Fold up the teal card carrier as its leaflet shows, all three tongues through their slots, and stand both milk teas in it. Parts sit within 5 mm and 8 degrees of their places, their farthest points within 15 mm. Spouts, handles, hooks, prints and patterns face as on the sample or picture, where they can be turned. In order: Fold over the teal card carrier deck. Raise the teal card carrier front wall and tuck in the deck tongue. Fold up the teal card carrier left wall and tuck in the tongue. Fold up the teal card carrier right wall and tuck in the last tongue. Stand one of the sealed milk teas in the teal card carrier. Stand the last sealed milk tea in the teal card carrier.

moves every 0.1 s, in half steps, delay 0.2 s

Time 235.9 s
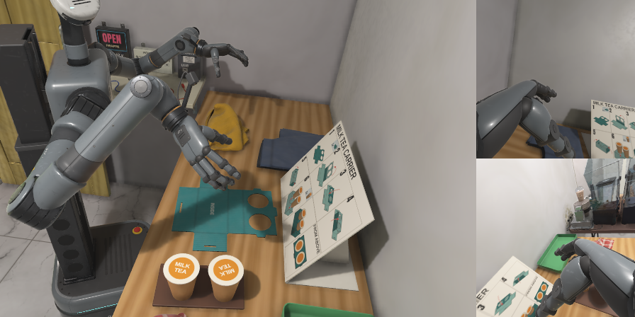C537 R502621408580557519512516402096t517487622i529606624m506607625r482607621e400641383 L502629561553553434416539463096t517513622i529394624m506393625r482393621e395666623

hold
R500496500 L500496500
R500486500e500486500 L500484500e500486500
R500470500e498470499 L500470500e498470499
R500458500e500458500 L498458499e500458500
R497450501e503454499 L498450499e503454502
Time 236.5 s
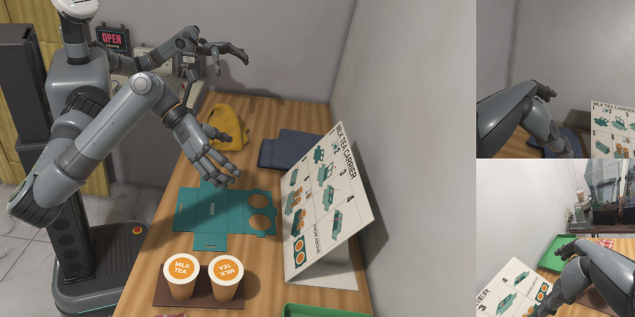C537 R502619408580557519512516402096t517487622i529606624m506607625r482607621e401640383 L502627561553553434416539463096t517513622i529394624m506393625r482393621e395664623

R498450499e503456499 L500450500e503454502
R500454500e503456499 L500454500e502456501
R502458501e500458500 L500460500e500460500
R500462500e500460500 L500462500e498462499
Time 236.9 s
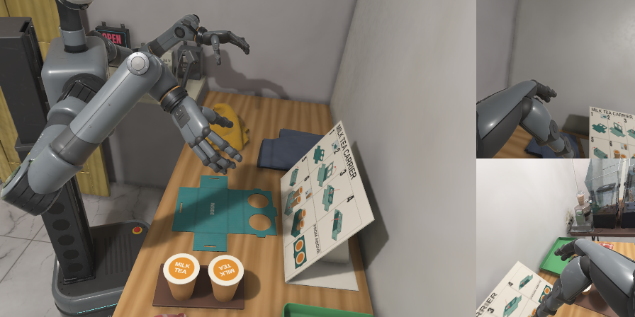C537 R502608408580557519512516402096t517487622i529606624m506607625r482607621e401630383 L502616560553553434416539463096t517513622i529394624m506393625r482393621e396655623

R500462500e500460500 L500462500e498460499
R500458500e500458500 L500458500e500458500
R500458500e500460500 L500460500e500460500
R499462502e500460500 L499462502e497460501
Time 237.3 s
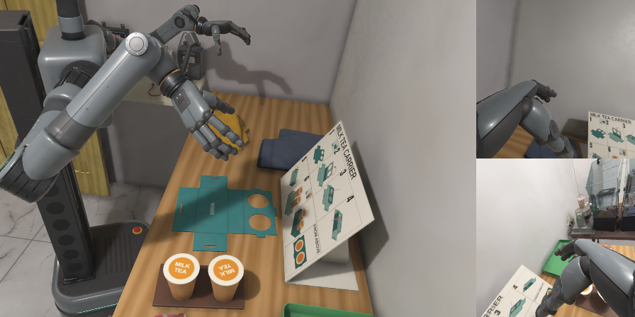C537 R502599408580557519512516402096t517487622i529606624m506607625r482607621e401621383 L502607560553553434416539463096t517513622i529394624m506393625r482393621e396645623

R499470502e496464500 L499470502e494464499
R500482500e493476500 L500480500e494476499
hold
hold
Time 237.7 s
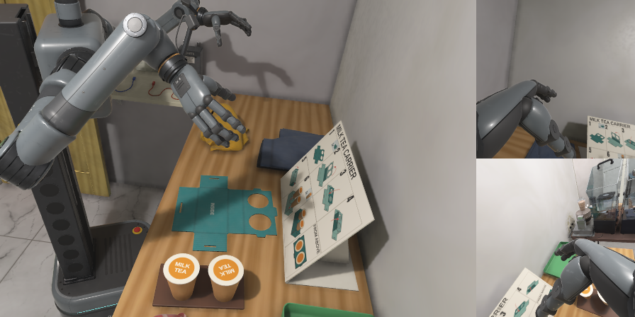C537 R502592408580557519512515402096t517487622i529606624m506607625r482607621e401612383 L502599561553553434415539463096t517513622i529394624m506393625r482393621e395637623

hold
hold
hold
B500500497
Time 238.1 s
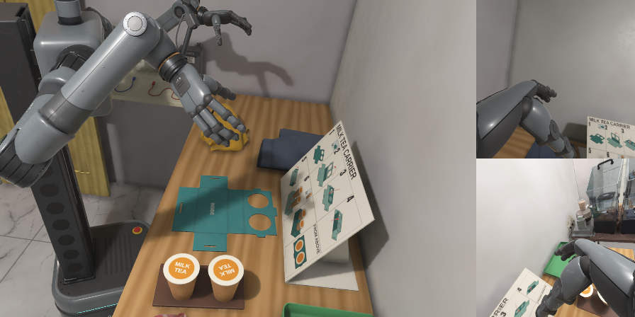C537 R502592408580557519512516402096t517487622i529606624m506607625r482607621e400611383 L502599560553553434415539463096t517513622i529394623m506393625r482393621e395636623

B500500486
L500500500 B500500469
R498500496 L500500496 B500500452
R497500493 B500500441
B500500434
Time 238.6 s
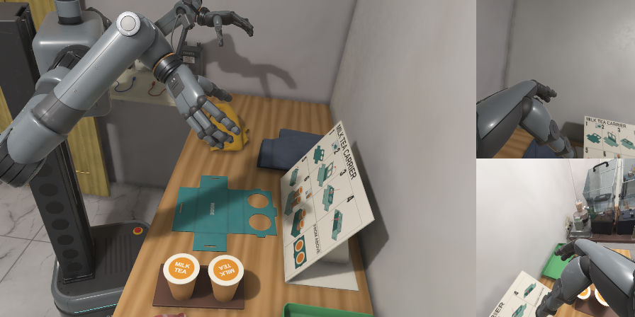C537 R498591403580557515508515401096t517487622i529606624m506607625r482607621e396611382 L504599556550553432414539466096t517513622i529394623m506393625r482393621e400636622

L499498497 B501500432
B501500434
B500500440
B500500450
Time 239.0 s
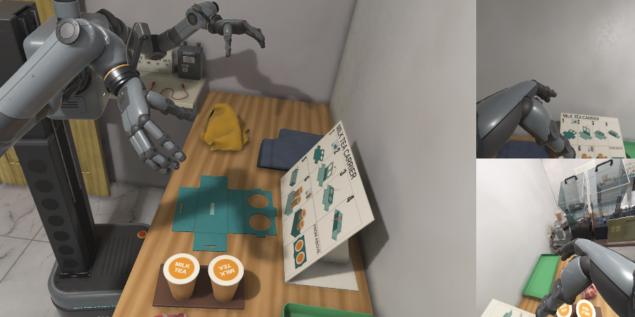C537 R476591380582557500489516402096t517487622i529606624m506607625r482607621e372612380 L511599528536553424409539484096t517513622i529394623m506393625r482393621e422636614

B500500464
L500500504 B500500480
R502498504
R504498505 L501500505
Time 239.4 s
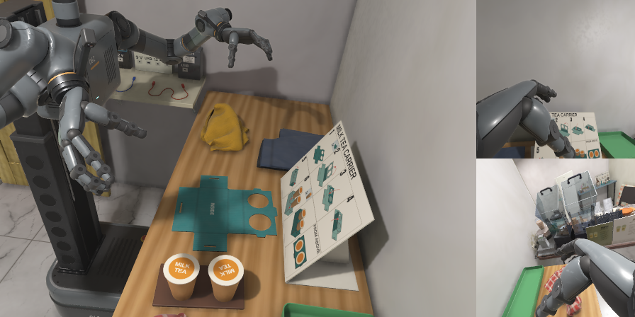C537 R455591365581557487473516405096t517487622i529606623m506607625r482607621e352612381 L514599506524553419408539498096t517513622i529394623m506393625r482393621e439636605

hold
hold
hold
hold
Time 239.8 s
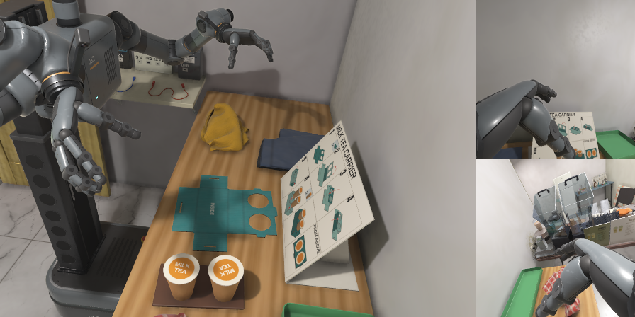C537 R455591365581557486472515405096t517487622i529606623m506607625r482607621e351611382 L514599505523553418408539499096t517513622i529394623m506393625r482393621e440635605

hold
hold
hold
Lm500512501r501507501
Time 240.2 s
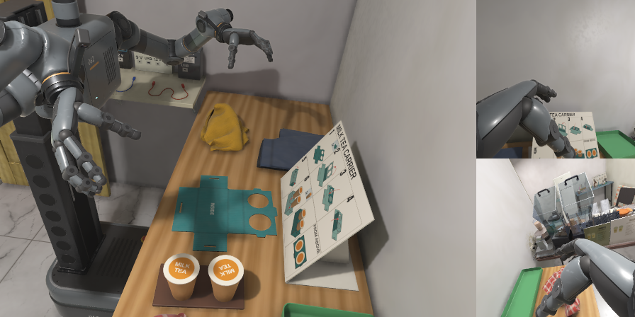C537 R455591364581557486473516405096t517487622i529606623m506607625r482607621e351611381 L514599505523553419408539499096t517513622i529394623m506393625r482393621e440636605

Lm500543489r503532498
Li500501500m500558465r505561475
Lm500544456r504556450
Lm500520466r502531454
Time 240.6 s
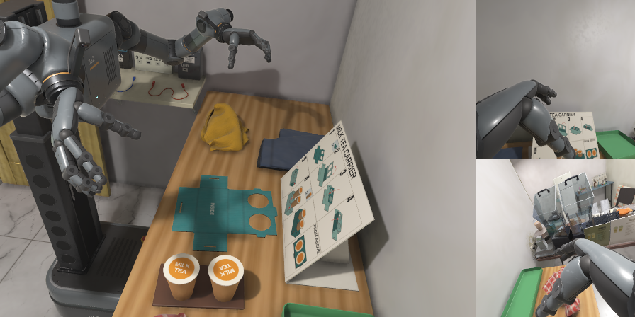C537 R454591364581557486472516405096t517487622i529606623m506607625r482607621e351611381 L514599505523553419408539499093t517513622i529394623m506411624r483405622e440636605

Lr500507474
Lm500502493r500502492
Lm500500496r500500495
Rm500499500 Lm500500497r500499496
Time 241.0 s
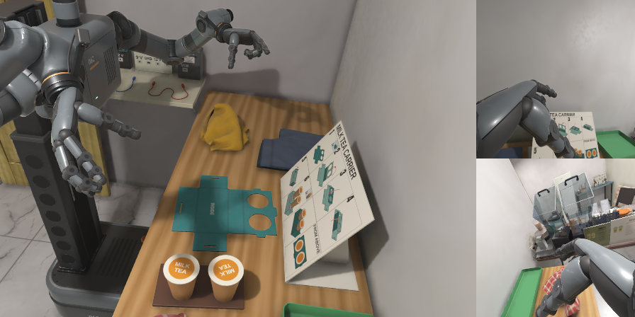C537 R454591364581557486472516405096t517487622i529606623m506607625r482607621e351611382 L514599505523553419408539499071t517513622i529395624m506456579r487460572e440636605

Rm500488501r501494501
Rm500457489r503467498
Ri500499500m500442465r505439475
Rm500456456r504445454
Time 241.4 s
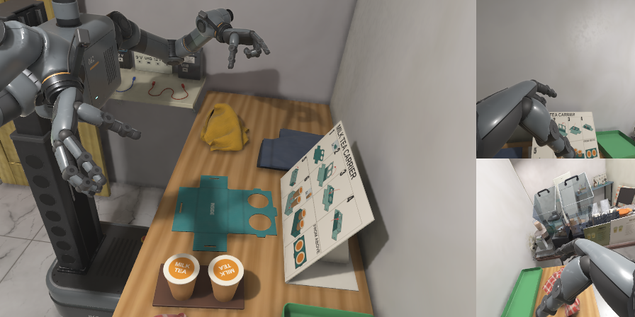C537 R454591364581557486472516405096t517487622i529606623m506604625r482606621e351611382 L514599505523553419408539499071t517513622i529395624m506456575r487460567e440636605

Rm500480466r502470451
Rr500492473
Rm500498493
Rm500500495r500500495
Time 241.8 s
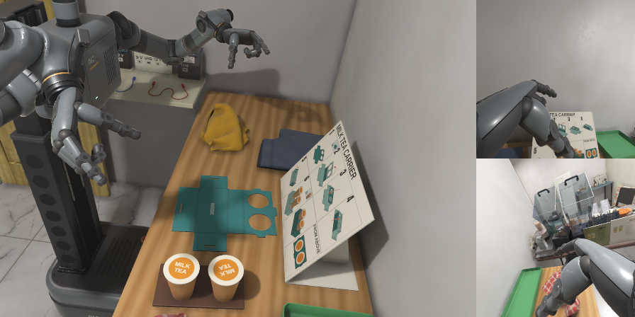C537 R454591364581557486472516405071t517487622i529605624m506545583r487541579e351611382 L514599505523553419408539499071t517513622i529395624m506456575r487460567e440636605

Rm500500497r500501496 L498500499
L493496491493504503500
L483490478484508507500e502502497
L470480465474514512500e502502497
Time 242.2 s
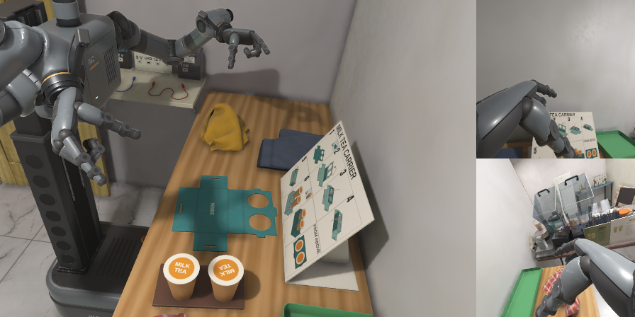C537 R454591364581557486472516405071t517487622i529605624m506544575r487540567e351611382 L514599505523553419408539499071t517513622i529395624m506456575r487460567e440636605

L455468454460520520500e502506492
L443458447447526529500e503510490
L434448446438530537500e505512484
L431436452431534549500e506514483
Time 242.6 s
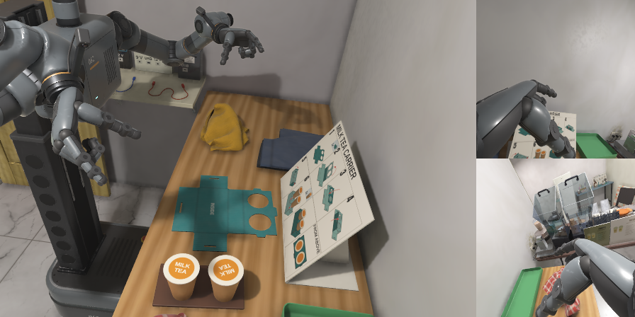C537 R454591365581557486472516405071t517487622i529605624m506544575r487540567e351611382 L506594497509537408404529502071t517513622i529395624m506456575r487460567e441636603

L434426463422538560500e506514483
L442420479417542572500e505516480
L461422495413544583500e506520475
L487432511410546595500e506520475
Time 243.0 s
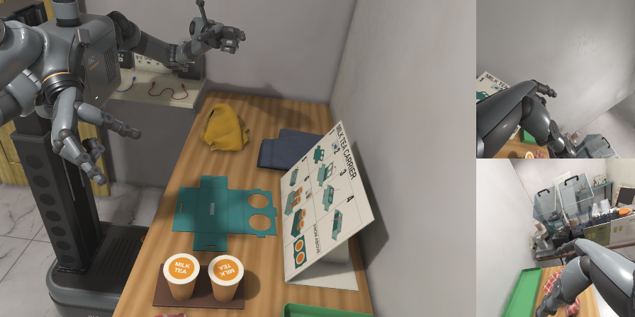C537 R454591364581557486472516405071t517487622i529605624m506544575r487540567e351611382 L490578486481483403402498520071t517513622i529395624m506456575r487460567e442639600

L515448521410548607500
L542474523410546614500
L560510517413542621500
L573550507418540625500
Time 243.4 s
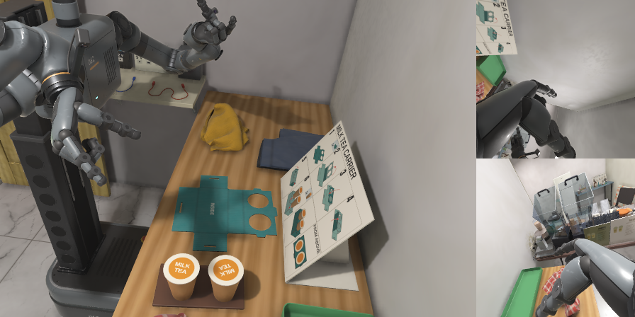C537 R454591364581557486472516405071t517487622i529605624m506544575r487540567e351611381 L487561489493416446434464565071t517513622i529395624m506456575r487460567e444642595

L572590492424534630500e505514473
L559626475432526629500e510504480
L541652464440518627500e508506479
L513668454450512626500e506508478
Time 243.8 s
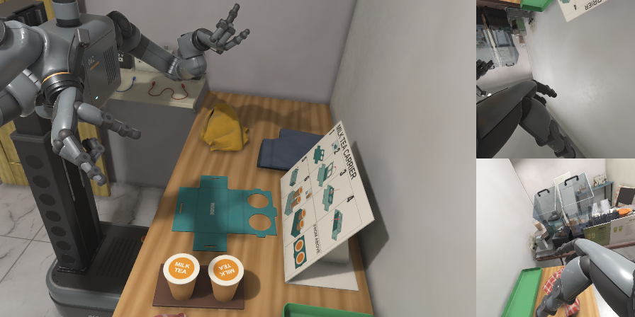C537 R454591364581557486472516405071t517487622i529605624m506544575r487540567e351611381 L505570492568427492491481598071t517513622i529395624m506456575r487460567e445646589

L484674453461504619500e508504479
L458670458472496609500e507504481
L439658466482492599500e507504481
L428638476491488588500e506504483
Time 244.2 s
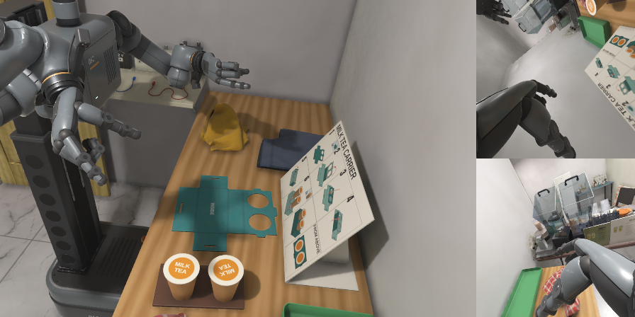C537 R454591364581557486472516405071t517487622i529605624m506544575r487540567e351611382 L510609484599511498500520598071t517513622i529395624m506456575r487460567e446648584

L425616485499486576500e505502484
L428594492502488562500e504502486
L437574497504490547500e503502490
L451552501507490535500e503502490
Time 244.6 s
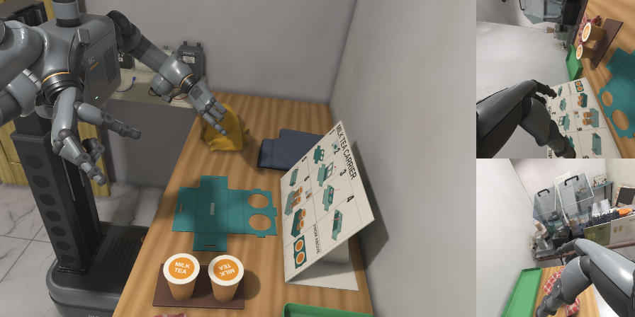C537 R454591364581557486472516405071t517487622i529605624m506544575r487540567e351611382 L494642478570571502476520595071t517513622i529395624m506456575r487460567e447649580

L467532504504492524500e502500492
L483516501502496513500
hold
L500500500
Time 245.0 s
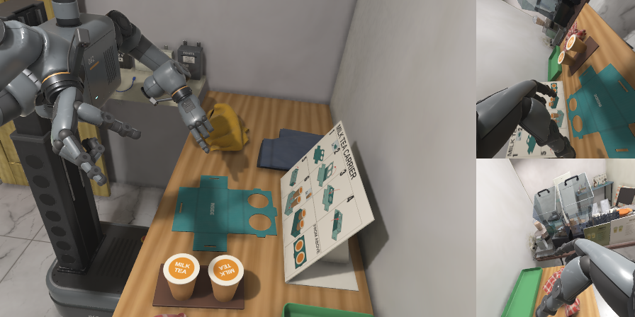C537 R454591364581557486472516405071t517487622i529605624m506544575r487540567e351611382 L482656478547588509465509593071t517513622i529395624m506456575r487460567e447649578

hold
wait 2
R503500502501498498500
R512502507504494498500
R520504514505490496500
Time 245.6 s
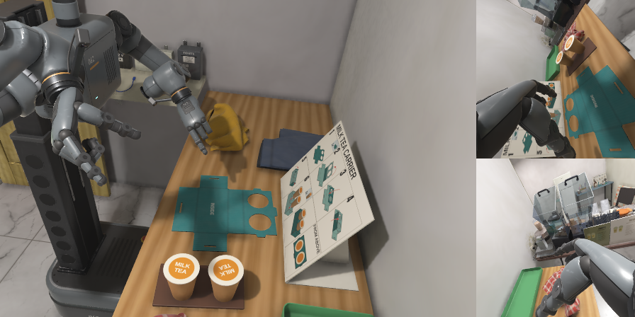C537 R455591365581557486473516405071t517487622i529605624m506544575r487540567e351611381 L481656478546588510465508593071t517513622i529395624m506456575r487460567e447649578

R528504519507484492500
R536506526511480490500e503504499
R543504533514476488500e505498499
R549502539518472485500e507504497
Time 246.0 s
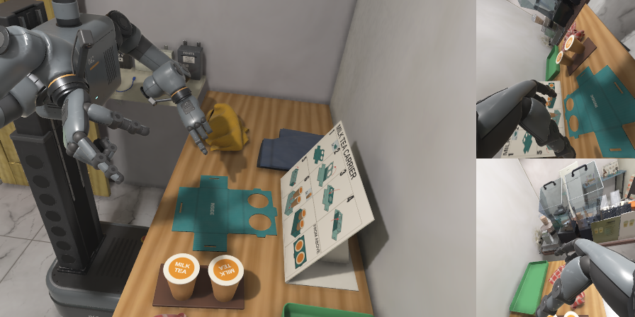C537 R460592368584554497483522404071t517487622i529605624m506544575r487540567e352612381 L481656478546588510465508593071t517513622i529395624m506456575r487460567e447649578

R552498545521470480500e511510497
R553492551526468476500e515510498
R554482554531468472500e514512497
R551474554535468470500e514512497
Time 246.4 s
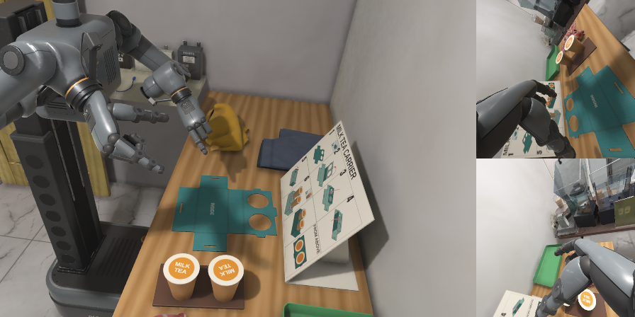C537 R471592379588542522506536407071t517487622i529605624m506544575r487540567e354613380 L481657478546588510465508593071t517513622i529395624m506456575r487460567e447650578

R549466558541466464500e515518498
R541462564547464461500e516530500
R524462568554462460500e515546507
R511456567561462460500e514560511
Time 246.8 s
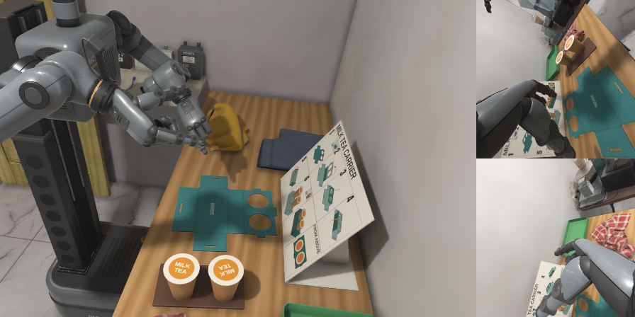C537 R482585392585509552539555426071t517487622i529605624m506544575r487540567e358615380 L481657478546588510465508593071t517513622i529395624m506456575r487460567e447649578

R501450557566466460500e520564514
R497446536570470461500e525566517
R500448512577476462500e530566520
R508456486583482466500e537568524
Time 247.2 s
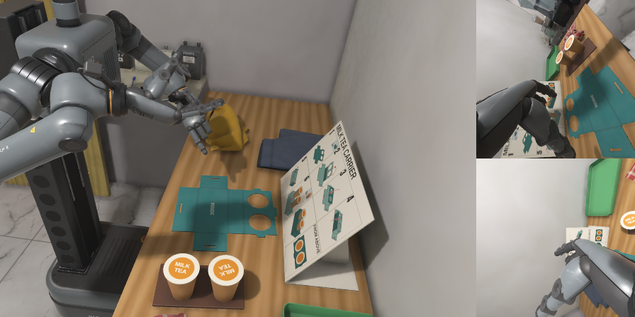C537 R483572406565458564571564470071t517487622i529605624m506544575r487540567e362626381 L481657478546588510465508593071t517513622i529395624m506456575r487460567e447650578

R520474467586488473500e542568527
R534500455589492484500e547564531
R553532455591492496500e550562533
R572564469590490510500e553556536
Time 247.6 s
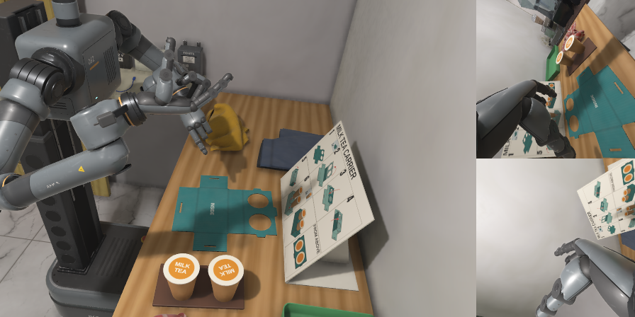C537 R486563400545415528585550517071t517487622i529605624m506544575r487540567e369639386 L481656478546588510465508593071t517513622i529395624m506456575r487460567e447649578

R590592494584488523500
R602616529577482535500e560546541
R607634571571474545500e560540541
R604638618565464551500e561530539
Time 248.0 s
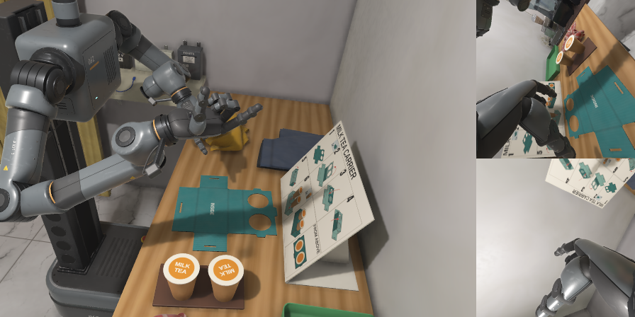C537 R503579393554420475577536552071t517487622i529605624m506544575r487540567e381652394 L481656478546588510465508593071t517513622i529395624m506456575r487460567e447649578

R597626642570456554500e568518534
R589606647583450557500e579504524
R579586648592450560500e584490516
R565574649589454565500e584478511
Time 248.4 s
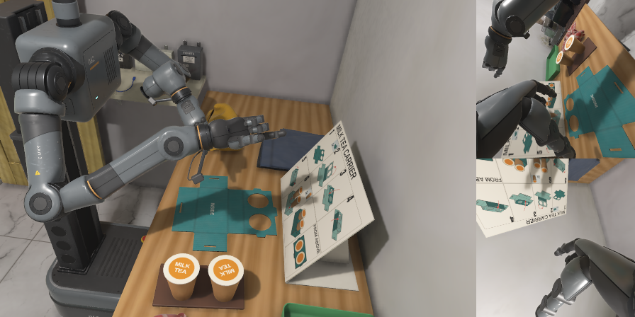C537 R527610418587465464545522587071t517487622i529605623m506544575r487540567e395659403 L481656478546588510465508593071t517513622i529395624m506456575r487460567e447649578

R549580637572462574500e581470505
R529594604545472581500e572462497
R511596563523480579500e561458492
R497586533510484573500
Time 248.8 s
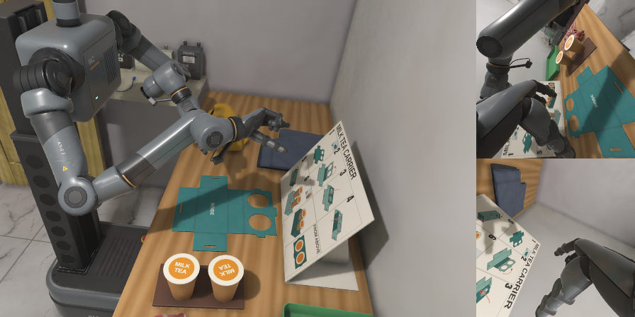C537 R540631450595530490516481597071t517487622i529605623m506544575r487540567e413656407 L482657478546588510465508593071t517513622i529395624m506456575r487460567e447649578

R486572520505488566500
R478554513502492559500 L500500500
R473542510500492554500
R474530505498494546500e531468495
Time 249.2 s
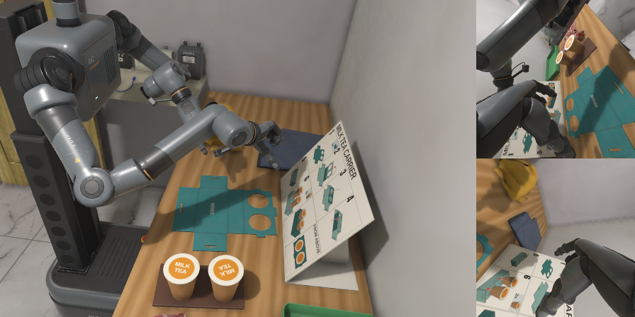C537 R538650457567574502516482597071t517487622i529605623m506544575r487540567e424648406 L482656478546588510465508593071t517513622i529395624m506456575r487460567e447649578

R474522501498496538500e525470494
R476514497499496532500e520476498
R480510498499496525500e516482500
R485506498498498520500e513486501
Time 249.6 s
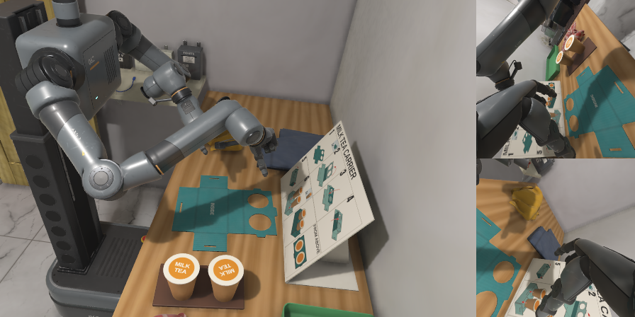C537 R531657458539592504517489598071t517487622i529605623m506544575r487540567e431641405 L482656478546588510465508593071t517513622i529395624m506456575r487460567e447649578

R489502498499498513500e509490501
R496500500500498507500
hold
hold
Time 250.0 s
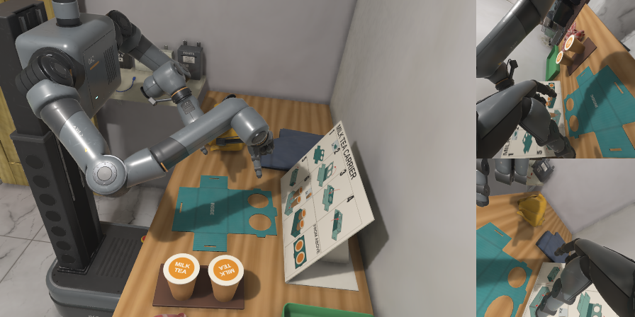C537 R527659458526596503516492598071t517487622i529605623m506544575r487540567e433638405 L482656478546588510465508593071t517513622i529395624m506456575r487460567e447649578

hold
hold
R499500502
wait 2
R502516501501500503500t500501500i500497501 L495518497t500499500i500503501
R504534500499500506500t500506502i499488502 L492536493t500494502i499512502
R505542499499502506500t500512502i499484499 L492540493t500488502i499516499
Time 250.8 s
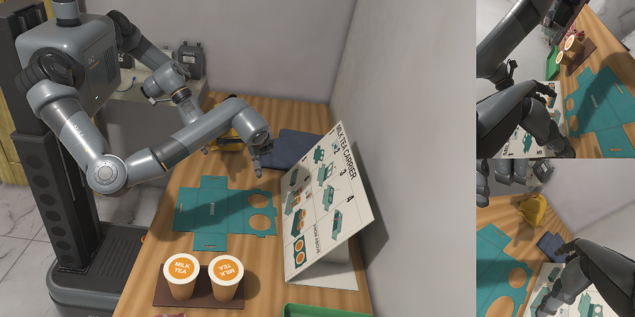C537 R527659458526597504516492598071t517487622i529605624m506544575r487540567e434638405 L481657478546588510465508593071t517513622i529395624m506456575r487460567e447649578

R505542499500502507500t500514501i499487497 L491540492t500486501i499513497
R503542499500500507500t500510499i499489490 L491542492t500490499i500504500
R504540500500500504500t500508494i499489486 L491540492t500494497i500501500
R504540500500500504500t500511487i499489488 L490540494t500493501i499510498m500500498r500500499
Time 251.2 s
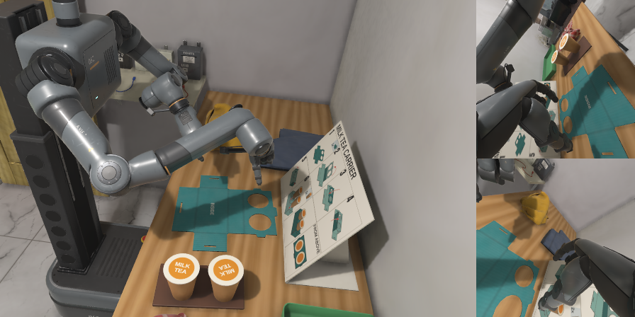C537 R528669458520598503517493598049t517500624i527587622m506544575r487540567e434639407 L479666476546588510465508593049t517500624i527412623m506456575r487460567e444652579

R504540500500500507500t500511486i500497494 L490540494t500501500i500502498m500500499r500500499
R504540500500500507500t500509490i500502500 L492540493t500497499i500499500
R504540498499500506500t500505500i499494498m500500499r500500499 L492540493t500489498i500505500m500500499r500500498
R504540500499500506500t500499499i500497499m500500499r500499500 L491542492501502498500t500500498i500498499m500500501r500500501
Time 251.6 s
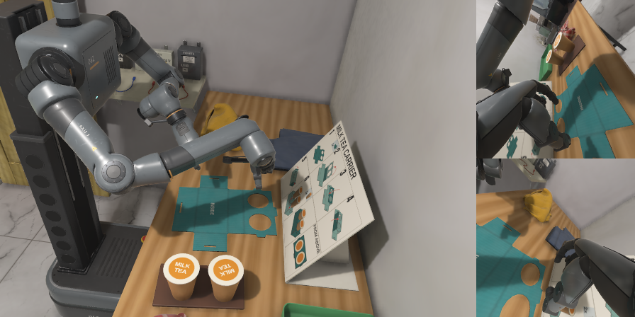C537 R529678458515599503517494598030t517514611i527577609m506544575r487540567e436641410 L478675475546588510465508593042t517495623i527416622m506456574r487460566e441655579

R504540500499500506500t500501498r500499500 L491540492t500500501i500501500r500500501
R504540500501500505500t501510495i500493498m500500498r500500498 L490540494500500500500t500496500i500505499m500500498r500500498
R504540500501500505500t500500499i500501501m500500501r500501500 L491540492t500503498i500497499m500500501r500500501
R504540498499500506500t500499500 L491540492m500500501r500500501
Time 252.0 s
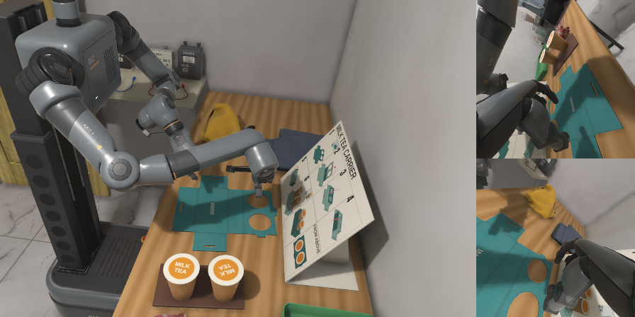C537 R530687457511599503518495598026t517517609i526574608m506544574r487540566e438641413 L476684473546588510465508594039t517492622i527416622m506456575r487460566e438657578

R505540499499500506500 L492540493
R505540499499500506500i500502500r500500501 L490540494
R504542500499500506500 L490540494e493508496
R503542499499500506500 L492542493
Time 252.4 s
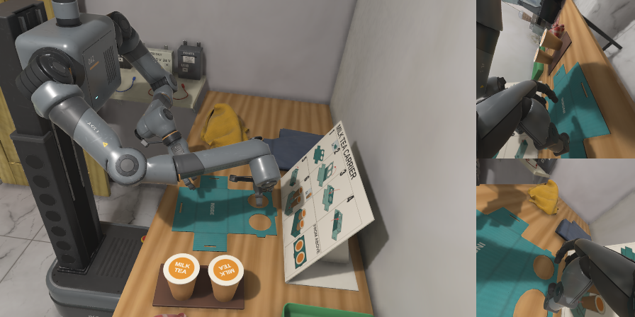C537 R531696457506600503518496598025t517518608i526574609m506544575r487541566e440641418 L474693471546588510465507593042t517494620i527413621m506456575r487460567e435660577

R504538500501500505500 L492540493
R503536499500500504500 L491536495
R502532501 L494532494
R502528501499500502500 L497530498
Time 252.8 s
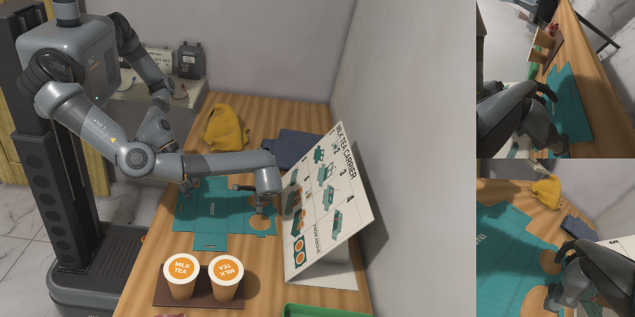C537 R532705457501600503518497598025t517518608i527575609m506544575r487540567e444640424 L472702470546588510465508593043t517494620i527413621m506456575r487460567e432662576

R500526500 L498526499
R500526500 L500524500
R501522498 L501528503
R503514499 L502530504i500499501
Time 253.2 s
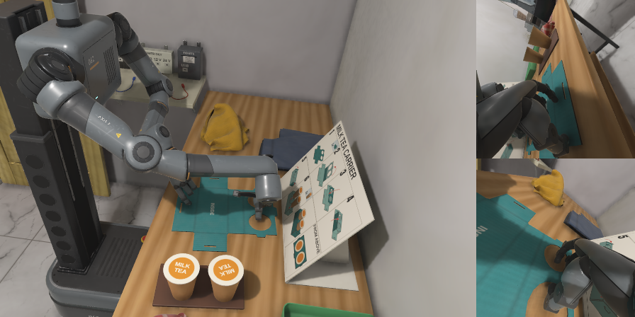C537 R532711457500600503518498598025t517518608i527575609m506544575r487540567e447639429 L471707469546588510465508593044t516495620i527413621m506456575r487460567e430663575

hold
Lt504499501
R503510499 Lt505499501
Rt500503500i500497500 Lt506499501
R505508496t500505500i500495500
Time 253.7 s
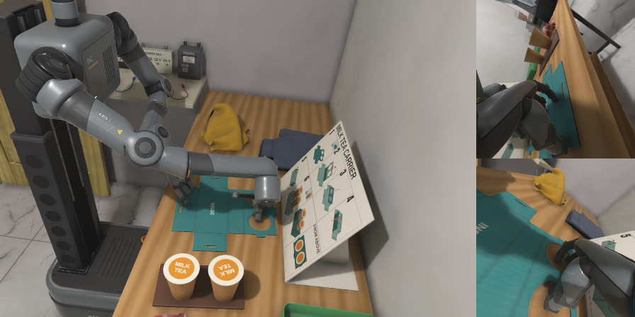C537 R532713457500600502518498598025t517518607i527575609m506544575r487540567e448637431 L471707469547588509465509593044t514495620i527413621m506456575r487460567e430664575

R507508492502502501500 Lt507499500
Ri500495500 Lt508499500
Ri499496501 Li500500501
R504506498t499502501i499496501 Lt509499500
Rt499503501i499495501
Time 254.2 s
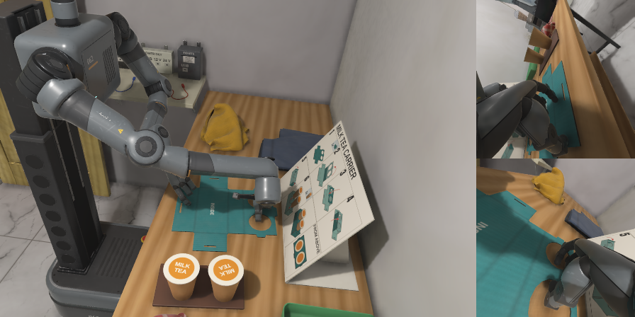C537 R532713456500600502519498598018t518522607i526570608m506544575r487540567e449637432 L471707469547588509465509593044t514495620i527413621m506456575r487460567e430664575

Rt500504500i500495500 Lt510499500
Rt500504500i500495500
Rt500504500i500500499
Rt500499500i500499499 Lt511499501
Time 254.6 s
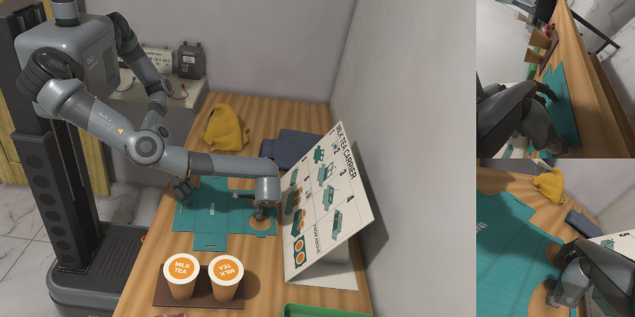C537 R532712457500600503519497598013t517524607i526564609m506544575r487540567e449637432 L471707469547588509466509594044t514495620i527413621m506456575r487460567e430664575

Rt500506498i499492496m500500498r500500498 L505528503
Rt501512496i499485493m500500497r500500497
Rt502518493i499482490m500500497 Lt512499500
Rm500500497r500500497
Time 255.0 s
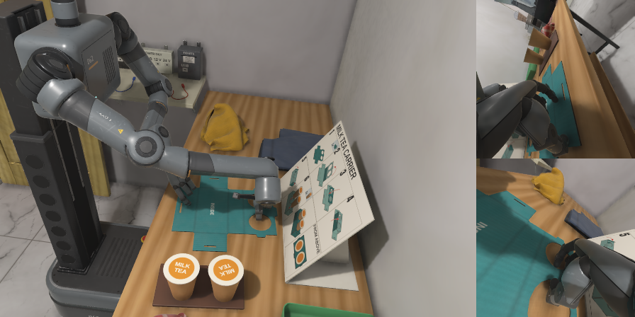C537 R532713457500600503519497598011t517526607i526564609m506544575r487541567e449637432 L471707469547588509466508594044t515495620i527413622m506456575r487460567e430664575

Rt502518492i498480489m500500497r500500497
Rm500500497r500500497 Lt512498500
R504506498m500500497r500500497 Lt513498500
R505498496501500498500 Lt513498499
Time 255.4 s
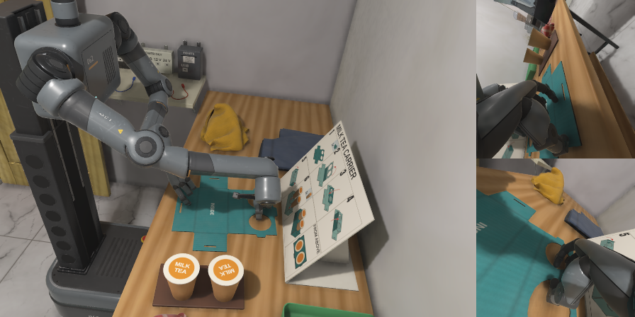C537 R532712457500600503519498598011t517527607i525564609m506544571r487541563e449637432 L471707469547588509466508594044t515495620i527413622m506456575r487460567e430663575

R503488495500498493500m500500497r500501497
R501476494501498487500
R496468495500500484500t504519491m500500497r500501498 Lt513499499
R493458496502500478500
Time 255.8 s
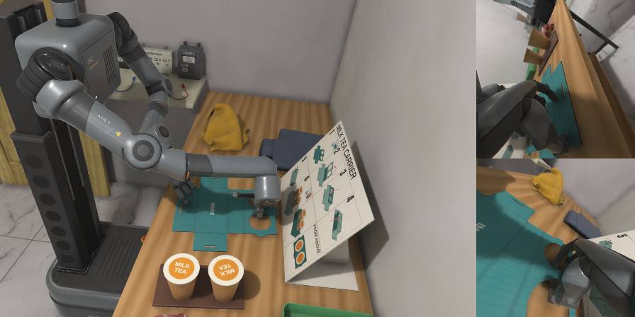C537 R533711457503600502519497598010t516527608i525563610m506544567r487541559e446639428 L471707469547588509467508594044t516495620i527412622m506456575r487460567e431663575

R489448496500498472500e442526437
R483440494501498468500m500501499r500501499 Lt513498500
R477438496502498466500 Li500501500
R473438495501498463500
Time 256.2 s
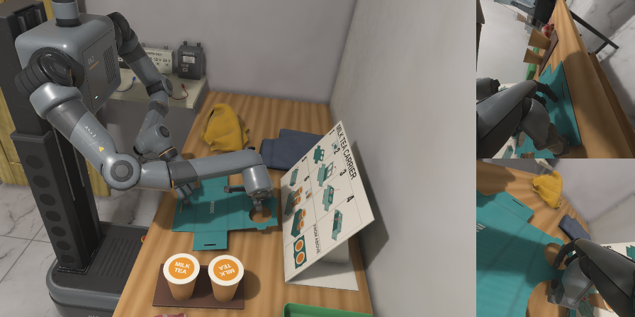C537 R531701457520598502518494598010t516527608i525563610m506544564r487542557e435646416 L471707469547588509467508594044t517495619i527412622m506456575r487460567e431663575

R467440497501498463500 Lt513498500
R461442495500498465500
R458444496500498465500 Li500502501
R455450497500498465500
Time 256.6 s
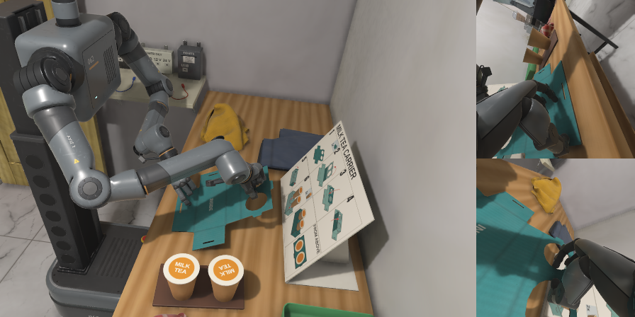C537 R526687457546589503516488598010t516527608i525563610m506545564r486543557e419651405 L471707469547588510467508594044t517495620i527412621m506456575r487460567e431663575

R452454494500498465500 Lt513499500
R449458495500498465500
R446462496498498464500 Li500503500
R444466497498498464500
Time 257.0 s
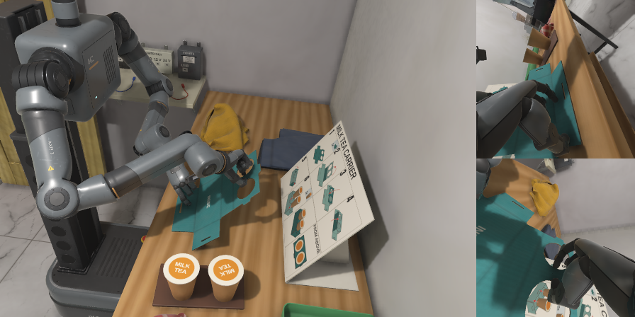C537 R516674457569572503512484598010t516528608i525563610m506545564r486543557e401655399 L471707469547588509467508594044t517495620i527412622m506456575r487460567e431663575

R444470497498498464500t505518491
R442476495500498465500e409494499
R439480496500498465500
R437484497498498464500
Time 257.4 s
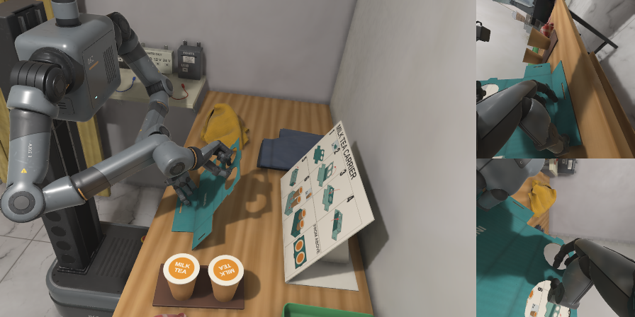C537 R504665457586550503507482598010t516528608i525563610m506545564r486543557e382656398 L471707469547588510467507594044t517495620i527412621m506456575r487460567e431663574

R441488497497498466500
R460494497499500478500
R485500498501500491500 L503530507i500503501
R523506500498498511500
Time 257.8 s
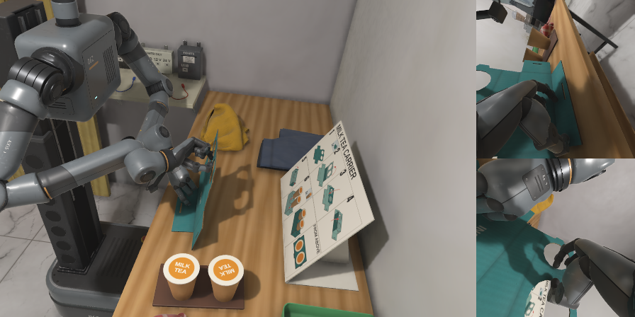C537 R490660456597524503502480598010t516527608i525563610m506545564r486543557e363649395 L471707469547588510467507594044t517495620i527412621m506456575r487460567e431663574

R555512498499498529500 Li500504501
R567518498499500537500
R567524498499500537500e580540522
R564528499499500537500e586524512
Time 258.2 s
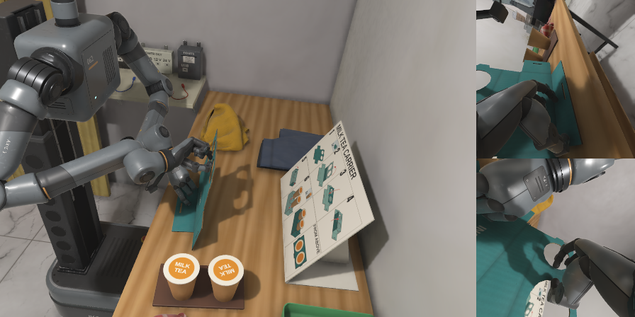C537 R493661456595530504502480598010t516527608i525563610m506545564r486543557e366652396 L471707469547588510467508594044t517495620i527412622m506456575r487460567e431663575

R562532498499500537500
R560536497499500537500 L502530504
R558540497499500537500 Li500504500
R555544498499500537500
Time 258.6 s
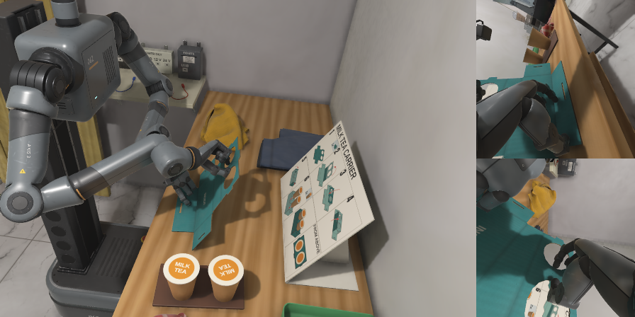C537 R506666457584554504507482598010t516527608i525563610m506545564r486543557e385657399 L471707469547588510467508594044t517495620i527412622m506456575r487460567e431663575

R552546499500500535500 L503522507
R539538498501500526500 L504488509i500505500
R523528497499500518500 L504452512498496503500e512488514
R514520499499500513500 L505444515493488508500t502501500i500499500
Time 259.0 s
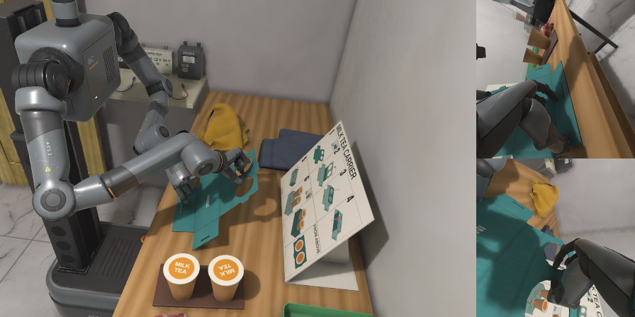C537 R517675457566575504512485598010t516527608i525563610m506545564r486543557e404655400 L471707469547588510467507594043t518494620i527413622m506456575r487460567e431663575

R513518501500500512500 L501462517490478517500t491501500i500497500
R513520501499500513500 L503478518488472521500t489501500i500496500
R517520503499500513500 L504482516490472520500t491501500
R518522501500500512500t507518491i499481487 L506482517490474520500t496500500
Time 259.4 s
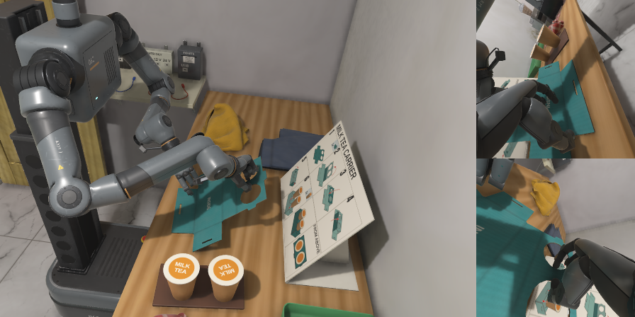C537 R522681456557582504514486598010t516527608i525563610m506545564r486543557e411653402 L472698472539592510458508590042t526494620i527415622m506456575r487460567e431662577

R516522500500500512500 L503482518489474522500
R513520501499500513500 L501480517489472522500
R513518501499500513500 L503482518489474519500
R512522500500500512500 L508486514487474518500
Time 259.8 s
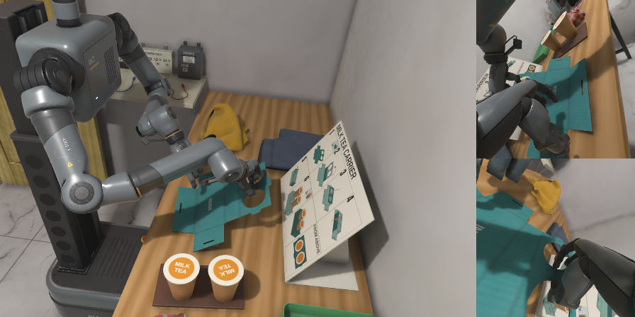C537 R525686456548588503515488598010t516527608i525563610m506545564r486543557e417652404 L472694476522597509439507579044t517495620i527413622m506456575r487460567e427664577

R510524499500500512500 L511494509485474517500
R510522499500500512500 L513500506481474512500
R510522499502500513500 L516504505480474509500
R510522499500500512500 L517506503479474508500
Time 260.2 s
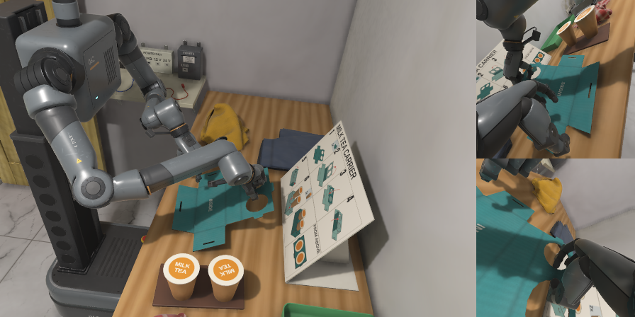C537 R528690456539592503516490598010t516527608i525563610m506545564r486543557e423650407 L473691479506600501423504564044t517495620i527413622m506456575r487460567e423667576

R509524501499500513500 L520506502479474508500e475508499
R511524502499500513500 L518506501478474510500e475508499
R512522500500500512500 L517506503478474510500
R509522501502500513500 L517506503479474508500
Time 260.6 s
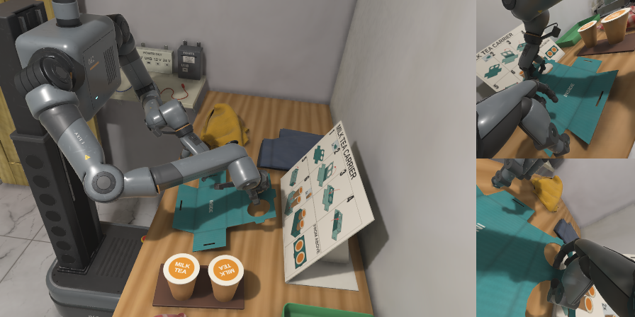C537 R529696456530595503517492598010t516527608i525563610m506545564r486543557e428648410 L477692479500599485412507546044t517495620i527413622m506456575r487460567e417669576

R506524501500500512500 L517506503479474508500
R505524499499500513500 L517506503479474508500
R505524499499500513500 L515508502479474508500
R507524500500500512500 L515508502478474510500
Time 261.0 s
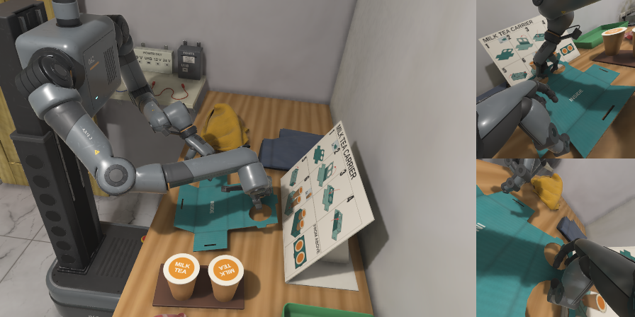C537 R531701456521598503517493598010t516527608i525563610m506545564r486543557e434646415 L481693479497595468404506527044t517495620i527413622m506456575r487460567e410671574

R505524503500500512500 L515506502478474510500
R504524500500500512500 L517506503479474508500
R503526499499500513500 L517508503480474509500
R504526500499500513500 L515506502479474508500e486502492
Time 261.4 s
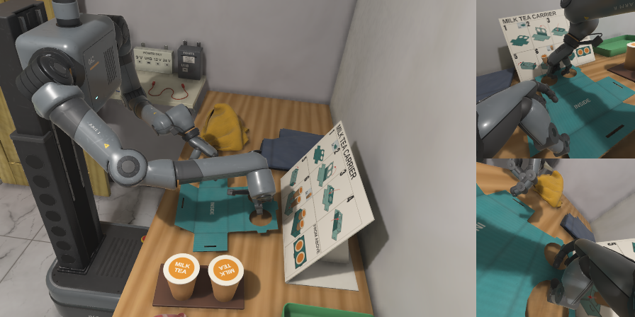C537 R532706456511599503518495598010t516527608i525563610m506545564r486543557e440643421 L485694479498588452400502507044t517495620i527413622m506456575r487460567e403673570

R502522501500500512500 L515506502480476509500e496500502
R499512502500500507500 L509506501487486506500e499500502
R500504500 L503500499e499500502
Le499500502
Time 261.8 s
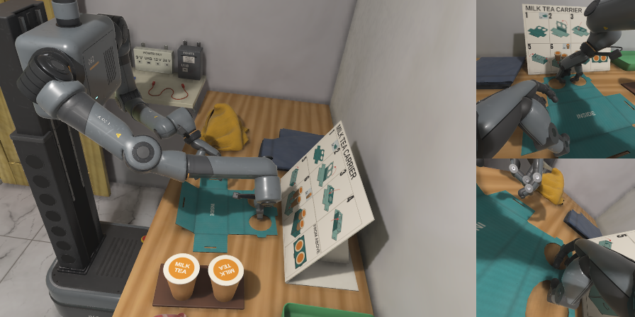C537 R533712456501600503518497598010t516527608i525563610m506545564r486543557e448638429 L488695479503579439401494488044t517495620i527413622m506456575r487460567e400674568

hold
L502508501
L512544500500498500500
L520576498
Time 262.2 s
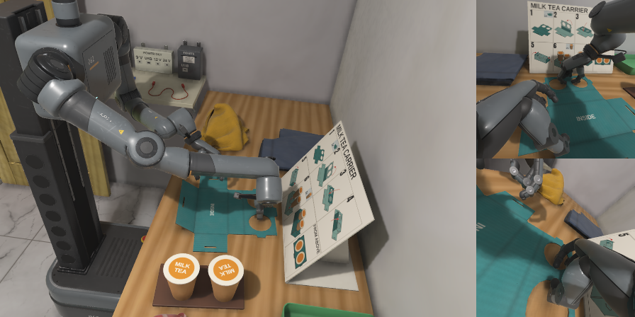C537 R533712456500600503518497598010t516527608i525563610m506545564r486543557e449637431 L489695479504578437401493486044t517495620i527413622m506456575r487460567e400674568

R501504498 L513566498500498500500
R502504497 L504540500e501500498
L500528500e506500506
R502502497501498498500 L499530502e507498509
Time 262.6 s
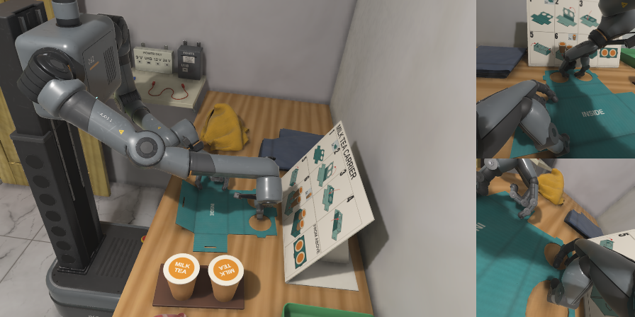C537 R533712456500600503518497598010t516527608i525563610m506545564r486543557e449636431 L491707479504578437401493485044t517495620i527413622m506456575r487460567e399674566

R500492496502498489500 L499532502t498500500e502500504
R498482496501500479500 Le499502497
R494476494501500475500 Lt496499500
R491470495501500471500
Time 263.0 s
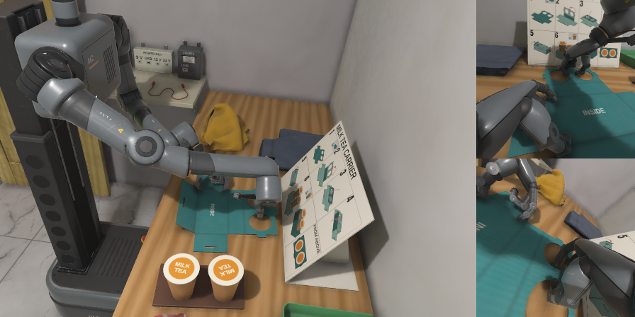C537 R533711456504600503517496598010t517527608i525563610m506545564r486543557e447638428 L492708479505576435401494486044t520495620i527413621m506456575r487460567e401673568

R488466497502500466500 Lt495499500
R483462497501500463500
R481462496501500463500 Lt494498500
R479466497501498463500
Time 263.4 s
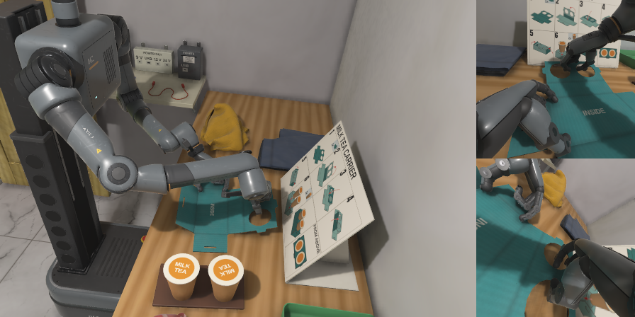C537 R531704456526596503516493598010t517527608i525563610m506545564r486543557e433648415 L492708479505576435401494486044t519496620i527413621m506456575r487460567e401673568

R476468497501498463500 Lt494498500
R473470498501498463500 Lt493498500
R472474497503498464500
R472478497503498464500 Li500499500
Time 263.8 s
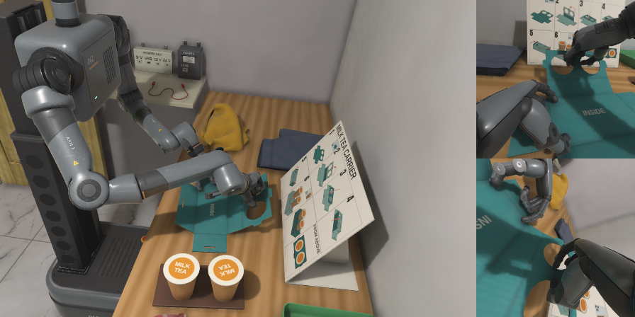C537 R527696456552585503514488598010t517527608i525563610m506545564r486543557e417654407 L492708478504576435401494486044t519495620i527413621m506456575r487460567e401673568

R472482497501500463500
R472486497501500463500 Lt492499500
R469488498501498463500 Li500499501
R469490498500498465500
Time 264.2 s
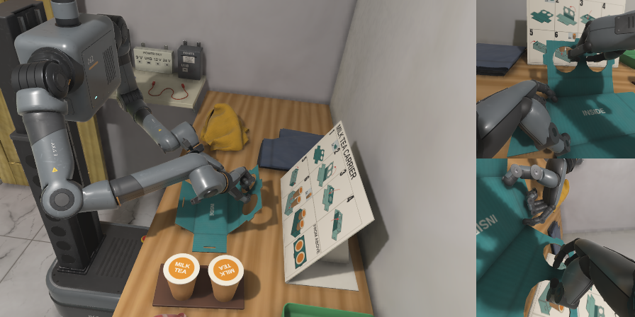C537 R521690456574567504510484598010t517527608i525563610m506545564r486543557e402658404 L491708478504576435401493486044t519495620i527413621m506456575r487460567e401673568

R466492498500498465500 Lt491499500
R462494498500498465500e450482475
R459496499500498472500e457476470
R466498498499500486500e471478475 Lt491499499
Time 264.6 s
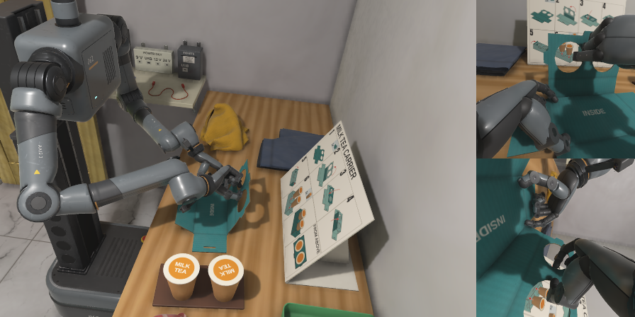C537 R515687456590543504504481598010t517527608i525563610m506545564r486543557e389659401 L492708478504576435401493486043t518495620i527413622m506456575r487460567e401673568

R479502499t505514494i499485490e482488487
R503504499t502505498i500494497e501498498
R523504500501498503500t500499500i500501500 Lt490499499
R533506499500498512500i500502500 Li500499500
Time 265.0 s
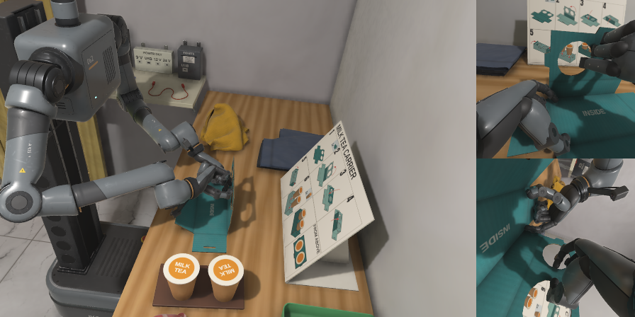C537 R507685456595530504502481598010t517527608i525563610m506545564r486543557e382655397 L492708478504576435401493485043t518495620i527413622m506456575r487460567e401673568

R537508501499500521500t500498500i500503500
R538508499500500528500t500494501i501508500m500499504r500499504 L500532504
R536510498501500533500t500490501i501511499m500499507r500499505
R536512498500502535500t500493500m500499507r500499505
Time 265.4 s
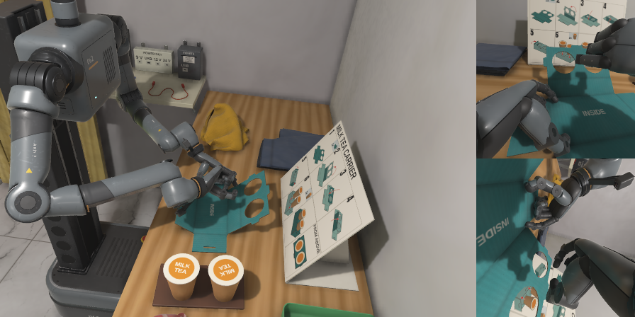C537 R513686456593538505503481598012t517526608i526564610m506545564r486543557e387656398 L492708478504576435401493485044t518495620i527413622m506456575r487460567e401673568

R531512500499502532500t500501498i500500499m500500506r500499505 Lt490499499
R507502500499500521500t500498499i500503500m500500504r500499505 Li500498500
R485492498t500492504i501508505m500500503r500499504 Lt489498499
R479486499503504507500t499486512i501514513 L498532503
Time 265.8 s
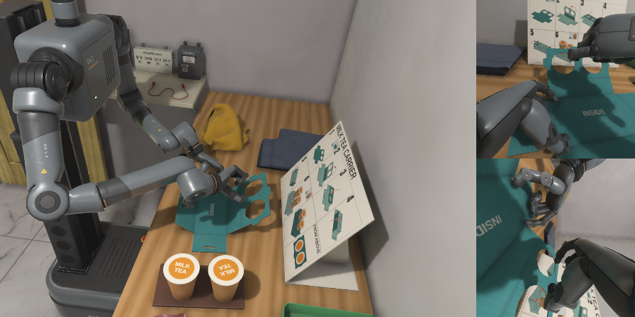C537 R519689456581559504507483598024t517518608i526574609m506544572r487541563e397658402 L492708478504576435401493485044t518495620i527413621m506456575r487460567e401673568

R489484503504508512500t500485515i501511514 Lt489498500
R502486508506514520500t500490510
R514486511509518528500i500504503
R519484511509520531500
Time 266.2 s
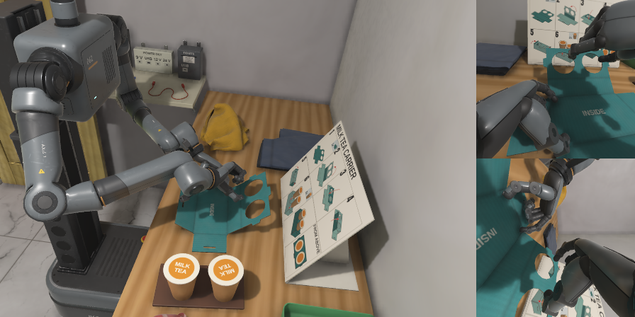C537 R515686456576565503511482598043t517506620i527587622m506544574r487540566e395658402 L491708478504576435401493485043t518494620i527412621m506456575r487460567e401673568

R519486511510520530500
R517486510510520530500 Lt489499499
R517486510509520531500 L500532504
R519486511509518531500 L500524504t488499499
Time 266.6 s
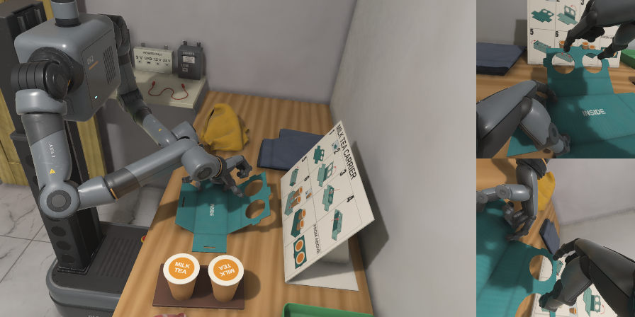C537 R517682459560580499529480594049t517502624i528591625m506544574r487540566e401661407 L492708478504576435401492485043t517494620i527413621m506456575r487460567e401673568

R519486511510518530500 L500514504
R517486510510520530500 L500506504
R516484512510520530500 L499498506
R515484514509518528500 L499496518507502497500t491499499i500501500
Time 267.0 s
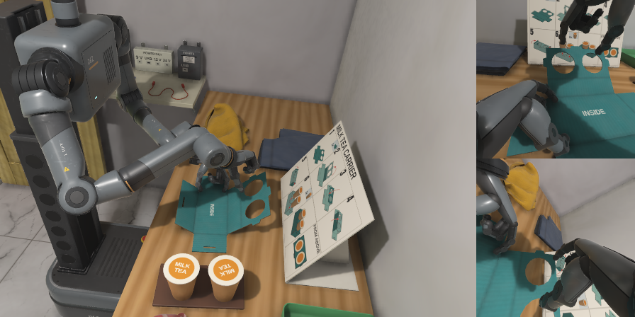C537 R519679461540592498547482587049t517501624i528591625m506544574r487540566e411660412 L492708478504577436402492485044t516494620i527412621m506456575r487460567e401674568

R514484515508518530500 L500498528507502497500t495500499
R515484514509520531500 L501500533507502500500t499500500
R514486511510520530500 L500502531507504500500i500501500
R514488508509518528500 L501506522505504499500t503500500
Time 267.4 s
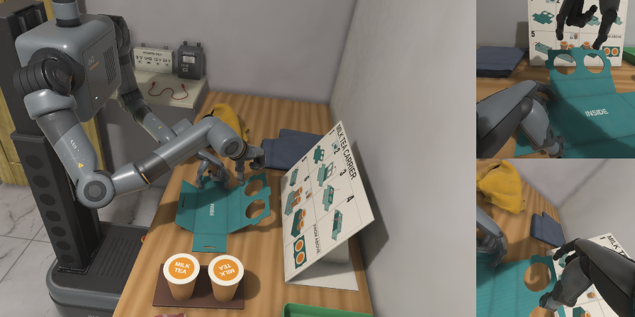C537 R522676464517598500562489578049t517501624i528591625m506544574r487540566e421658416 L492707481504579438401493485043t508494620i527412621m506456575r487460567e401673570

R515492509511518528500 L498512511t504500500
R521504508517518526500 L499516506t504500500
R525520506521518524500 L500520504t503500500
R527526505522518522500 L500524500t502500500
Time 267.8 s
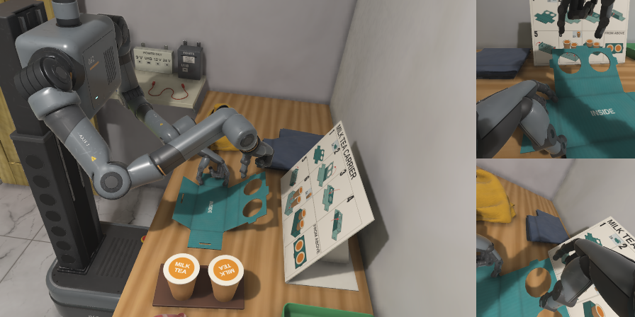C537 R524673466495600507574499567049t517501624i528591625m506544574r487540566e430654421 L492708486503581441401493486043t513494620i527413621m506456575r487460567e401673573

R527526505521516520500 L499528497
R518518501513510513500 L499528497
L499528497t500500501
hold
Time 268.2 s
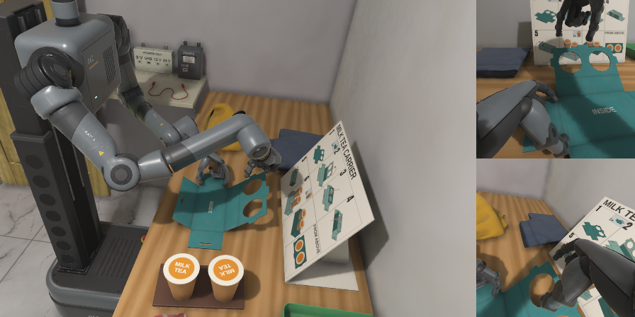C537 R529677469480595524582503557049t517501624i528591625m506544574r487540566e435651426 L491708487503580440401494487044t517495619i527413621m506456575r487460567e401672574

L499528497
hold
Lt498500500
R505504496
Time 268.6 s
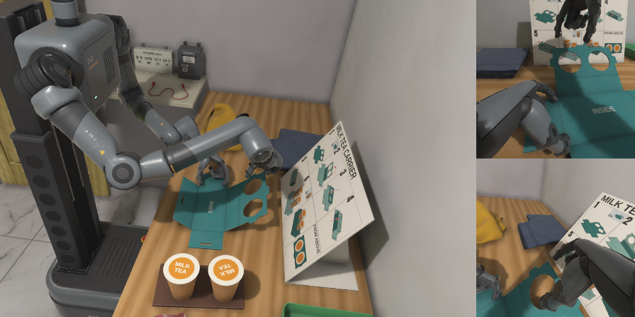C537 R530678469478594526583503556049t517501624i528591625m506544574r487540566e436651426 L492708487502580440401494488044t518495620i527413621m506456575r487460567e401672574

R509506493
R509506493
Lt498500501i500500501
hold
R504504498 Lt497499501
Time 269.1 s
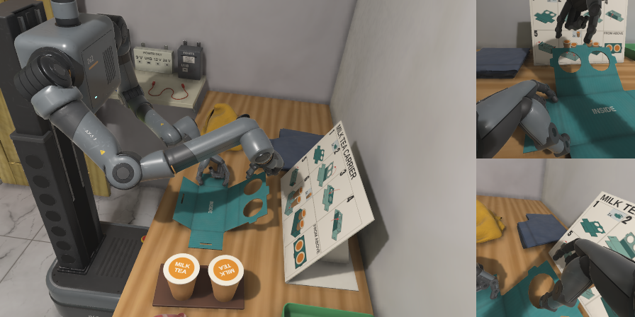C537 R530678468478594526583503556049t517501624i528591625m506544574r487540566e436651426 L492708487502580440401494488044t518495620i527413621m506456575r487460567e401672574

hold
R510526499500504500500 Lt497500500
R518556501500510500500
R509560501502510501500
R493536500
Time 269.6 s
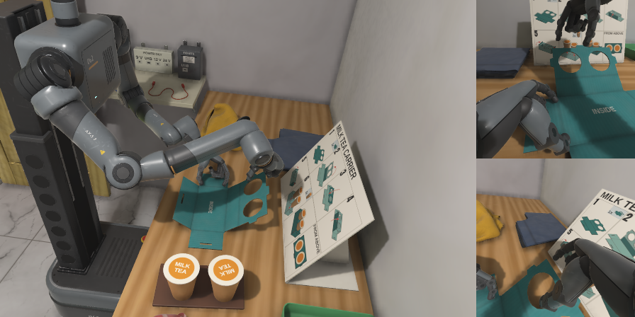C537 R531682468479594527584503554049t517501624i528591625m506544574r487540566e436651426 L492708487502580440401494488043t518494621i527413622m506456575r487460567e401672574

R474502501 Lt497500500i500499500
R459476499
R452466499 Lt496499500
R449468500
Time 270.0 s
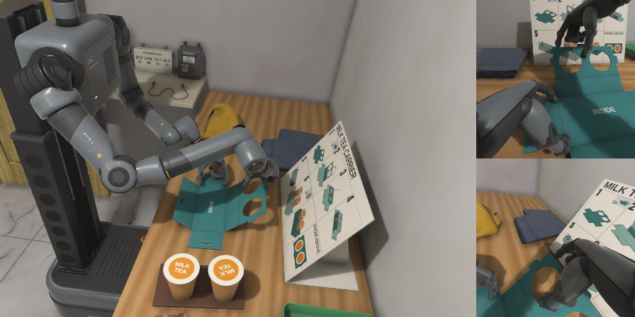C537 R527686469480594528586503551050t517501624i528593624m506544574r487540566e432655427 L492708487503580440401494488044t518495620i527413622m506456575r487460567e401672574

R446472500i500498501e461522491 Li500499500
R443476501499500502500e459524494 Li500499500
R441484502i500496501 Lt496500499
R439490501501500503500r500500501
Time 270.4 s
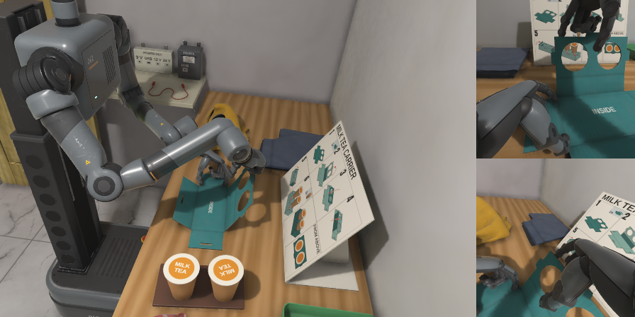C537 R515678469481594528586502550051t517501624i528594625m506544574r487540566e423659424 L492708487502580440401494488043t517495620i527413621m506456575r487460567e401672574

R436498501502504504500i500495501
R435508503501508505500i500494501 Lt496499500
R435516503500510504500
R435522503500510504500i499493500
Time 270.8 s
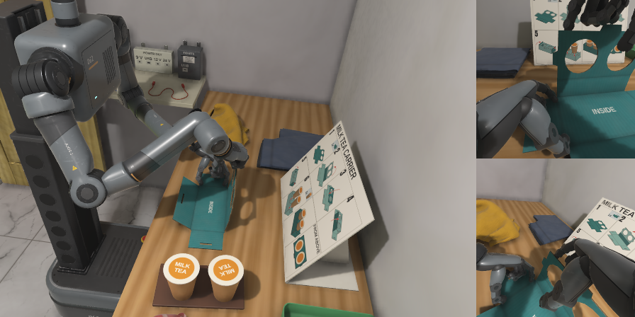C537 R501674470483594529588501547051t517501624i528594625m506544574r487540566e413665422 L491708487503580440401494487044t517495619i527413621m506456575r487460567e401672574

R437532504501514505500r500501502
R443540505501516505500i500494500 Lt495500501
R449548507501518505500r500501503
R455554505501520503500i500502500
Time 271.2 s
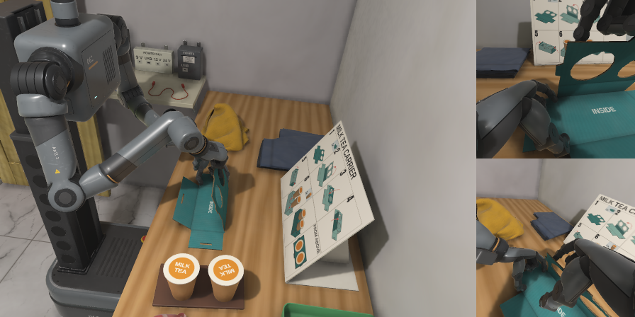C537 R487677472486594530593502538048t517501624i527588625m506544574r487540565e397669422 L491708487503580440401494487044t517495619i527412621m506456575r487460567e401672574

R462558505501520503500i501504500r500500502
R470560508501520503500
R481546505502514501500i500502500
R495524501500506500500i500501500m500500501r500500499
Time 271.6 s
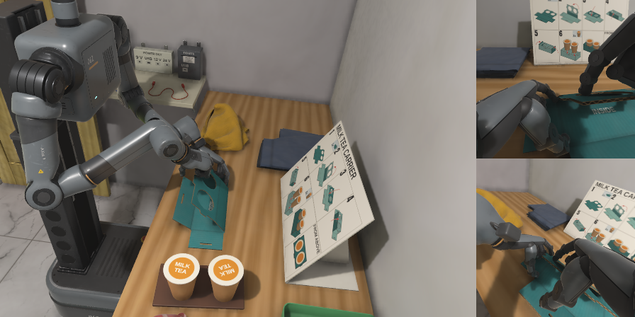C537 R477688473489594532597503523049t517501623i527590625m506543574r487541568e380671425 L492708487502580440401493488043t517495620i527413621m506456575r487460567e401672574

hold
Ri500501500
Ri500502500m500501501r500500499
R508504498
R517504499
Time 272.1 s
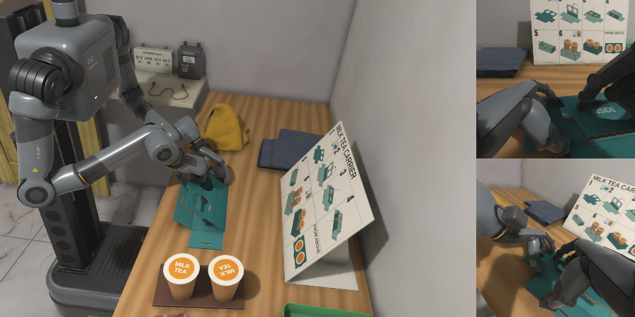C537 R475692474491594533598503518049t517501624i528591625m506543575r487541567e374671427 L492708487502580440401493487043t517495620i527413621m506456575r487460567e401672574

R522504499 Lt495500500i500500501
R523502497i500499500
R523502497
R523504497
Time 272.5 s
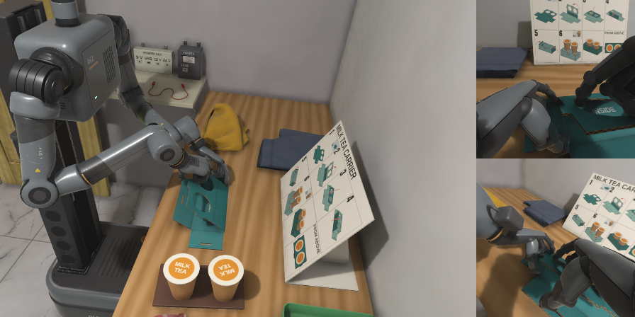C537 R477692474491594533598503518050t517501624i528592625m506544575r487541567e376672427 L492708487502580440401493487043t517495620i527413621m506456575r487460567e401672574

R523502497m500499500 Li500499500
R523502497
R523502497r500499500
R523504497 Lt495500500i500498501
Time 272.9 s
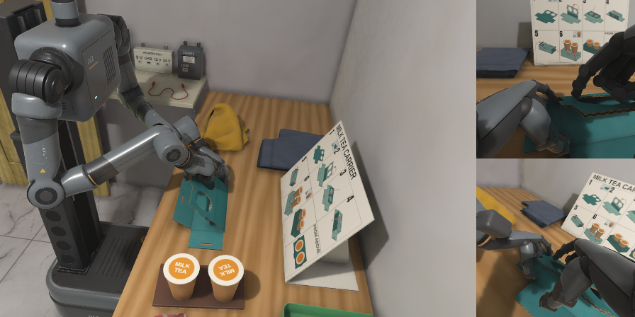C537 R481692474491594532598503519050t517501624i528591625m506544575r487541566e380672427 L492708487503580440401494487043t517495620i527413622m506456575r487460567e401672574

R515504498 L501520503504502500500t494502503i500496503e503498507
R508502498r500500501 L502506513504506500500e512492523
L509494517504508505500t494503503i500495503
L513486517505510515500
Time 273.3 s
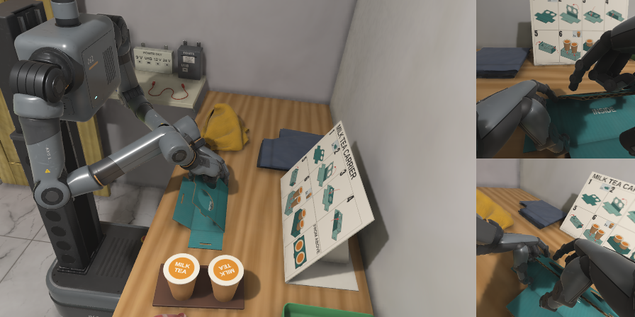C537 R485692474491594532598503519049t517501624i528591625m506543575r487540566e384672427 L492708487502580440401494488043t517494621i527413623m506456575r487460567e402672575

R501500503 L518478513507510523500t497502500i500499500
L522474506509510528500t503500499i500502499
R500502500 L521476503509508531500t505499499
L522478502511508532500
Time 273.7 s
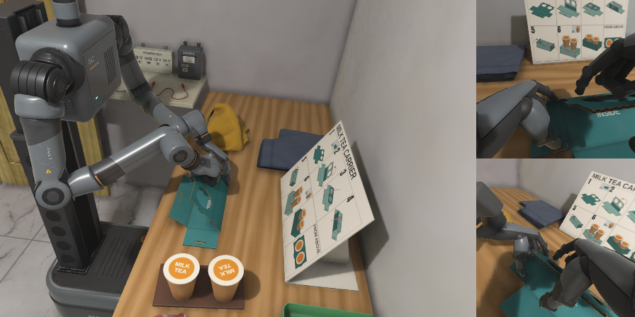C537 R485692474491594532598503518049t517501624i528591625m506543575r487540567e384672427 L494705490490582444401484494049t512498624i528408625m506456575r487460567e410669579

L521478501511510532500
L522478502511510532500
R498502499 L522478502509508531500
L522478502509508531500
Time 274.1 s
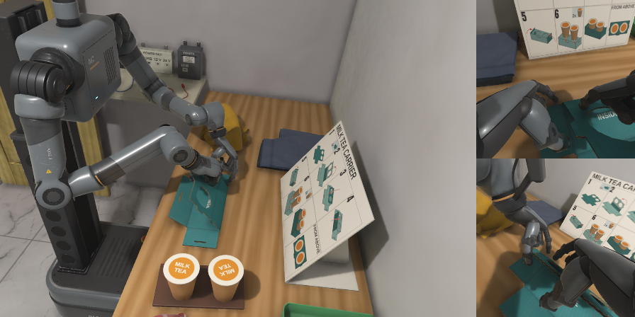C537 R485692474491594532598503518049t517501624i528591625m506543575r487540567e384672427 L498700491467581451408461498047t516496623i527410624m506456575r487460567e426665576

L518484483509508524500
L514490453505504515500
L508496451503502507500
Rr500500499 L503498476
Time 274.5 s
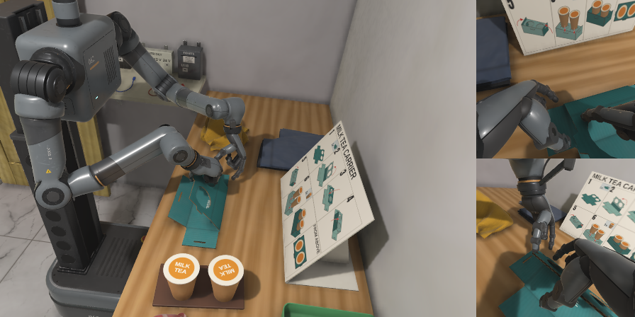C537 R485692474491594532598503518049t517501624i528591625m506543575r487540567e384672427 L502696490447574459419441500047t517497623i527410624m506456575r487460567e439659569

hold
hold
Lt501501500
hold
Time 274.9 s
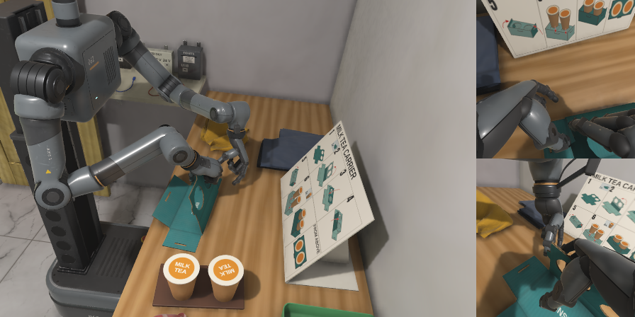C537 R485692473491594532598503518049t517501624i528591625m506543575r487540566e384672427 L503695484444573461421439499046t516496623i527410624m506456575r487460567e443657564

hold
R498500503r500500501
hold
R497500501
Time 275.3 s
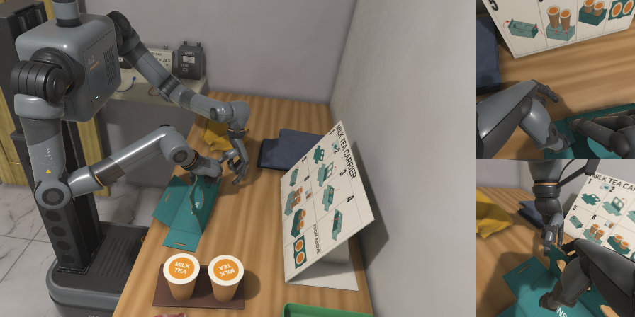C537 R485692473491594532598503518049t517501624i528591625m506543575r487540566e384672427 L503695484444573461421439499047t516497623i527410624m506456575r487460567e443657564

hold
R499500502
Lt501500499i500501499
R513496498 L504502516498500499500t501497499i500502500
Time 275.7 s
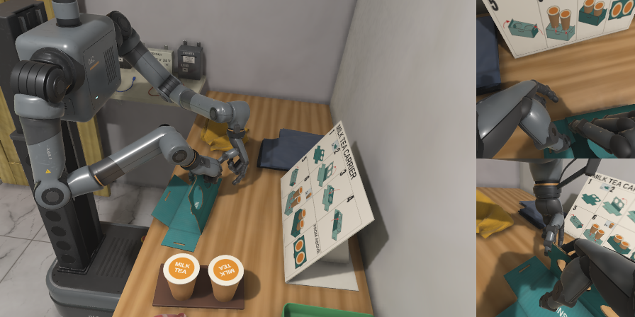C537 R485692474491594533598503518049t517501624i528591625m506543575r487540567e384672427 L503695484444573461421439499047t516497623i527410624m506456575r487460567e443657564

R529490494 L507502539498500496500t500491500i499509500m500500498r500500499
R540488491e541500506 L504502540494500487500t501484500i499516499m500500497r500500497
R545488492 L498504522491500476500t499503500i500498499m500500499r500500499e468516541
R547490491 L495504509489500472500t500504500i501495500m500500502r500500501
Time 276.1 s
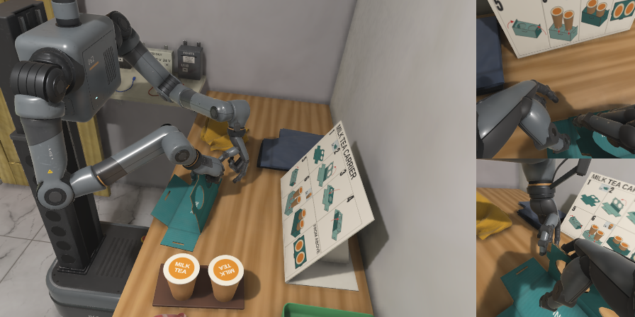C537 R488691473491594533598503519049t517501624i528591625m506543575r487540567e387672427 L504695488445574460420440500042t517493622i527414624m506456575r487460567e442658567

R549488488 L492504502489500472500t500499500i500501500m500501500r500499500
R540474487 L493506503489500472500t501486499i499514499m500500497r500500497
R530454490 L494506506487500471500t501483499i499516498m500500497r500500497
R519438488 L492504505487500471500m500500497r500500497
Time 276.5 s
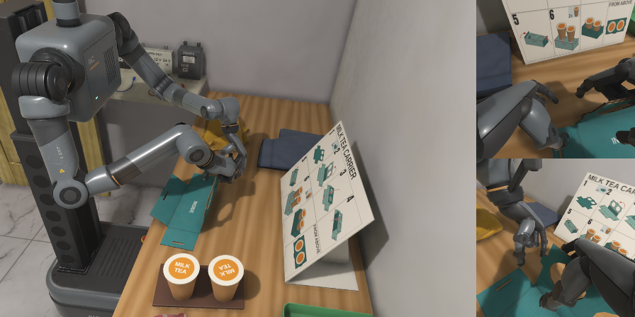C537 R498689471490594533598504519049t517501624i528591625m506543575r487540567e397671428 L503696491460580454410457504038t517491623i527416624m506456574r487460566e434662575

R507428488 L492504505489500472500t500495499i500504499m500500497r500500497
R502422485 L492506505490500470500t500500499i500499500m500500497
R499420486502500501500 L493506503487500471500t500501500m500500497r500500497
R499442490 L495504504491500480500m500500497
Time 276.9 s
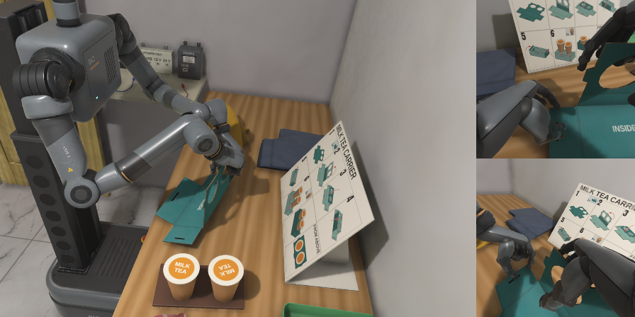C537 R503676468491594533598503518049t517501624i528591625m506543575r487540567e405669426 L503697492478582447403479508014t518475622i526432622m506456570r487459562e423665580

R498476496 Li501500500m500500497r500499497
R500496500 L500502500m500500497
L501502498500500500500m500499498
Lr500499499
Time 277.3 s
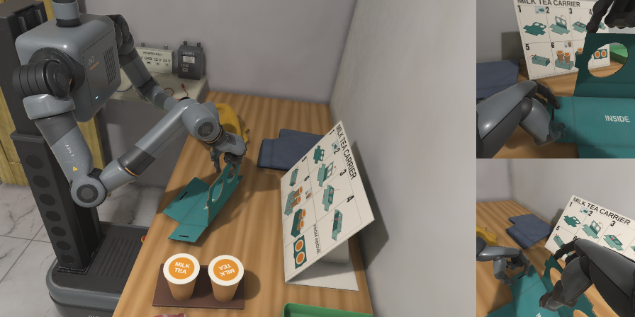C537 R503664466490594533598503518049t517501624i528591625m506543575r487540567e411667425 L502698492490581442401494509016t518476622i526430622m506456566r487459558e416667582

Lm500499499
Lr500499499 B494500497
B480500491
B467500484
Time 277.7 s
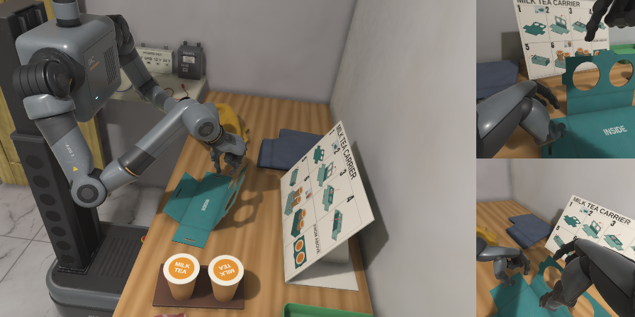C537 R503664466490594533598504519049t517501624i528591625m506543575r487540567e411667425 L502698492490581442401494509016t518476622i526430622m506455564r487458557e416667582

B463501481
B470501483
B484500492
hold
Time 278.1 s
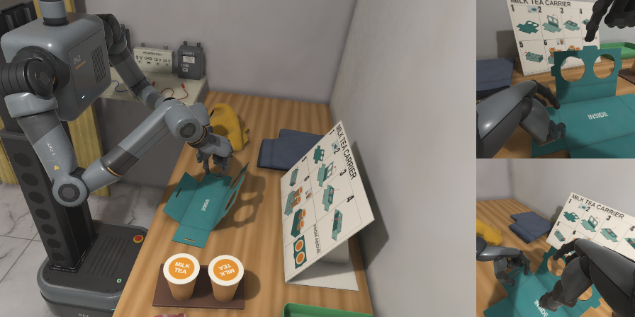C537 R489664463492594533599504515049t517501624i528591625m506543575r487540567e396666425 L489698488487581443401494513016t518476622i526430622m506455563r486457556e407667582

hold
hold
hold
hold
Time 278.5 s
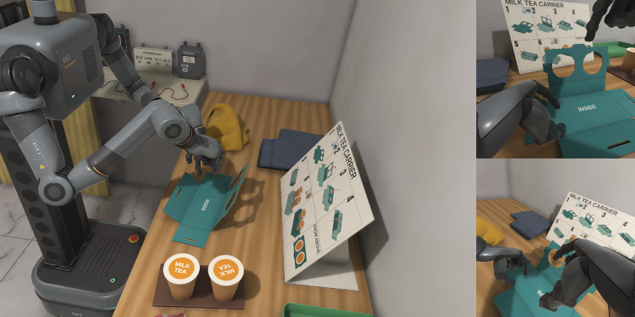C537 R485665461492594534599504513049t517501624i528591625m506543575r487540567e390667425 L486698487486581443401493514016t518476622i526430622m506455563r486457556e404667581

hold
hold
hold
hold
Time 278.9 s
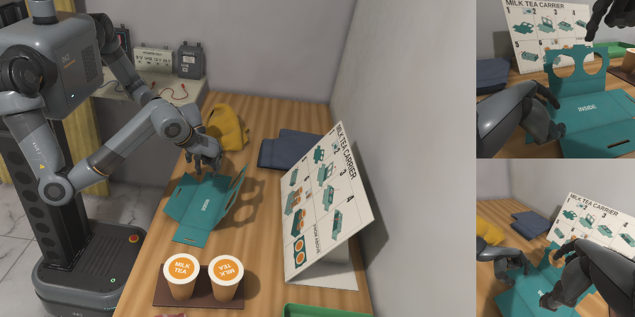C537 R484664462492594534599503513049t517501624i528591625m506543575r487540567e391667425 L485698487487581443401494514016t518476622i526430622m506455563r486457556e404667582

R523500504500496500500 L500500500497498501500
R549502508500492500500 L504502498495494501500t500504501i501496501m500500502r500500502
R559502510500490500500 L508504498495494501500t499515502i501486503m500500506r500501505
R561502511500490500500 L508502498495494501500t499519500i502483499m500501511r500502510
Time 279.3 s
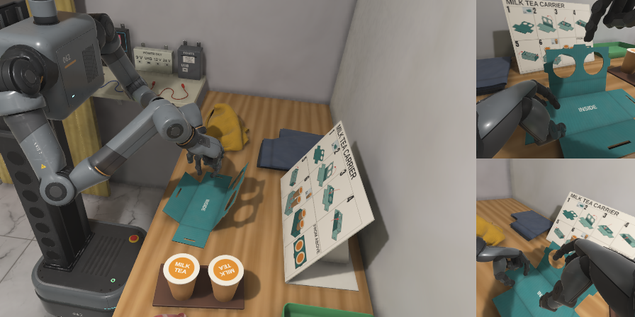C537 R487664462492594534599504515049t517501624i528591625m506543575r487540567e393666425 L485698487487581442401494514016t518476622i526430622m506455563r486457556e404667581

R558502509499492497500 L508504495495496501500t499513500i501489499
R556502508499492497500 L507506492t500499501i500503499m500501503r500501503
R556504508501490498500 L511508490t500503497i500498499m500500502r500500502
R555512510500490500500 L513510489t500497500i500503500m500500501r500500501
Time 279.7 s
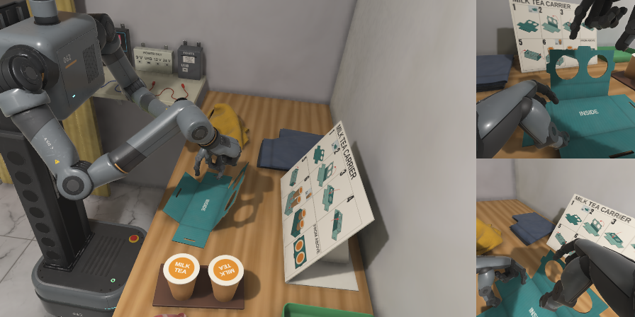C537 R500665464489594533598504522049t517501624i528591625m506543575r487540567e404661426 L487699486488578438401493510040t517492623i527415622m506456573r487459565e402668580

R550522509500488500500 L515510490t500491500i499508499m500500498r500500498
R544528508499488497500 L513508489t500502499i500498500m500500501r500500501
R526518504499492497500 Lt500506497i501494499m500500501r500500501
L501500498
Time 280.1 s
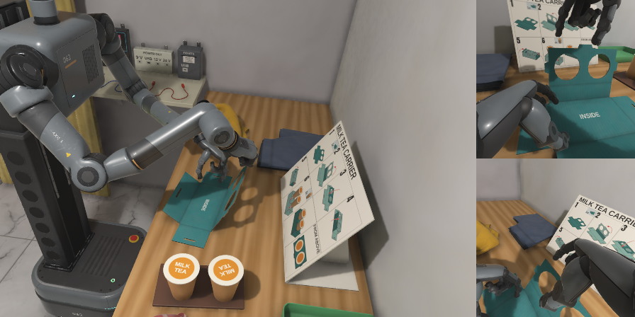C537 R512668466486594532595504530049t517501624i528591625m506543575r487540567e414654428 L490701484488578438401493510035t517489623i527419622m506456574r487460566e405668577

hold
R497500501 Lt500501500
Li500499500
hold
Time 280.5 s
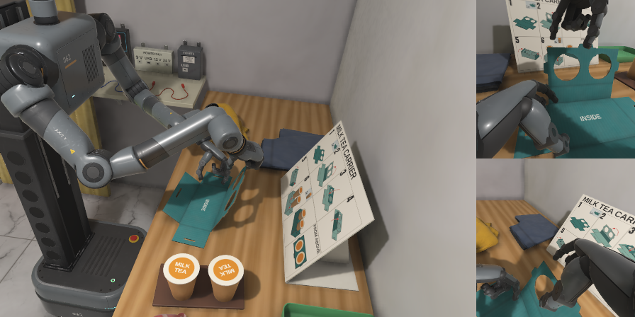C537 R515670466486594531594503534049t517501624i528591625m506543575r487540567e416652429 L491701483488578438401493510043t517494620i527414621m506456575r487460567e406668576

R500508500 L500514500
R498522499 L499536502
R498530499 L499544502
R497526501 L500534500
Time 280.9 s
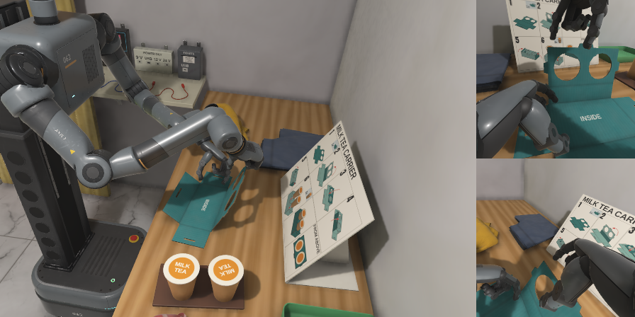C537 R515671466486594531594503534049t517501624i528591625m506543575r487540567e416653429 L491702483488578438401493510043t517494620i527413621m506456575r487460567e405668576

R497522501 L500524500
R497520501 L497526501
R485512502 L498530499
R463500508500502500500 L498530499
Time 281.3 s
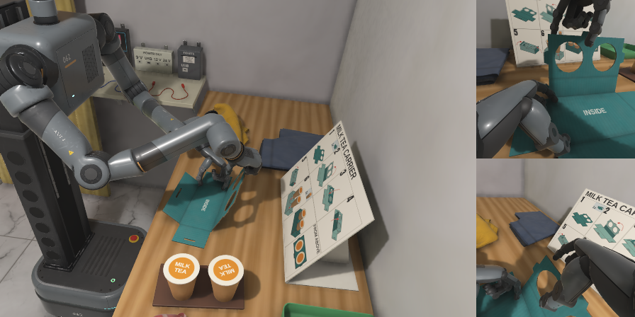C537 R515676467486594531594503534049t517501624i528591625m506543575r487540567e414654429 L491708484488577438401493510044t518495620i527413621m506456575r487460567e405669575

R446494512 Lt497499500
R441492513501502503500r500500501 Lt496499500
R441498513502506504500 Lt495499500
R441504513502510504500
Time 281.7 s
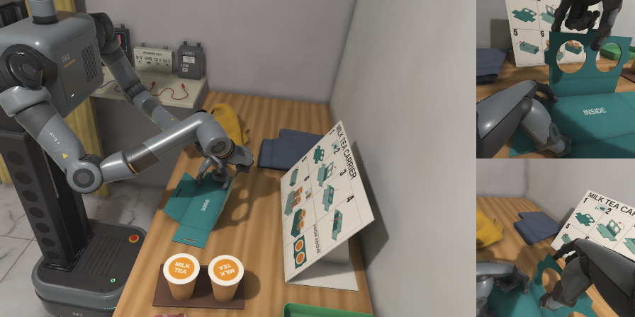C537 R507675469487594530594502533049t517501624i528591625m506543575r487540566e408659428 L491708484488577437401494511044t520495620i527413621m506456575r487460567e405669575

R440510515501512503500 Lt494499500i500500501
R440514515502512501500
R441522516502514501500 Lt493499499
R446532516501518503500
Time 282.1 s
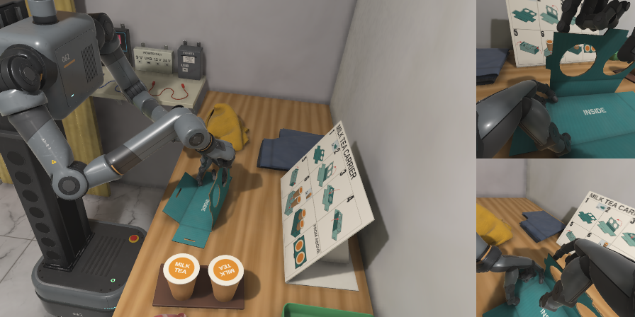C537 R493675472489594531596502527049t517501624i528591625m506543575r487540566e397665429 L491708484489577437401494511044t519495620i527413622m506456575r487460567e405669575

R450540517501520503500r500500501 Lt493499500
R456548518501520503500 Lt492499500
R463558515501520503500i500496500r500500499 Li500500499
R471564513501520503500r500500499 Lt492500500
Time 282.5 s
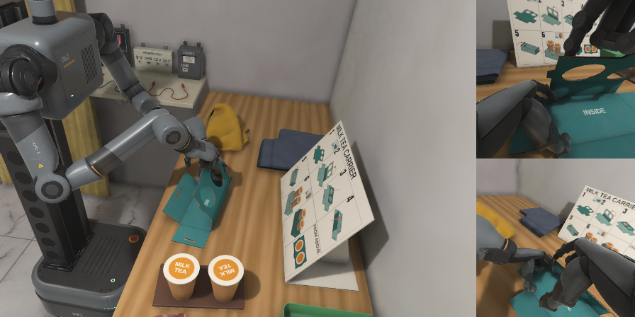C537 R480680476494594533599502514051t517501624i528594625m506543575r487540567e382671431 L491708484490577437401495510043t519495620i527413622m506456575r487459567e404669575

R482552510501516503500e460506509 Lt491500500
R493528503
Ri500498501 Lt490500500i500497500
R505508499
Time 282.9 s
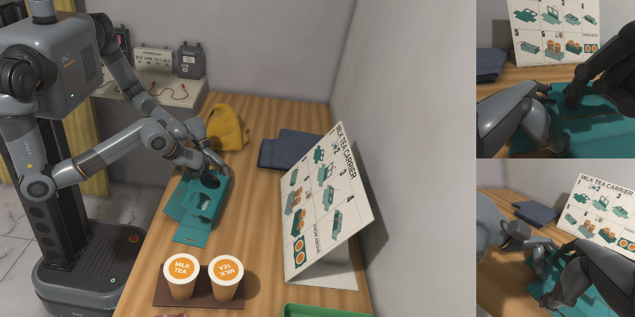C537 R473690480498594534600502500049t517501624i528591625m506543575r487540566e370673435 L491708484489577437401494510042t519494620i527415621m506456575r487460567e404669575

L500530500504500500500
R505506499499500502500 Lt489501500i500495500
hold
Li501494500
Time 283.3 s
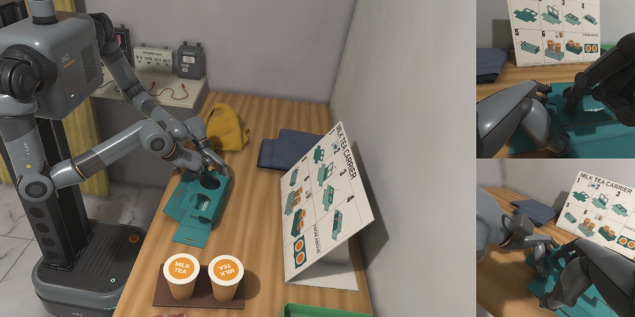C537 R473691480498594534600502499049t517501624i528591625m506543575r487540566e369673435 L491708484489577437401494509042t519494620i527415621m506456575r487460567e404669575

L500522500
L502510501t488501499
Ri500499500 L505500510t488503502i501491502
L509494528t489504502i501490503
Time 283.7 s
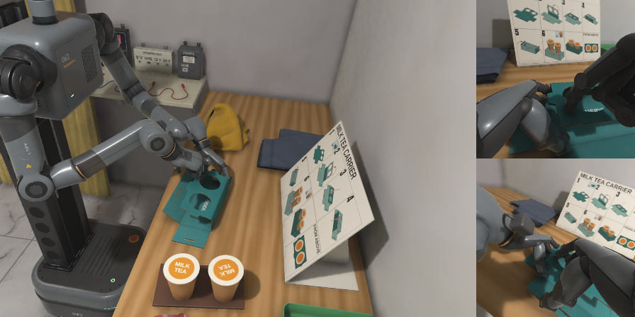C537 R473691480498594534600502499049t517501624i528591625m506543575r487540566e369673435 L491708484489577437401493509041t518493620i527415622m506456575r487460567e404669575

L514488539503502502500t491504502
Ri500501500 L519486535507504509500t495504500
L523480521511508513500t504501500i500504500e551472519
Ri500502499 L524478507515510521500t509499500i500506499e569466506
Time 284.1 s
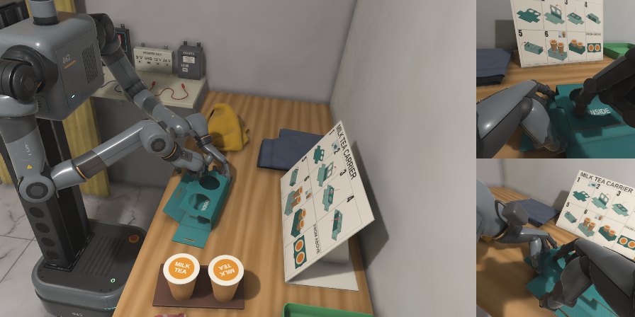C537 R473692480498594534600502499048t517501624i527589625m506543575r487540566e369673435 L492707488487578439401491509049t508497623i528405625m506456575r487460567e405668578

Ri500502499 L523478500518510527500t509499500e576464490
L523478497517510529500i500502500
Ri500502500 L523476497518512527500t502500500
L523476497518512527500
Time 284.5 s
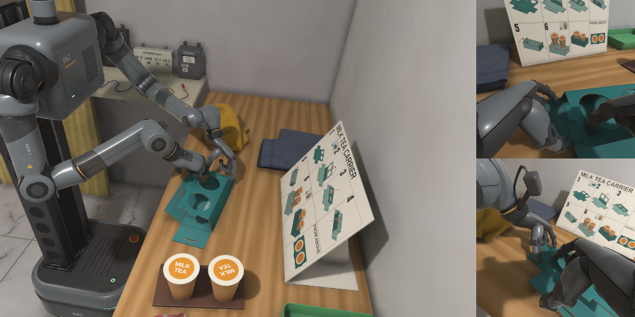C537 R473692480498594534600503499049t517501624i528590625m506543575r487540566e369673435 L497702491472581448404475513047t515497623i528410624m506456575r487460567e419661579

L523478497518510527500
L523480500518510527500
L518482483516510524500
L507488453511506516500
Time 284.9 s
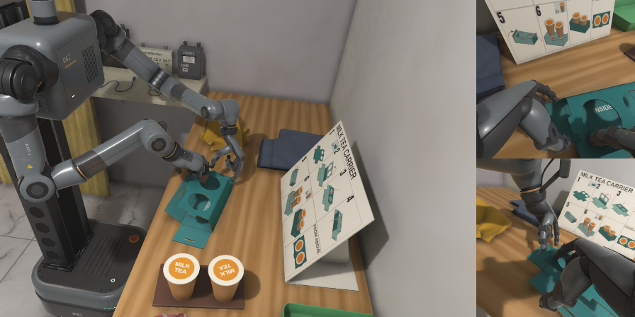C537 R473692480498594534600503499049t517501624i528591625m506543575r487540566e369673435 L501698491451578462413453516047t517497623i527411624m506456575r487460567e434653572

L499494448
L498498473502500501500
hold
hold
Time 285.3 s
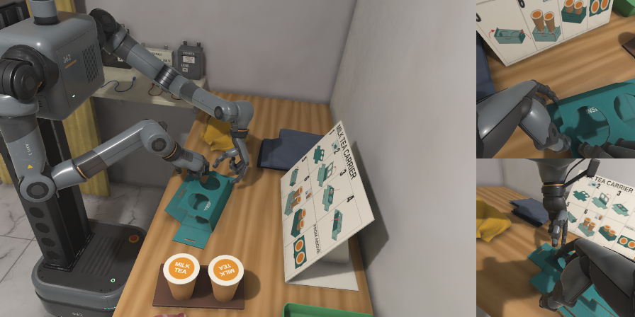C537 R474692480498594534600503499050t517501624i528592625m506543575r487540566e369673435 L503695484439574471421441515047t517497623i527411624m506456575r487460567e442645560

hold
Ri500500501
Lt500498498i500502497
L498506496501504498500t501496500i500503500
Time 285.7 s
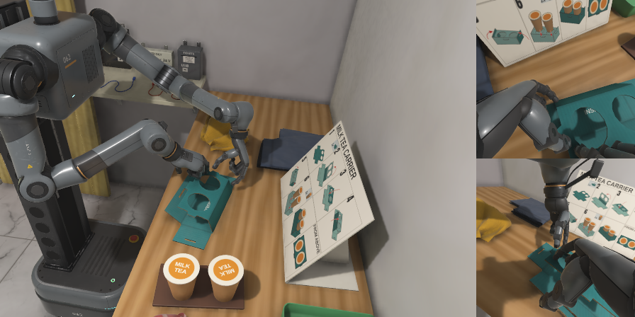C537 R474692480498594534600503499050t517501624i528592625m506543575r487540566e369673435 L503695484439574471421441515047t517497623i527411624m506456575r487460567e442645559

L497512493499506497500t500489500i499510500m500500498r500500498
L497514489498506496500t500499499i500501500m500499500r500501500
Ri500500499 L496516491498506496500t500494500i500506499m500500499r500500499
L499518495t501490499i500510498m500500497r500500497
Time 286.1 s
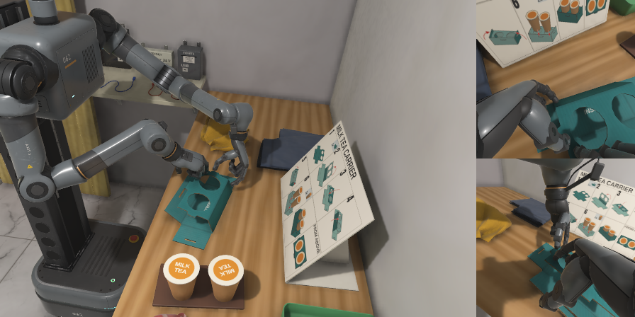C537 R473692480498594534600503499049t517501624i528591626m506543575r487540566e369673435 L503696483439575473420442517040t517493622i527415624m506456575r487459566e442645559

R498500499 L499520497t501488499r500500497
R489494496497494501500 L500514500t500497500i500502500m500500497r500500497
R481486493493488500500 L500508500502500501500t499503500i500496500m500500497r500500497
R478488498487480499500 L500506500t499503500i500496500m500500497
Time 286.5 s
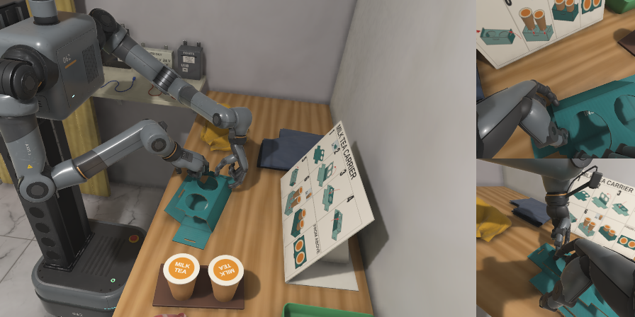C537 R473692480498594534600503499049t517501624i528591625m506543575r487540566e369673435 L502699481440575473420443520027t518484622i526425622m506456572r487460564e442646557

R481494505479474499500 L501504498502500501500t499500500i500499500m500500497r500500497
R483498506477474500500 L503504499501500503500t500497500i500502500m500500497r500499498
R483500506478472498500 Lt500496500i500503500m500500497r500499498
R483502506478472498500 L502502501t500494500i500503500
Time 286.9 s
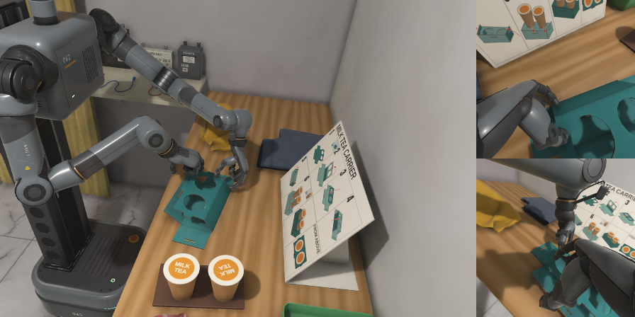C537 R469690479494597523599503513049t517501624i528591625m506543575r487540566e370672430 L503701481439575474420442519031t517486622i526422622m506456568r487460560e442646556

R480504506478472498500 L503504499502500501500t500493499i500503499m500499498r500499498
R480506506480472495500 Lt500492499i500503499
R479512504481470496500 L503506499501500503500
R479514504481470496500 Lt500495499i500501500m500500499r500499499
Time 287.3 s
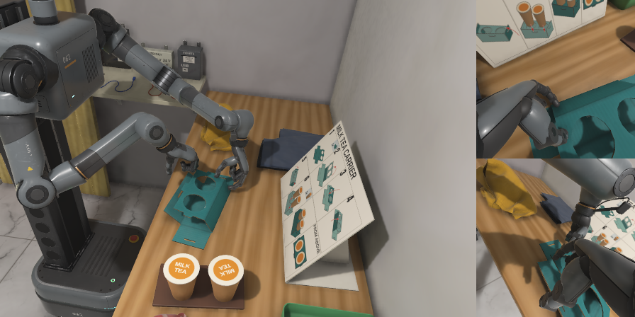C537 R464690480493600505594505533049t517501624i528591625m506543575r487540566e373670425 L503701481438574475421441519028t517485622i526425622m506456565r487458558e443645555

R478514505483470494500 L503504499t500499500i501497501
R479516504484472495500 L503504499502500501500t500505500i501492501m500500501r500500501
R482520503486476496500 L503504499t500505500i501492501m500501503r500501503
R492536502489486498500 L503504499m500501504r500501503
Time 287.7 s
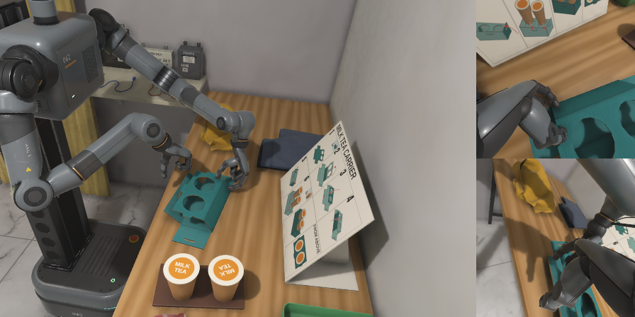C537 R460693480498599489585508553049t517501624i528591625m506543575r487540566e374668419 L503702481437573475422440519026t517484622i526426622m506455564r486457557e443644554

R500548500 L503504499499500502500r500501503
R501534498 Lt499499500i500501500
R500512500 Li500501500r500500501
Lt499500500i500499500
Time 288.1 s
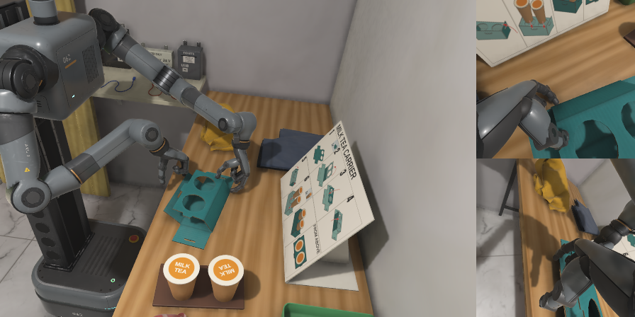C537 R458701480502598481578511562049t517501624i528591625m506543575r487540566e373667417 L504702481436573475423438518035t518489622i527419622m506456567r487458560e444643552

Li500499500m500500501
hold
hold
R501500498500500500500 L496500502500500496500t499501501i500499501m500500501r500500501
L493500503498500492500t500507502i501493502m500500503r500501503
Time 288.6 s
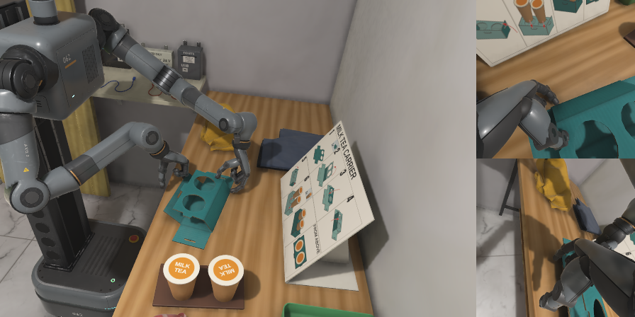C537 R457702480502598481578510562049t517501624i528591625m506543575r487540566e372667417 L504702481436572475423438518035t517489622i527419622m506456569r487458561e444643552

L491502504496498491500t499512502i501487502m500500505r500501505
L491502504495498492500t500513501i501487501m500500505r500501505
L492500502495498492500t500511500
Ri500501501 L492500502496498491500t500508499
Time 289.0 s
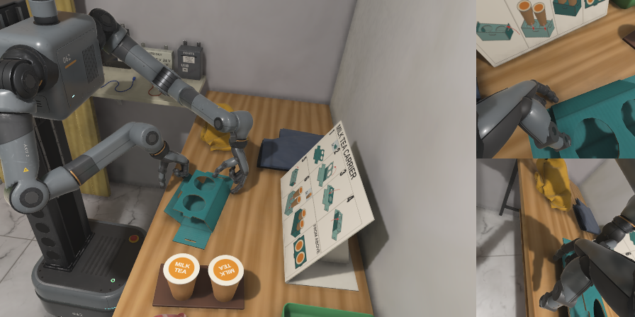C537 R458702480502598481578510562049t517501624i528591625m506543575r487540566e372667416 L503702482440576474420443518049t517498624i528408625m506456573r487460565e442646556

L491502504498498492500i500497500
L491502504497498493500t499503499i500499500
L492502502495498492500
Ri500500499 L493502503496498491500t499501500
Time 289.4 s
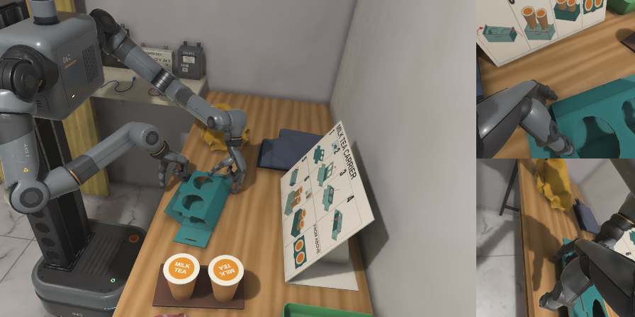C537 R458702480502598481578510562050t517501624i528592626m506543575r487540566e372667416 L501702482445578471416448519060t518506623i528403625m506456575r487460567e439649560

L495500501t499500500
Ri500501499 L497500501
Lt499499500
hold
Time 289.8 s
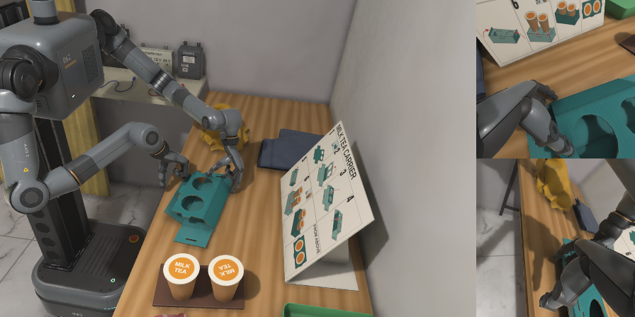C537 R458702480502598481578510562049t517501624i528591625m506543575r487540566e372667416 L500702483449580469414453519060t517506623i528403625m506456575r487460567e436652564

R502500501i500502500
R508502495500498500500 L499500502498498499500t499499500
R515502490500494500500 L497500501498498496500
R519498488 L497500501499498497500
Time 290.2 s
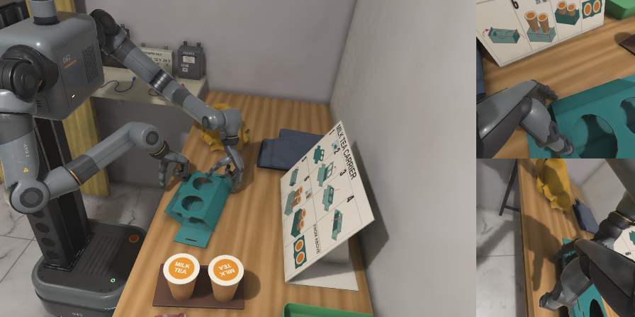C537 R458702480502598482578510562049t517501624i528591625m506543575r487540566e372667416 L500702483449580468414453519059t517505624i528403625m506456575r487460567e436652564

R516494489500498500500
R515490490 Lt499501500i500504501
R517486491
R516486493 L500502500502500504500i499506502
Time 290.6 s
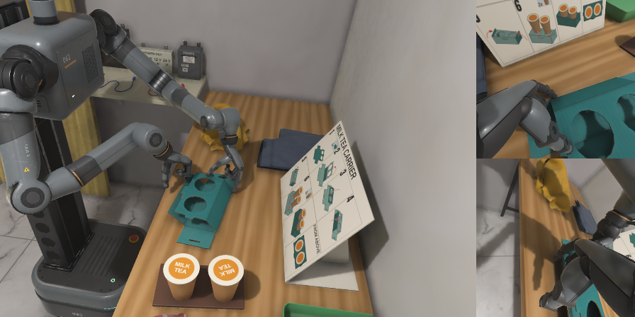C537 R461701478503598482575509565049t517501624i528591625m506543575r487540566e374666415 L500702483451581467413454518060t517504624i529399624m506456575r487460567e435652565

R513490494 L503500499504500509500i499507502
R513492494 L501498498503502511500
R513492494 L499496497503502511500t500497500i500508501r500500499
R513492494 L498496499504502509500t500490502i499513502m500500497r500500497
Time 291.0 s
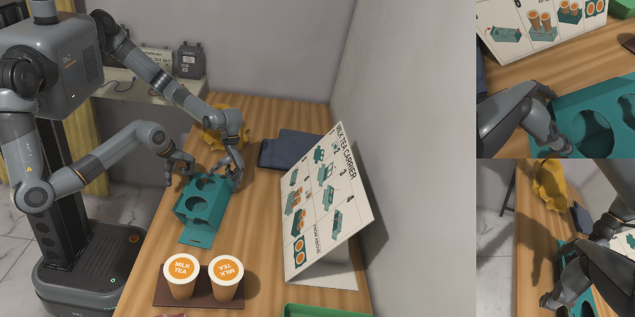C537 R463698477503598482575510565049t517501624i528591625m506543575r487540566e377666415 L501702483448579468415450517059t517504624i528400625m506456575r487460567e436652564

R510494495 L501498498503502507500t501483502i499519502
R510494495 L501498498502500508500t501486502i499517502m500500497r500500497
R512494496 L500498500502500508500i499515501m500500497r500500497
Lt500491500i499514501m500500497r500500497
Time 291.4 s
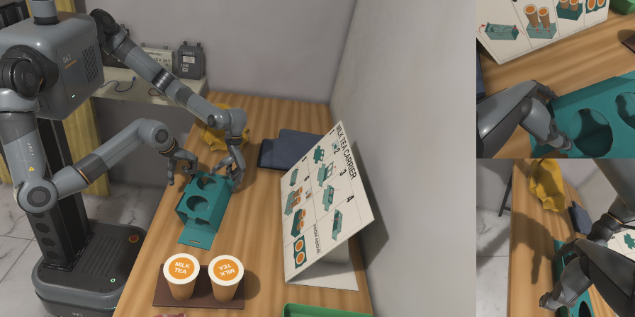C537 R466696477503598482575510565050t517501624i528591625m506543575r487540566e379665415 L501701482443576470418445516052t517499625i528404625m506456572r487460564e439649561

Ri500502499 Lm500500497r500500497
Lt500493500i499512501m500500497r500500497
Lt500496500i499509501m500500497
Lt500497500i500507501r500499498
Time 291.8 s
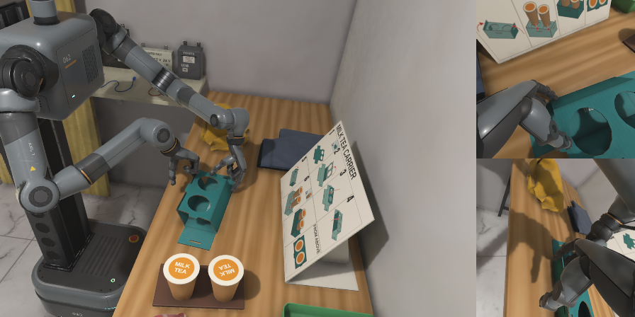C537 R467696476503598482575510565049t517501624i528591625m506543575r487540566e380665415 L501701482441575471419443516050t517498625i528405625m506456568r487460560e440648559

R501502494500500500500i500503500 L500504500498500496500t500501500i500503501m500500501r500500501
R501504491500498500500 L504506498495498492500t500509499i501496500m500500505r500500505
R500506488 L507506497493496491500t500513498i501490499m500500506r500502506e494504513
R500508488499500502500 L508506498493496491500t499512497i501490497m500500506r500500506
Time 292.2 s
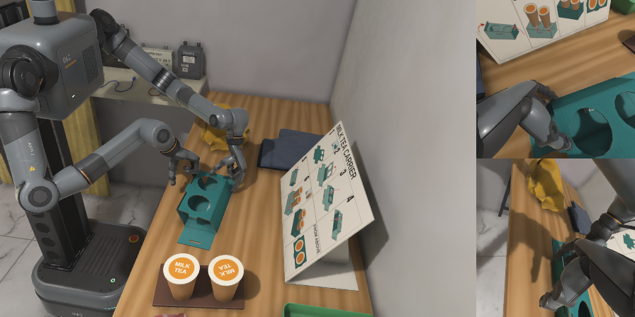C537 R467696476503598482575510566050t517501624i528592625m506543575r487540566e380665415 L501701482442576470418445516053t518500624i528405626m506456567r487459559e440649560

R497506489 L508504498493496491500t499510497m500500504
R493504491500500500500i500500501 L508504498493498491500t499507498
R492504490 L507504500495498490500i500497499
R492504490i500499500 L508502498495496490500
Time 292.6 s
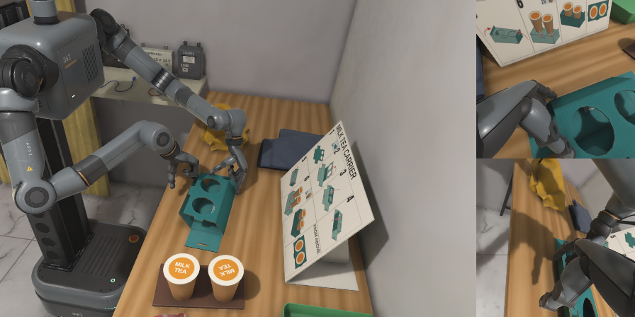C537 R466697474502598482574510566050t517501624i528593625m506543575r487540566e379664413 L503702481448578464415451517070t517513622i529398625m506456574r487460566e438650562

R494504494i500498500 Lt499500500
hold
L500502500498500499500t499497501
hold
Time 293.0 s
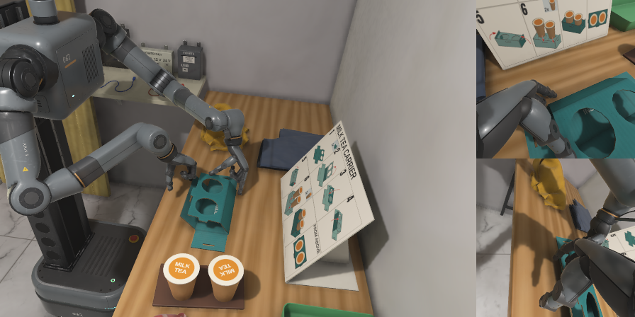C537 R465698472503598482574510566050t517501624i528592625m506543575r487540566e377664412 L505702481453579461412455517074t517517620i529396624m506456574r487460566e437651563

Lt499496502
Ri500500499 Lt499496502
L500500500t499496502
Ri500501499 Lt499496501
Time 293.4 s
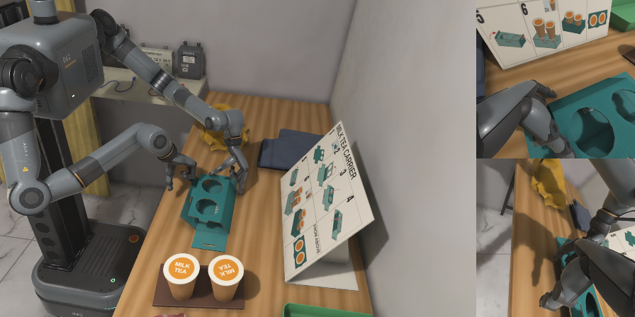C537 R465698472503598482574510566049t517501624i528591625m506543575r487540566e377664412 L505702481453579461412456517072t517515621i529396624m506456574r487460566e436651563

R500498500
Ri500501500
Lt500497501
hold
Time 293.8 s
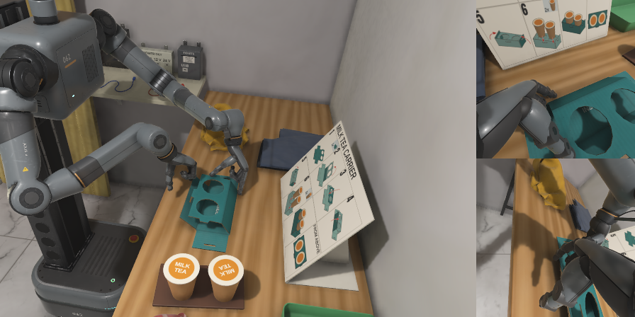C537 R465698472503598482574510566049t517501624i528591624m506543575r487540566e377664412 L505702481453579461412456517070t516513622i529396624m506456574r487460566e436651563

Ri500501501
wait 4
Lt500499500
hold
Ri500500499
hold
hold
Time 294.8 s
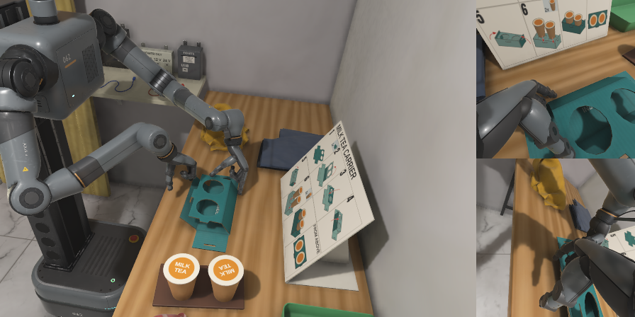C537 R465698472503598482574510566050t517501624i528592625m506543575r487540566e377664412 L505702481453579461412456517070t517513622i529396624m506456574r487460566e436651563

hold
Lt501498500
hold
Lt501498500
Lt500497501
Lt500496501
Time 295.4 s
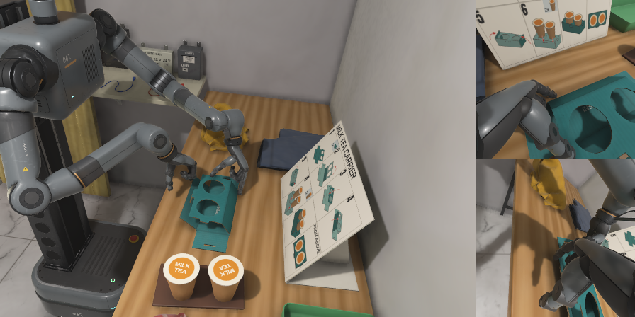C537 R465698472503598482574510566050t517501624i528592625m506543575r487540566e377664412 L505702481453579461412456517069t518512621i529396624m506456574r487460566e436651563

hold
Lt500496501
hold
hold
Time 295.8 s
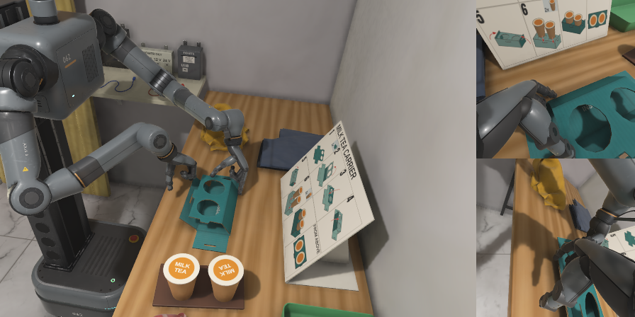C537 R465698472503598482574510566050t517501624i528592625m506543575r487540566e377664412 L505702481453579461412456517067t518510622i529396624m506456574r487460566e436651563

hold
hold
Lt499498500
hold
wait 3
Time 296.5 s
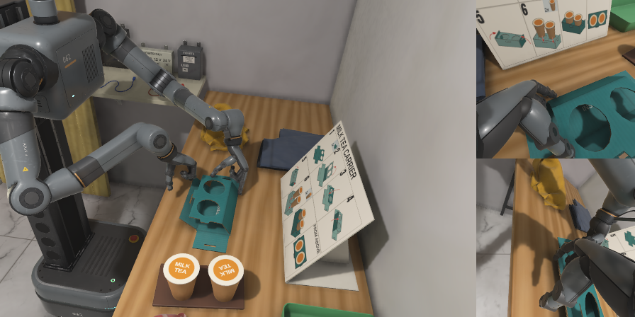C537 R465698472503598482574510566050t517501624i528592625m506543575r487540566e377664412 L505702481453579461412456517067t518509622i529396624m506456574r487460566e436651563

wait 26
R500508488500492500500 L497502501499496497500
R503518476500484500500 L496502500499492497500
R509518477500486500500 L494502499499490497500
R516512484500492500500 L494502499500492496500
R521502489 L495504501499492497500
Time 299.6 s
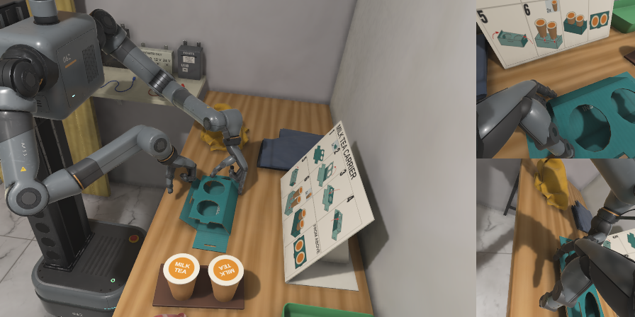C537 R465700470504598482570510570050t517501624i528592625m506543575r487540566e376663409 L504702481455579459411457514066t517509622i529396624m506456574r487460566e435652564

R522492495i500501501 L495504501499492497500
R521488496
R518488497 Li500502501
R511494497 Li500503501
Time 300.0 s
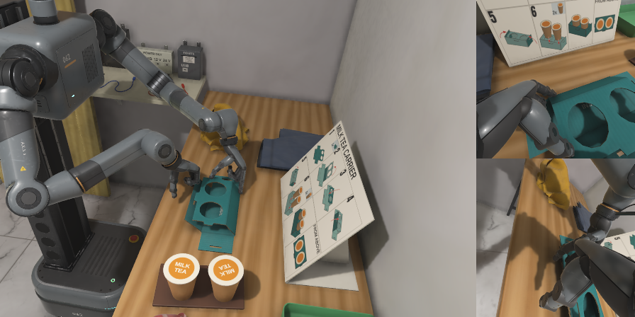C537 R469700468505598483567510573048t517501624i527589625m506543575r487540566e379661408 L504702481460580456409459509066t517508622i529393623m506456574r487460566e433654566

Ri501504499 Li500504501
Li499505502
Ri501506499 Li499506502
hold
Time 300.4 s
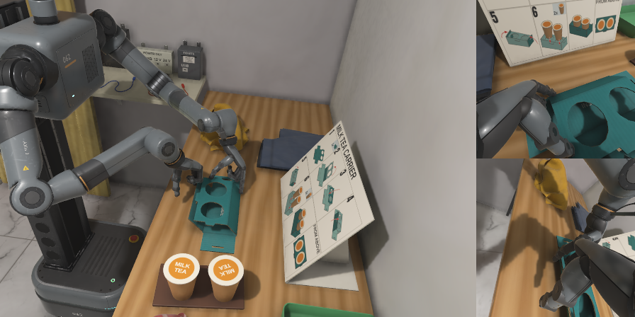C537 R470699467504598483567510574048t517501624i527588626m506543575r487540566e381661408 L504702481460580456409460508067t518508622i529392622m506456574r487460566e433655566

R504498500i501507499 Li499507503
hold
Ri501507498 Li499508503
hold
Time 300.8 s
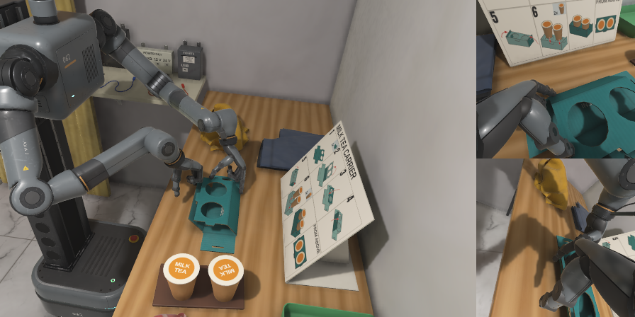C537 R470698467504598482567510574048t517501624i527589626m506543575r487540566e381661408 L504702481460580456409460508067t518508622i529392623m506456574r487460566e433654566

Ri501507498
Ri501508499 Li499507502
L494504499
Ri501508499
Ri501508499 Li499508503
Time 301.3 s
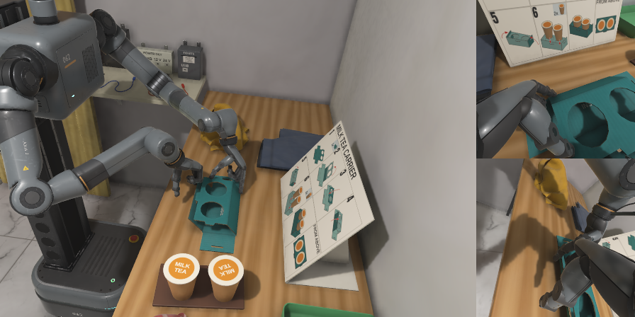C537 R470698467504598482567510574049t517501624i528590625m506543575r487540566e381661408 L504702481460580456409460508067t517508622i529393623m506456574r487460566e433654566

Li499509503
hold
Li499510503
hold
Li499510503
Li499510503
hold
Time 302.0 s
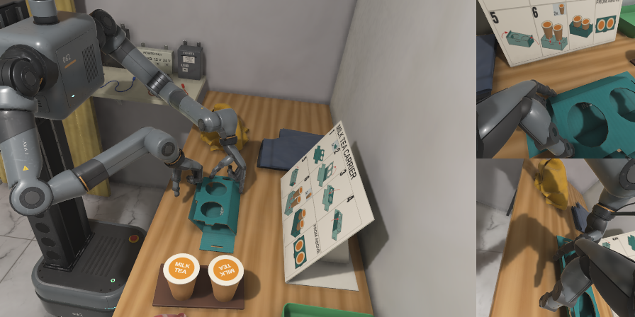C537 R470698467504598482567510574049t517501624i528591625m506543575r487540566e381661408 L504702481460580456409460508067t517508622i529393623m506456574r487460566e433654566

Lt501500500i499511503
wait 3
Li499511503
Ri501507499
Li499512503
hold
Lt499500500
hold
Li499513503
Li499514503
Li499515503
R511498502500498500500 L493502496499498502500i499516504
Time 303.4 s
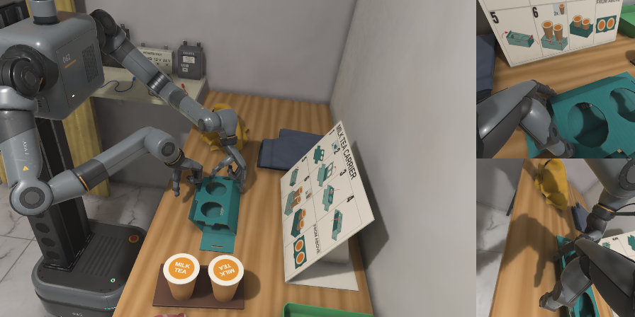C537 R470698467504598483567510574050t517501624i528591625m506543575r487540566e381661408 L504702481460580456409460508067t518509622i529394623m506456574r487460566e433654566

R516498505500492500500 L493502496500494504500t500499500
R520496510498494499500 L493502496501496505500
R520494514 L491502495501498505500
R520494510500502500500i501511499 L491502495500500507500
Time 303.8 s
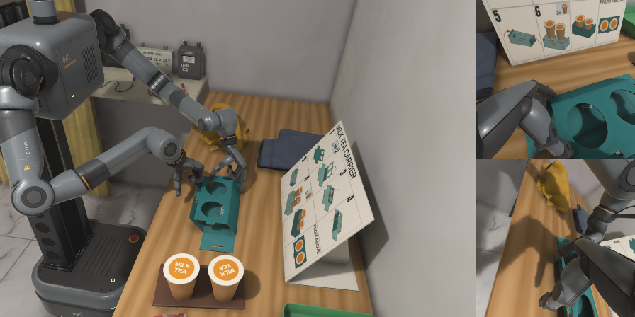C537 R472698468505598483563510577048t517501624i527589625m506543575r487540566e382660408 L504702481461580454409458505066t516508622i529395624m506456574r487460566e433654566

R520494502i501511498 L493502496500502507500
R521494501i501512498 L491504495501502505500
R521494501i501512498 L491504495501500505500t501501501
R517496499i502514497
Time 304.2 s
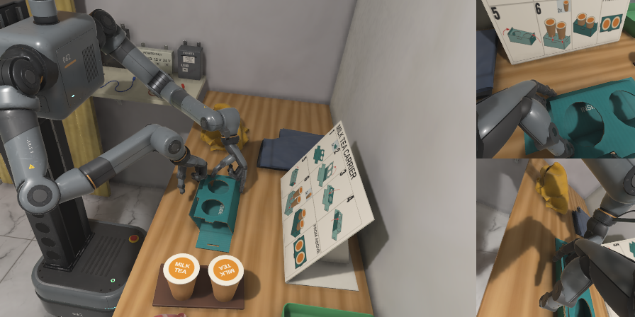C537 R474696469505598483562510578048t517501624i527588626m506543575r487540566e385660409 L505701481458578455411455505066t517507622i529394623m506456574r487460566e434654564

L489506496501502503500t500501500
Ri502515497
hold
Ri502516497
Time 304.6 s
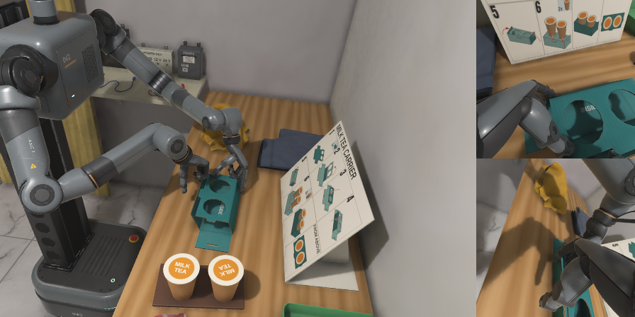C537 R476696469506598483562510578048t517501624i527588625m506543575r487540566e387660409 L505701481456578455412453504065t518507623i529394623m506456574r487460566e435653563

hold
hold
Ri502516497
hold
hold
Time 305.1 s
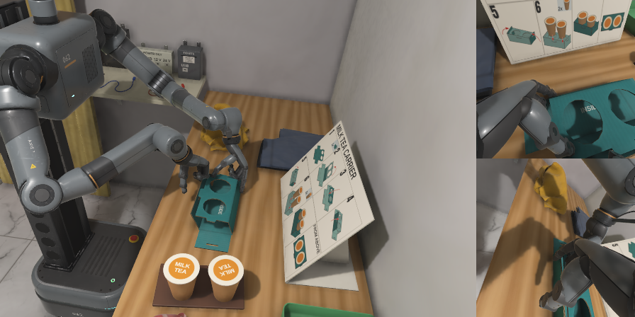C537 R476696469506598483562510578049t517501624i527590625m506543575r487540566e387660409 L505701481456578455412453504065t518507622i529394623m506456574r487460566e435653563

hold
Ri502514496
Lt499501500
hold
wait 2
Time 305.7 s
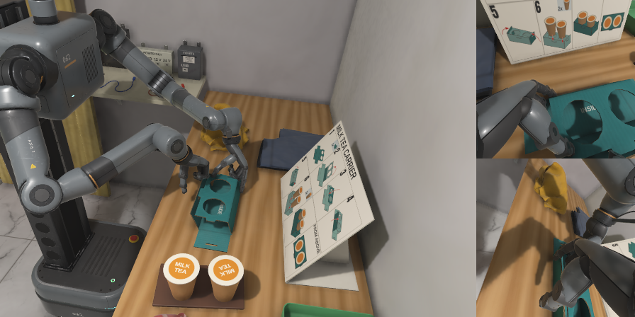C537 R476696469506598483562510578049t517501624i528591625m506543575r487540566e387660409 L505701481456578455412453504065t518507622i529394623m506456574r487460566e435653563

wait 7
Lt500501500
hold
R511500502
Ri502514497
hold
hold
hold
hold
Ri502514498
hold
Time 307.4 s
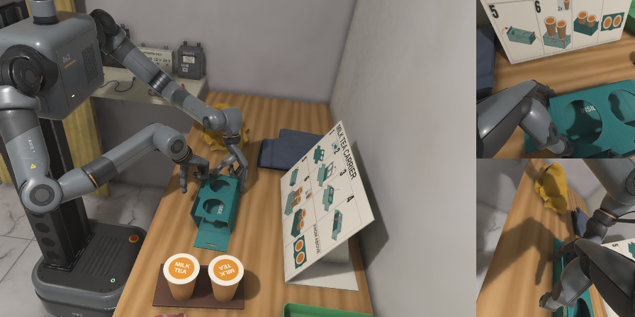C537 R476696469506598483562510578050t517501624i528592625m506543575r487540566e387660409 L505701481456578455412452504065t518507623i529394623m506456574r487460566e435653563

hold
hold
hold
hold
hold
hold
Ri501512496 Lt501501500
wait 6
Ri502514497
hold
hold
hold
Ri502515498
hold
R511500502498508499500 L489508496
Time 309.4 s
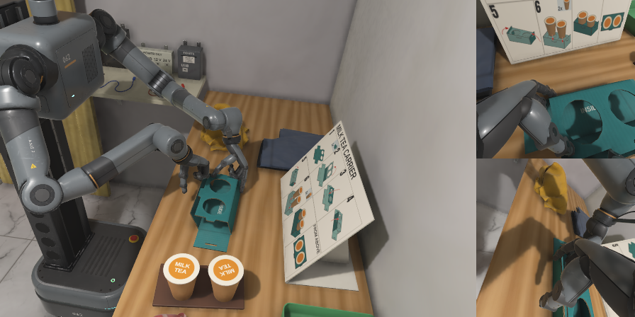C537 R476696469506598483562510578049t517501624i528591625m506543575r487540566e387660409 L505701481456578455412452505065t518507623i529394623m506456574r487460566e435653563

R513500501498514499500 L489508496501502503500
R516500500500518500500 L489506496
R520500498499514502500 L489506496501502503500t499502499
R523500497i502514496 L489508496
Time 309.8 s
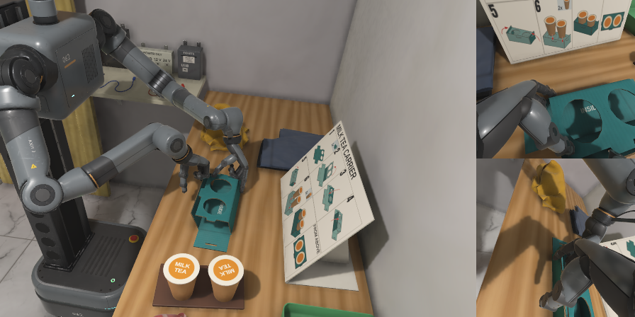C537 R476695469505598483565509576050t517501624i528592626m506543575r487540566e387660409 L505701481455577455413451505064t519505623i529394623m506456574r487460566e436652563

R525502497 L489510496502502501500t498503499
R524502496 L489508496t497502500
R524504496
R521504496 Lt496501500
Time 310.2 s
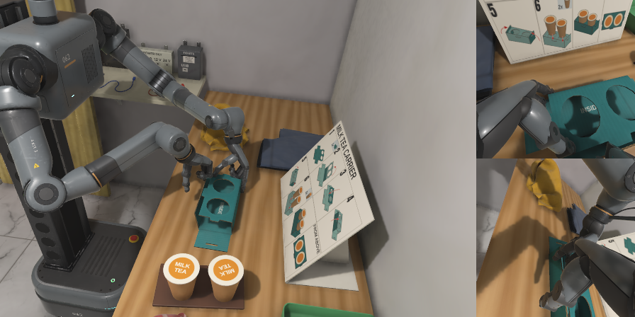C537 R479695469505599483566509574049t517501624i528591625m506543575r487540566e389660410 L505700481454577456413450505065t520506622i529392623m506456574r487460566e436652562

Lm500500501
Lt494502499
R514506497i502516496
hold
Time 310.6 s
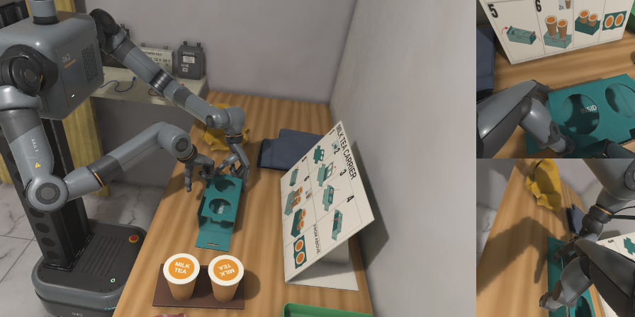C537 R480695469505599484566509575049t517501624i527590625m506543575r487540566e390660411 L506700481453577456414450504064t521505623i529392623m506456574r487460566e437651562

Lt493502499
Ri502517496 Lm500501502
Lt492502499
Ri502518496 Lt492502500
Lm500501502
hold
Ri502518496 L484512492t491502499
Ri502519496
hold
Lt491503498
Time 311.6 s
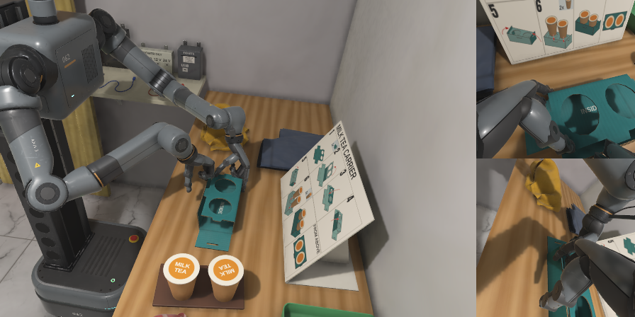C537 R480695469505599484566509575049t517501624i528590625m506543575r487540566e390660410 L506700481453577456414450504063t519504623i529393623m506456575r487460566e437651562

Lm500501502
Lt490502498
hold
hold
L483512494500504500500m500501502
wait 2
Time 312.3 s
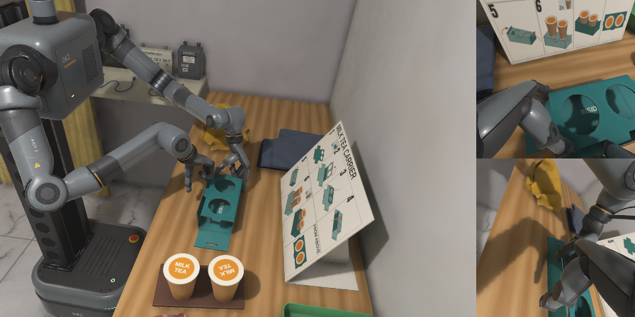C537 R480695469505599484566509575049t517501624i528591625m506543575r487540566e390660410 L506700481454577456414450504063t518505622i529393623m506456574r487460566e437651562

hold
hold
hold
hold
Ri502518496
Lt490502499
hold
hold
hold
hold
Ri502518495
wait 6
R516506496i502519496 L483514494499504495500
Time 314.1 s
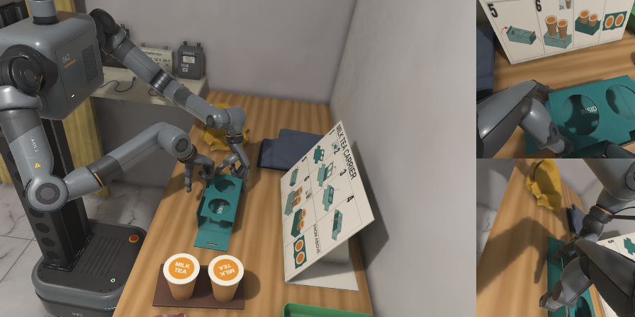C537 R480695469505599484566509575049t517501624i528591625m506543575r487540566e390660410 L506700481453576456414449504063t518505623i529393623m506456574r487460566e437651562

R518506497 L480514495498504492500
R519508495 L478516494499502490500
R522510495496510500500i502519495 L480520495501502491500m500501503
R521510492 L480524495501504491500
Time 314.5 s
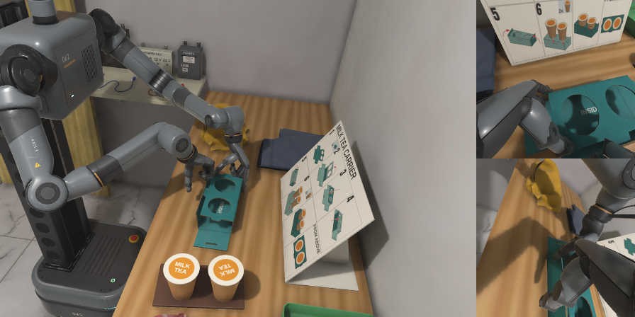C537 R480695469505599484565509575049t517501624i528590626m506543575r487540566e390659410 L506699481456577455412453505063t518505623i529394623m506457574r487460566e436652563

R522512490 L478526494501504491500
Ri502521494 L477528496498504492500t489501499
L477530496498504492500
Ri502522494
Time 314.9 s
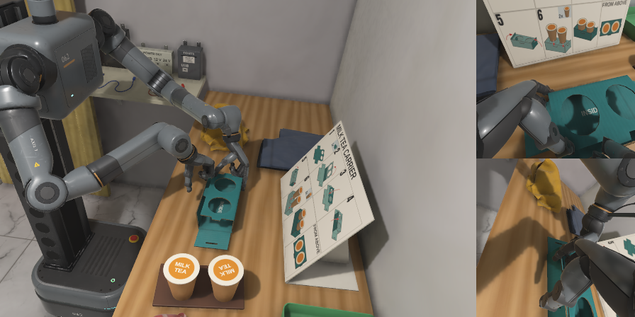C537 R480695469506599484565508575048t517501624i527589625m506543575r487540566e390659410 L506699481459579454410457505063t519506622i529395624m506457574r487460566e435653564

R524512491
hold
Ri502522495 Lt487501498
Ri503523495
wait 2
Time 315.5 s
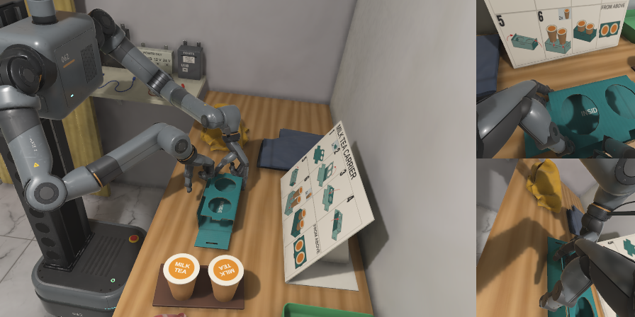C537 R480695469506599485565508576049t517501624i527590625m506543575r487540566e390660410 L506699482460579453410457505063t519505622i529395624m506457574r487460566e434653565

Lt486500499
Ri503523493
hold
hold
Ri503524493 Lt485500498
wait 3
L476530493501504494500
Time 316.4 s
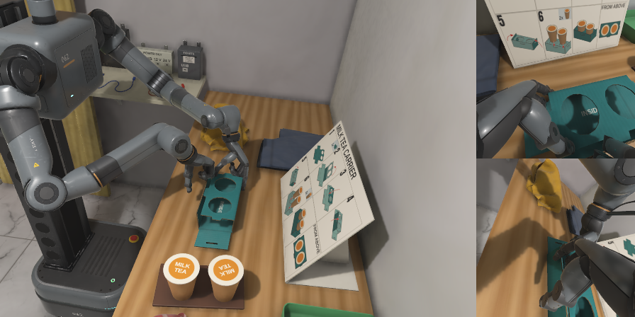C537 R480695469506599485565508576049t517501624i528591625m506543575r487540566e390659410 L506699482460579453410457505063t519506622i529395624m506457574r487460566e434653565

Lt484500499
hold
hold
R520510494i503524494 L481530493m500500503
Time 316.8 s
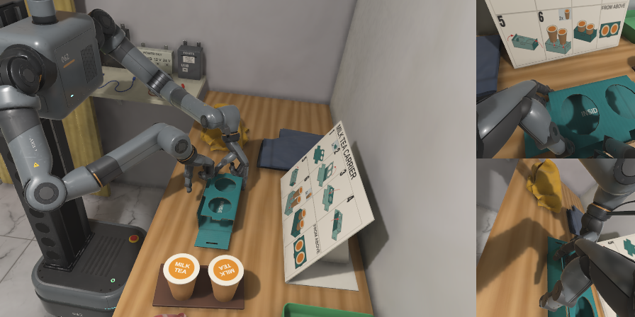C537 R480695469506599485565508576049t517501624i528591625m506543575r487540566e390659410 L506699482461579453409458505063t519506622i529395624m506457574r487460566e434653565

R517510494 L484532492502504497500t484500498
R515508495 L484530492
R513508498 L485528493
R510506499 L488526493
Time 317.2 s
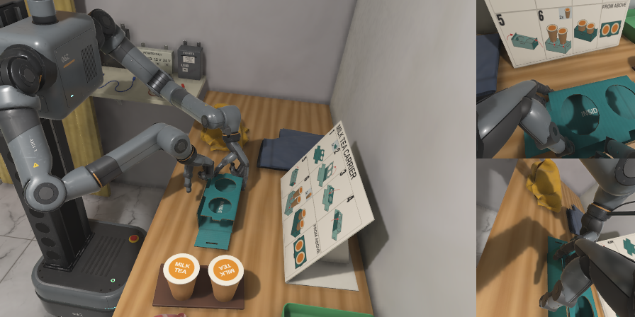C537 R480695469506599484565508575050t517501624i528593625m506543575r487540566e390660410 L506699482460579453410457505063t518506623i529396624m506457574r487460566e435653565

R508506498i502520494 L490524494503504495500
R510506499 Lm500500504
Ri502517495 L488516497
Ri502516495
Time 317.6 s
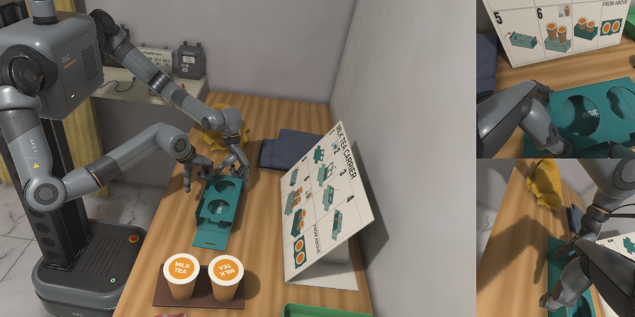C537 R479695469505598483566509574052t517501624i528596625m506543575r487540566e389660410 L507701481460579454410457505062t516506622i529397624m506457574r487460566e435653564

Ri502515496 Lt488500498
Ri502514496
Ri502513496 Lm500499504
Ri501512496 Lt489500499
Ri501512497
Ri501511497 Lt490500499
hold
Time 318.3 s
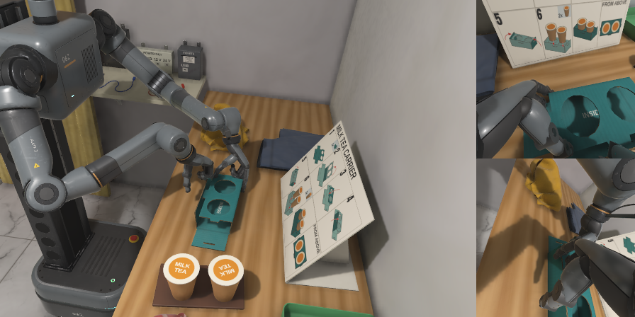C537 R479695469505598483567509574051t517501624i528595624m506543575r487540566e389660410 L507701481460579454410458505062t516506622i529398625m506457574r487460566e434653564

Ri501510497
Ri501510498 Lt491500499
Ri501509498
hold
Ri501508498 Lt491500499
hold
Ri501508498 Lt492500499
Ri501508499 Lm500499504
Ri501507499
L488516497500502496500
L489516498t493500499
Ri501507498 L489518498500502493500m500498505
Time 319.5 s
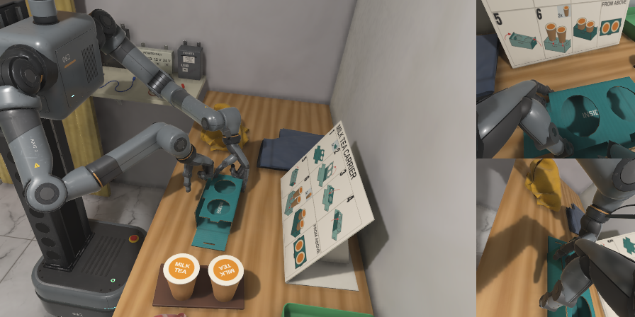C537 R479695469505598483567509574050t517501624i528593625m506543575r487540566e389660410 L507701481460580454409458505063t517506622i529398625m506457574r487460566e434653564

hold
Ri501504499 Lt495498500m500499501
Ri501504499 L494512499500502496500t496498500m500501497
Ri500503500
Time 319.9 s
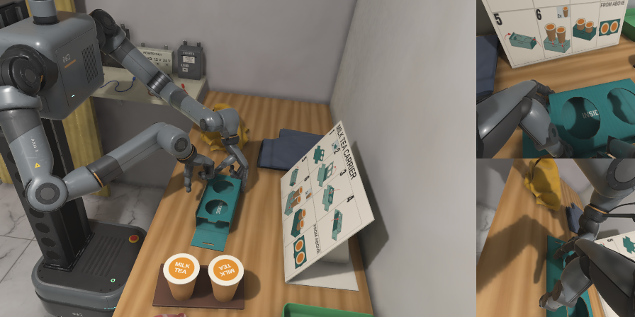C537 R480695469505598483567509573051t517501624i528595624m506543575r487540566e390660411 L506702481462580454409460506065t515509621i529399625m506455579r487460566e434654565

Ri500502500 Lt497498500i499511502m500501497
Ri500502500 Lt497498501
Ri500501500 Lt498498501
hold
Ri500501500
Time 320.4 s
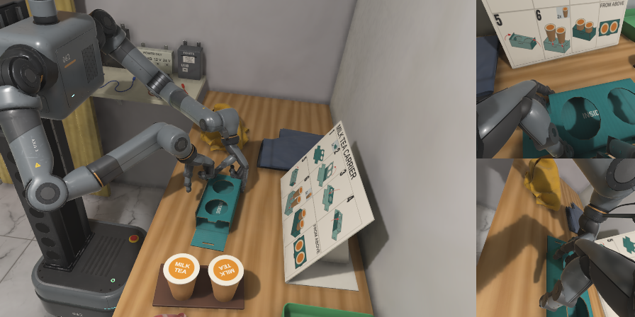C537 R480695469505598483567509573050t517501624i528593625m506543575r487540566e390660411 L506702481462580454408460506065t515510621i528400625m506456575r487460566e433654565

Lt498497500
Ri500501500 Lt499498500
hold
Ri500500499
hold
Lt499498500
Ri500501500
Lt499498501
Lt499498501
hold
Ri500501501
R506506494 L492510498501500498500
R509506493 L490508497t499498500
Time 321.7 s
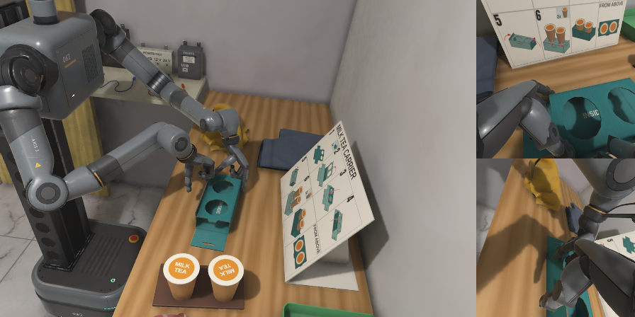C537 R480695469505598483567509573050t517501624i528592625m506543575r487540566e390660411 L506702481462580454408460507065t517510622i528400625m506456575r487460566e433654565

R511506493 L490506497502500501500
R514506492 L492504498t499499500
Ri500502499 L492504498502500501500
hold
Ri501505499
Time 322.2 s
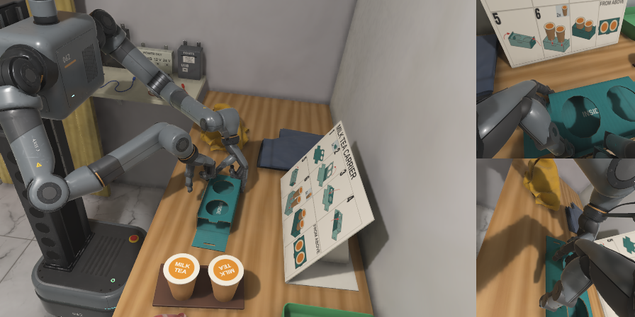C537 R481695469505598483567509573048t517501624i527589626m506543575r487540566e390660411 L506702481461580455409459506064t518508622i529398624m506456575r487460566e434654564

Ri501506499
R507502497i501507499 L493504500
Ri501508499
Lt497501500
Ri501508498
Ri501509498
hold
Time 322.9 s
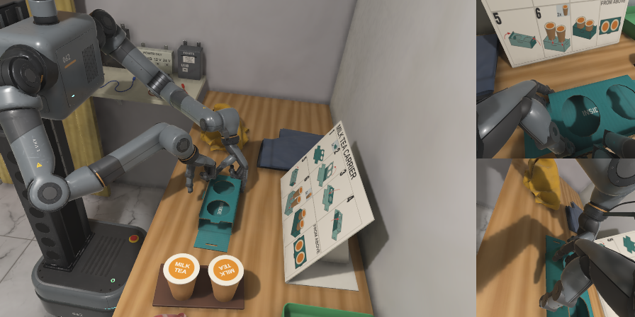C537 R481695469505598483567510573048t517501624i527589625m506543575r487540566e391660411 L506701481461580455409459505063t519507622i529397624m506456575r487460566e434654564

Ri501510499
R508502498i501510499 Lt496501499
hold
Ri501509498
Ri501509498
R508502495 L490504497
Ri501510498
R508502498 L492506498
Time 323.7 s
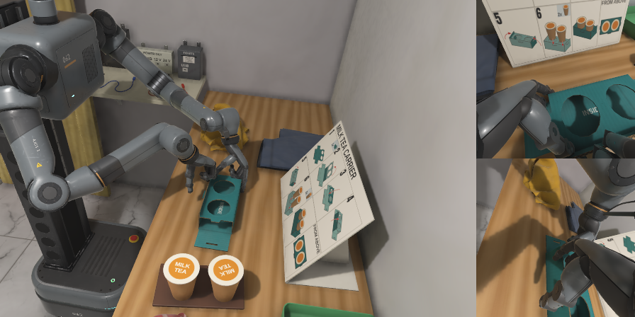C537 R481695469505598483567510573049t517501624i528590625m506543575r487540566e391660411 L506701481461580455409458505063t518507622i529397624m506456575r487460566e434654565

hold
Lt496501500
hold
R507502497 L495504497499502502500
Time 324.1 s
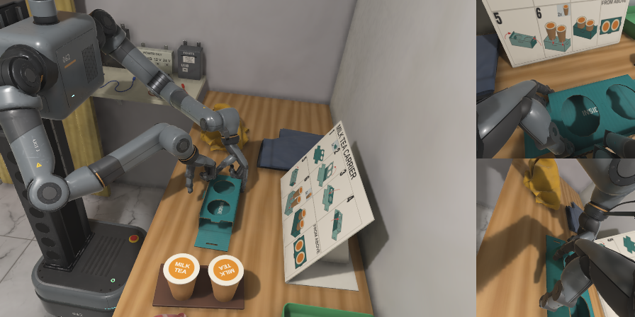C537 R481695469505598483567510574049t517501624i528591625m506543575r487540566e391660411 L506701481461580455409458505063t518506622i529396624m506456575r487460566e434654564

R498502496499504502500 L501502494500500504500
R487494494i501508499 L507498492501500505500
R472476497500502500500 L511492493500502504500t499500500
R463454496500502500500t500496500i501506499 L514484499t501499500
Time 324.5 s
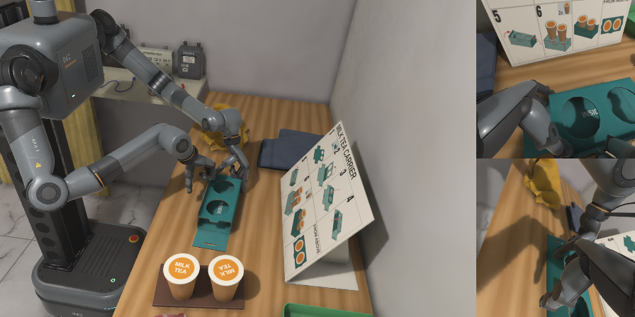C537 R480695468504598483567510573052t517501624i528596624m506543575r487540566e390660411 L507701481459579455410456504064t515508622i528400625m506456575r487460566e435653563

R468434488500504500500i500500501 L514478511t502502500i500498500
R485436482503510502500i500496501 L513474522t502504500i501488498
R508468479510520503500i499494501 L510470530t501504500i501487497
R524494479514528504500 L508470533t501503500
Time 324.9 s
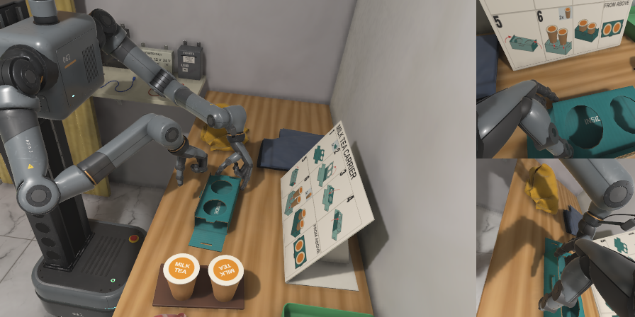C537 R474684466505598483569509572058t517498623i529601624m506543575r487540566e387659407 L509698482457578455411455505061t516509622i528407627m506456575r487460566e437651562

R526502480514530504500 L504474533499500497500
R526502480514532504500 L501480533498498492500i501497499
R526502480514532504500 L496488530497498486500
R526502480514530504500 L493492526495496485500
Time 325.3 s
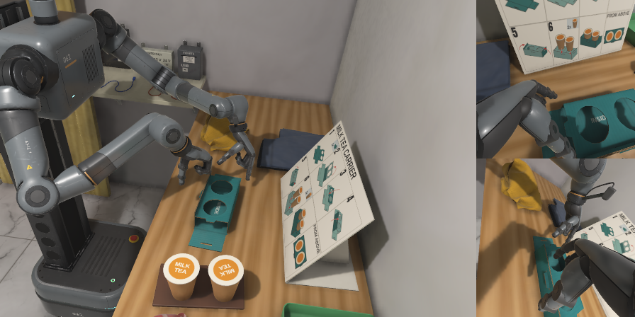C537 R478682462499600493582505557056t517497623i528596624m506543575r487540566e386660408 L511692489459579454410457505069t517513622i529398625m506456575r487460566e437650567

R527502479515530502500 L493492526495496485500e474512540
R525502478515532502500 L493492526495498485500
R525504478514532504500 L492492525495498485500
R524502479514530504500 L492492525493496484500
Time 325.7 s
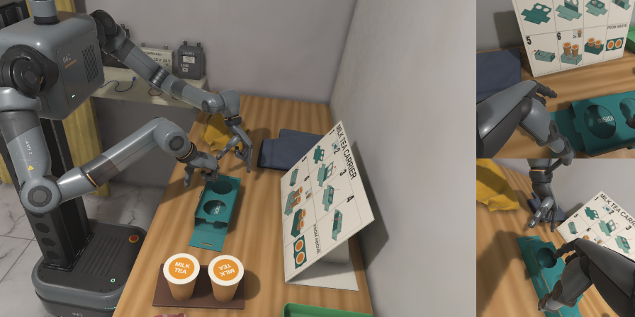C537 R484682458496600505593502536056t517497623i528596624m506543575r487540566e386662412 L510689495470582451406467504070t517513622i529396624m506456575r487460566e432653576

R524502479515530502500 L493494526493496484500
R524502479515532502500 L493494526496498484500
R526504480515532502500 L494494525496498484500
R526504480514530504500 L493494526495496485500
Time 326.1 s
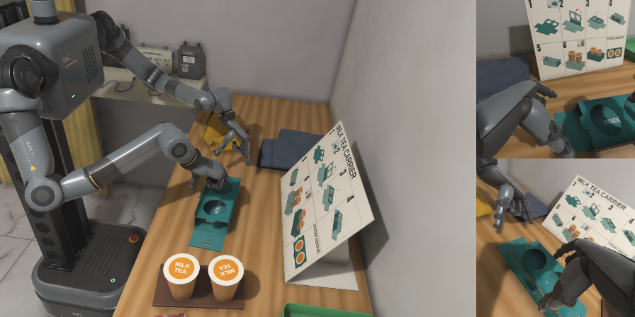C537 R490683453495598518599502513056t517497623i528596624m506543575r487540566e387664415 L508688500481582447402479503070t517513622i529396624m506456575r487460566e424656583

R524502479514530504500 L492494525495496485500
R520500482511526502500 L494494522497498486500
R510500492506514501500 L496496511
L499500502498500499500
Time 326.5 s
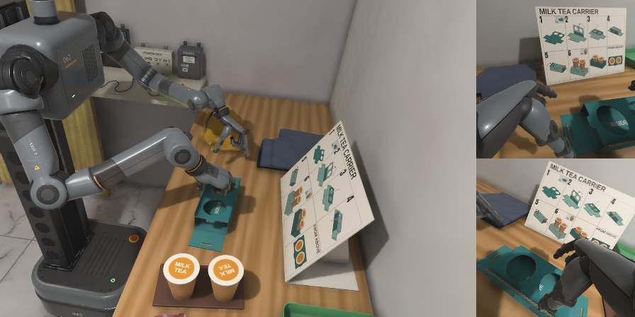C537 R495683449498595530599505490056t517497623i528596624m506543575r487540566e388665419 L507686506492582444400491501070t517513622i529396624m506456575r487460566e417658588

L501500498
hold
Li500498499
Lt500505498i501492497m500497509r500500504
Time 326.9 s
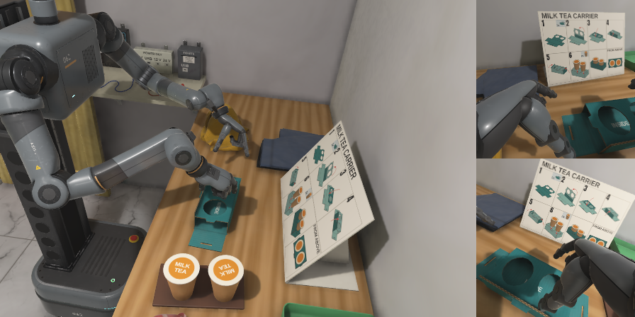C537 R496683449499595531599506486056t517497623i528596624m506543575r487540566e389665420 L507686506494582443400493501070t517513622i529396624m506456575r487460566e415659590

Lt500513493i502483491m500481529r500494523
Lt500519489i503477485m500442539r497462546
Lt500518487i502482486m500420522r494425537
Li501488490m500437504r493423514
Li501495494m500469493
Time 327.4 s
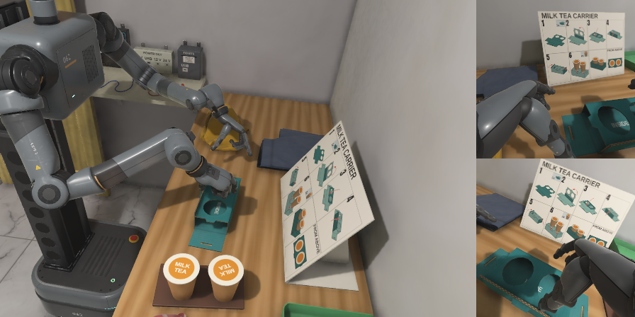C537 R496683449499595531599506486056t517497623i528596624m506543575r487540566e389665420 L507686506493582443400493501096t517525616i530381617m506436606r487453593e415659590

R500500500 Li500498497m500488494
Lr499489494
Rt500499500i500501500 Lm500496498
Rt500493499i501508498m500503509r500500503
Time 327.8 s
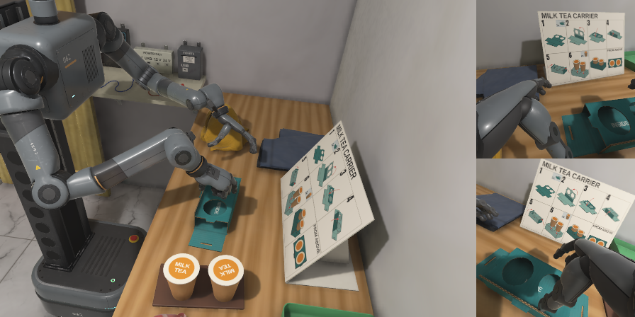C537 R496683449499595531599506486056t517497623i528596624m506543575r487540566e389665420 L507686506493582443400493501096t517536607i532371607m506373610r480377608e415659590

Rt500481494i502521491m500519528r500506523
Rt500473488i503528485m500558538r497538546
Rt500475486m500580522r494575538
Rt500484489i502515490m500563504r493577515
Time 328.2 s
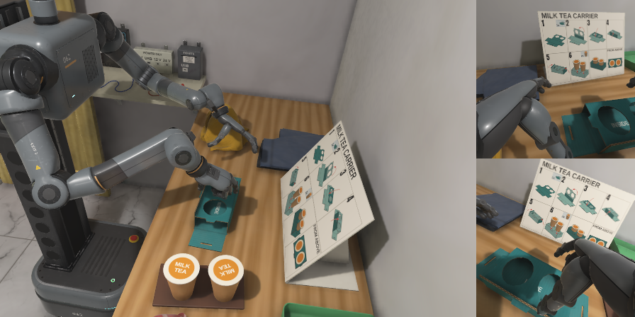C537 R496683449499595531599506486070t517489622i529605622m506547587r487540573e389665420 L507686506493582443400493501096t517536607i532370606m506369607r479369604e415659590

hold
Rm500513494r498519493
Rt499488491i500501499r499511494
Rm500504498
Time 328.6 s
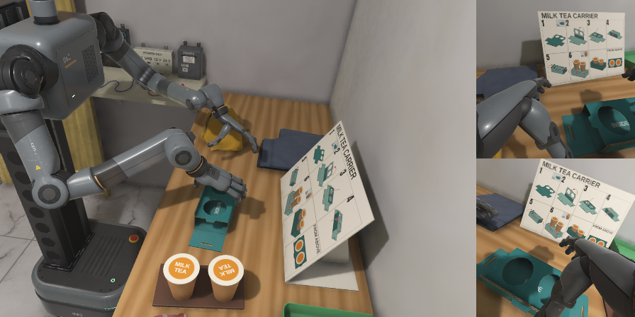C537 R496683449499595531599506486096t518476616i532629607m506625611r481620610e389665420 L507686506493582443400493501096t517536607i532370606m506369607r479369604e415659590

Rt500499498
hold
hold
R490544501500504500500t500505503i499494505m500495504r501494505 L499508506t500495504i499505505m500506505r501505505
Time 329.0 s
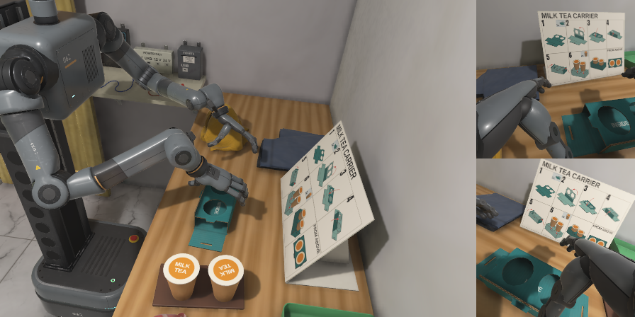C537 R496683449499595531599506486096t517463607i532630607m506631608r480631604e389665420 L507686506493582443400493501096t517536607i532370606m506369607r479369604e415659590

R482584503500508500500 L498516511t500492508i499511509m500511509r501511510
R485580502500506500500t500505504i499494505m500495504r501494505 L497520512500502500500t500489509i499512510m500512510r501512510
R495554501t500504505i499494504m500495504r501495504 L497520512t500488507i499512509m500512509r501513509
R498534499t500504505i499494504m500496504r501495504 L499520513t500488506i499512508m500512508r501513508
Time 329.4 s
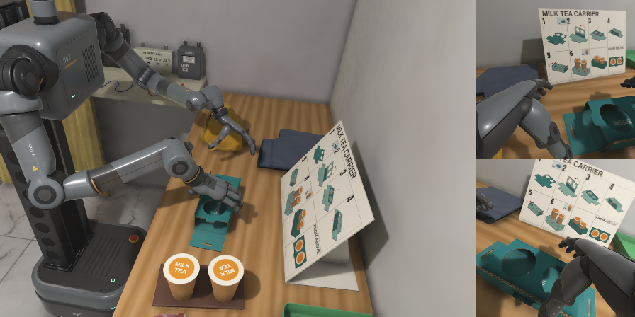C537 R494695449500595531598506483096t517468609i531625611m506627611r480625609e384667422 L507688508493582443400493502096t517531613i531377613m506377614r480376611e414659590

R500518500t500504504i499495504m500496504r501495504 L499520513500502500500i499513507m500513506r501512506
R500508500t500503502i500496503m500495504r501495504 L498520511t500496502i499514506m500513504r501512504
Ri500496503m500494504r501494504 L498520511t500498500i499512503m500512501r501511502
Rt500497498i499495504m500494504r501494504 L497520512500502500500t500499500i499509501m500511500r501511501
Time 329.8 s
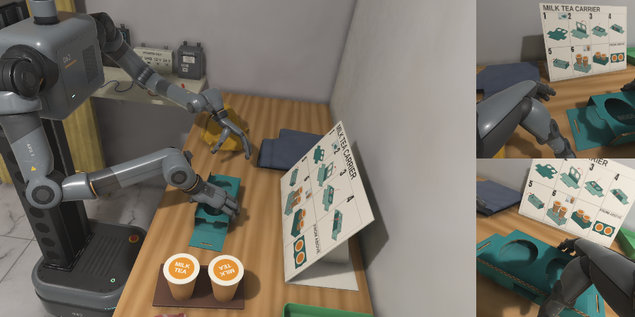C537 R494701449500595531598506482096t517472615i530619616m506622616r481619614e382668423 L506693511492582443400493503096t517518620i529392623m506392624r482392620e412659592

Ri499495503m500495503r500499500 L499520513t500497502i499509500m500512500r501512500
Ri500499500m500495503 L500520512t500493503i499512500m500513500r501511500
R497502501500502500500i500501499m500495503 L498518511500502500500t500489503i499512500m500511500r501511500
Rm500495503 L497518512t500489502i500505500m500505500r500505500
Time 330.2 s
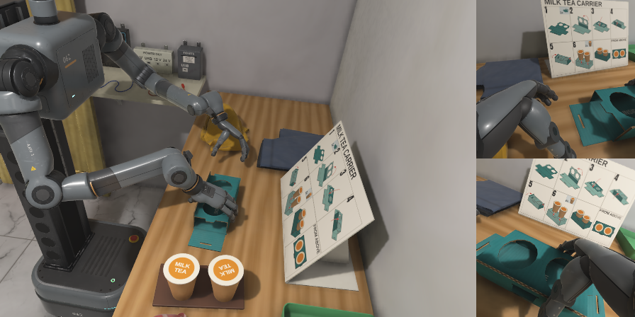C537 R494701449500595531598505482096t517470613i530614619m506615620r481616616e382668423 L506697513492582443400493504092t517515621i528406625m506407624r483407621e411659593

Rt500504503i500497502m500499500 L498518511t500489501i500503500m500503500r500504500
Rt499511506i500492503m500498499r500499501 L499512506t500488500
Rt499516508i499489504m500496500r500498501 Lt500490500i500501500m500500501
Rt499514506i500490503m500494501r500497501 Lt500495501i500504500m500502500
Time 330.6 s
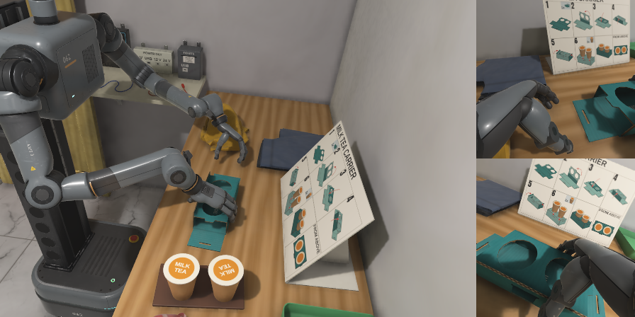C537 R494701449501595531598505482096t517471614i530614619m506613622r481617615e381669424 L506701516491582443400493505069t517501624i527415625m506415624r484415621e410659594

Ri500491504m500493502r500497501 Lt500498500i500501500m500501500
R500500500i500490503 Lt500498500
R500490500t500510504i500489504m500492502 Lt500490500i500503500m500502500
R501476503i500489504 Lt500499500i500499500m500499500
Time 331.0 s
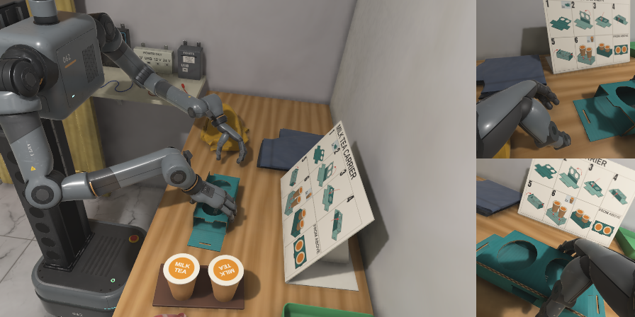C537 R494701449501595531598505482096t517478618i530611620m506611622r481614616e381669424 L506701516491582443400493505060t517494624i527418625m506417624r484416621e410659594

R499450509 Lt500499500m500499500
R498434515i500491503
R496430526
R494438534
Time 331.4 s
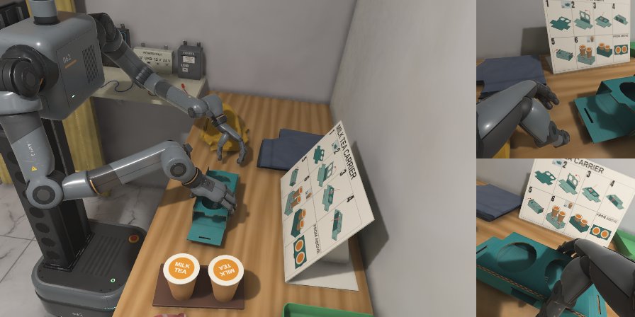C537 R493693450501595531598505482096t516477617i530610621m506610622r481613617e382668423 L506701516491582443400493505057t517490624i527417625m506416624r484416621e410659594

R494464525
hold
R500500500
Rt501509504i500492503
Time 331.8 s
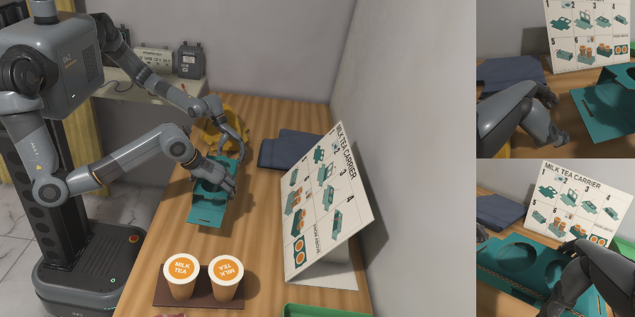C537 R492683456501595531598505482096t516477617i529610621m506610622r481613617e386668424 L506701516491582443400493505057t517490624i527417625m506416624r484416621e410659594

L499500497
L495500485
L489500472
L486500466
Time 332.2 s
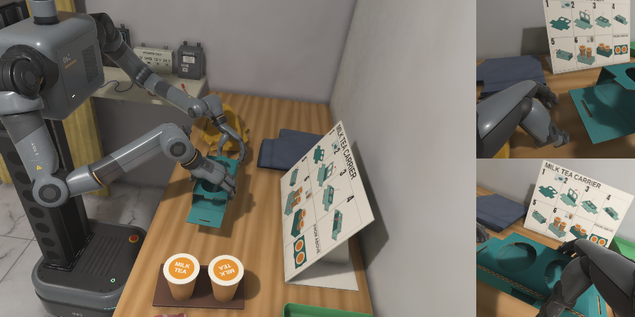C537 R492683456501595531598505482096t517476617i530610621m506610622r481613617e386668424 L506701515491582443400493505057t517490624i527417625m506416624r484416621e410659594

L486500466500498500500
L487498467e499510486
R500504500 L489500468e501508487
R497524501 L493498477
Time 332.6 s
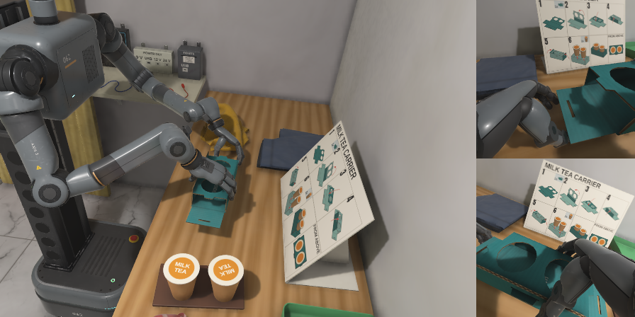C537 R492683455501595531598505482096t517476617i530610621m506610622r481613617e386668424 L503701508492582443400493504057t517490624i527417625m506416624r484416621e409662590

R493550503500498500500t501509503i500491502m499494501 L496496484501500498500
R492562505 L497494486503500499500
R492560505503496499500 L497494489504500500500t502500500
R496550502t501505503i500492503m499493502 L498496492505500499500
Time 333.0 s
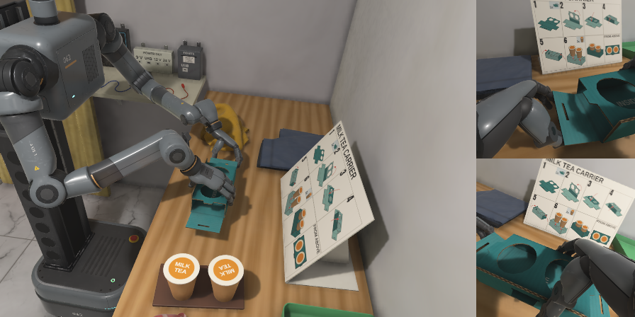C537 R492690455500595531598505482096t517478618i529609621m506610622r481613617e384669424 L501701504492582444400493504057t516490624i527417625m506416624r484416621e409663588

R499540502500498500500 L500496493
R499530502t500505502i500491503m499493501 L500496493503500499500
R497522501 L498494492504500500500t502500500
L498488485510500499500
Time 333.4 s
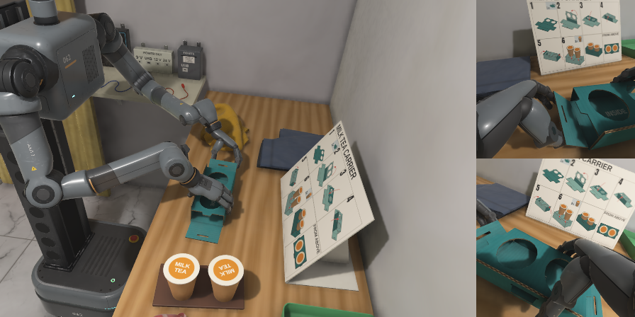C537 R491700456500595532599505484096t518476617i530611620m506610623r481613617e380670425 L501700502492584446400494504057t516490624i527417625m506416624r484416621e410663586

R499512497i500490503m499492501 L498484476514500497500
Rt498505502i500490503m499492501 L497484470515500498500
Ri500490503m499493501 L497486470514500499500
Ri501491503m499493501 L500492481
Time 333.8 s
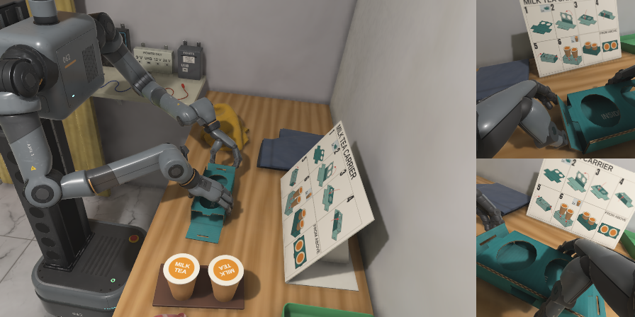C537 R491701456501595531599504484096t518479618i529610621m506610622r481613617e380670426 L500698499494588453400495504058t517491624i527416625m506416624r484416621e412663584

Ri501491503m499493502 L501496494503500499500
Rt498506503i501491503m499493502
Ri501491503m499493502
Rt498508503i501490503m499492501 L501502498
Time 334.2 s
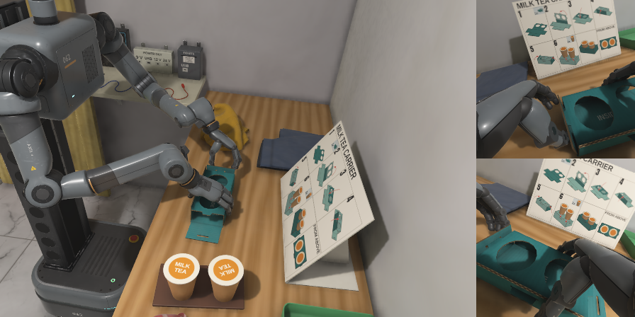C537 R491701456501595531599504484096t518477618i529610621m506610623r481613617e380670426 L500696496495590458400496503058t517491624i527416625m506416624r484416621e414663580

R499512497t497510504i501489504 L499502490t501499500
R500512500i501488504m499491502 L498500480
R499512502t497510504i501488504m499492502 L497500477
R500514504i501488503m499492501 L497500477t501500500
Rt500510504i501488503m499492501 L498500480t501500500
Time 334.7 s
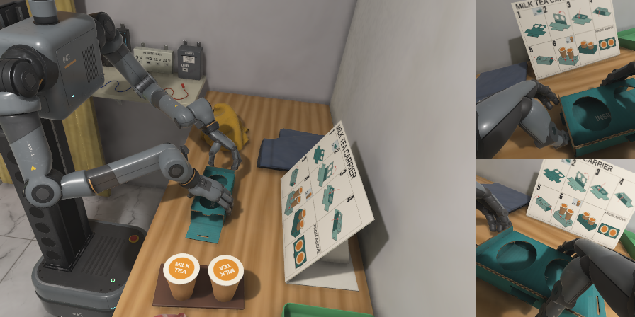C537 R491701456501595531599504483096t517476617i529610621m506610623r481613617e380670426 L500696494495590458400496503057t517490624i527416625m506416624r484416621e415664579

Ri501489503m499492501 L497500482
Ri501489504m499491502 Lt502500500
Rt501510504i501489503m499491502
Rt501507503i501492502m499494501 Lt503503500i500497500m500497500r500498500
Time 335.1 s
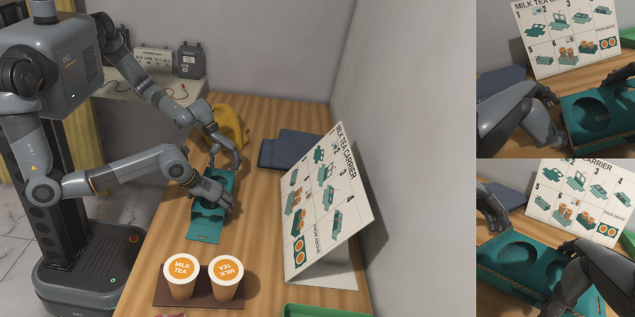C537 R491701456501595531598504482096t515477617i529609621m506609623r481613617e380670426 L500696493495591458400495502057t515490623i527416625m506416624r484416621e415664578

R498512508t500502501i500497501m500498500 L497496493t503510500i501491500m500492500r499492500
R497510505t500499500i500501500m500501500r500501500 L496494502500502500500t504517500i502484499m500487500r499487500
R495508504t500497499i500501499m500501499r500502499 L499492509t504523498i502476497m500484500r499484500
R495506501i500501499m500501499r500502498 L500492516t505528494i502478495m500483499r498483499
R497504501t500498499i500501499m500501499r500502498 L499490521502500501500t504526490i502485495m500483496r498483495
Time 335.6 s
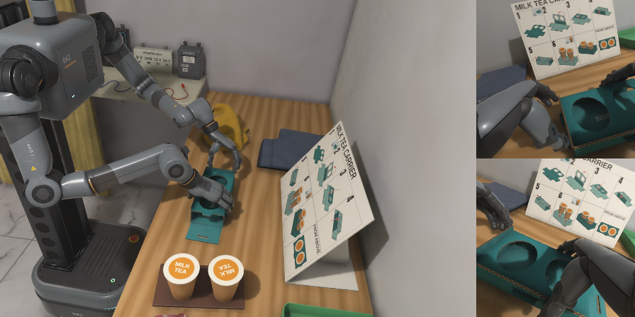C537 R491701456501595531598505483096t515476617i530611620m506612622r481614617e380670426 L499695493495591459400496502078t516500624i528404625m506406625r483406622e415664579

R498498499t500495495i501506496m500506496r499505496 L500486519503500499500t500519490i501489493m500484493r499487494
R498480499t501494493i501509494m500510493r499507495 L500474507t497511493i501490492m500487492r499487492
R498458499t502495493i501509495m500510493 L499466497t497503498m500489493r499491494
R498446499t502498497i500504497m500505496 L500462493t498500500m500494496r499493495
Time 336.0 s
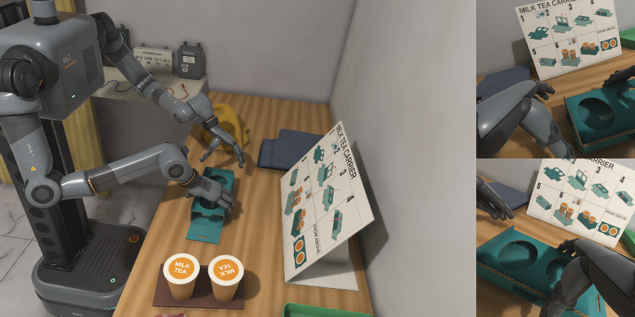C537 R490701456500595531599506484096t515471613i530616617m506616619r481618613e380670426 L499692497495591460400496502096t520530614i530384618m506385620r481386617e414663581

R499446495t501501503i500498502m500497503r500499502 L499464490m500497498
R498464468508504498500t500506506i499491506m500490508r501493506 L495478474503504499500e521492489
R494484440515508498500t500512508i499489508m500488508r501490508 L490494454506508501500
R490496427520508498500t500511506i499488508m500487507r501488508 L486502445506510501500
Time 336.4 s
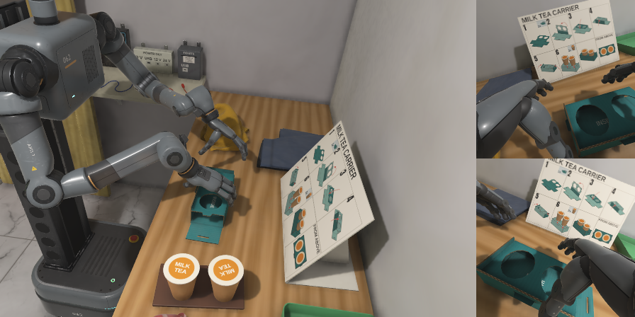C537 R490689455501595532599505484096t517469612i531621614m506621616r480622611e381669424 L499684495495591460400496503096t517531613i531378613m506377614r480377611e417662581

R492496428521508496500t500508504i499488506m500487504r501488505 L486500445507510500500
R491496429518510497500i499486504m500488502r501487503 L487500448507510500500
R491496429518510497500t500502501i499489502m500489501r501488501 L486500450507510500500
R491496429518510497500t500503501i499491500m500488500r501488500 L488502451505508499500
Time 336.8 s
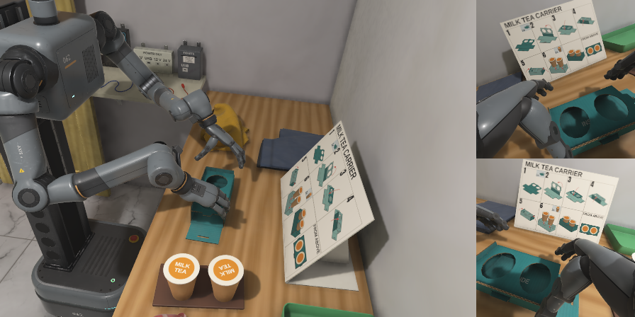C537 R489688439505589545597506478096t517482620i529606623m506605624r482607620e376669421 L496684484492593465401495510096t517531613i531378613m506377614r480377610e422661575

R493496435518508497500t500505502i499490500m500488500r501488500 L489502452505508499500
R496498460t500510503i499488500m500488500r501488500 L492502470
R498500487503502499500t500511503i499494500m500495500r500495500 L496500491
Ri500495500m500496500r500495500
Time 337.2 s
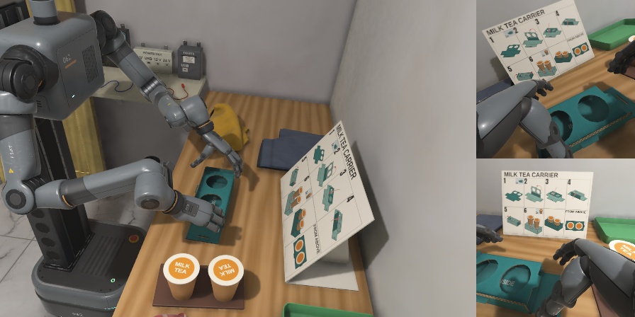C537 R487687425510582556596507472088t517486621i528591625m506590625r483591621e372668417 L494685473491595470401495516096t517531613i531378613m506377614r480377610e426660567

Rt500510501
Rt500512500
Rt500511500
Rt499500500i500499500
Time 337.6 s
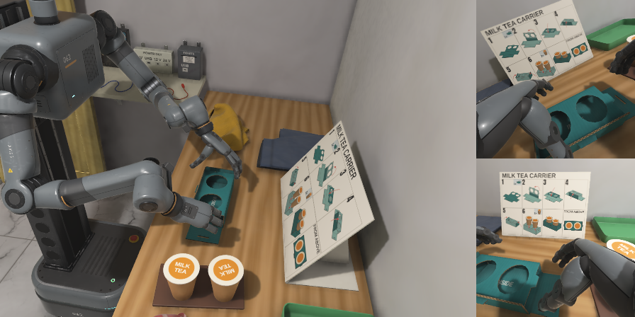C537 R487686425511582556596507472069t517499624i527584625m506584625r484585621e372668417 L493685473491595470401495516096t517531613i531378613m506377614r480377610e426660566

Rt500504500i500495500m500498500
R500504500i500499500m500499500 L499520502
R500512496t500503500i500501500m500501500 L497558501500498500500
R500518493t500501500i500501500m500501500 L496574500500496500500e483512501
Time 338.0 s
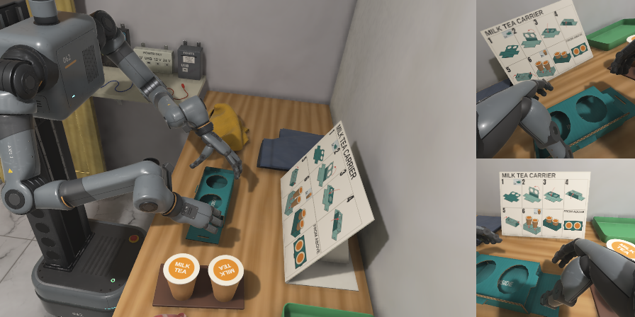C537 R487687425511582556596507472060t517506624i527581625m506583625r484584621e372668417 L493685473491595470401495516096t517531613i531378613m506377614r480377610e426660566

R500520493t500501500i500501500 L497562498
R500520493i500501500 L500538500t500494503i500504503m500505504r501505504
R500520493500498500500 L499520502
R498520492 Li500504503m500505504r501505504
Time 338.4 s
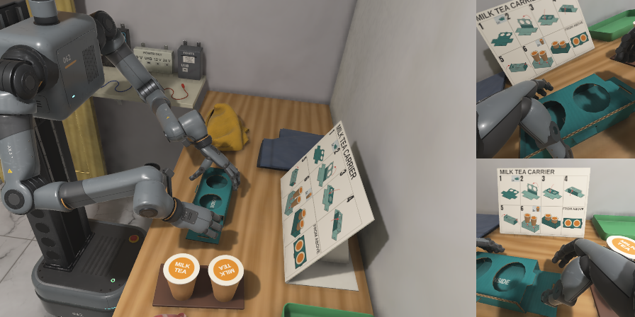C537 R487691424511582557596507472058t517508624i527583625m506584625r484584621e371668417 L493699473491595470401495514096t517531613i531378613m506377614r480377611e423662566

R498520492 Lt500500501i500504503m500506504
R500520493 L500502500t499504498i500504503m500506503r500501500
R500520493 Li500504503m500506503
R499520495500498500500 Li499505503m500501500r500499499
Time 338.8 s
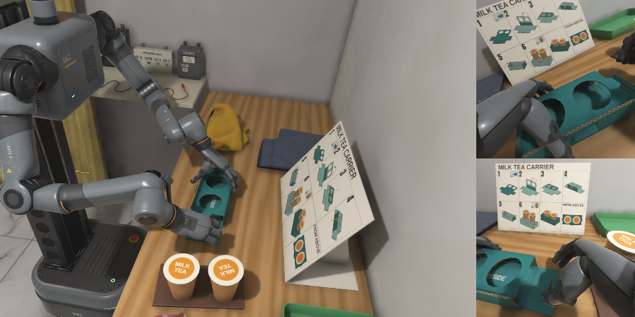C537 R487695422510582557596507473058t517509624i527584625m506584625r484584621e371668417 L493700473491595470401495514096t517526616i530383617m506384620r481381614e422663566

R499520495 Lt500499500i500501500
R500518493 Lt500493504i500503501m500502500r500501500
R500518493 Lt500487507i500507502m500505501
R500514493 Lt499484508i500510504m500507502r500502501
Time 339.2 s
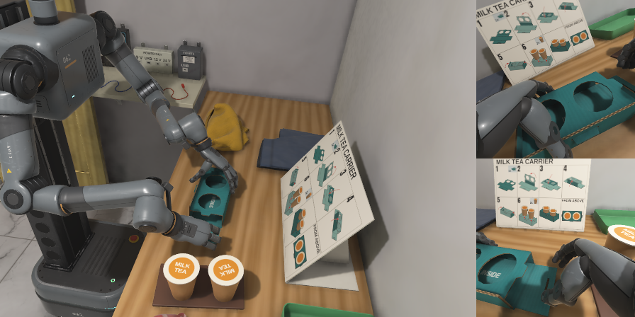C537 R487699420510582557596507474058t517509624i527584625m506584625r484584621e371668417 L493700473491595470401496514096t517530613i530386618m506386620r481381614e422663566

R499508497 Lt499489505i500510504
Li500510504m500507502
Lt500483504i499517507m500514505
Li499517507
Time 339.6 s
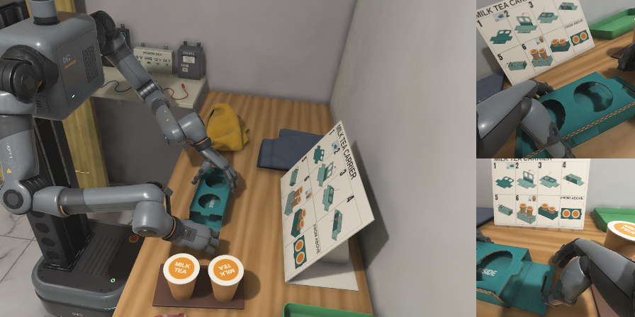C537 R487702419510582557596507474058t517509624i527584625m506584625r484584621e371668417 L493700473492595470401496514096t516522618i530388619m506387621r481383615e422663566

L500496500i499517506
L497486501
L499466506
L503440514
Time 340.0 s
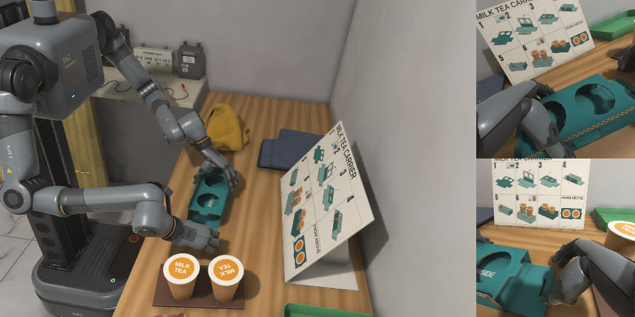C537 R487702419510582557596507474058t517509624i527584625m506584625r484584621e371668417 L493699473492595470401496514096t516517619i529390622m506391624r481383615e422663566

L504432524
L506434536i499516505m500511501
L505452534
L503478518
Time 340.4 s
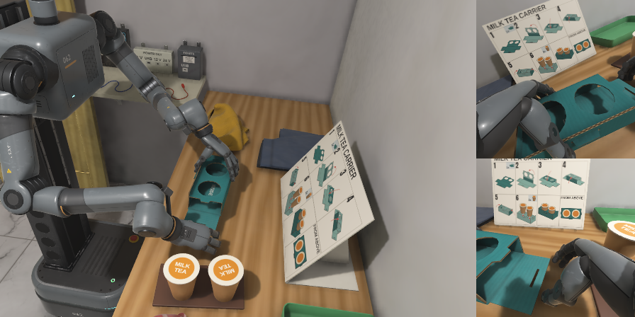C537 R487702419510582557596507473058t517509624i527584625m506584625r484584621e371668417 L493687477491595470401496514096t517515619i530390621m506391624r481383615e424661568

Lt499491502i499518505
hold
Lt499492502i499517505
R499498509 Li499516505m500512502
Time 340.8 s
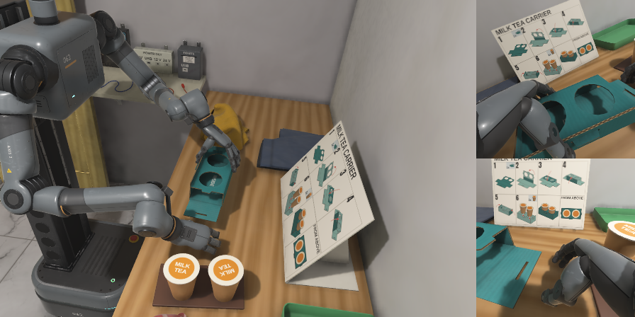C537 R487702419510582557596507473058t517509624i527584625m506584625r484584621e371668417 L494682481491595470401495514096t517514620i530389621m506390624r481383615e424660571

R496498526500502500500
R494500536 Li499518505
R493500538500504500500 Li499519505
R495500539
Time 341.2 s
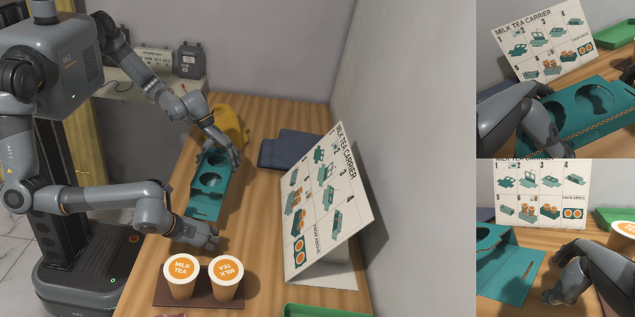C537 R486702423510582557596507473058t517509624i527584625m506584625r484584621e370668418 L494683480491595470401495514096t516514620i530389621m506390624r481383615e425660571

R493500538500504500500 Lt499493502i499516505
R497498533 L497514501e501498505
R499496521 L495538501500504500500t500493502i499518505
R501496514497500501500t501501500 L493556500t501493502i499519506
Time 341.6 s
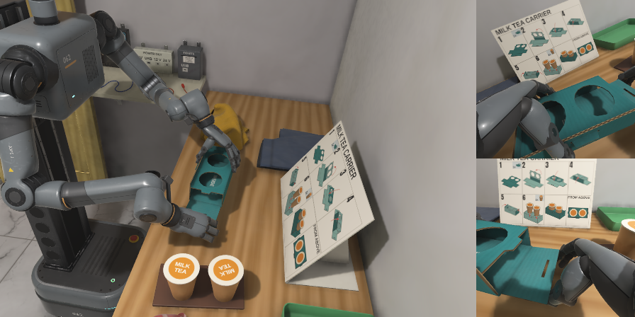C537 R485702431512582556595507470058t516509624i527584625m506584625r484584621e367670423 L494683481491595470401495514096t515514619i530390621m506390624r481383615e425660571

R503496511 L491562499499506502500
R502496508497498501500 L493556500t501493502i499518505
R503496507495498501500 L495544501
R503496507495500501500 L496534500500502500500
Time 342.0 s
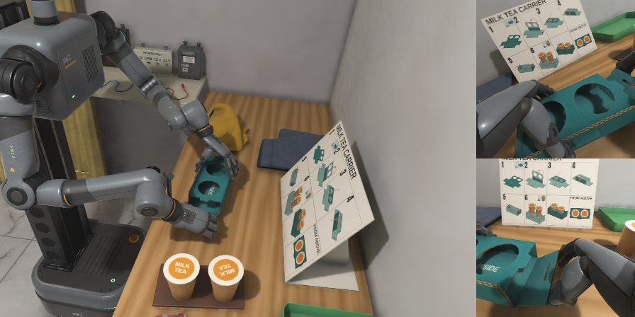C537 R485701433512583555595507470058t516509624i527583625m506584625r484584621e367671424 L493694481490595470402495517096t517515620i530388621m506391625r481383615e422661573

R501494505496500500500t501501499 L497526501
R503492511493500500500 L500524504
R506486520489500503500 Lt497492502i500518505
R510484527486500503500t500499500 Li500518505
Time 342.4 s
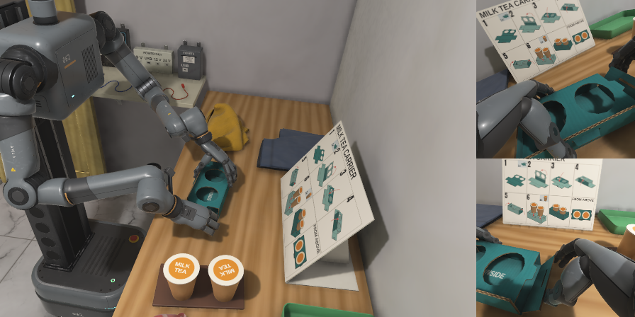C537 R485700435511585552595506470057t517510623i527584625m506584625r484584621e368671425 L492700481491595470402496518096t518515619i530390621m506391625r481383615e420663573

R509486528485500502500 L502516504i500518505
R505490522490500501500 Li500518505
R504494512496500500500t499499501 Lt497492502i500518505
Li500518505
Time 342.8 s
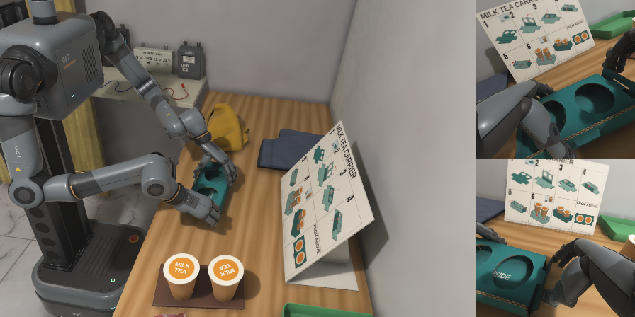C537 R486697440509590543595505469057t517510623i527584625m506584625r484584621e370671426 L492700481492595470402497518096t518515619i530390621m506391624r481383615e419663573

Lt496492502i500518505
Li500518506
Li500519506
R503502502t501500500i500499500 Lt497491502i500523506m500513501r500501501
R505502508t501505500i500497500m500498500 L501516503t497490502i499525506
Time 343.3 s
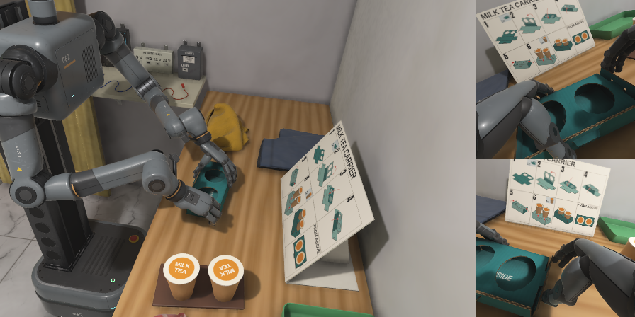C537 R486697441510590542595504469058t516509624i527584625m506584625r484584621e370672427 L492700481492595470402497518096t517516619i530389621m506391624r481383615e419663573

R506502517t501510500i500494500m500497500 L502518501i500522506
R505500522t501511499i500494500 L501518498t497490503i500521506m500513502r500502501
R507500523t500506499i500496500 Li500521506
R508500521502498501500t499492500i500501500m500502500 Li500524506r500502501
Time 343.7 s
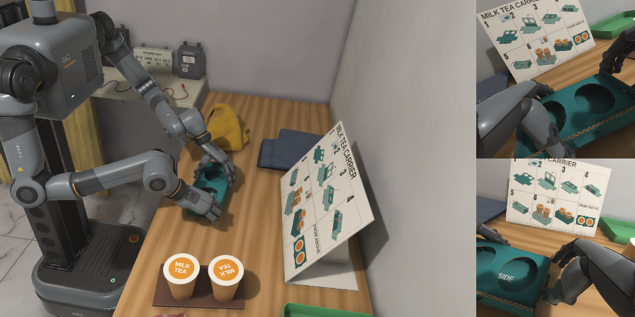C537 R487697442510590542595504469053t517513624i527583625m506582625r484584621e371672428 L492700481492595469402498517096t517515619i529390622m506391624r481384616e419663573

Rt499490500i500501500 Lt502481505i499516505m500511502
R504502516t500491500i500502500
R504502516503494499500m500501500
hold
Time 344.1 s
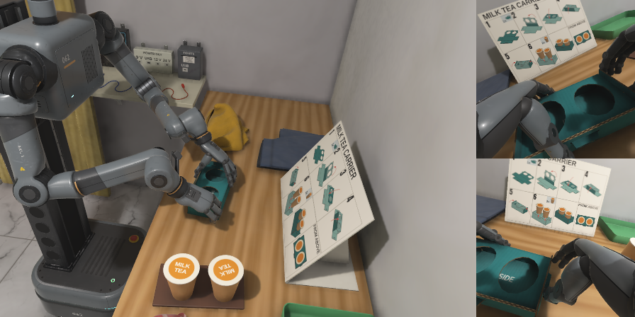C537 R487697443510591541594505467054t516512624i527583625m506583625r484584621e372672429 L493700481493595469401498517096t514516619i530389622m506391624r481386617e419663573

R506500517t501497500 Lt502477505i499520506m500513502r500502501
R506500520 L497518489t502472505i498523506m500515502r500503501
R507500523t502497500 L497518486t502471504i498523506
R506500525t502497500i500499500 L495518485i498523506
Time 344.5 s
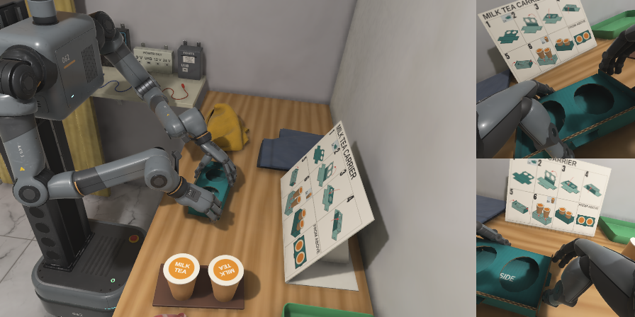C537 R487697443510591541594505467058t516510623i527585625m506584625r484584621e371672429 L493700481493595470401498516096t515514620i530388621m506390624r481386617e419663573

R507500523 Li498523506
Rt503496500i500498500
Ri500497500
Rt504496500 L498518485
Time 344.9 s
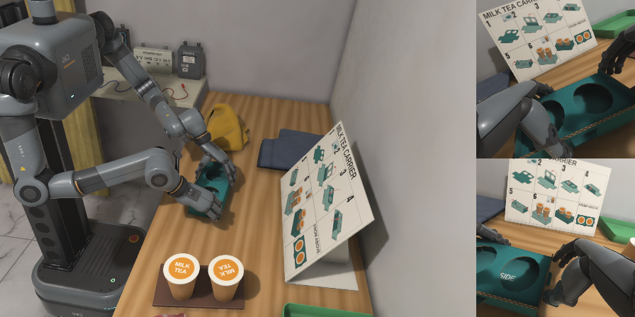C537 R487697444510591540594505466058t515510623i527586625m506584625r484584621e372672429 L492700481493595470401497516096t514510621i530387620m506388623r481385616e419663572

R506498529i500496500 L496520479
R507498535t505495501 L497522475t503475503i498525507r500503501
Ri499494500 L495522474
hold
Rt507493500i499493500
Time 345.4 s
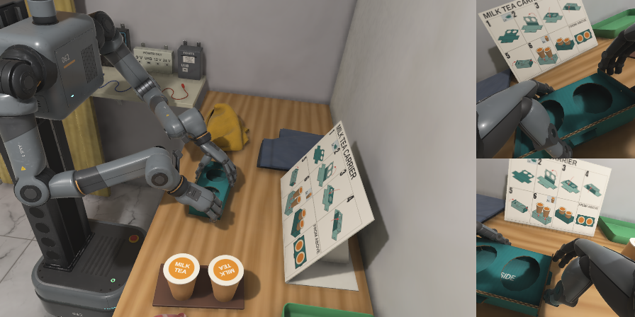C537 R487697444509591539594505466057t515512623i527587624m506584625r484584621e372672430 L492700481493595470401497515096t513509621i530386620m506387623r481384615e419663572

Ri499492500
Rt508489500i499495501m500503500r500503500 Lt503482503i499519506m500513502r500502501
R504496524t508482499i500501501m500509500r499509500 L495520481t501494501i500506502m500505501r500501500
R501494514504492498500t509474498i501508501m500514500r499513500 L495516485t500501500i500499500m500499500r500499500
R500494504t510471495i502516499m500517500r499516500 L497514489t501502500i500499500m500499500r500499499
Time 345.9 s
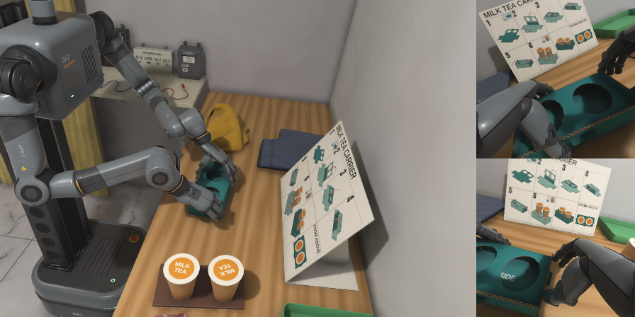C537 R487696444510591539594505466059t515511623i527587625m506585625r484586621e372672430 L492700481493595470401497515096t512509621i530386620m506387623r481383615e419663572

R496494495501496498500t510468490i502524496m500517499r498517499 L499512495501508503500t501503499i500500499m500500499r500499499
R495494485t509469485i503530490m500517495r498517495 L499508502t502501499i500500499m500499499r500499499
R494490483500502500500t507472483i502520490m500515493r499513494 L501504510t503504499i501495496m500494496r499495496
R497482486t497489491i501513491m500513492r499513492 L501492510t505514495i501491492m500491492r499489491
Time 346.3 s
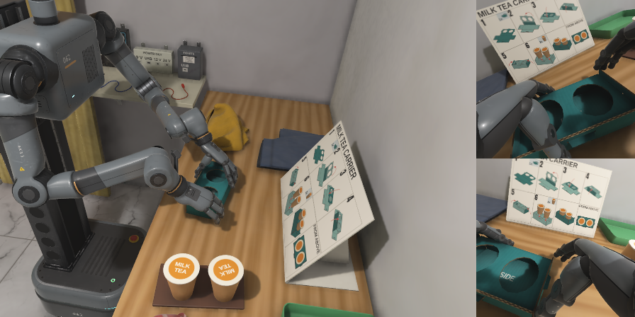C537 R486695443509591540595504468096t521479619i529606623m506606624r482606621e371672428 L492700480490595470402496519096t510515619i530382618m506385622r481381613e420663572

R499472495t493502501i501505495m500510493r499509494 L499476509t506516492i501492491r499491493
R501464503t492505503r499507495 L500458504502502501500t504510496i501496494r500496497e514486508
R500458504t495506505i499494504m500496503r500496503 L501446503t502502499i499508505m500506503r500503503e519484507
R499448497504500500500t498511506i499495504m500496504r501495504 L502434501500500500500t500498500i499511508m500506504r501509508e520486502
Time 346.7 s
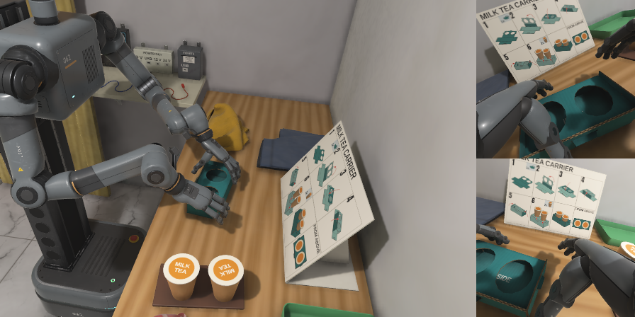C537 R486690440510591540594504467096t520466610i531622613m506622615r481621612e371672427 L492696482489595470402495519096t516525616i531376611m506376614r480371606e420663574

R499442490510500499500t499506504i499495504m500495504 L501426498i499511508m500505504r501512509e522486499
R498436485514500497500t500504502i499495503m500495503r500495503 L501416498t500498501m500504503r501511508
R496436484514500497500 L500414500m500504503r501506504
R497460489508500498500t500501500 L500446500r500503502
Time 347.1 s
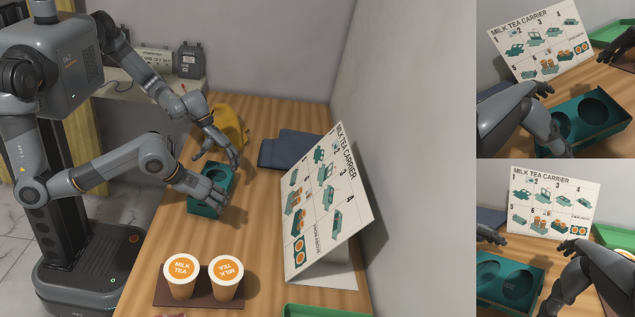C537 R485678440510589544594505467096t517475616i530617617m506618619r481617615e374671425 L492681482490595470402495519096t517525615i530386619m506382618r481381614e424659574

R499486497t500503501 L498482499t500501500m500501500
Rt500504501 Lt500498501i500504501m500503500
Rt500502501i500498501m500499501 Lt500501499i500499500m500501500
Rt500509503i500493502m500496501 Lt500496501i500499500
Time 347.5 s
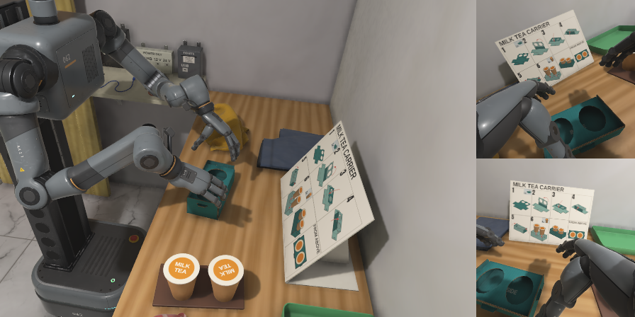C537 R485671438512587548595505468096t517478617i530614619m506614620r481614617e376670424 L492672482490595471402495519096t517525616i530388620m506386620r481386617e428657573

Rt500502501i500499500m500499500 Li500498499
R499500495497496498500t500499500i500502500m500501500 L500500507t500492503i500505502m500502501
R494500483487488490500i500504499 L503498523500496500500t500499501i500500499m500500501
R490498470481482481500t500498499 L504494535500492500500i500499499m500499500
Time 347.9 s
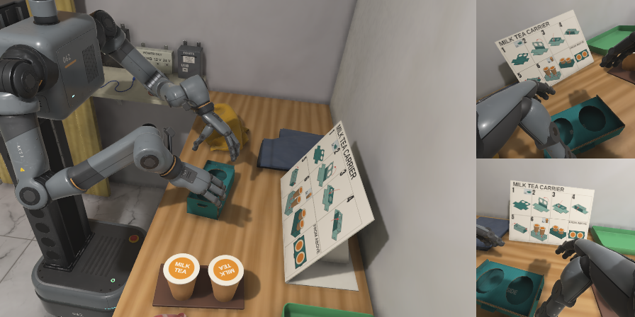C537 R485671438511587548595505468096t517483619i530610620m506612621r481614617e376670424 L492672482489595471402495519096t517521617i530388620m506386621r481386617e428657573

R487496467477480479500 L504492540500490500500
R487496467476480481500 L504494540500490500500
R489498468476480481500 L504494540500492500500
R489498468476480481500 L506494541500492500500
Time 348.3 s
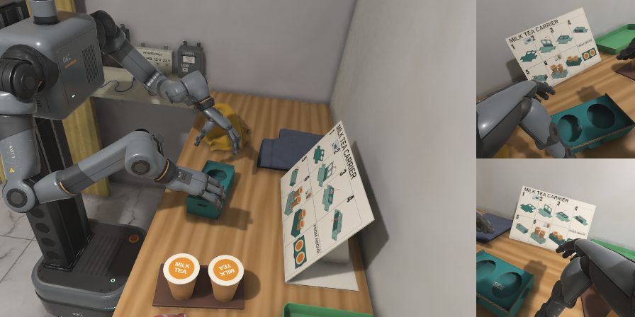C537 R483671431517591537598489482096t517480618i530613619m506614621r481614617e371669420 L493670490491595470401495514096t517520618i530388619m506386621r481386617e426657577

R489498468476480481500 L506494541500490500500
R489498468475480483500 L504494540502490501500
R487498467475480483500 L504494540502492501500
R487498467475480483500 L504494540500492500500e490496524
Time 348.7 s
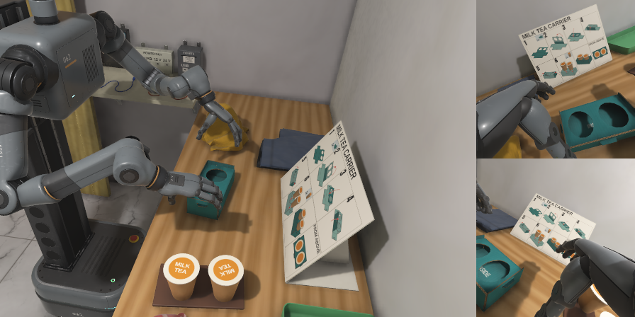C537 R481670424526594523596473501096t517480618i530613619m506614621r481614617e363666414 L494669499493595469400495506096t517520618i530387619m506386621r481386617e423658582

R488498469474482485500 L504494540500490500500e489496526
R489498468474482485500 L506492541500490500500
R489498468474480485500 L504494540500492500500
R487500467474480485500 L504494540500492500500
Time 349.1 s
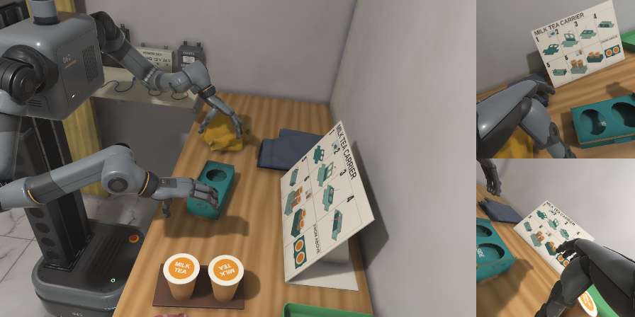C537 R479670416536593509590463521096t517480618i530613619m506614621r481614617e356662408 L495667507496595469400495500096t517520618i530387619m506386621r481386617e420657587

R487498467474480485500 L504494540500490500500
R489500468473480486500 L504494540500490500500
R489500468473480486500 L504494540500492500500
R489498468473480486500 L504494540502492501500
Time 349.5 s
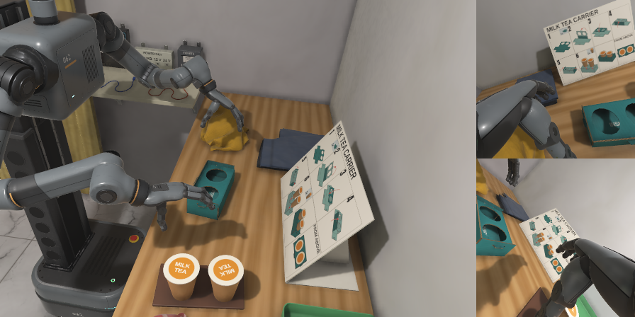C537 R477669408547588497581459542096t517480618i530613619m506614621r481614617e350657402 L496666516498595468400495493096t517520618i530387619m506386621r481386617e417657591

R488498465472480488500e479468476 L504492540502490501500
R488500465472480488500e483468478 L504494540500490500500
R487500467472480488500e482468480 L504494540500492500500
R487500467471480490500 L504494540500492500500
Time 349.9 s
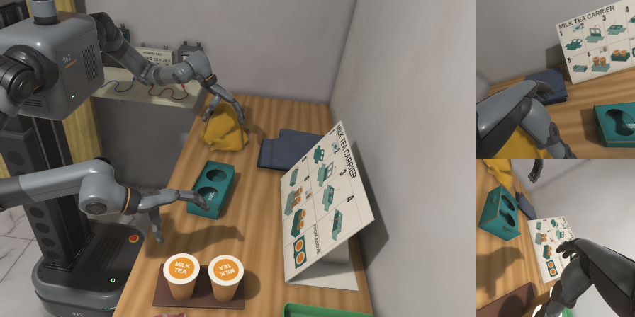C537 R474669400557581487568462562096t517480618i530613619m506614621r481614617e344649396 L497664525500595469401495486096t517520618i530387619m506386621r481386617e414656594

R490500466471480490500 L504494540500490500500
R490500466471480490500 L504492540500490500500
R488500465471480490500 L504494540500490500500
R487500467471478490500 L504494540502492501500
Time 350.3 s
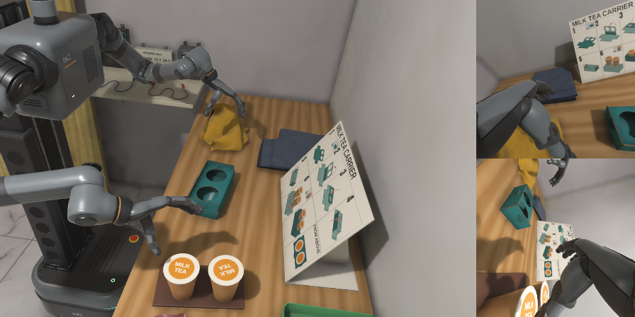C537 R472669393567572480554472579096t517480618i530613619m506614621r481614617e341642392 L498663534502595468402495479096t517520618i530387619m506386621r481386617e411656598

R488500465470478491500 L506492541502492501500
R490500466470480491500 L506494541500490500500
R488500465470480491500 L504496540500490500500
R490500470474484493500 L504494533500492500500
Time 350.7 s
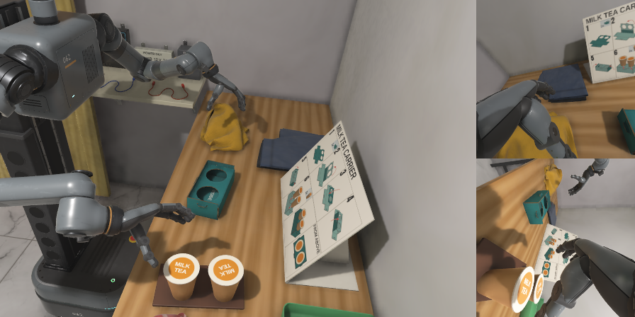C537 R470668385575561476539488591096t517480618i530613619m506614621r481614617e340640391 L500661543504595469404495472096t517520618i530387619m506386621r481386617e409655600

R495500485486492496500 L501496517
hold
hold
R516530500
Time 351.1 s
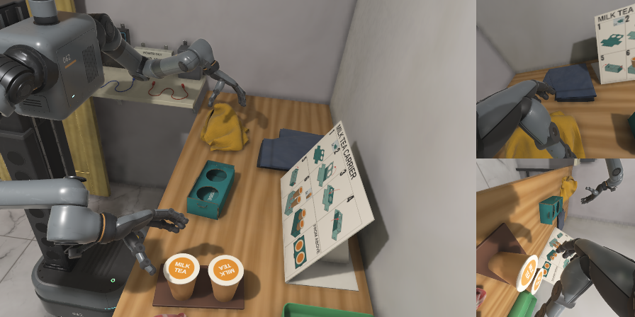C537 R469668380580554475530500595096t517480618i530613619m506614621r481614617e340640391 L500661548505595469405495468096t517520618i530387619m506386621r481386617e407654602

R531558500
R533564496
R528558496
R522550495
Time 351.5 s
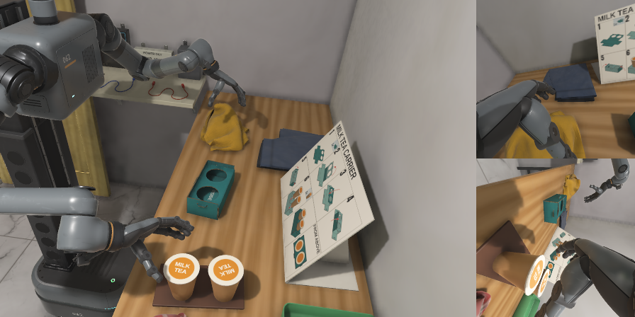C537 R473676380580554475530500595096t517480618i530613619m506614621r481614617e343642391 L500661548505595469405495468096t517520618i530387619m506386621r481386617e407654602

R516544496t500503502i500497502m500496502r500497502
R512534496t500505503i499495503m500494503r500495503
R508524498t500506503i499495503r501495503
R504512500t500506503i499494503m500495502r501495502
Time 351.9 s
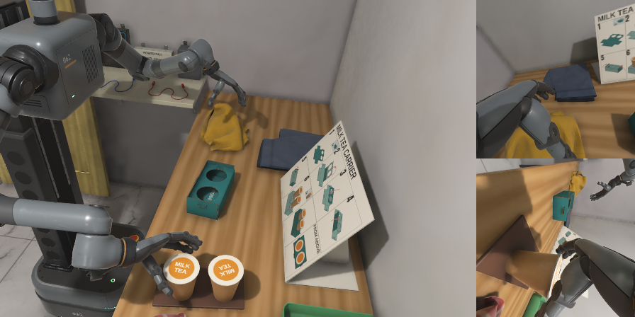C537 R478687379580554475530500595096t517481619i530612620m506612622r481612618e350647393 L500661548505595469405495468096t517520618i530387619m506386621r481386617e407654602

Rt500506502i499495502m500495501r501494501
Ri499495502m500495501 L499500502
Rt500499500m500495500r500495500
Rt500495498i500496501m500496500r500495500
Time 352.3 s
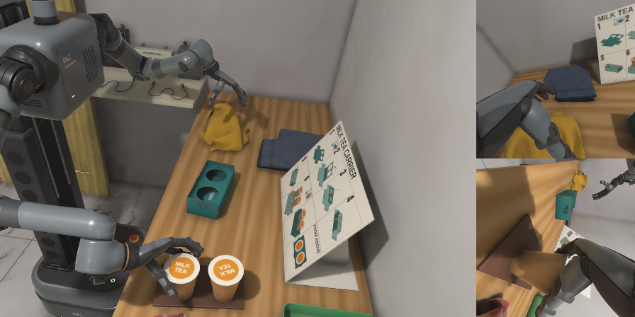C537 R479689378580554475530500595096t517488622i529605624m506605625r482605621e352649394 L500661548505595469405495468096t517520618i530387619m506386621r481386617e407654602

Rt499483492i499494500m500496499r500495500
Rm500495500r500495500
Rt500489494i500497499m500495500r500495500
Rt500495497i500495500m500494500r500495500
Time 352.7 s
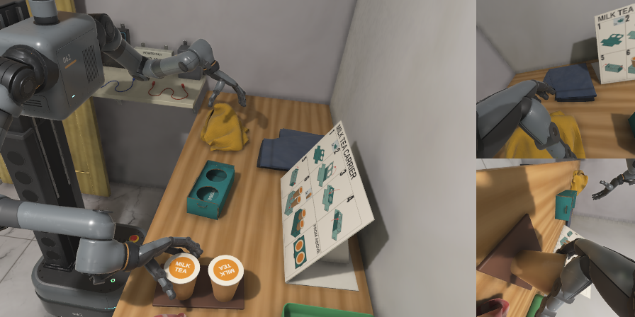C537 R479689378580554475530500595096t517478618i528598625m506599624r483599621e351649394 L500661548505595469405495468096t517520618i530387619m506386621r481386617e407654602

Ri499494500m500495500r500495500
Ri499494500m500495500r500495500
Ri499495500m500495500r500495500
Ri500499500m500495500r500495500
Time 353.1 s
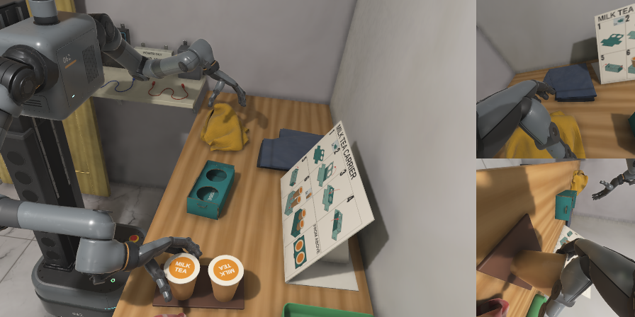C537 R479689378580554475530500595096t517471614i528592625m506593624r483592621e351649394 L500661548505595469405495468096t517520618i530387619m506386621r481386617e407654602

Rm500495500r500495500
Rt500502501i500497500m500499500r500495500
Rt500509505i499492500m500497500
R499500497t500517508i499488500m500495499
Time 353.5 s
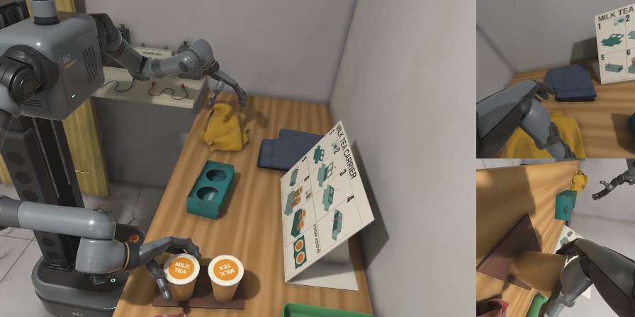C537 R479689379580554475530500595096t517470613i528590625m506588625r484586621e352649394 L500661549505595469405495468096t517520618i530387619m506386621r481386617e407654602

Rt500518508i499488500m500494499
Ri499487499m500494499r500499500
R498498499t499518504i498480498m500486499r501493500
Rt499516503r501490500
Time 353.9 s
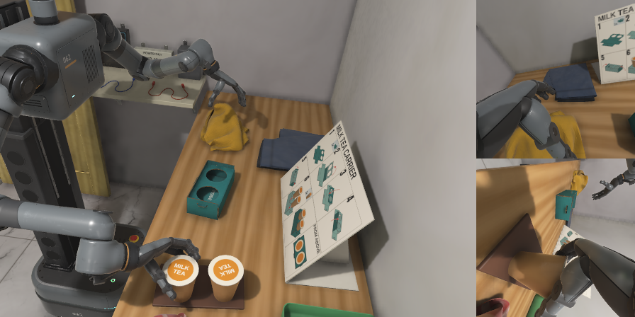C537 R479689378580554475530500595084t517484621i527585625m506585624r484584621e352649394 L500661548505595469405495468096t517520618i530387619m506386621r481386617e407654602

Ri498480498
R500474500499498502500
R500432500t498509501i499483497
R501402505500494500500
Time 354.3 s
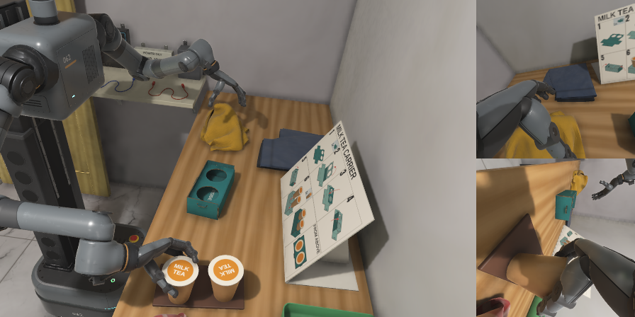C537 R478689378580554475530499595072t517492622i527580625m506581625r485574621e351649394 L500661548505595469405495468096t517520618i530387619m506386621r481386617e407654602

R501396522500486500500e500462472
R505412543498480499500e507468476
R509440566497478501500e512480484
R515466588499478502500e517492491
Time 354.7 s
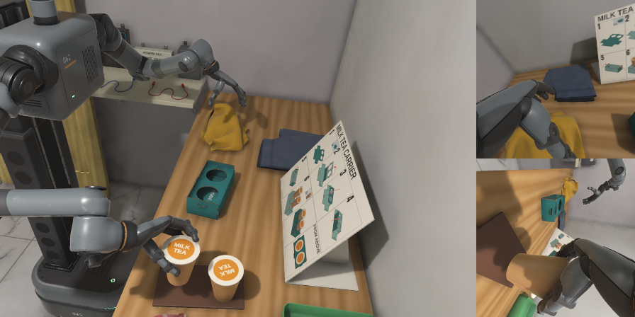C537 R479669381582554481523500597071t517494623i527581625m506582625r485574621e351642389 L500661548505595469405495468096t517520618i530387619m506386621r481386617e407654602

R516482598500478500500t497506501e521500496 L499500502
R514492597500478500500e524502498 L499500502
R511496598498476499500e529504499
R513498599498476499500e533506499
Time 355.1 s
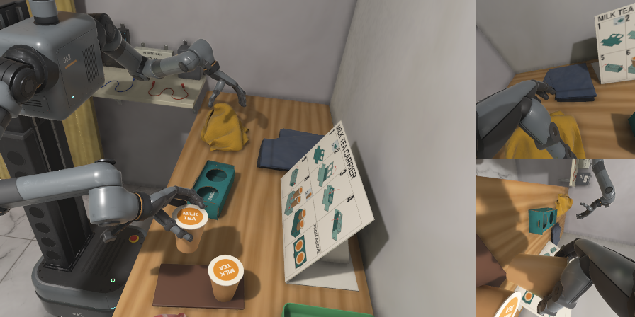C537 R482663401583555495506501600072t517493622i527581625m506582625r485574621e354640387 L500661548505595469405495468096t517520618i530387619m506386621r481386617e407654602

R513498599500478500500
R514496597500478500500
R513496599497478501500
R513496599497478501500
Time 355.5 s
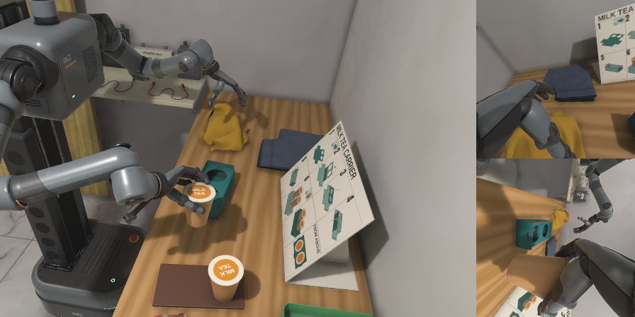C537 R485663423583555509489502599072t516492622i527580625m506582625r485574621e361641387 L500661548505595469405495468096t517520618i530387619m506386621r481386617e407654602

R513498599500476500500
R513498599500476500500t499507501i499484498
R514496597498478499500
R514496597498478499500
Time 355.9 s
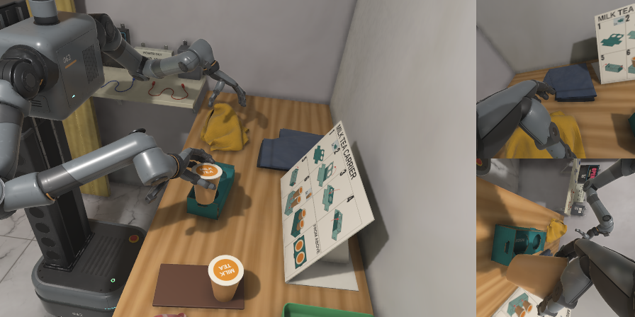C537 R488663446580555523471503596072t516492622i527580625m506582625r485574621e373644389 L500661548505595469405495468096t517520618i530387619m506386621r481386617e407654602

R514496597500478500500
R513498599500478500500
R513500599500478500500
R513508592498480499500
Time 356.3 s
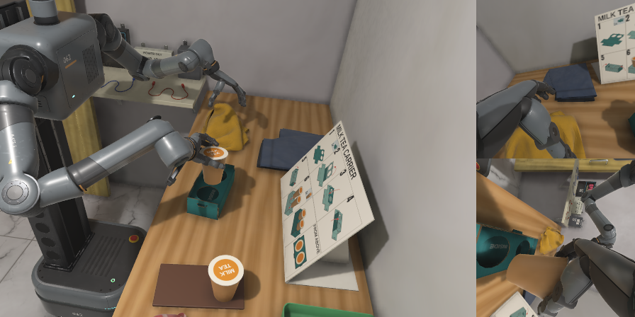C537 R491663468576555535456504589072t516493622i527580625m506582625r485574621e387647394 L500661548505595469405495468096t517520618i530387619m506386621r481386617e407654602

R510524581498486499500
R505526557500492500500
R502512524
hold
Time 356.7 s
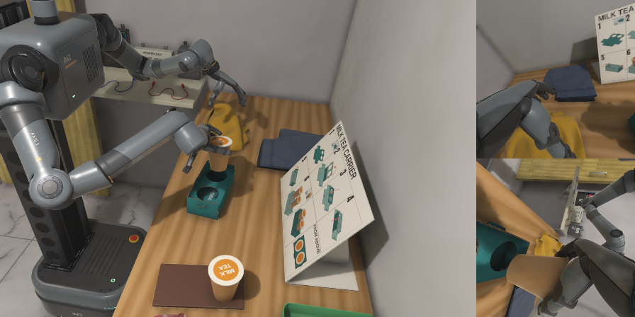C537 R494668488570555545444504583072t516493622i527580625m506582625r485574621e399649403 L500661549505595469405495468096t517520618i530387619m506386621r481386617e407654602

hold
hold
R497498501t500507501m500490499
R497502501
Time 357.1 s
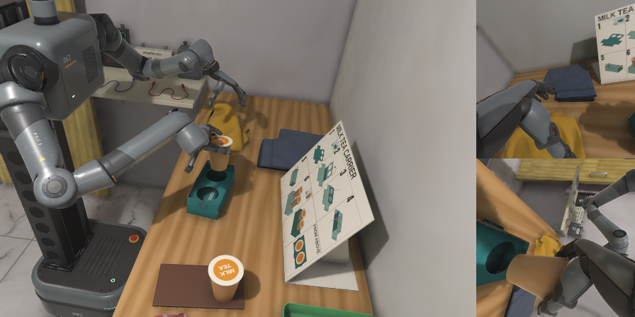C537 R494668489570555545444504583072t516493622i527580625m506582625r485574621e401650405 L500661548505595469405495468096t517520618i530387619m506386621r481386617e407654602

R496522495506500506500
R495544492512500512500
R496554495508500510500
R497552498504500505500
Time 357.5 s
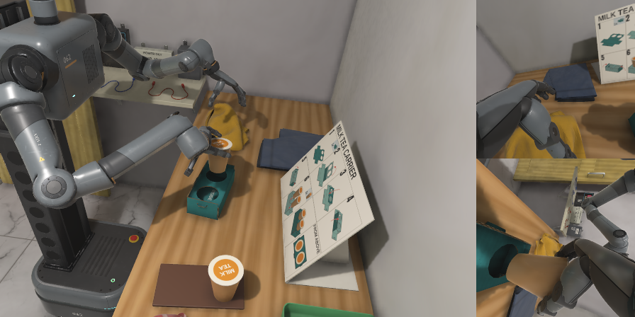C537 R494672488568556547444499583072t517493622i527581625m506582626r485574621e400651405 L500661549505595469405495468096t517520618i530387619m506386621r481386617e407654602

R498550499
R498546499
R497536501
R497526501
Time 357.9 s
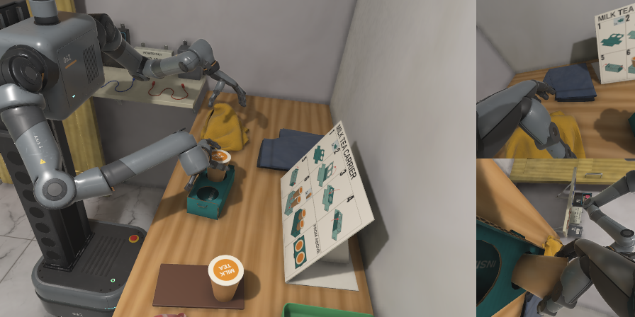C537 R494684488567557549444495583072t517493622i527581625m506582626r485574621e398654408 L500661548505595469405495468096t517520618i530387619m506386621r481386617e407654602

R498522499
R498518499
R498508499
hold
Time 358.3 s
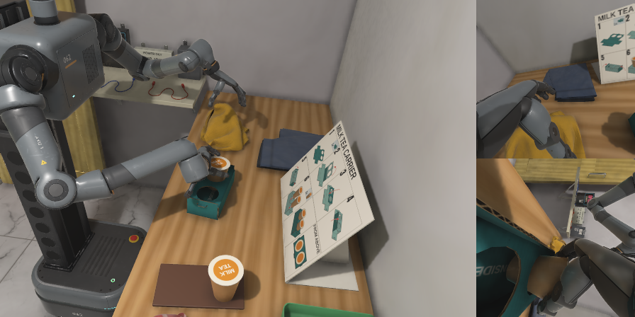C537 R494691488567556549444495583072t517493622i527581625m506582626r485574621e397656410 L500661548505595469405495468096t517520618i530387619m506386621r481386617e407654602

hold
hold
Rt499503500i500492499m500495499
R503500499t501500500i500499500m500499500
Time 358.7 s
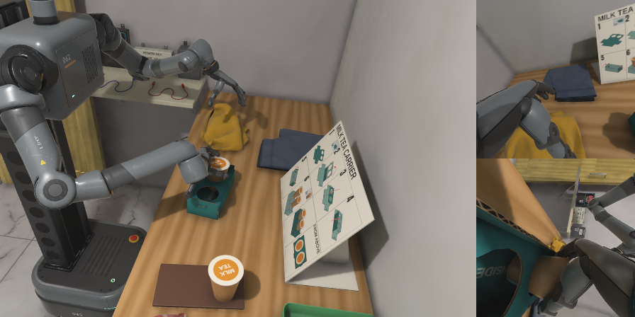C537 R493691488567556549444495583072t516493622i527581625m506582626r485574621e397656410 L500661548505595469405495468096t517520618i530387619m506386621r481386617e407654602

R503498499t500499500i500501500m500501500r500501500
R500496500
R498492499t500499500r500502500
R497490498t500499500i500499500m500500499
R490486494t499494499i501508500m500508499r499509500
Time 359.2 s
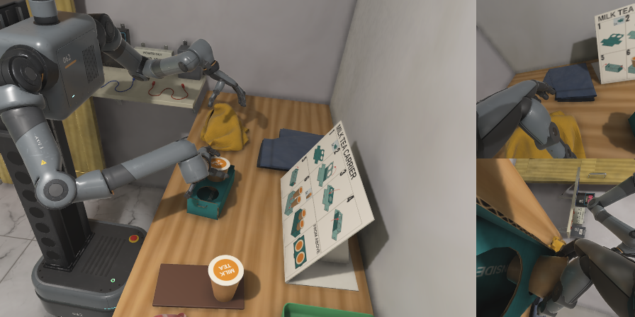C537 R493691488567557549444495583075t517492622i527583625m506584626r485574621e397656410 L500661548505595469405495468096t517520618i530387619m506386621r481386617e407654602

R481478489t499498500i501509500m500509499
R469462477t499496499i502517499m500517498r498517500
R459444471t499491496i502516498m500520497r498519500
R459428471t500492496m500515498r498519500e471476455
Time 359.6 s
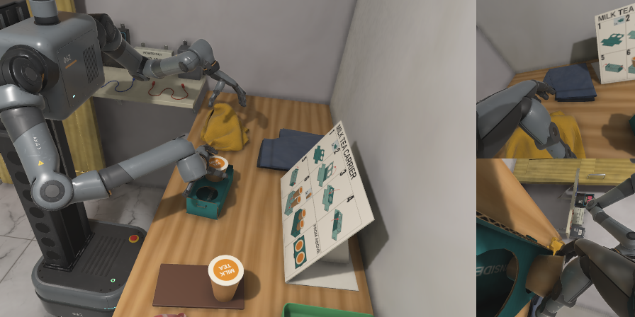C537 R491688486567557548444495583088t517487622i527590625m506591626r484582621e395656408 L500661548505595469405495468096t517520618i530387619m506386621r481386617e407654602

R468420476t500497498m500505500e480472460 Le501494505
R482448487t501503501i500501500m500498501r499506500
R495484497t500505502
Rt500505503
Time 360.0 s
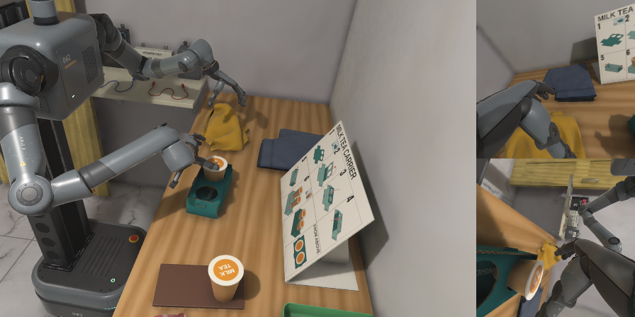C537 R483673480567557548444495583096t517480618i529606623m506609623r482604621e389651399 L500661548505595469405495468096t517520618i530387619m506386621r481386617e407654602

Rt500505502
hold
Rt500502501
R502500478500506500500t500493497i501506497m500506497r499507496
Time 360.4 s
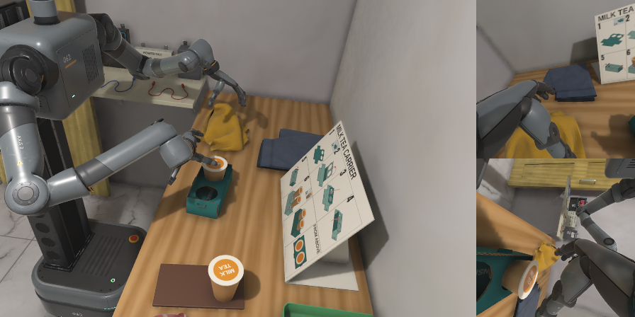C537 R482671480566557549444495583096t517486621i529606624m506607624r482606621e388650398 L500661548505595469405495468096t517520618i530387619m506386621r481386617e407654603

R508498437500518500500t500492496i501508496m500507496r499508496
R511496408499526497500i501506496m500506497
R509496403499528497500i501505497
R509498403498528499500t500499500
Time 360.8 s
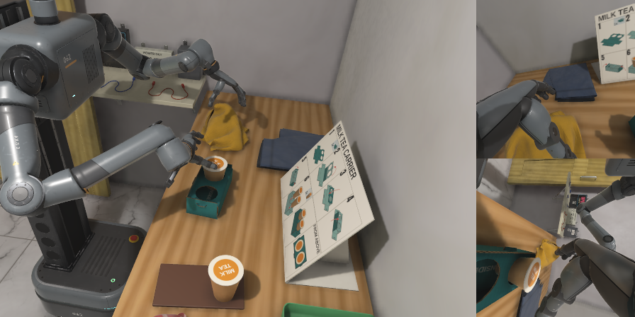C537 R483671474569557544449495586096t517482619i529608623m506611622r482611618e385650396 L500661549505595469405495468096t517520618i530387619m506386621r481386617e407654603

R513498405498528499500t500499499
R514498403498530499500t500500499
R514498403498530499500
R511496404498528499500
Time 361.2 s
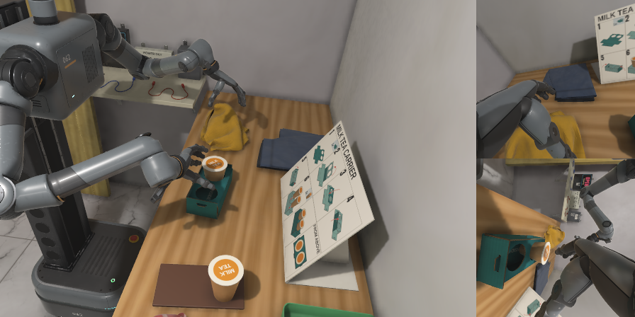C537 R486670451578556528469496595096t517480618i529609622m506614621r481614617e374647391 L500661548505595469405495468096t517520618i530387619m506386621r481386617e407654603

R512496402498528499500e471482487
R513498405498530499500e475484487
R513498405498530499500e479488492 L500500500
R513498405498528499500e483490494
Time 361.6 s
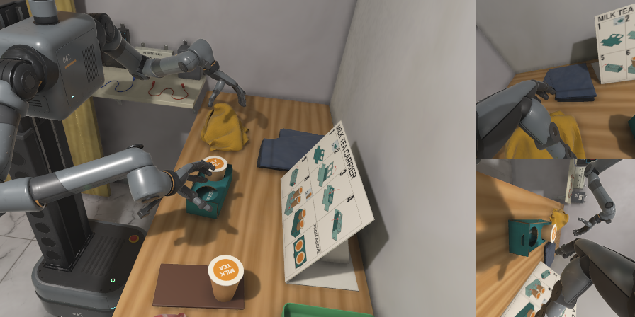C537 R489669429582556510490497599096t517481618i529609622m506614621r481614617e367644388 L500661548505595469405495468096t517520618i530387619m506386621r481386617e407654603

R513496405498528499500
R514498403498528499500
R514498403497528498500i500504497
R515498406497530498500
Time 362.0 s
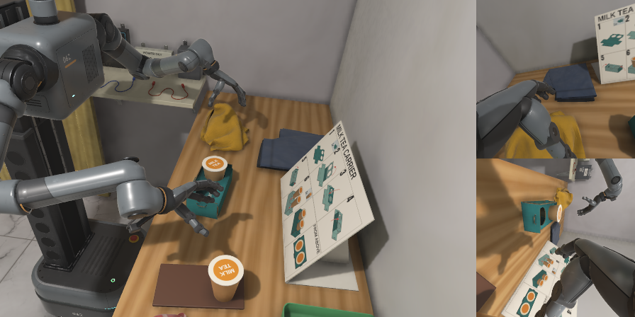C537 R492669407583556491512498599096t517481618i529609622m506614621r481614617e363641387 L500661548505595469405495468096t517520618i530387619m506386621r481386617e407654603

R516496404498530499500
R511496427498522499500
R503498467
hold
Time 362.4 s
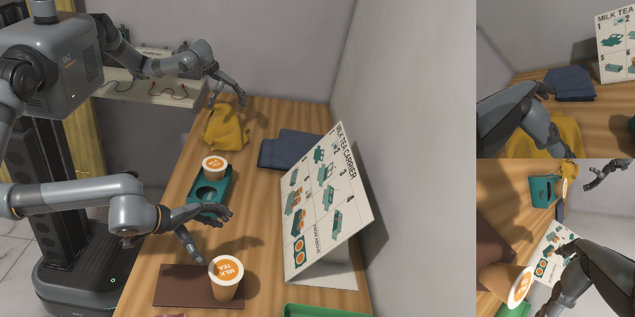C537 R496668385579555472534499594096t517481618i529609622m506614621r481614617e364640386 L500661548505595469405495468096t517520618i530387619m506386621r481386617e407654603

hold
hold
hold
hold
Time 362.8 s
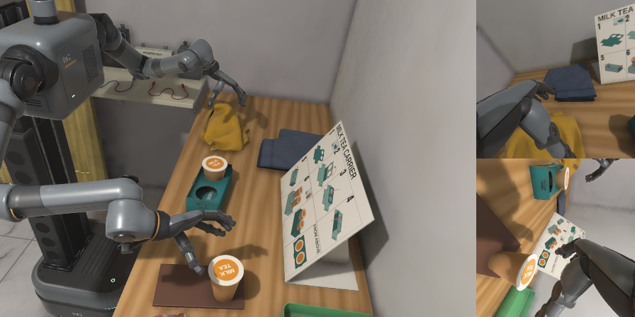C537 R496668381578554468538500593096t517481618i529609622m506614621r481614617e364640386 L500661548505595469405495468096t517520618i530387619m506386621r481386617e407654603

R502502501
hold
hold
hold
R514530499
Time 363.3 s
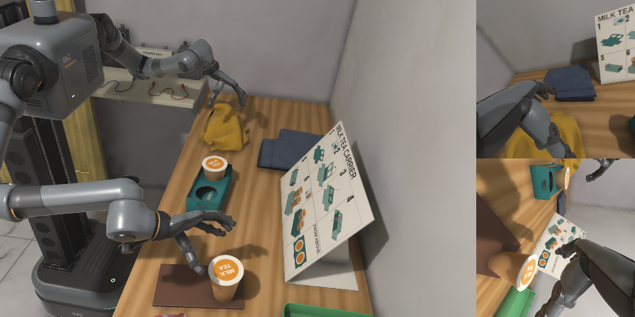C537 R496668381578554468538500593096t517481618i529609622m506614621r481614617e364640386 L500661548505595469405495468096t517520618i530387619m506386621r481386617e407654603

R527558498
R531564495
R526558492
R520550494
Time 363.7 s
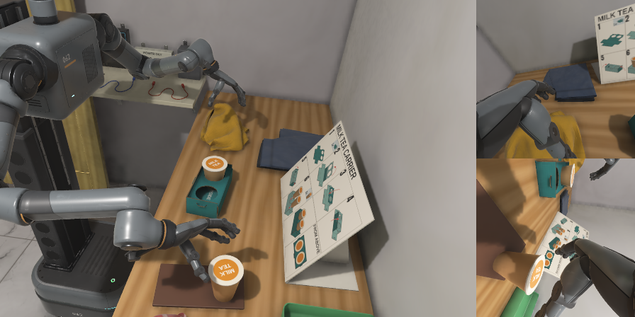C537 R500676380578554468538500593096t517481618i529609622m506614621r481614617e368643388 L500661548505595469405495468096t517520618i530387619m506386621r481386617e407654603

R516544493t500502501i500496501m500497501r500497502
R512534496t500504503i499492503m500495503r501495503
R508524498r501494503
R504512498t500505503i500496501m500496503r501494502
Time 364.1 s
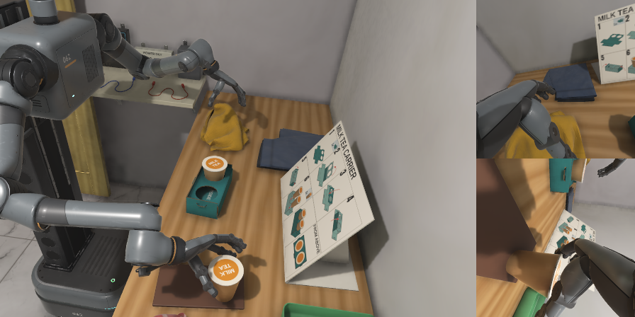C537 R505687379578554468538500593096t517481618i529605624m506612621r481612618e374647391 L500661548505595469405495468096t517520618i530387619m506386621r481386617e407654603

Rt500507502i500502499m500495501r501495501
Rt500506502m500494501r500496500
R500500500m500495500r501494500
Rt500505501m500495500r500495500
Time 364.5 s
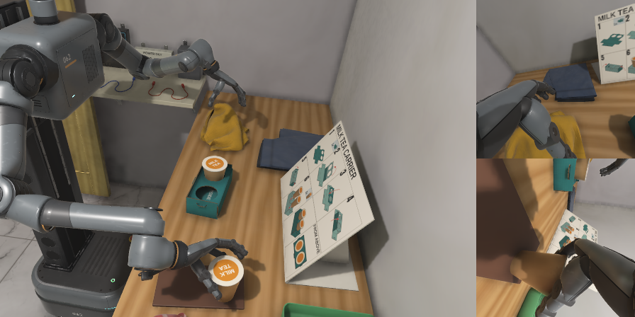C537 R506689378578554468538500593096t517488622i528599626m506606624r482605621e376648392 L500661548505595469405495468096t517520618i530387619m506386621r481386617e407654603

Rm500495500r501494500
Rm500495500r501494500
Rm500495500r501494500
Rm500495500r501494500
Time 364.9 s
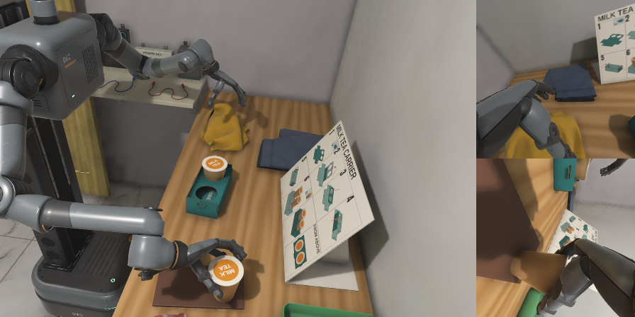C537 R506689378578554468538500593090t517493623i528600625m506600625r483598621e376648392 L500661548505595469405495468096t517520618i530387619m506386621r481386617e407654603

Rm500495500r501494500
Rm500495500r501494500
Rm500495500r501495500
Rm500495500r500495500
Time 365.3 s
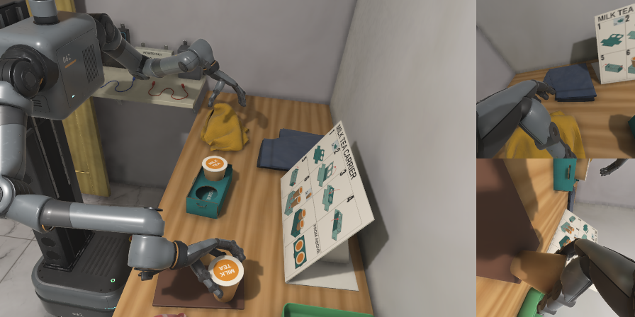C537 R506689378578554468538500593087t517493623i528600625m506593624r484590621e376648392 L500661548505595469405495468096t517520618i530387619m506386621r481386617e407654603

Rm500495500r500495500
Rt499507501i500501500m500499500r500505500
Rt500517502i500495501m500497500
Rt500525502i499491502m500495500
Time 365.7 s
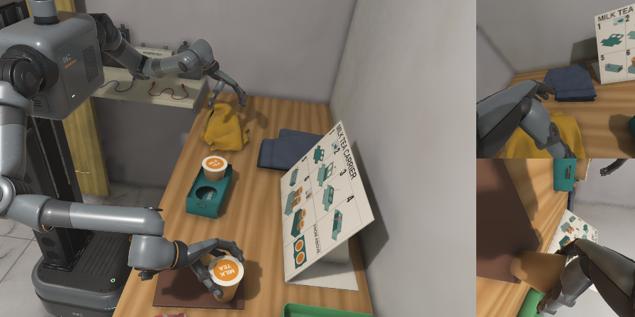C537 R506689378578554468538500593085t517493623i528600625m506589625r484584621e376648392 L500661548505595469405495468096t517520618i530387619m506386621r481386617e407654603

Rt500522501i499490502m500491499
Ri499490501m500487498r500499500
R500494500
R498458499501496503500
R500414500500490500500i500494501m500486498
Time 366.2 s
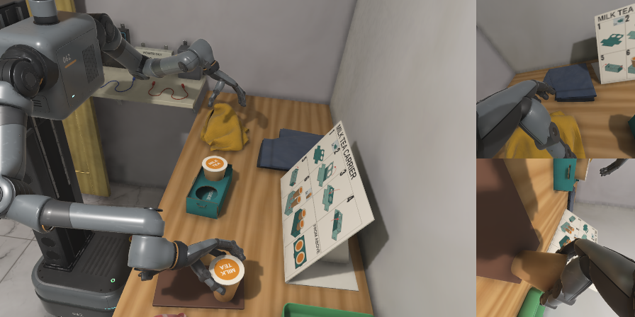C537 R506689378578554468538500593073t517504624i528596626m506591625r483591621e376648392 L500661548505595469405495468096t517520618i530387619m506386621r481386617e407654603

R498392508501480498500
R490398524500470500500
R487420548500466500500
R486448571500464500500
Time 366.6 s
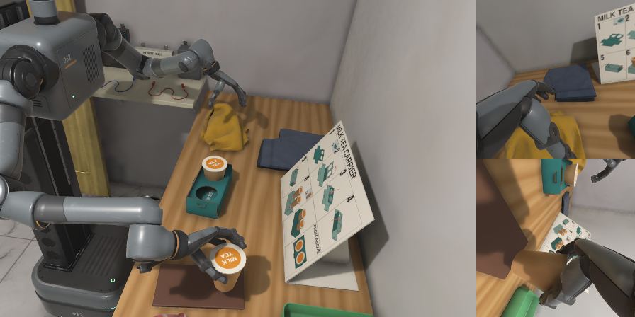C537 R505676379580555475530499595072t518504624i528594626m506591625r484590621e376643389 L500661548505595469405495468096t517520618i530387619m506386621r481386617e407654603

R482472585500462500500e505492496
R480484591500462500500e507498500
R479492593502462501500e511504504
R479496593502462501500e516506508
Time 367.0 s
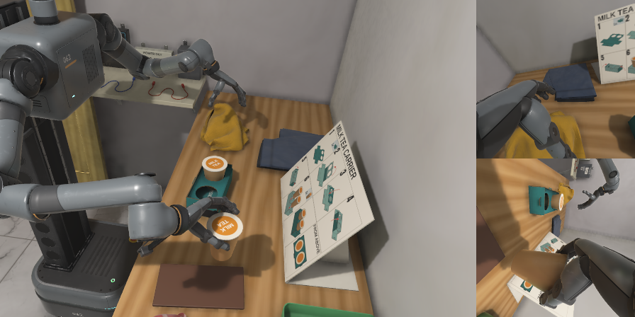C537 R502664394584554497503500600072t518504624i528594626m506591625r484590621e377640387 L500661548505595469405495468096t517520618i530387619m506386621r481386617e407654603

R481498594502464501500e519506507
R481496594500464500500
R479496593500462500500
R479496593502462501500
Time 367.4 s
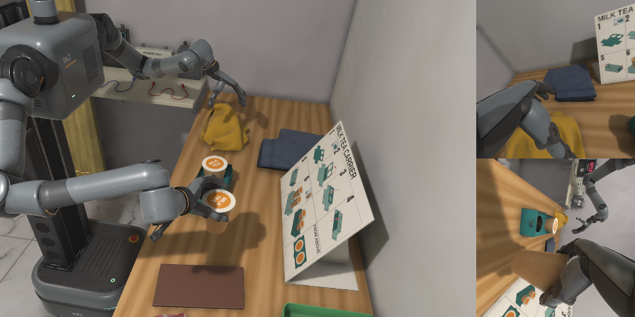C537 R498663415581555521475499597072t518504624i528594626m506591625r484590621e380641388 L500661548505595469405495468096t517520618i530387619m506386621r481386617e407654603

R481498594501464503500t498516500i500493501
R482496592499464502500
R482496592500462500500
R482502592502464501500e545502522
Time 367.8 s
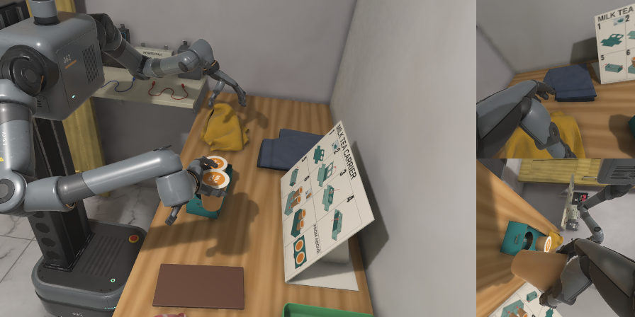C537 R493663436571555543449499586072t518504624i528594626m506591625r484590621e387643391 L500661548505595469405495468096t517520618i530387619m506386621r481386617e407654603

R484516584502470501500
R484528572500478500500
R489522542500488500500
R494506513
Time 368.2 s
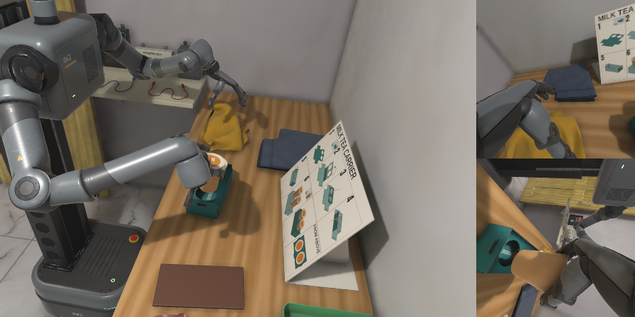C537 R489665457558555561428499569072t517504624i528594626m506591625r484590621e396644396 L500661548505595469405495468096t517520618i530387619m506386621r481386617e407654603

hold
hold
hold
hold
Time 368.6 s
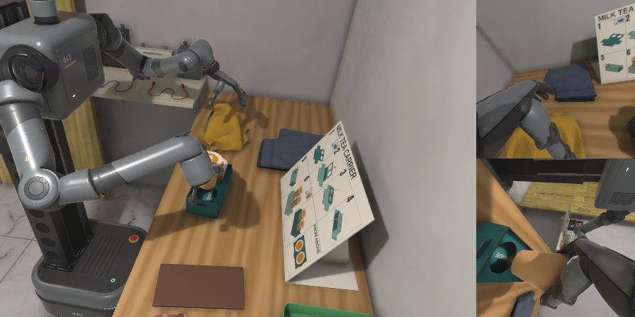C537 R488668463554555564424499565072t517504624i528594626m506591625r484590621e397646398 L500661548505595469405495468096t517520618i530387619m506386621r481386617e407654603

hold
R498496499
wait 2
R497522501503500499500
R497548501505500499500
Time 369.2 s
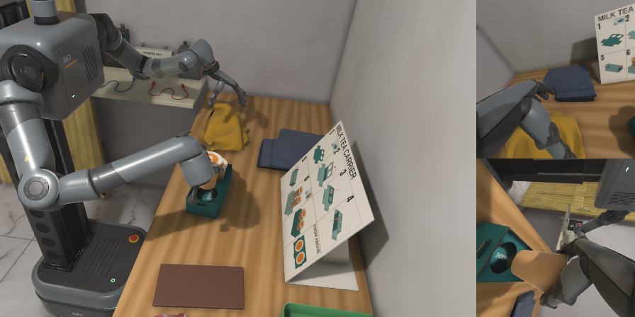C537 R488668463554555564425499566072t517504624i528594626m506591625r484590621e397646398 L500661548505595469405495468096t517520618i530387619m506386621r481386617e407654603

R497556501
R500552500
R497550501
R497546501
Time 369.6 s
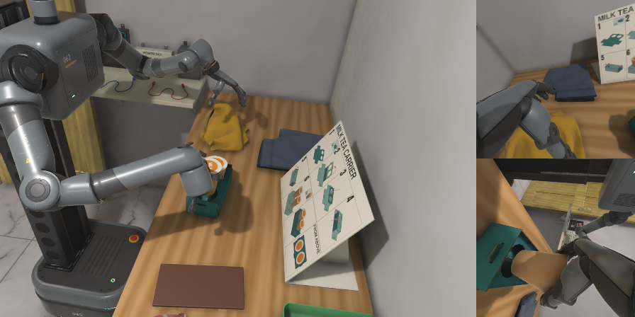C537 R488677463555553565425497566072t517504624i528594626m506591625r484590621e396649401 L500661548505595469405495468096t517520618i530387619m506386621r481386617e407654603

R497536501
R498526499t500515500i501494501m500486499
R498520499i501494501
R498516499i501494501
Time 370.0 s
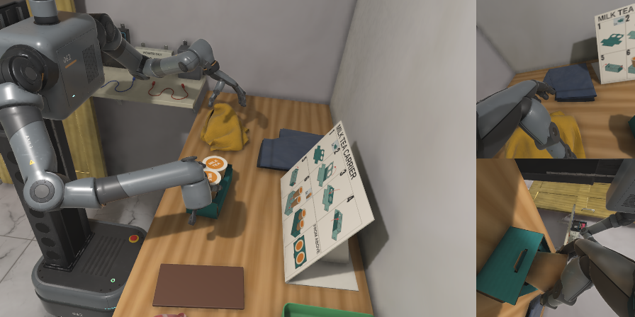C537 R488687463555553565425497566072t517504624i528594626m506591625r484590621e396652403 L500661548505595469405495468096t517520618i530387619m506386621r481386617e407654603

R498508499i501493501
Ri501494501
Ri501494501
Ri501494501
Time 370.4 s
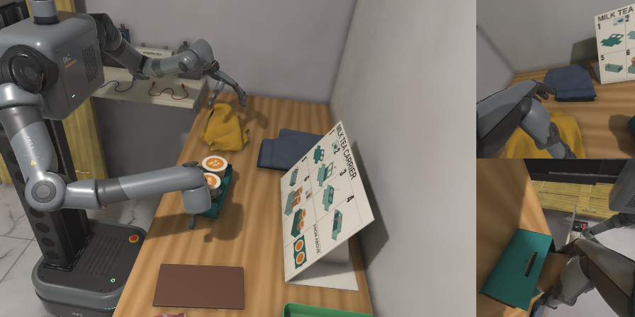C537 R488691463555553565425498566072t517504624i528594626m506591625r484590621e396652404 L500661548505595469405495468096t517520618i530387619m506386621r481386617e407654603

R502504501500498500500t500512501i501495501m500490499
R502500501t500504500i500498500m500497500
R500498500t500499500i500501500m500501500r500501500
R502496501t500499500m500501500r500502500
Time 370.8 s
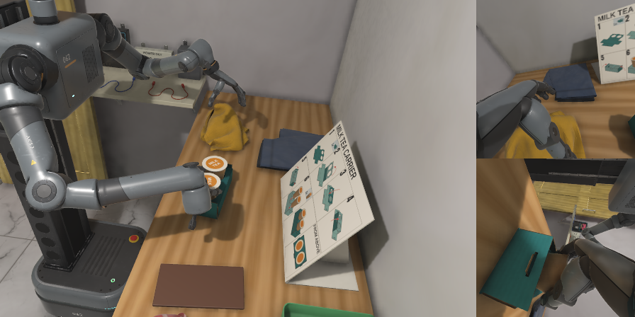C537 R488691463554552566424497565072t516504624i528594626m506591625r484590621e396652405 L500661548505595469405495468096t517520618i530387619m506386621r481386617e407654603

R500494500t500501500r500501500
R498492499t500500501r500501500
R497490498t500498500i500501500m500502500r500503500
R491486492t500490499i501510497m500512500r499512500e490492485
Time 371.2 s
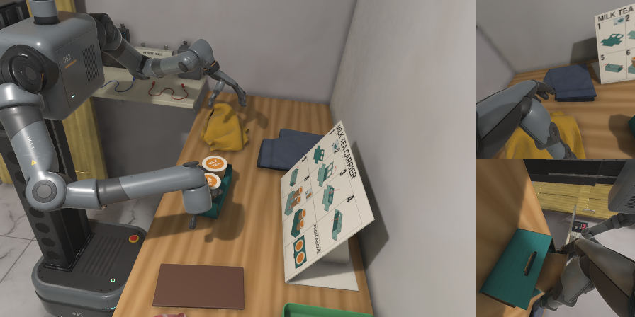C537 R488690463554553565424497565076t517502624i528596626m506593625r483591621e396652404 L500661548505595469405495468096t517520618i530387619m506386621r481386617e407654603

R484478484t499493500i501508498m500509500r499508500
R475462471t499488497i502514494m500512499r499508500
R469448463t500494498i501508496m500506499r499506500
R469428463500500500500i500503498m500503499
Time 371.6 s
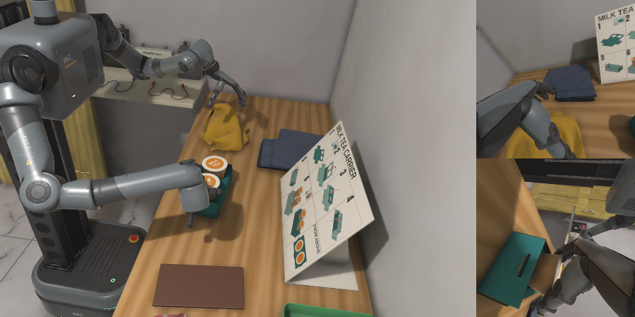C537 R485686460554552565424498565095t517492623i529605624m506603625r483600621e394651402 L500661548505595469405495468096t517520618i530387619m506386621r481386617e407654603

R470416468i500500499
R461418483i500499500m500499500
R451428501i500499500e459476468
R445432509t500501501
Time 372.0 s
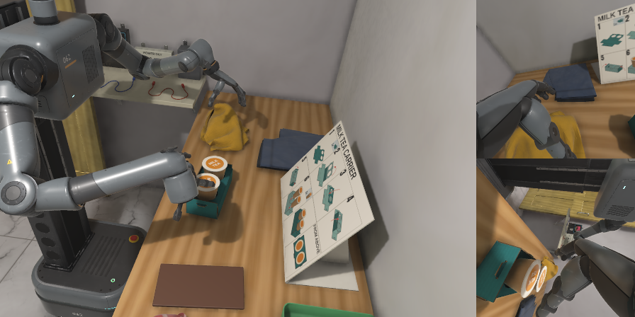C537 R478670452555553565424498565096t517487621i529606624m506607624r482606621e387647394 L500661548505595469405495468096t517520618i530387619m506386621r481386617e407654603

R448436509
R469462505
hold
R502500501
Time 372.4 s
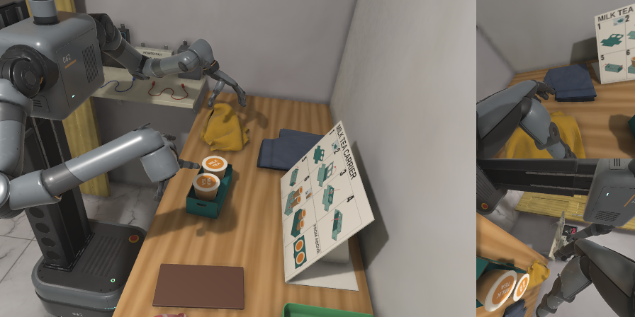C537 R467656454555553565424498565096t517488622i529601625m506606624r482606621e378642388 L500661548505595469405495468096t517520618i530387619m506386621r481386617e407654603

hold
hold
hold
hold
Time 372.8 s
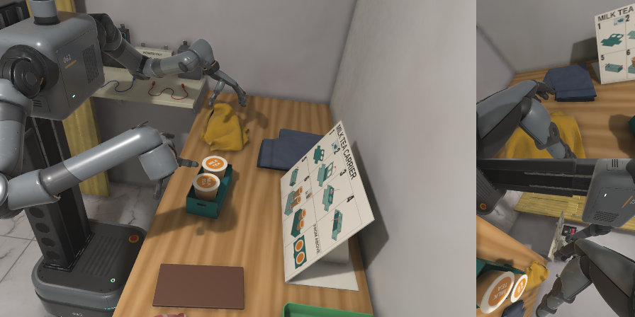C537 R467656454554553565424497565096t517488622i529601625m506606624r482606621e377642388 L500661548505595469405495468096t517520618i530387619m506386621r481386617e407654603

hold
hold
hold
hold
hold
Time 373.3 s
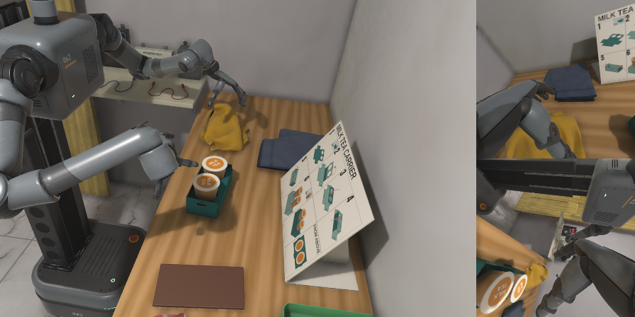C537 R467656454554553565424497565096t517488622i529601625m506606624r482606621e377642388 L500661548505595469405495468096t517520618i530387619m506386621r481386617e407654603

hold
hold
hold
hold
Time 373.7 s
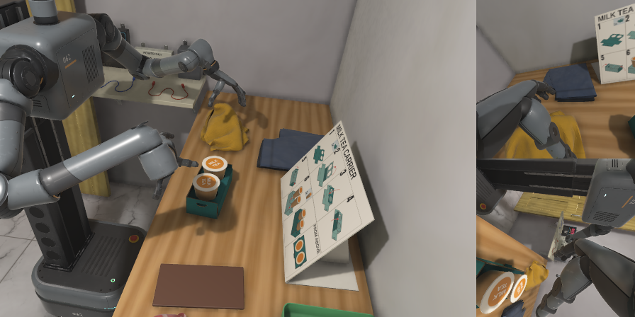C537 R467656454554553565424497565096t517488622i529601625m506606624r482606621e377642388 L500661548505595469405495468096t517520618i530387619m506386621r481386617e407654603

hold
hold
hold
hold
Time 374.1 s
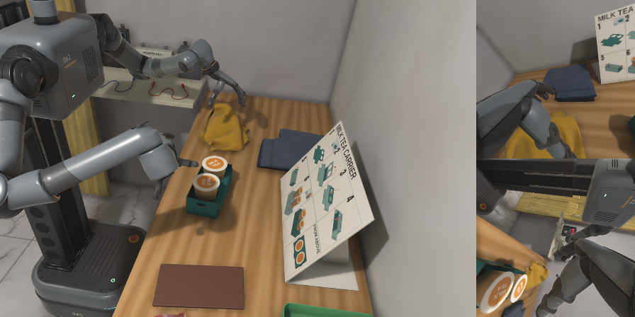C537 R467656454554553565424497565096t517488622i529601625m506606624r482606621e377642388 L500661548505595469405495468096t517520618i530387619m506386621r481386617e407654603

done
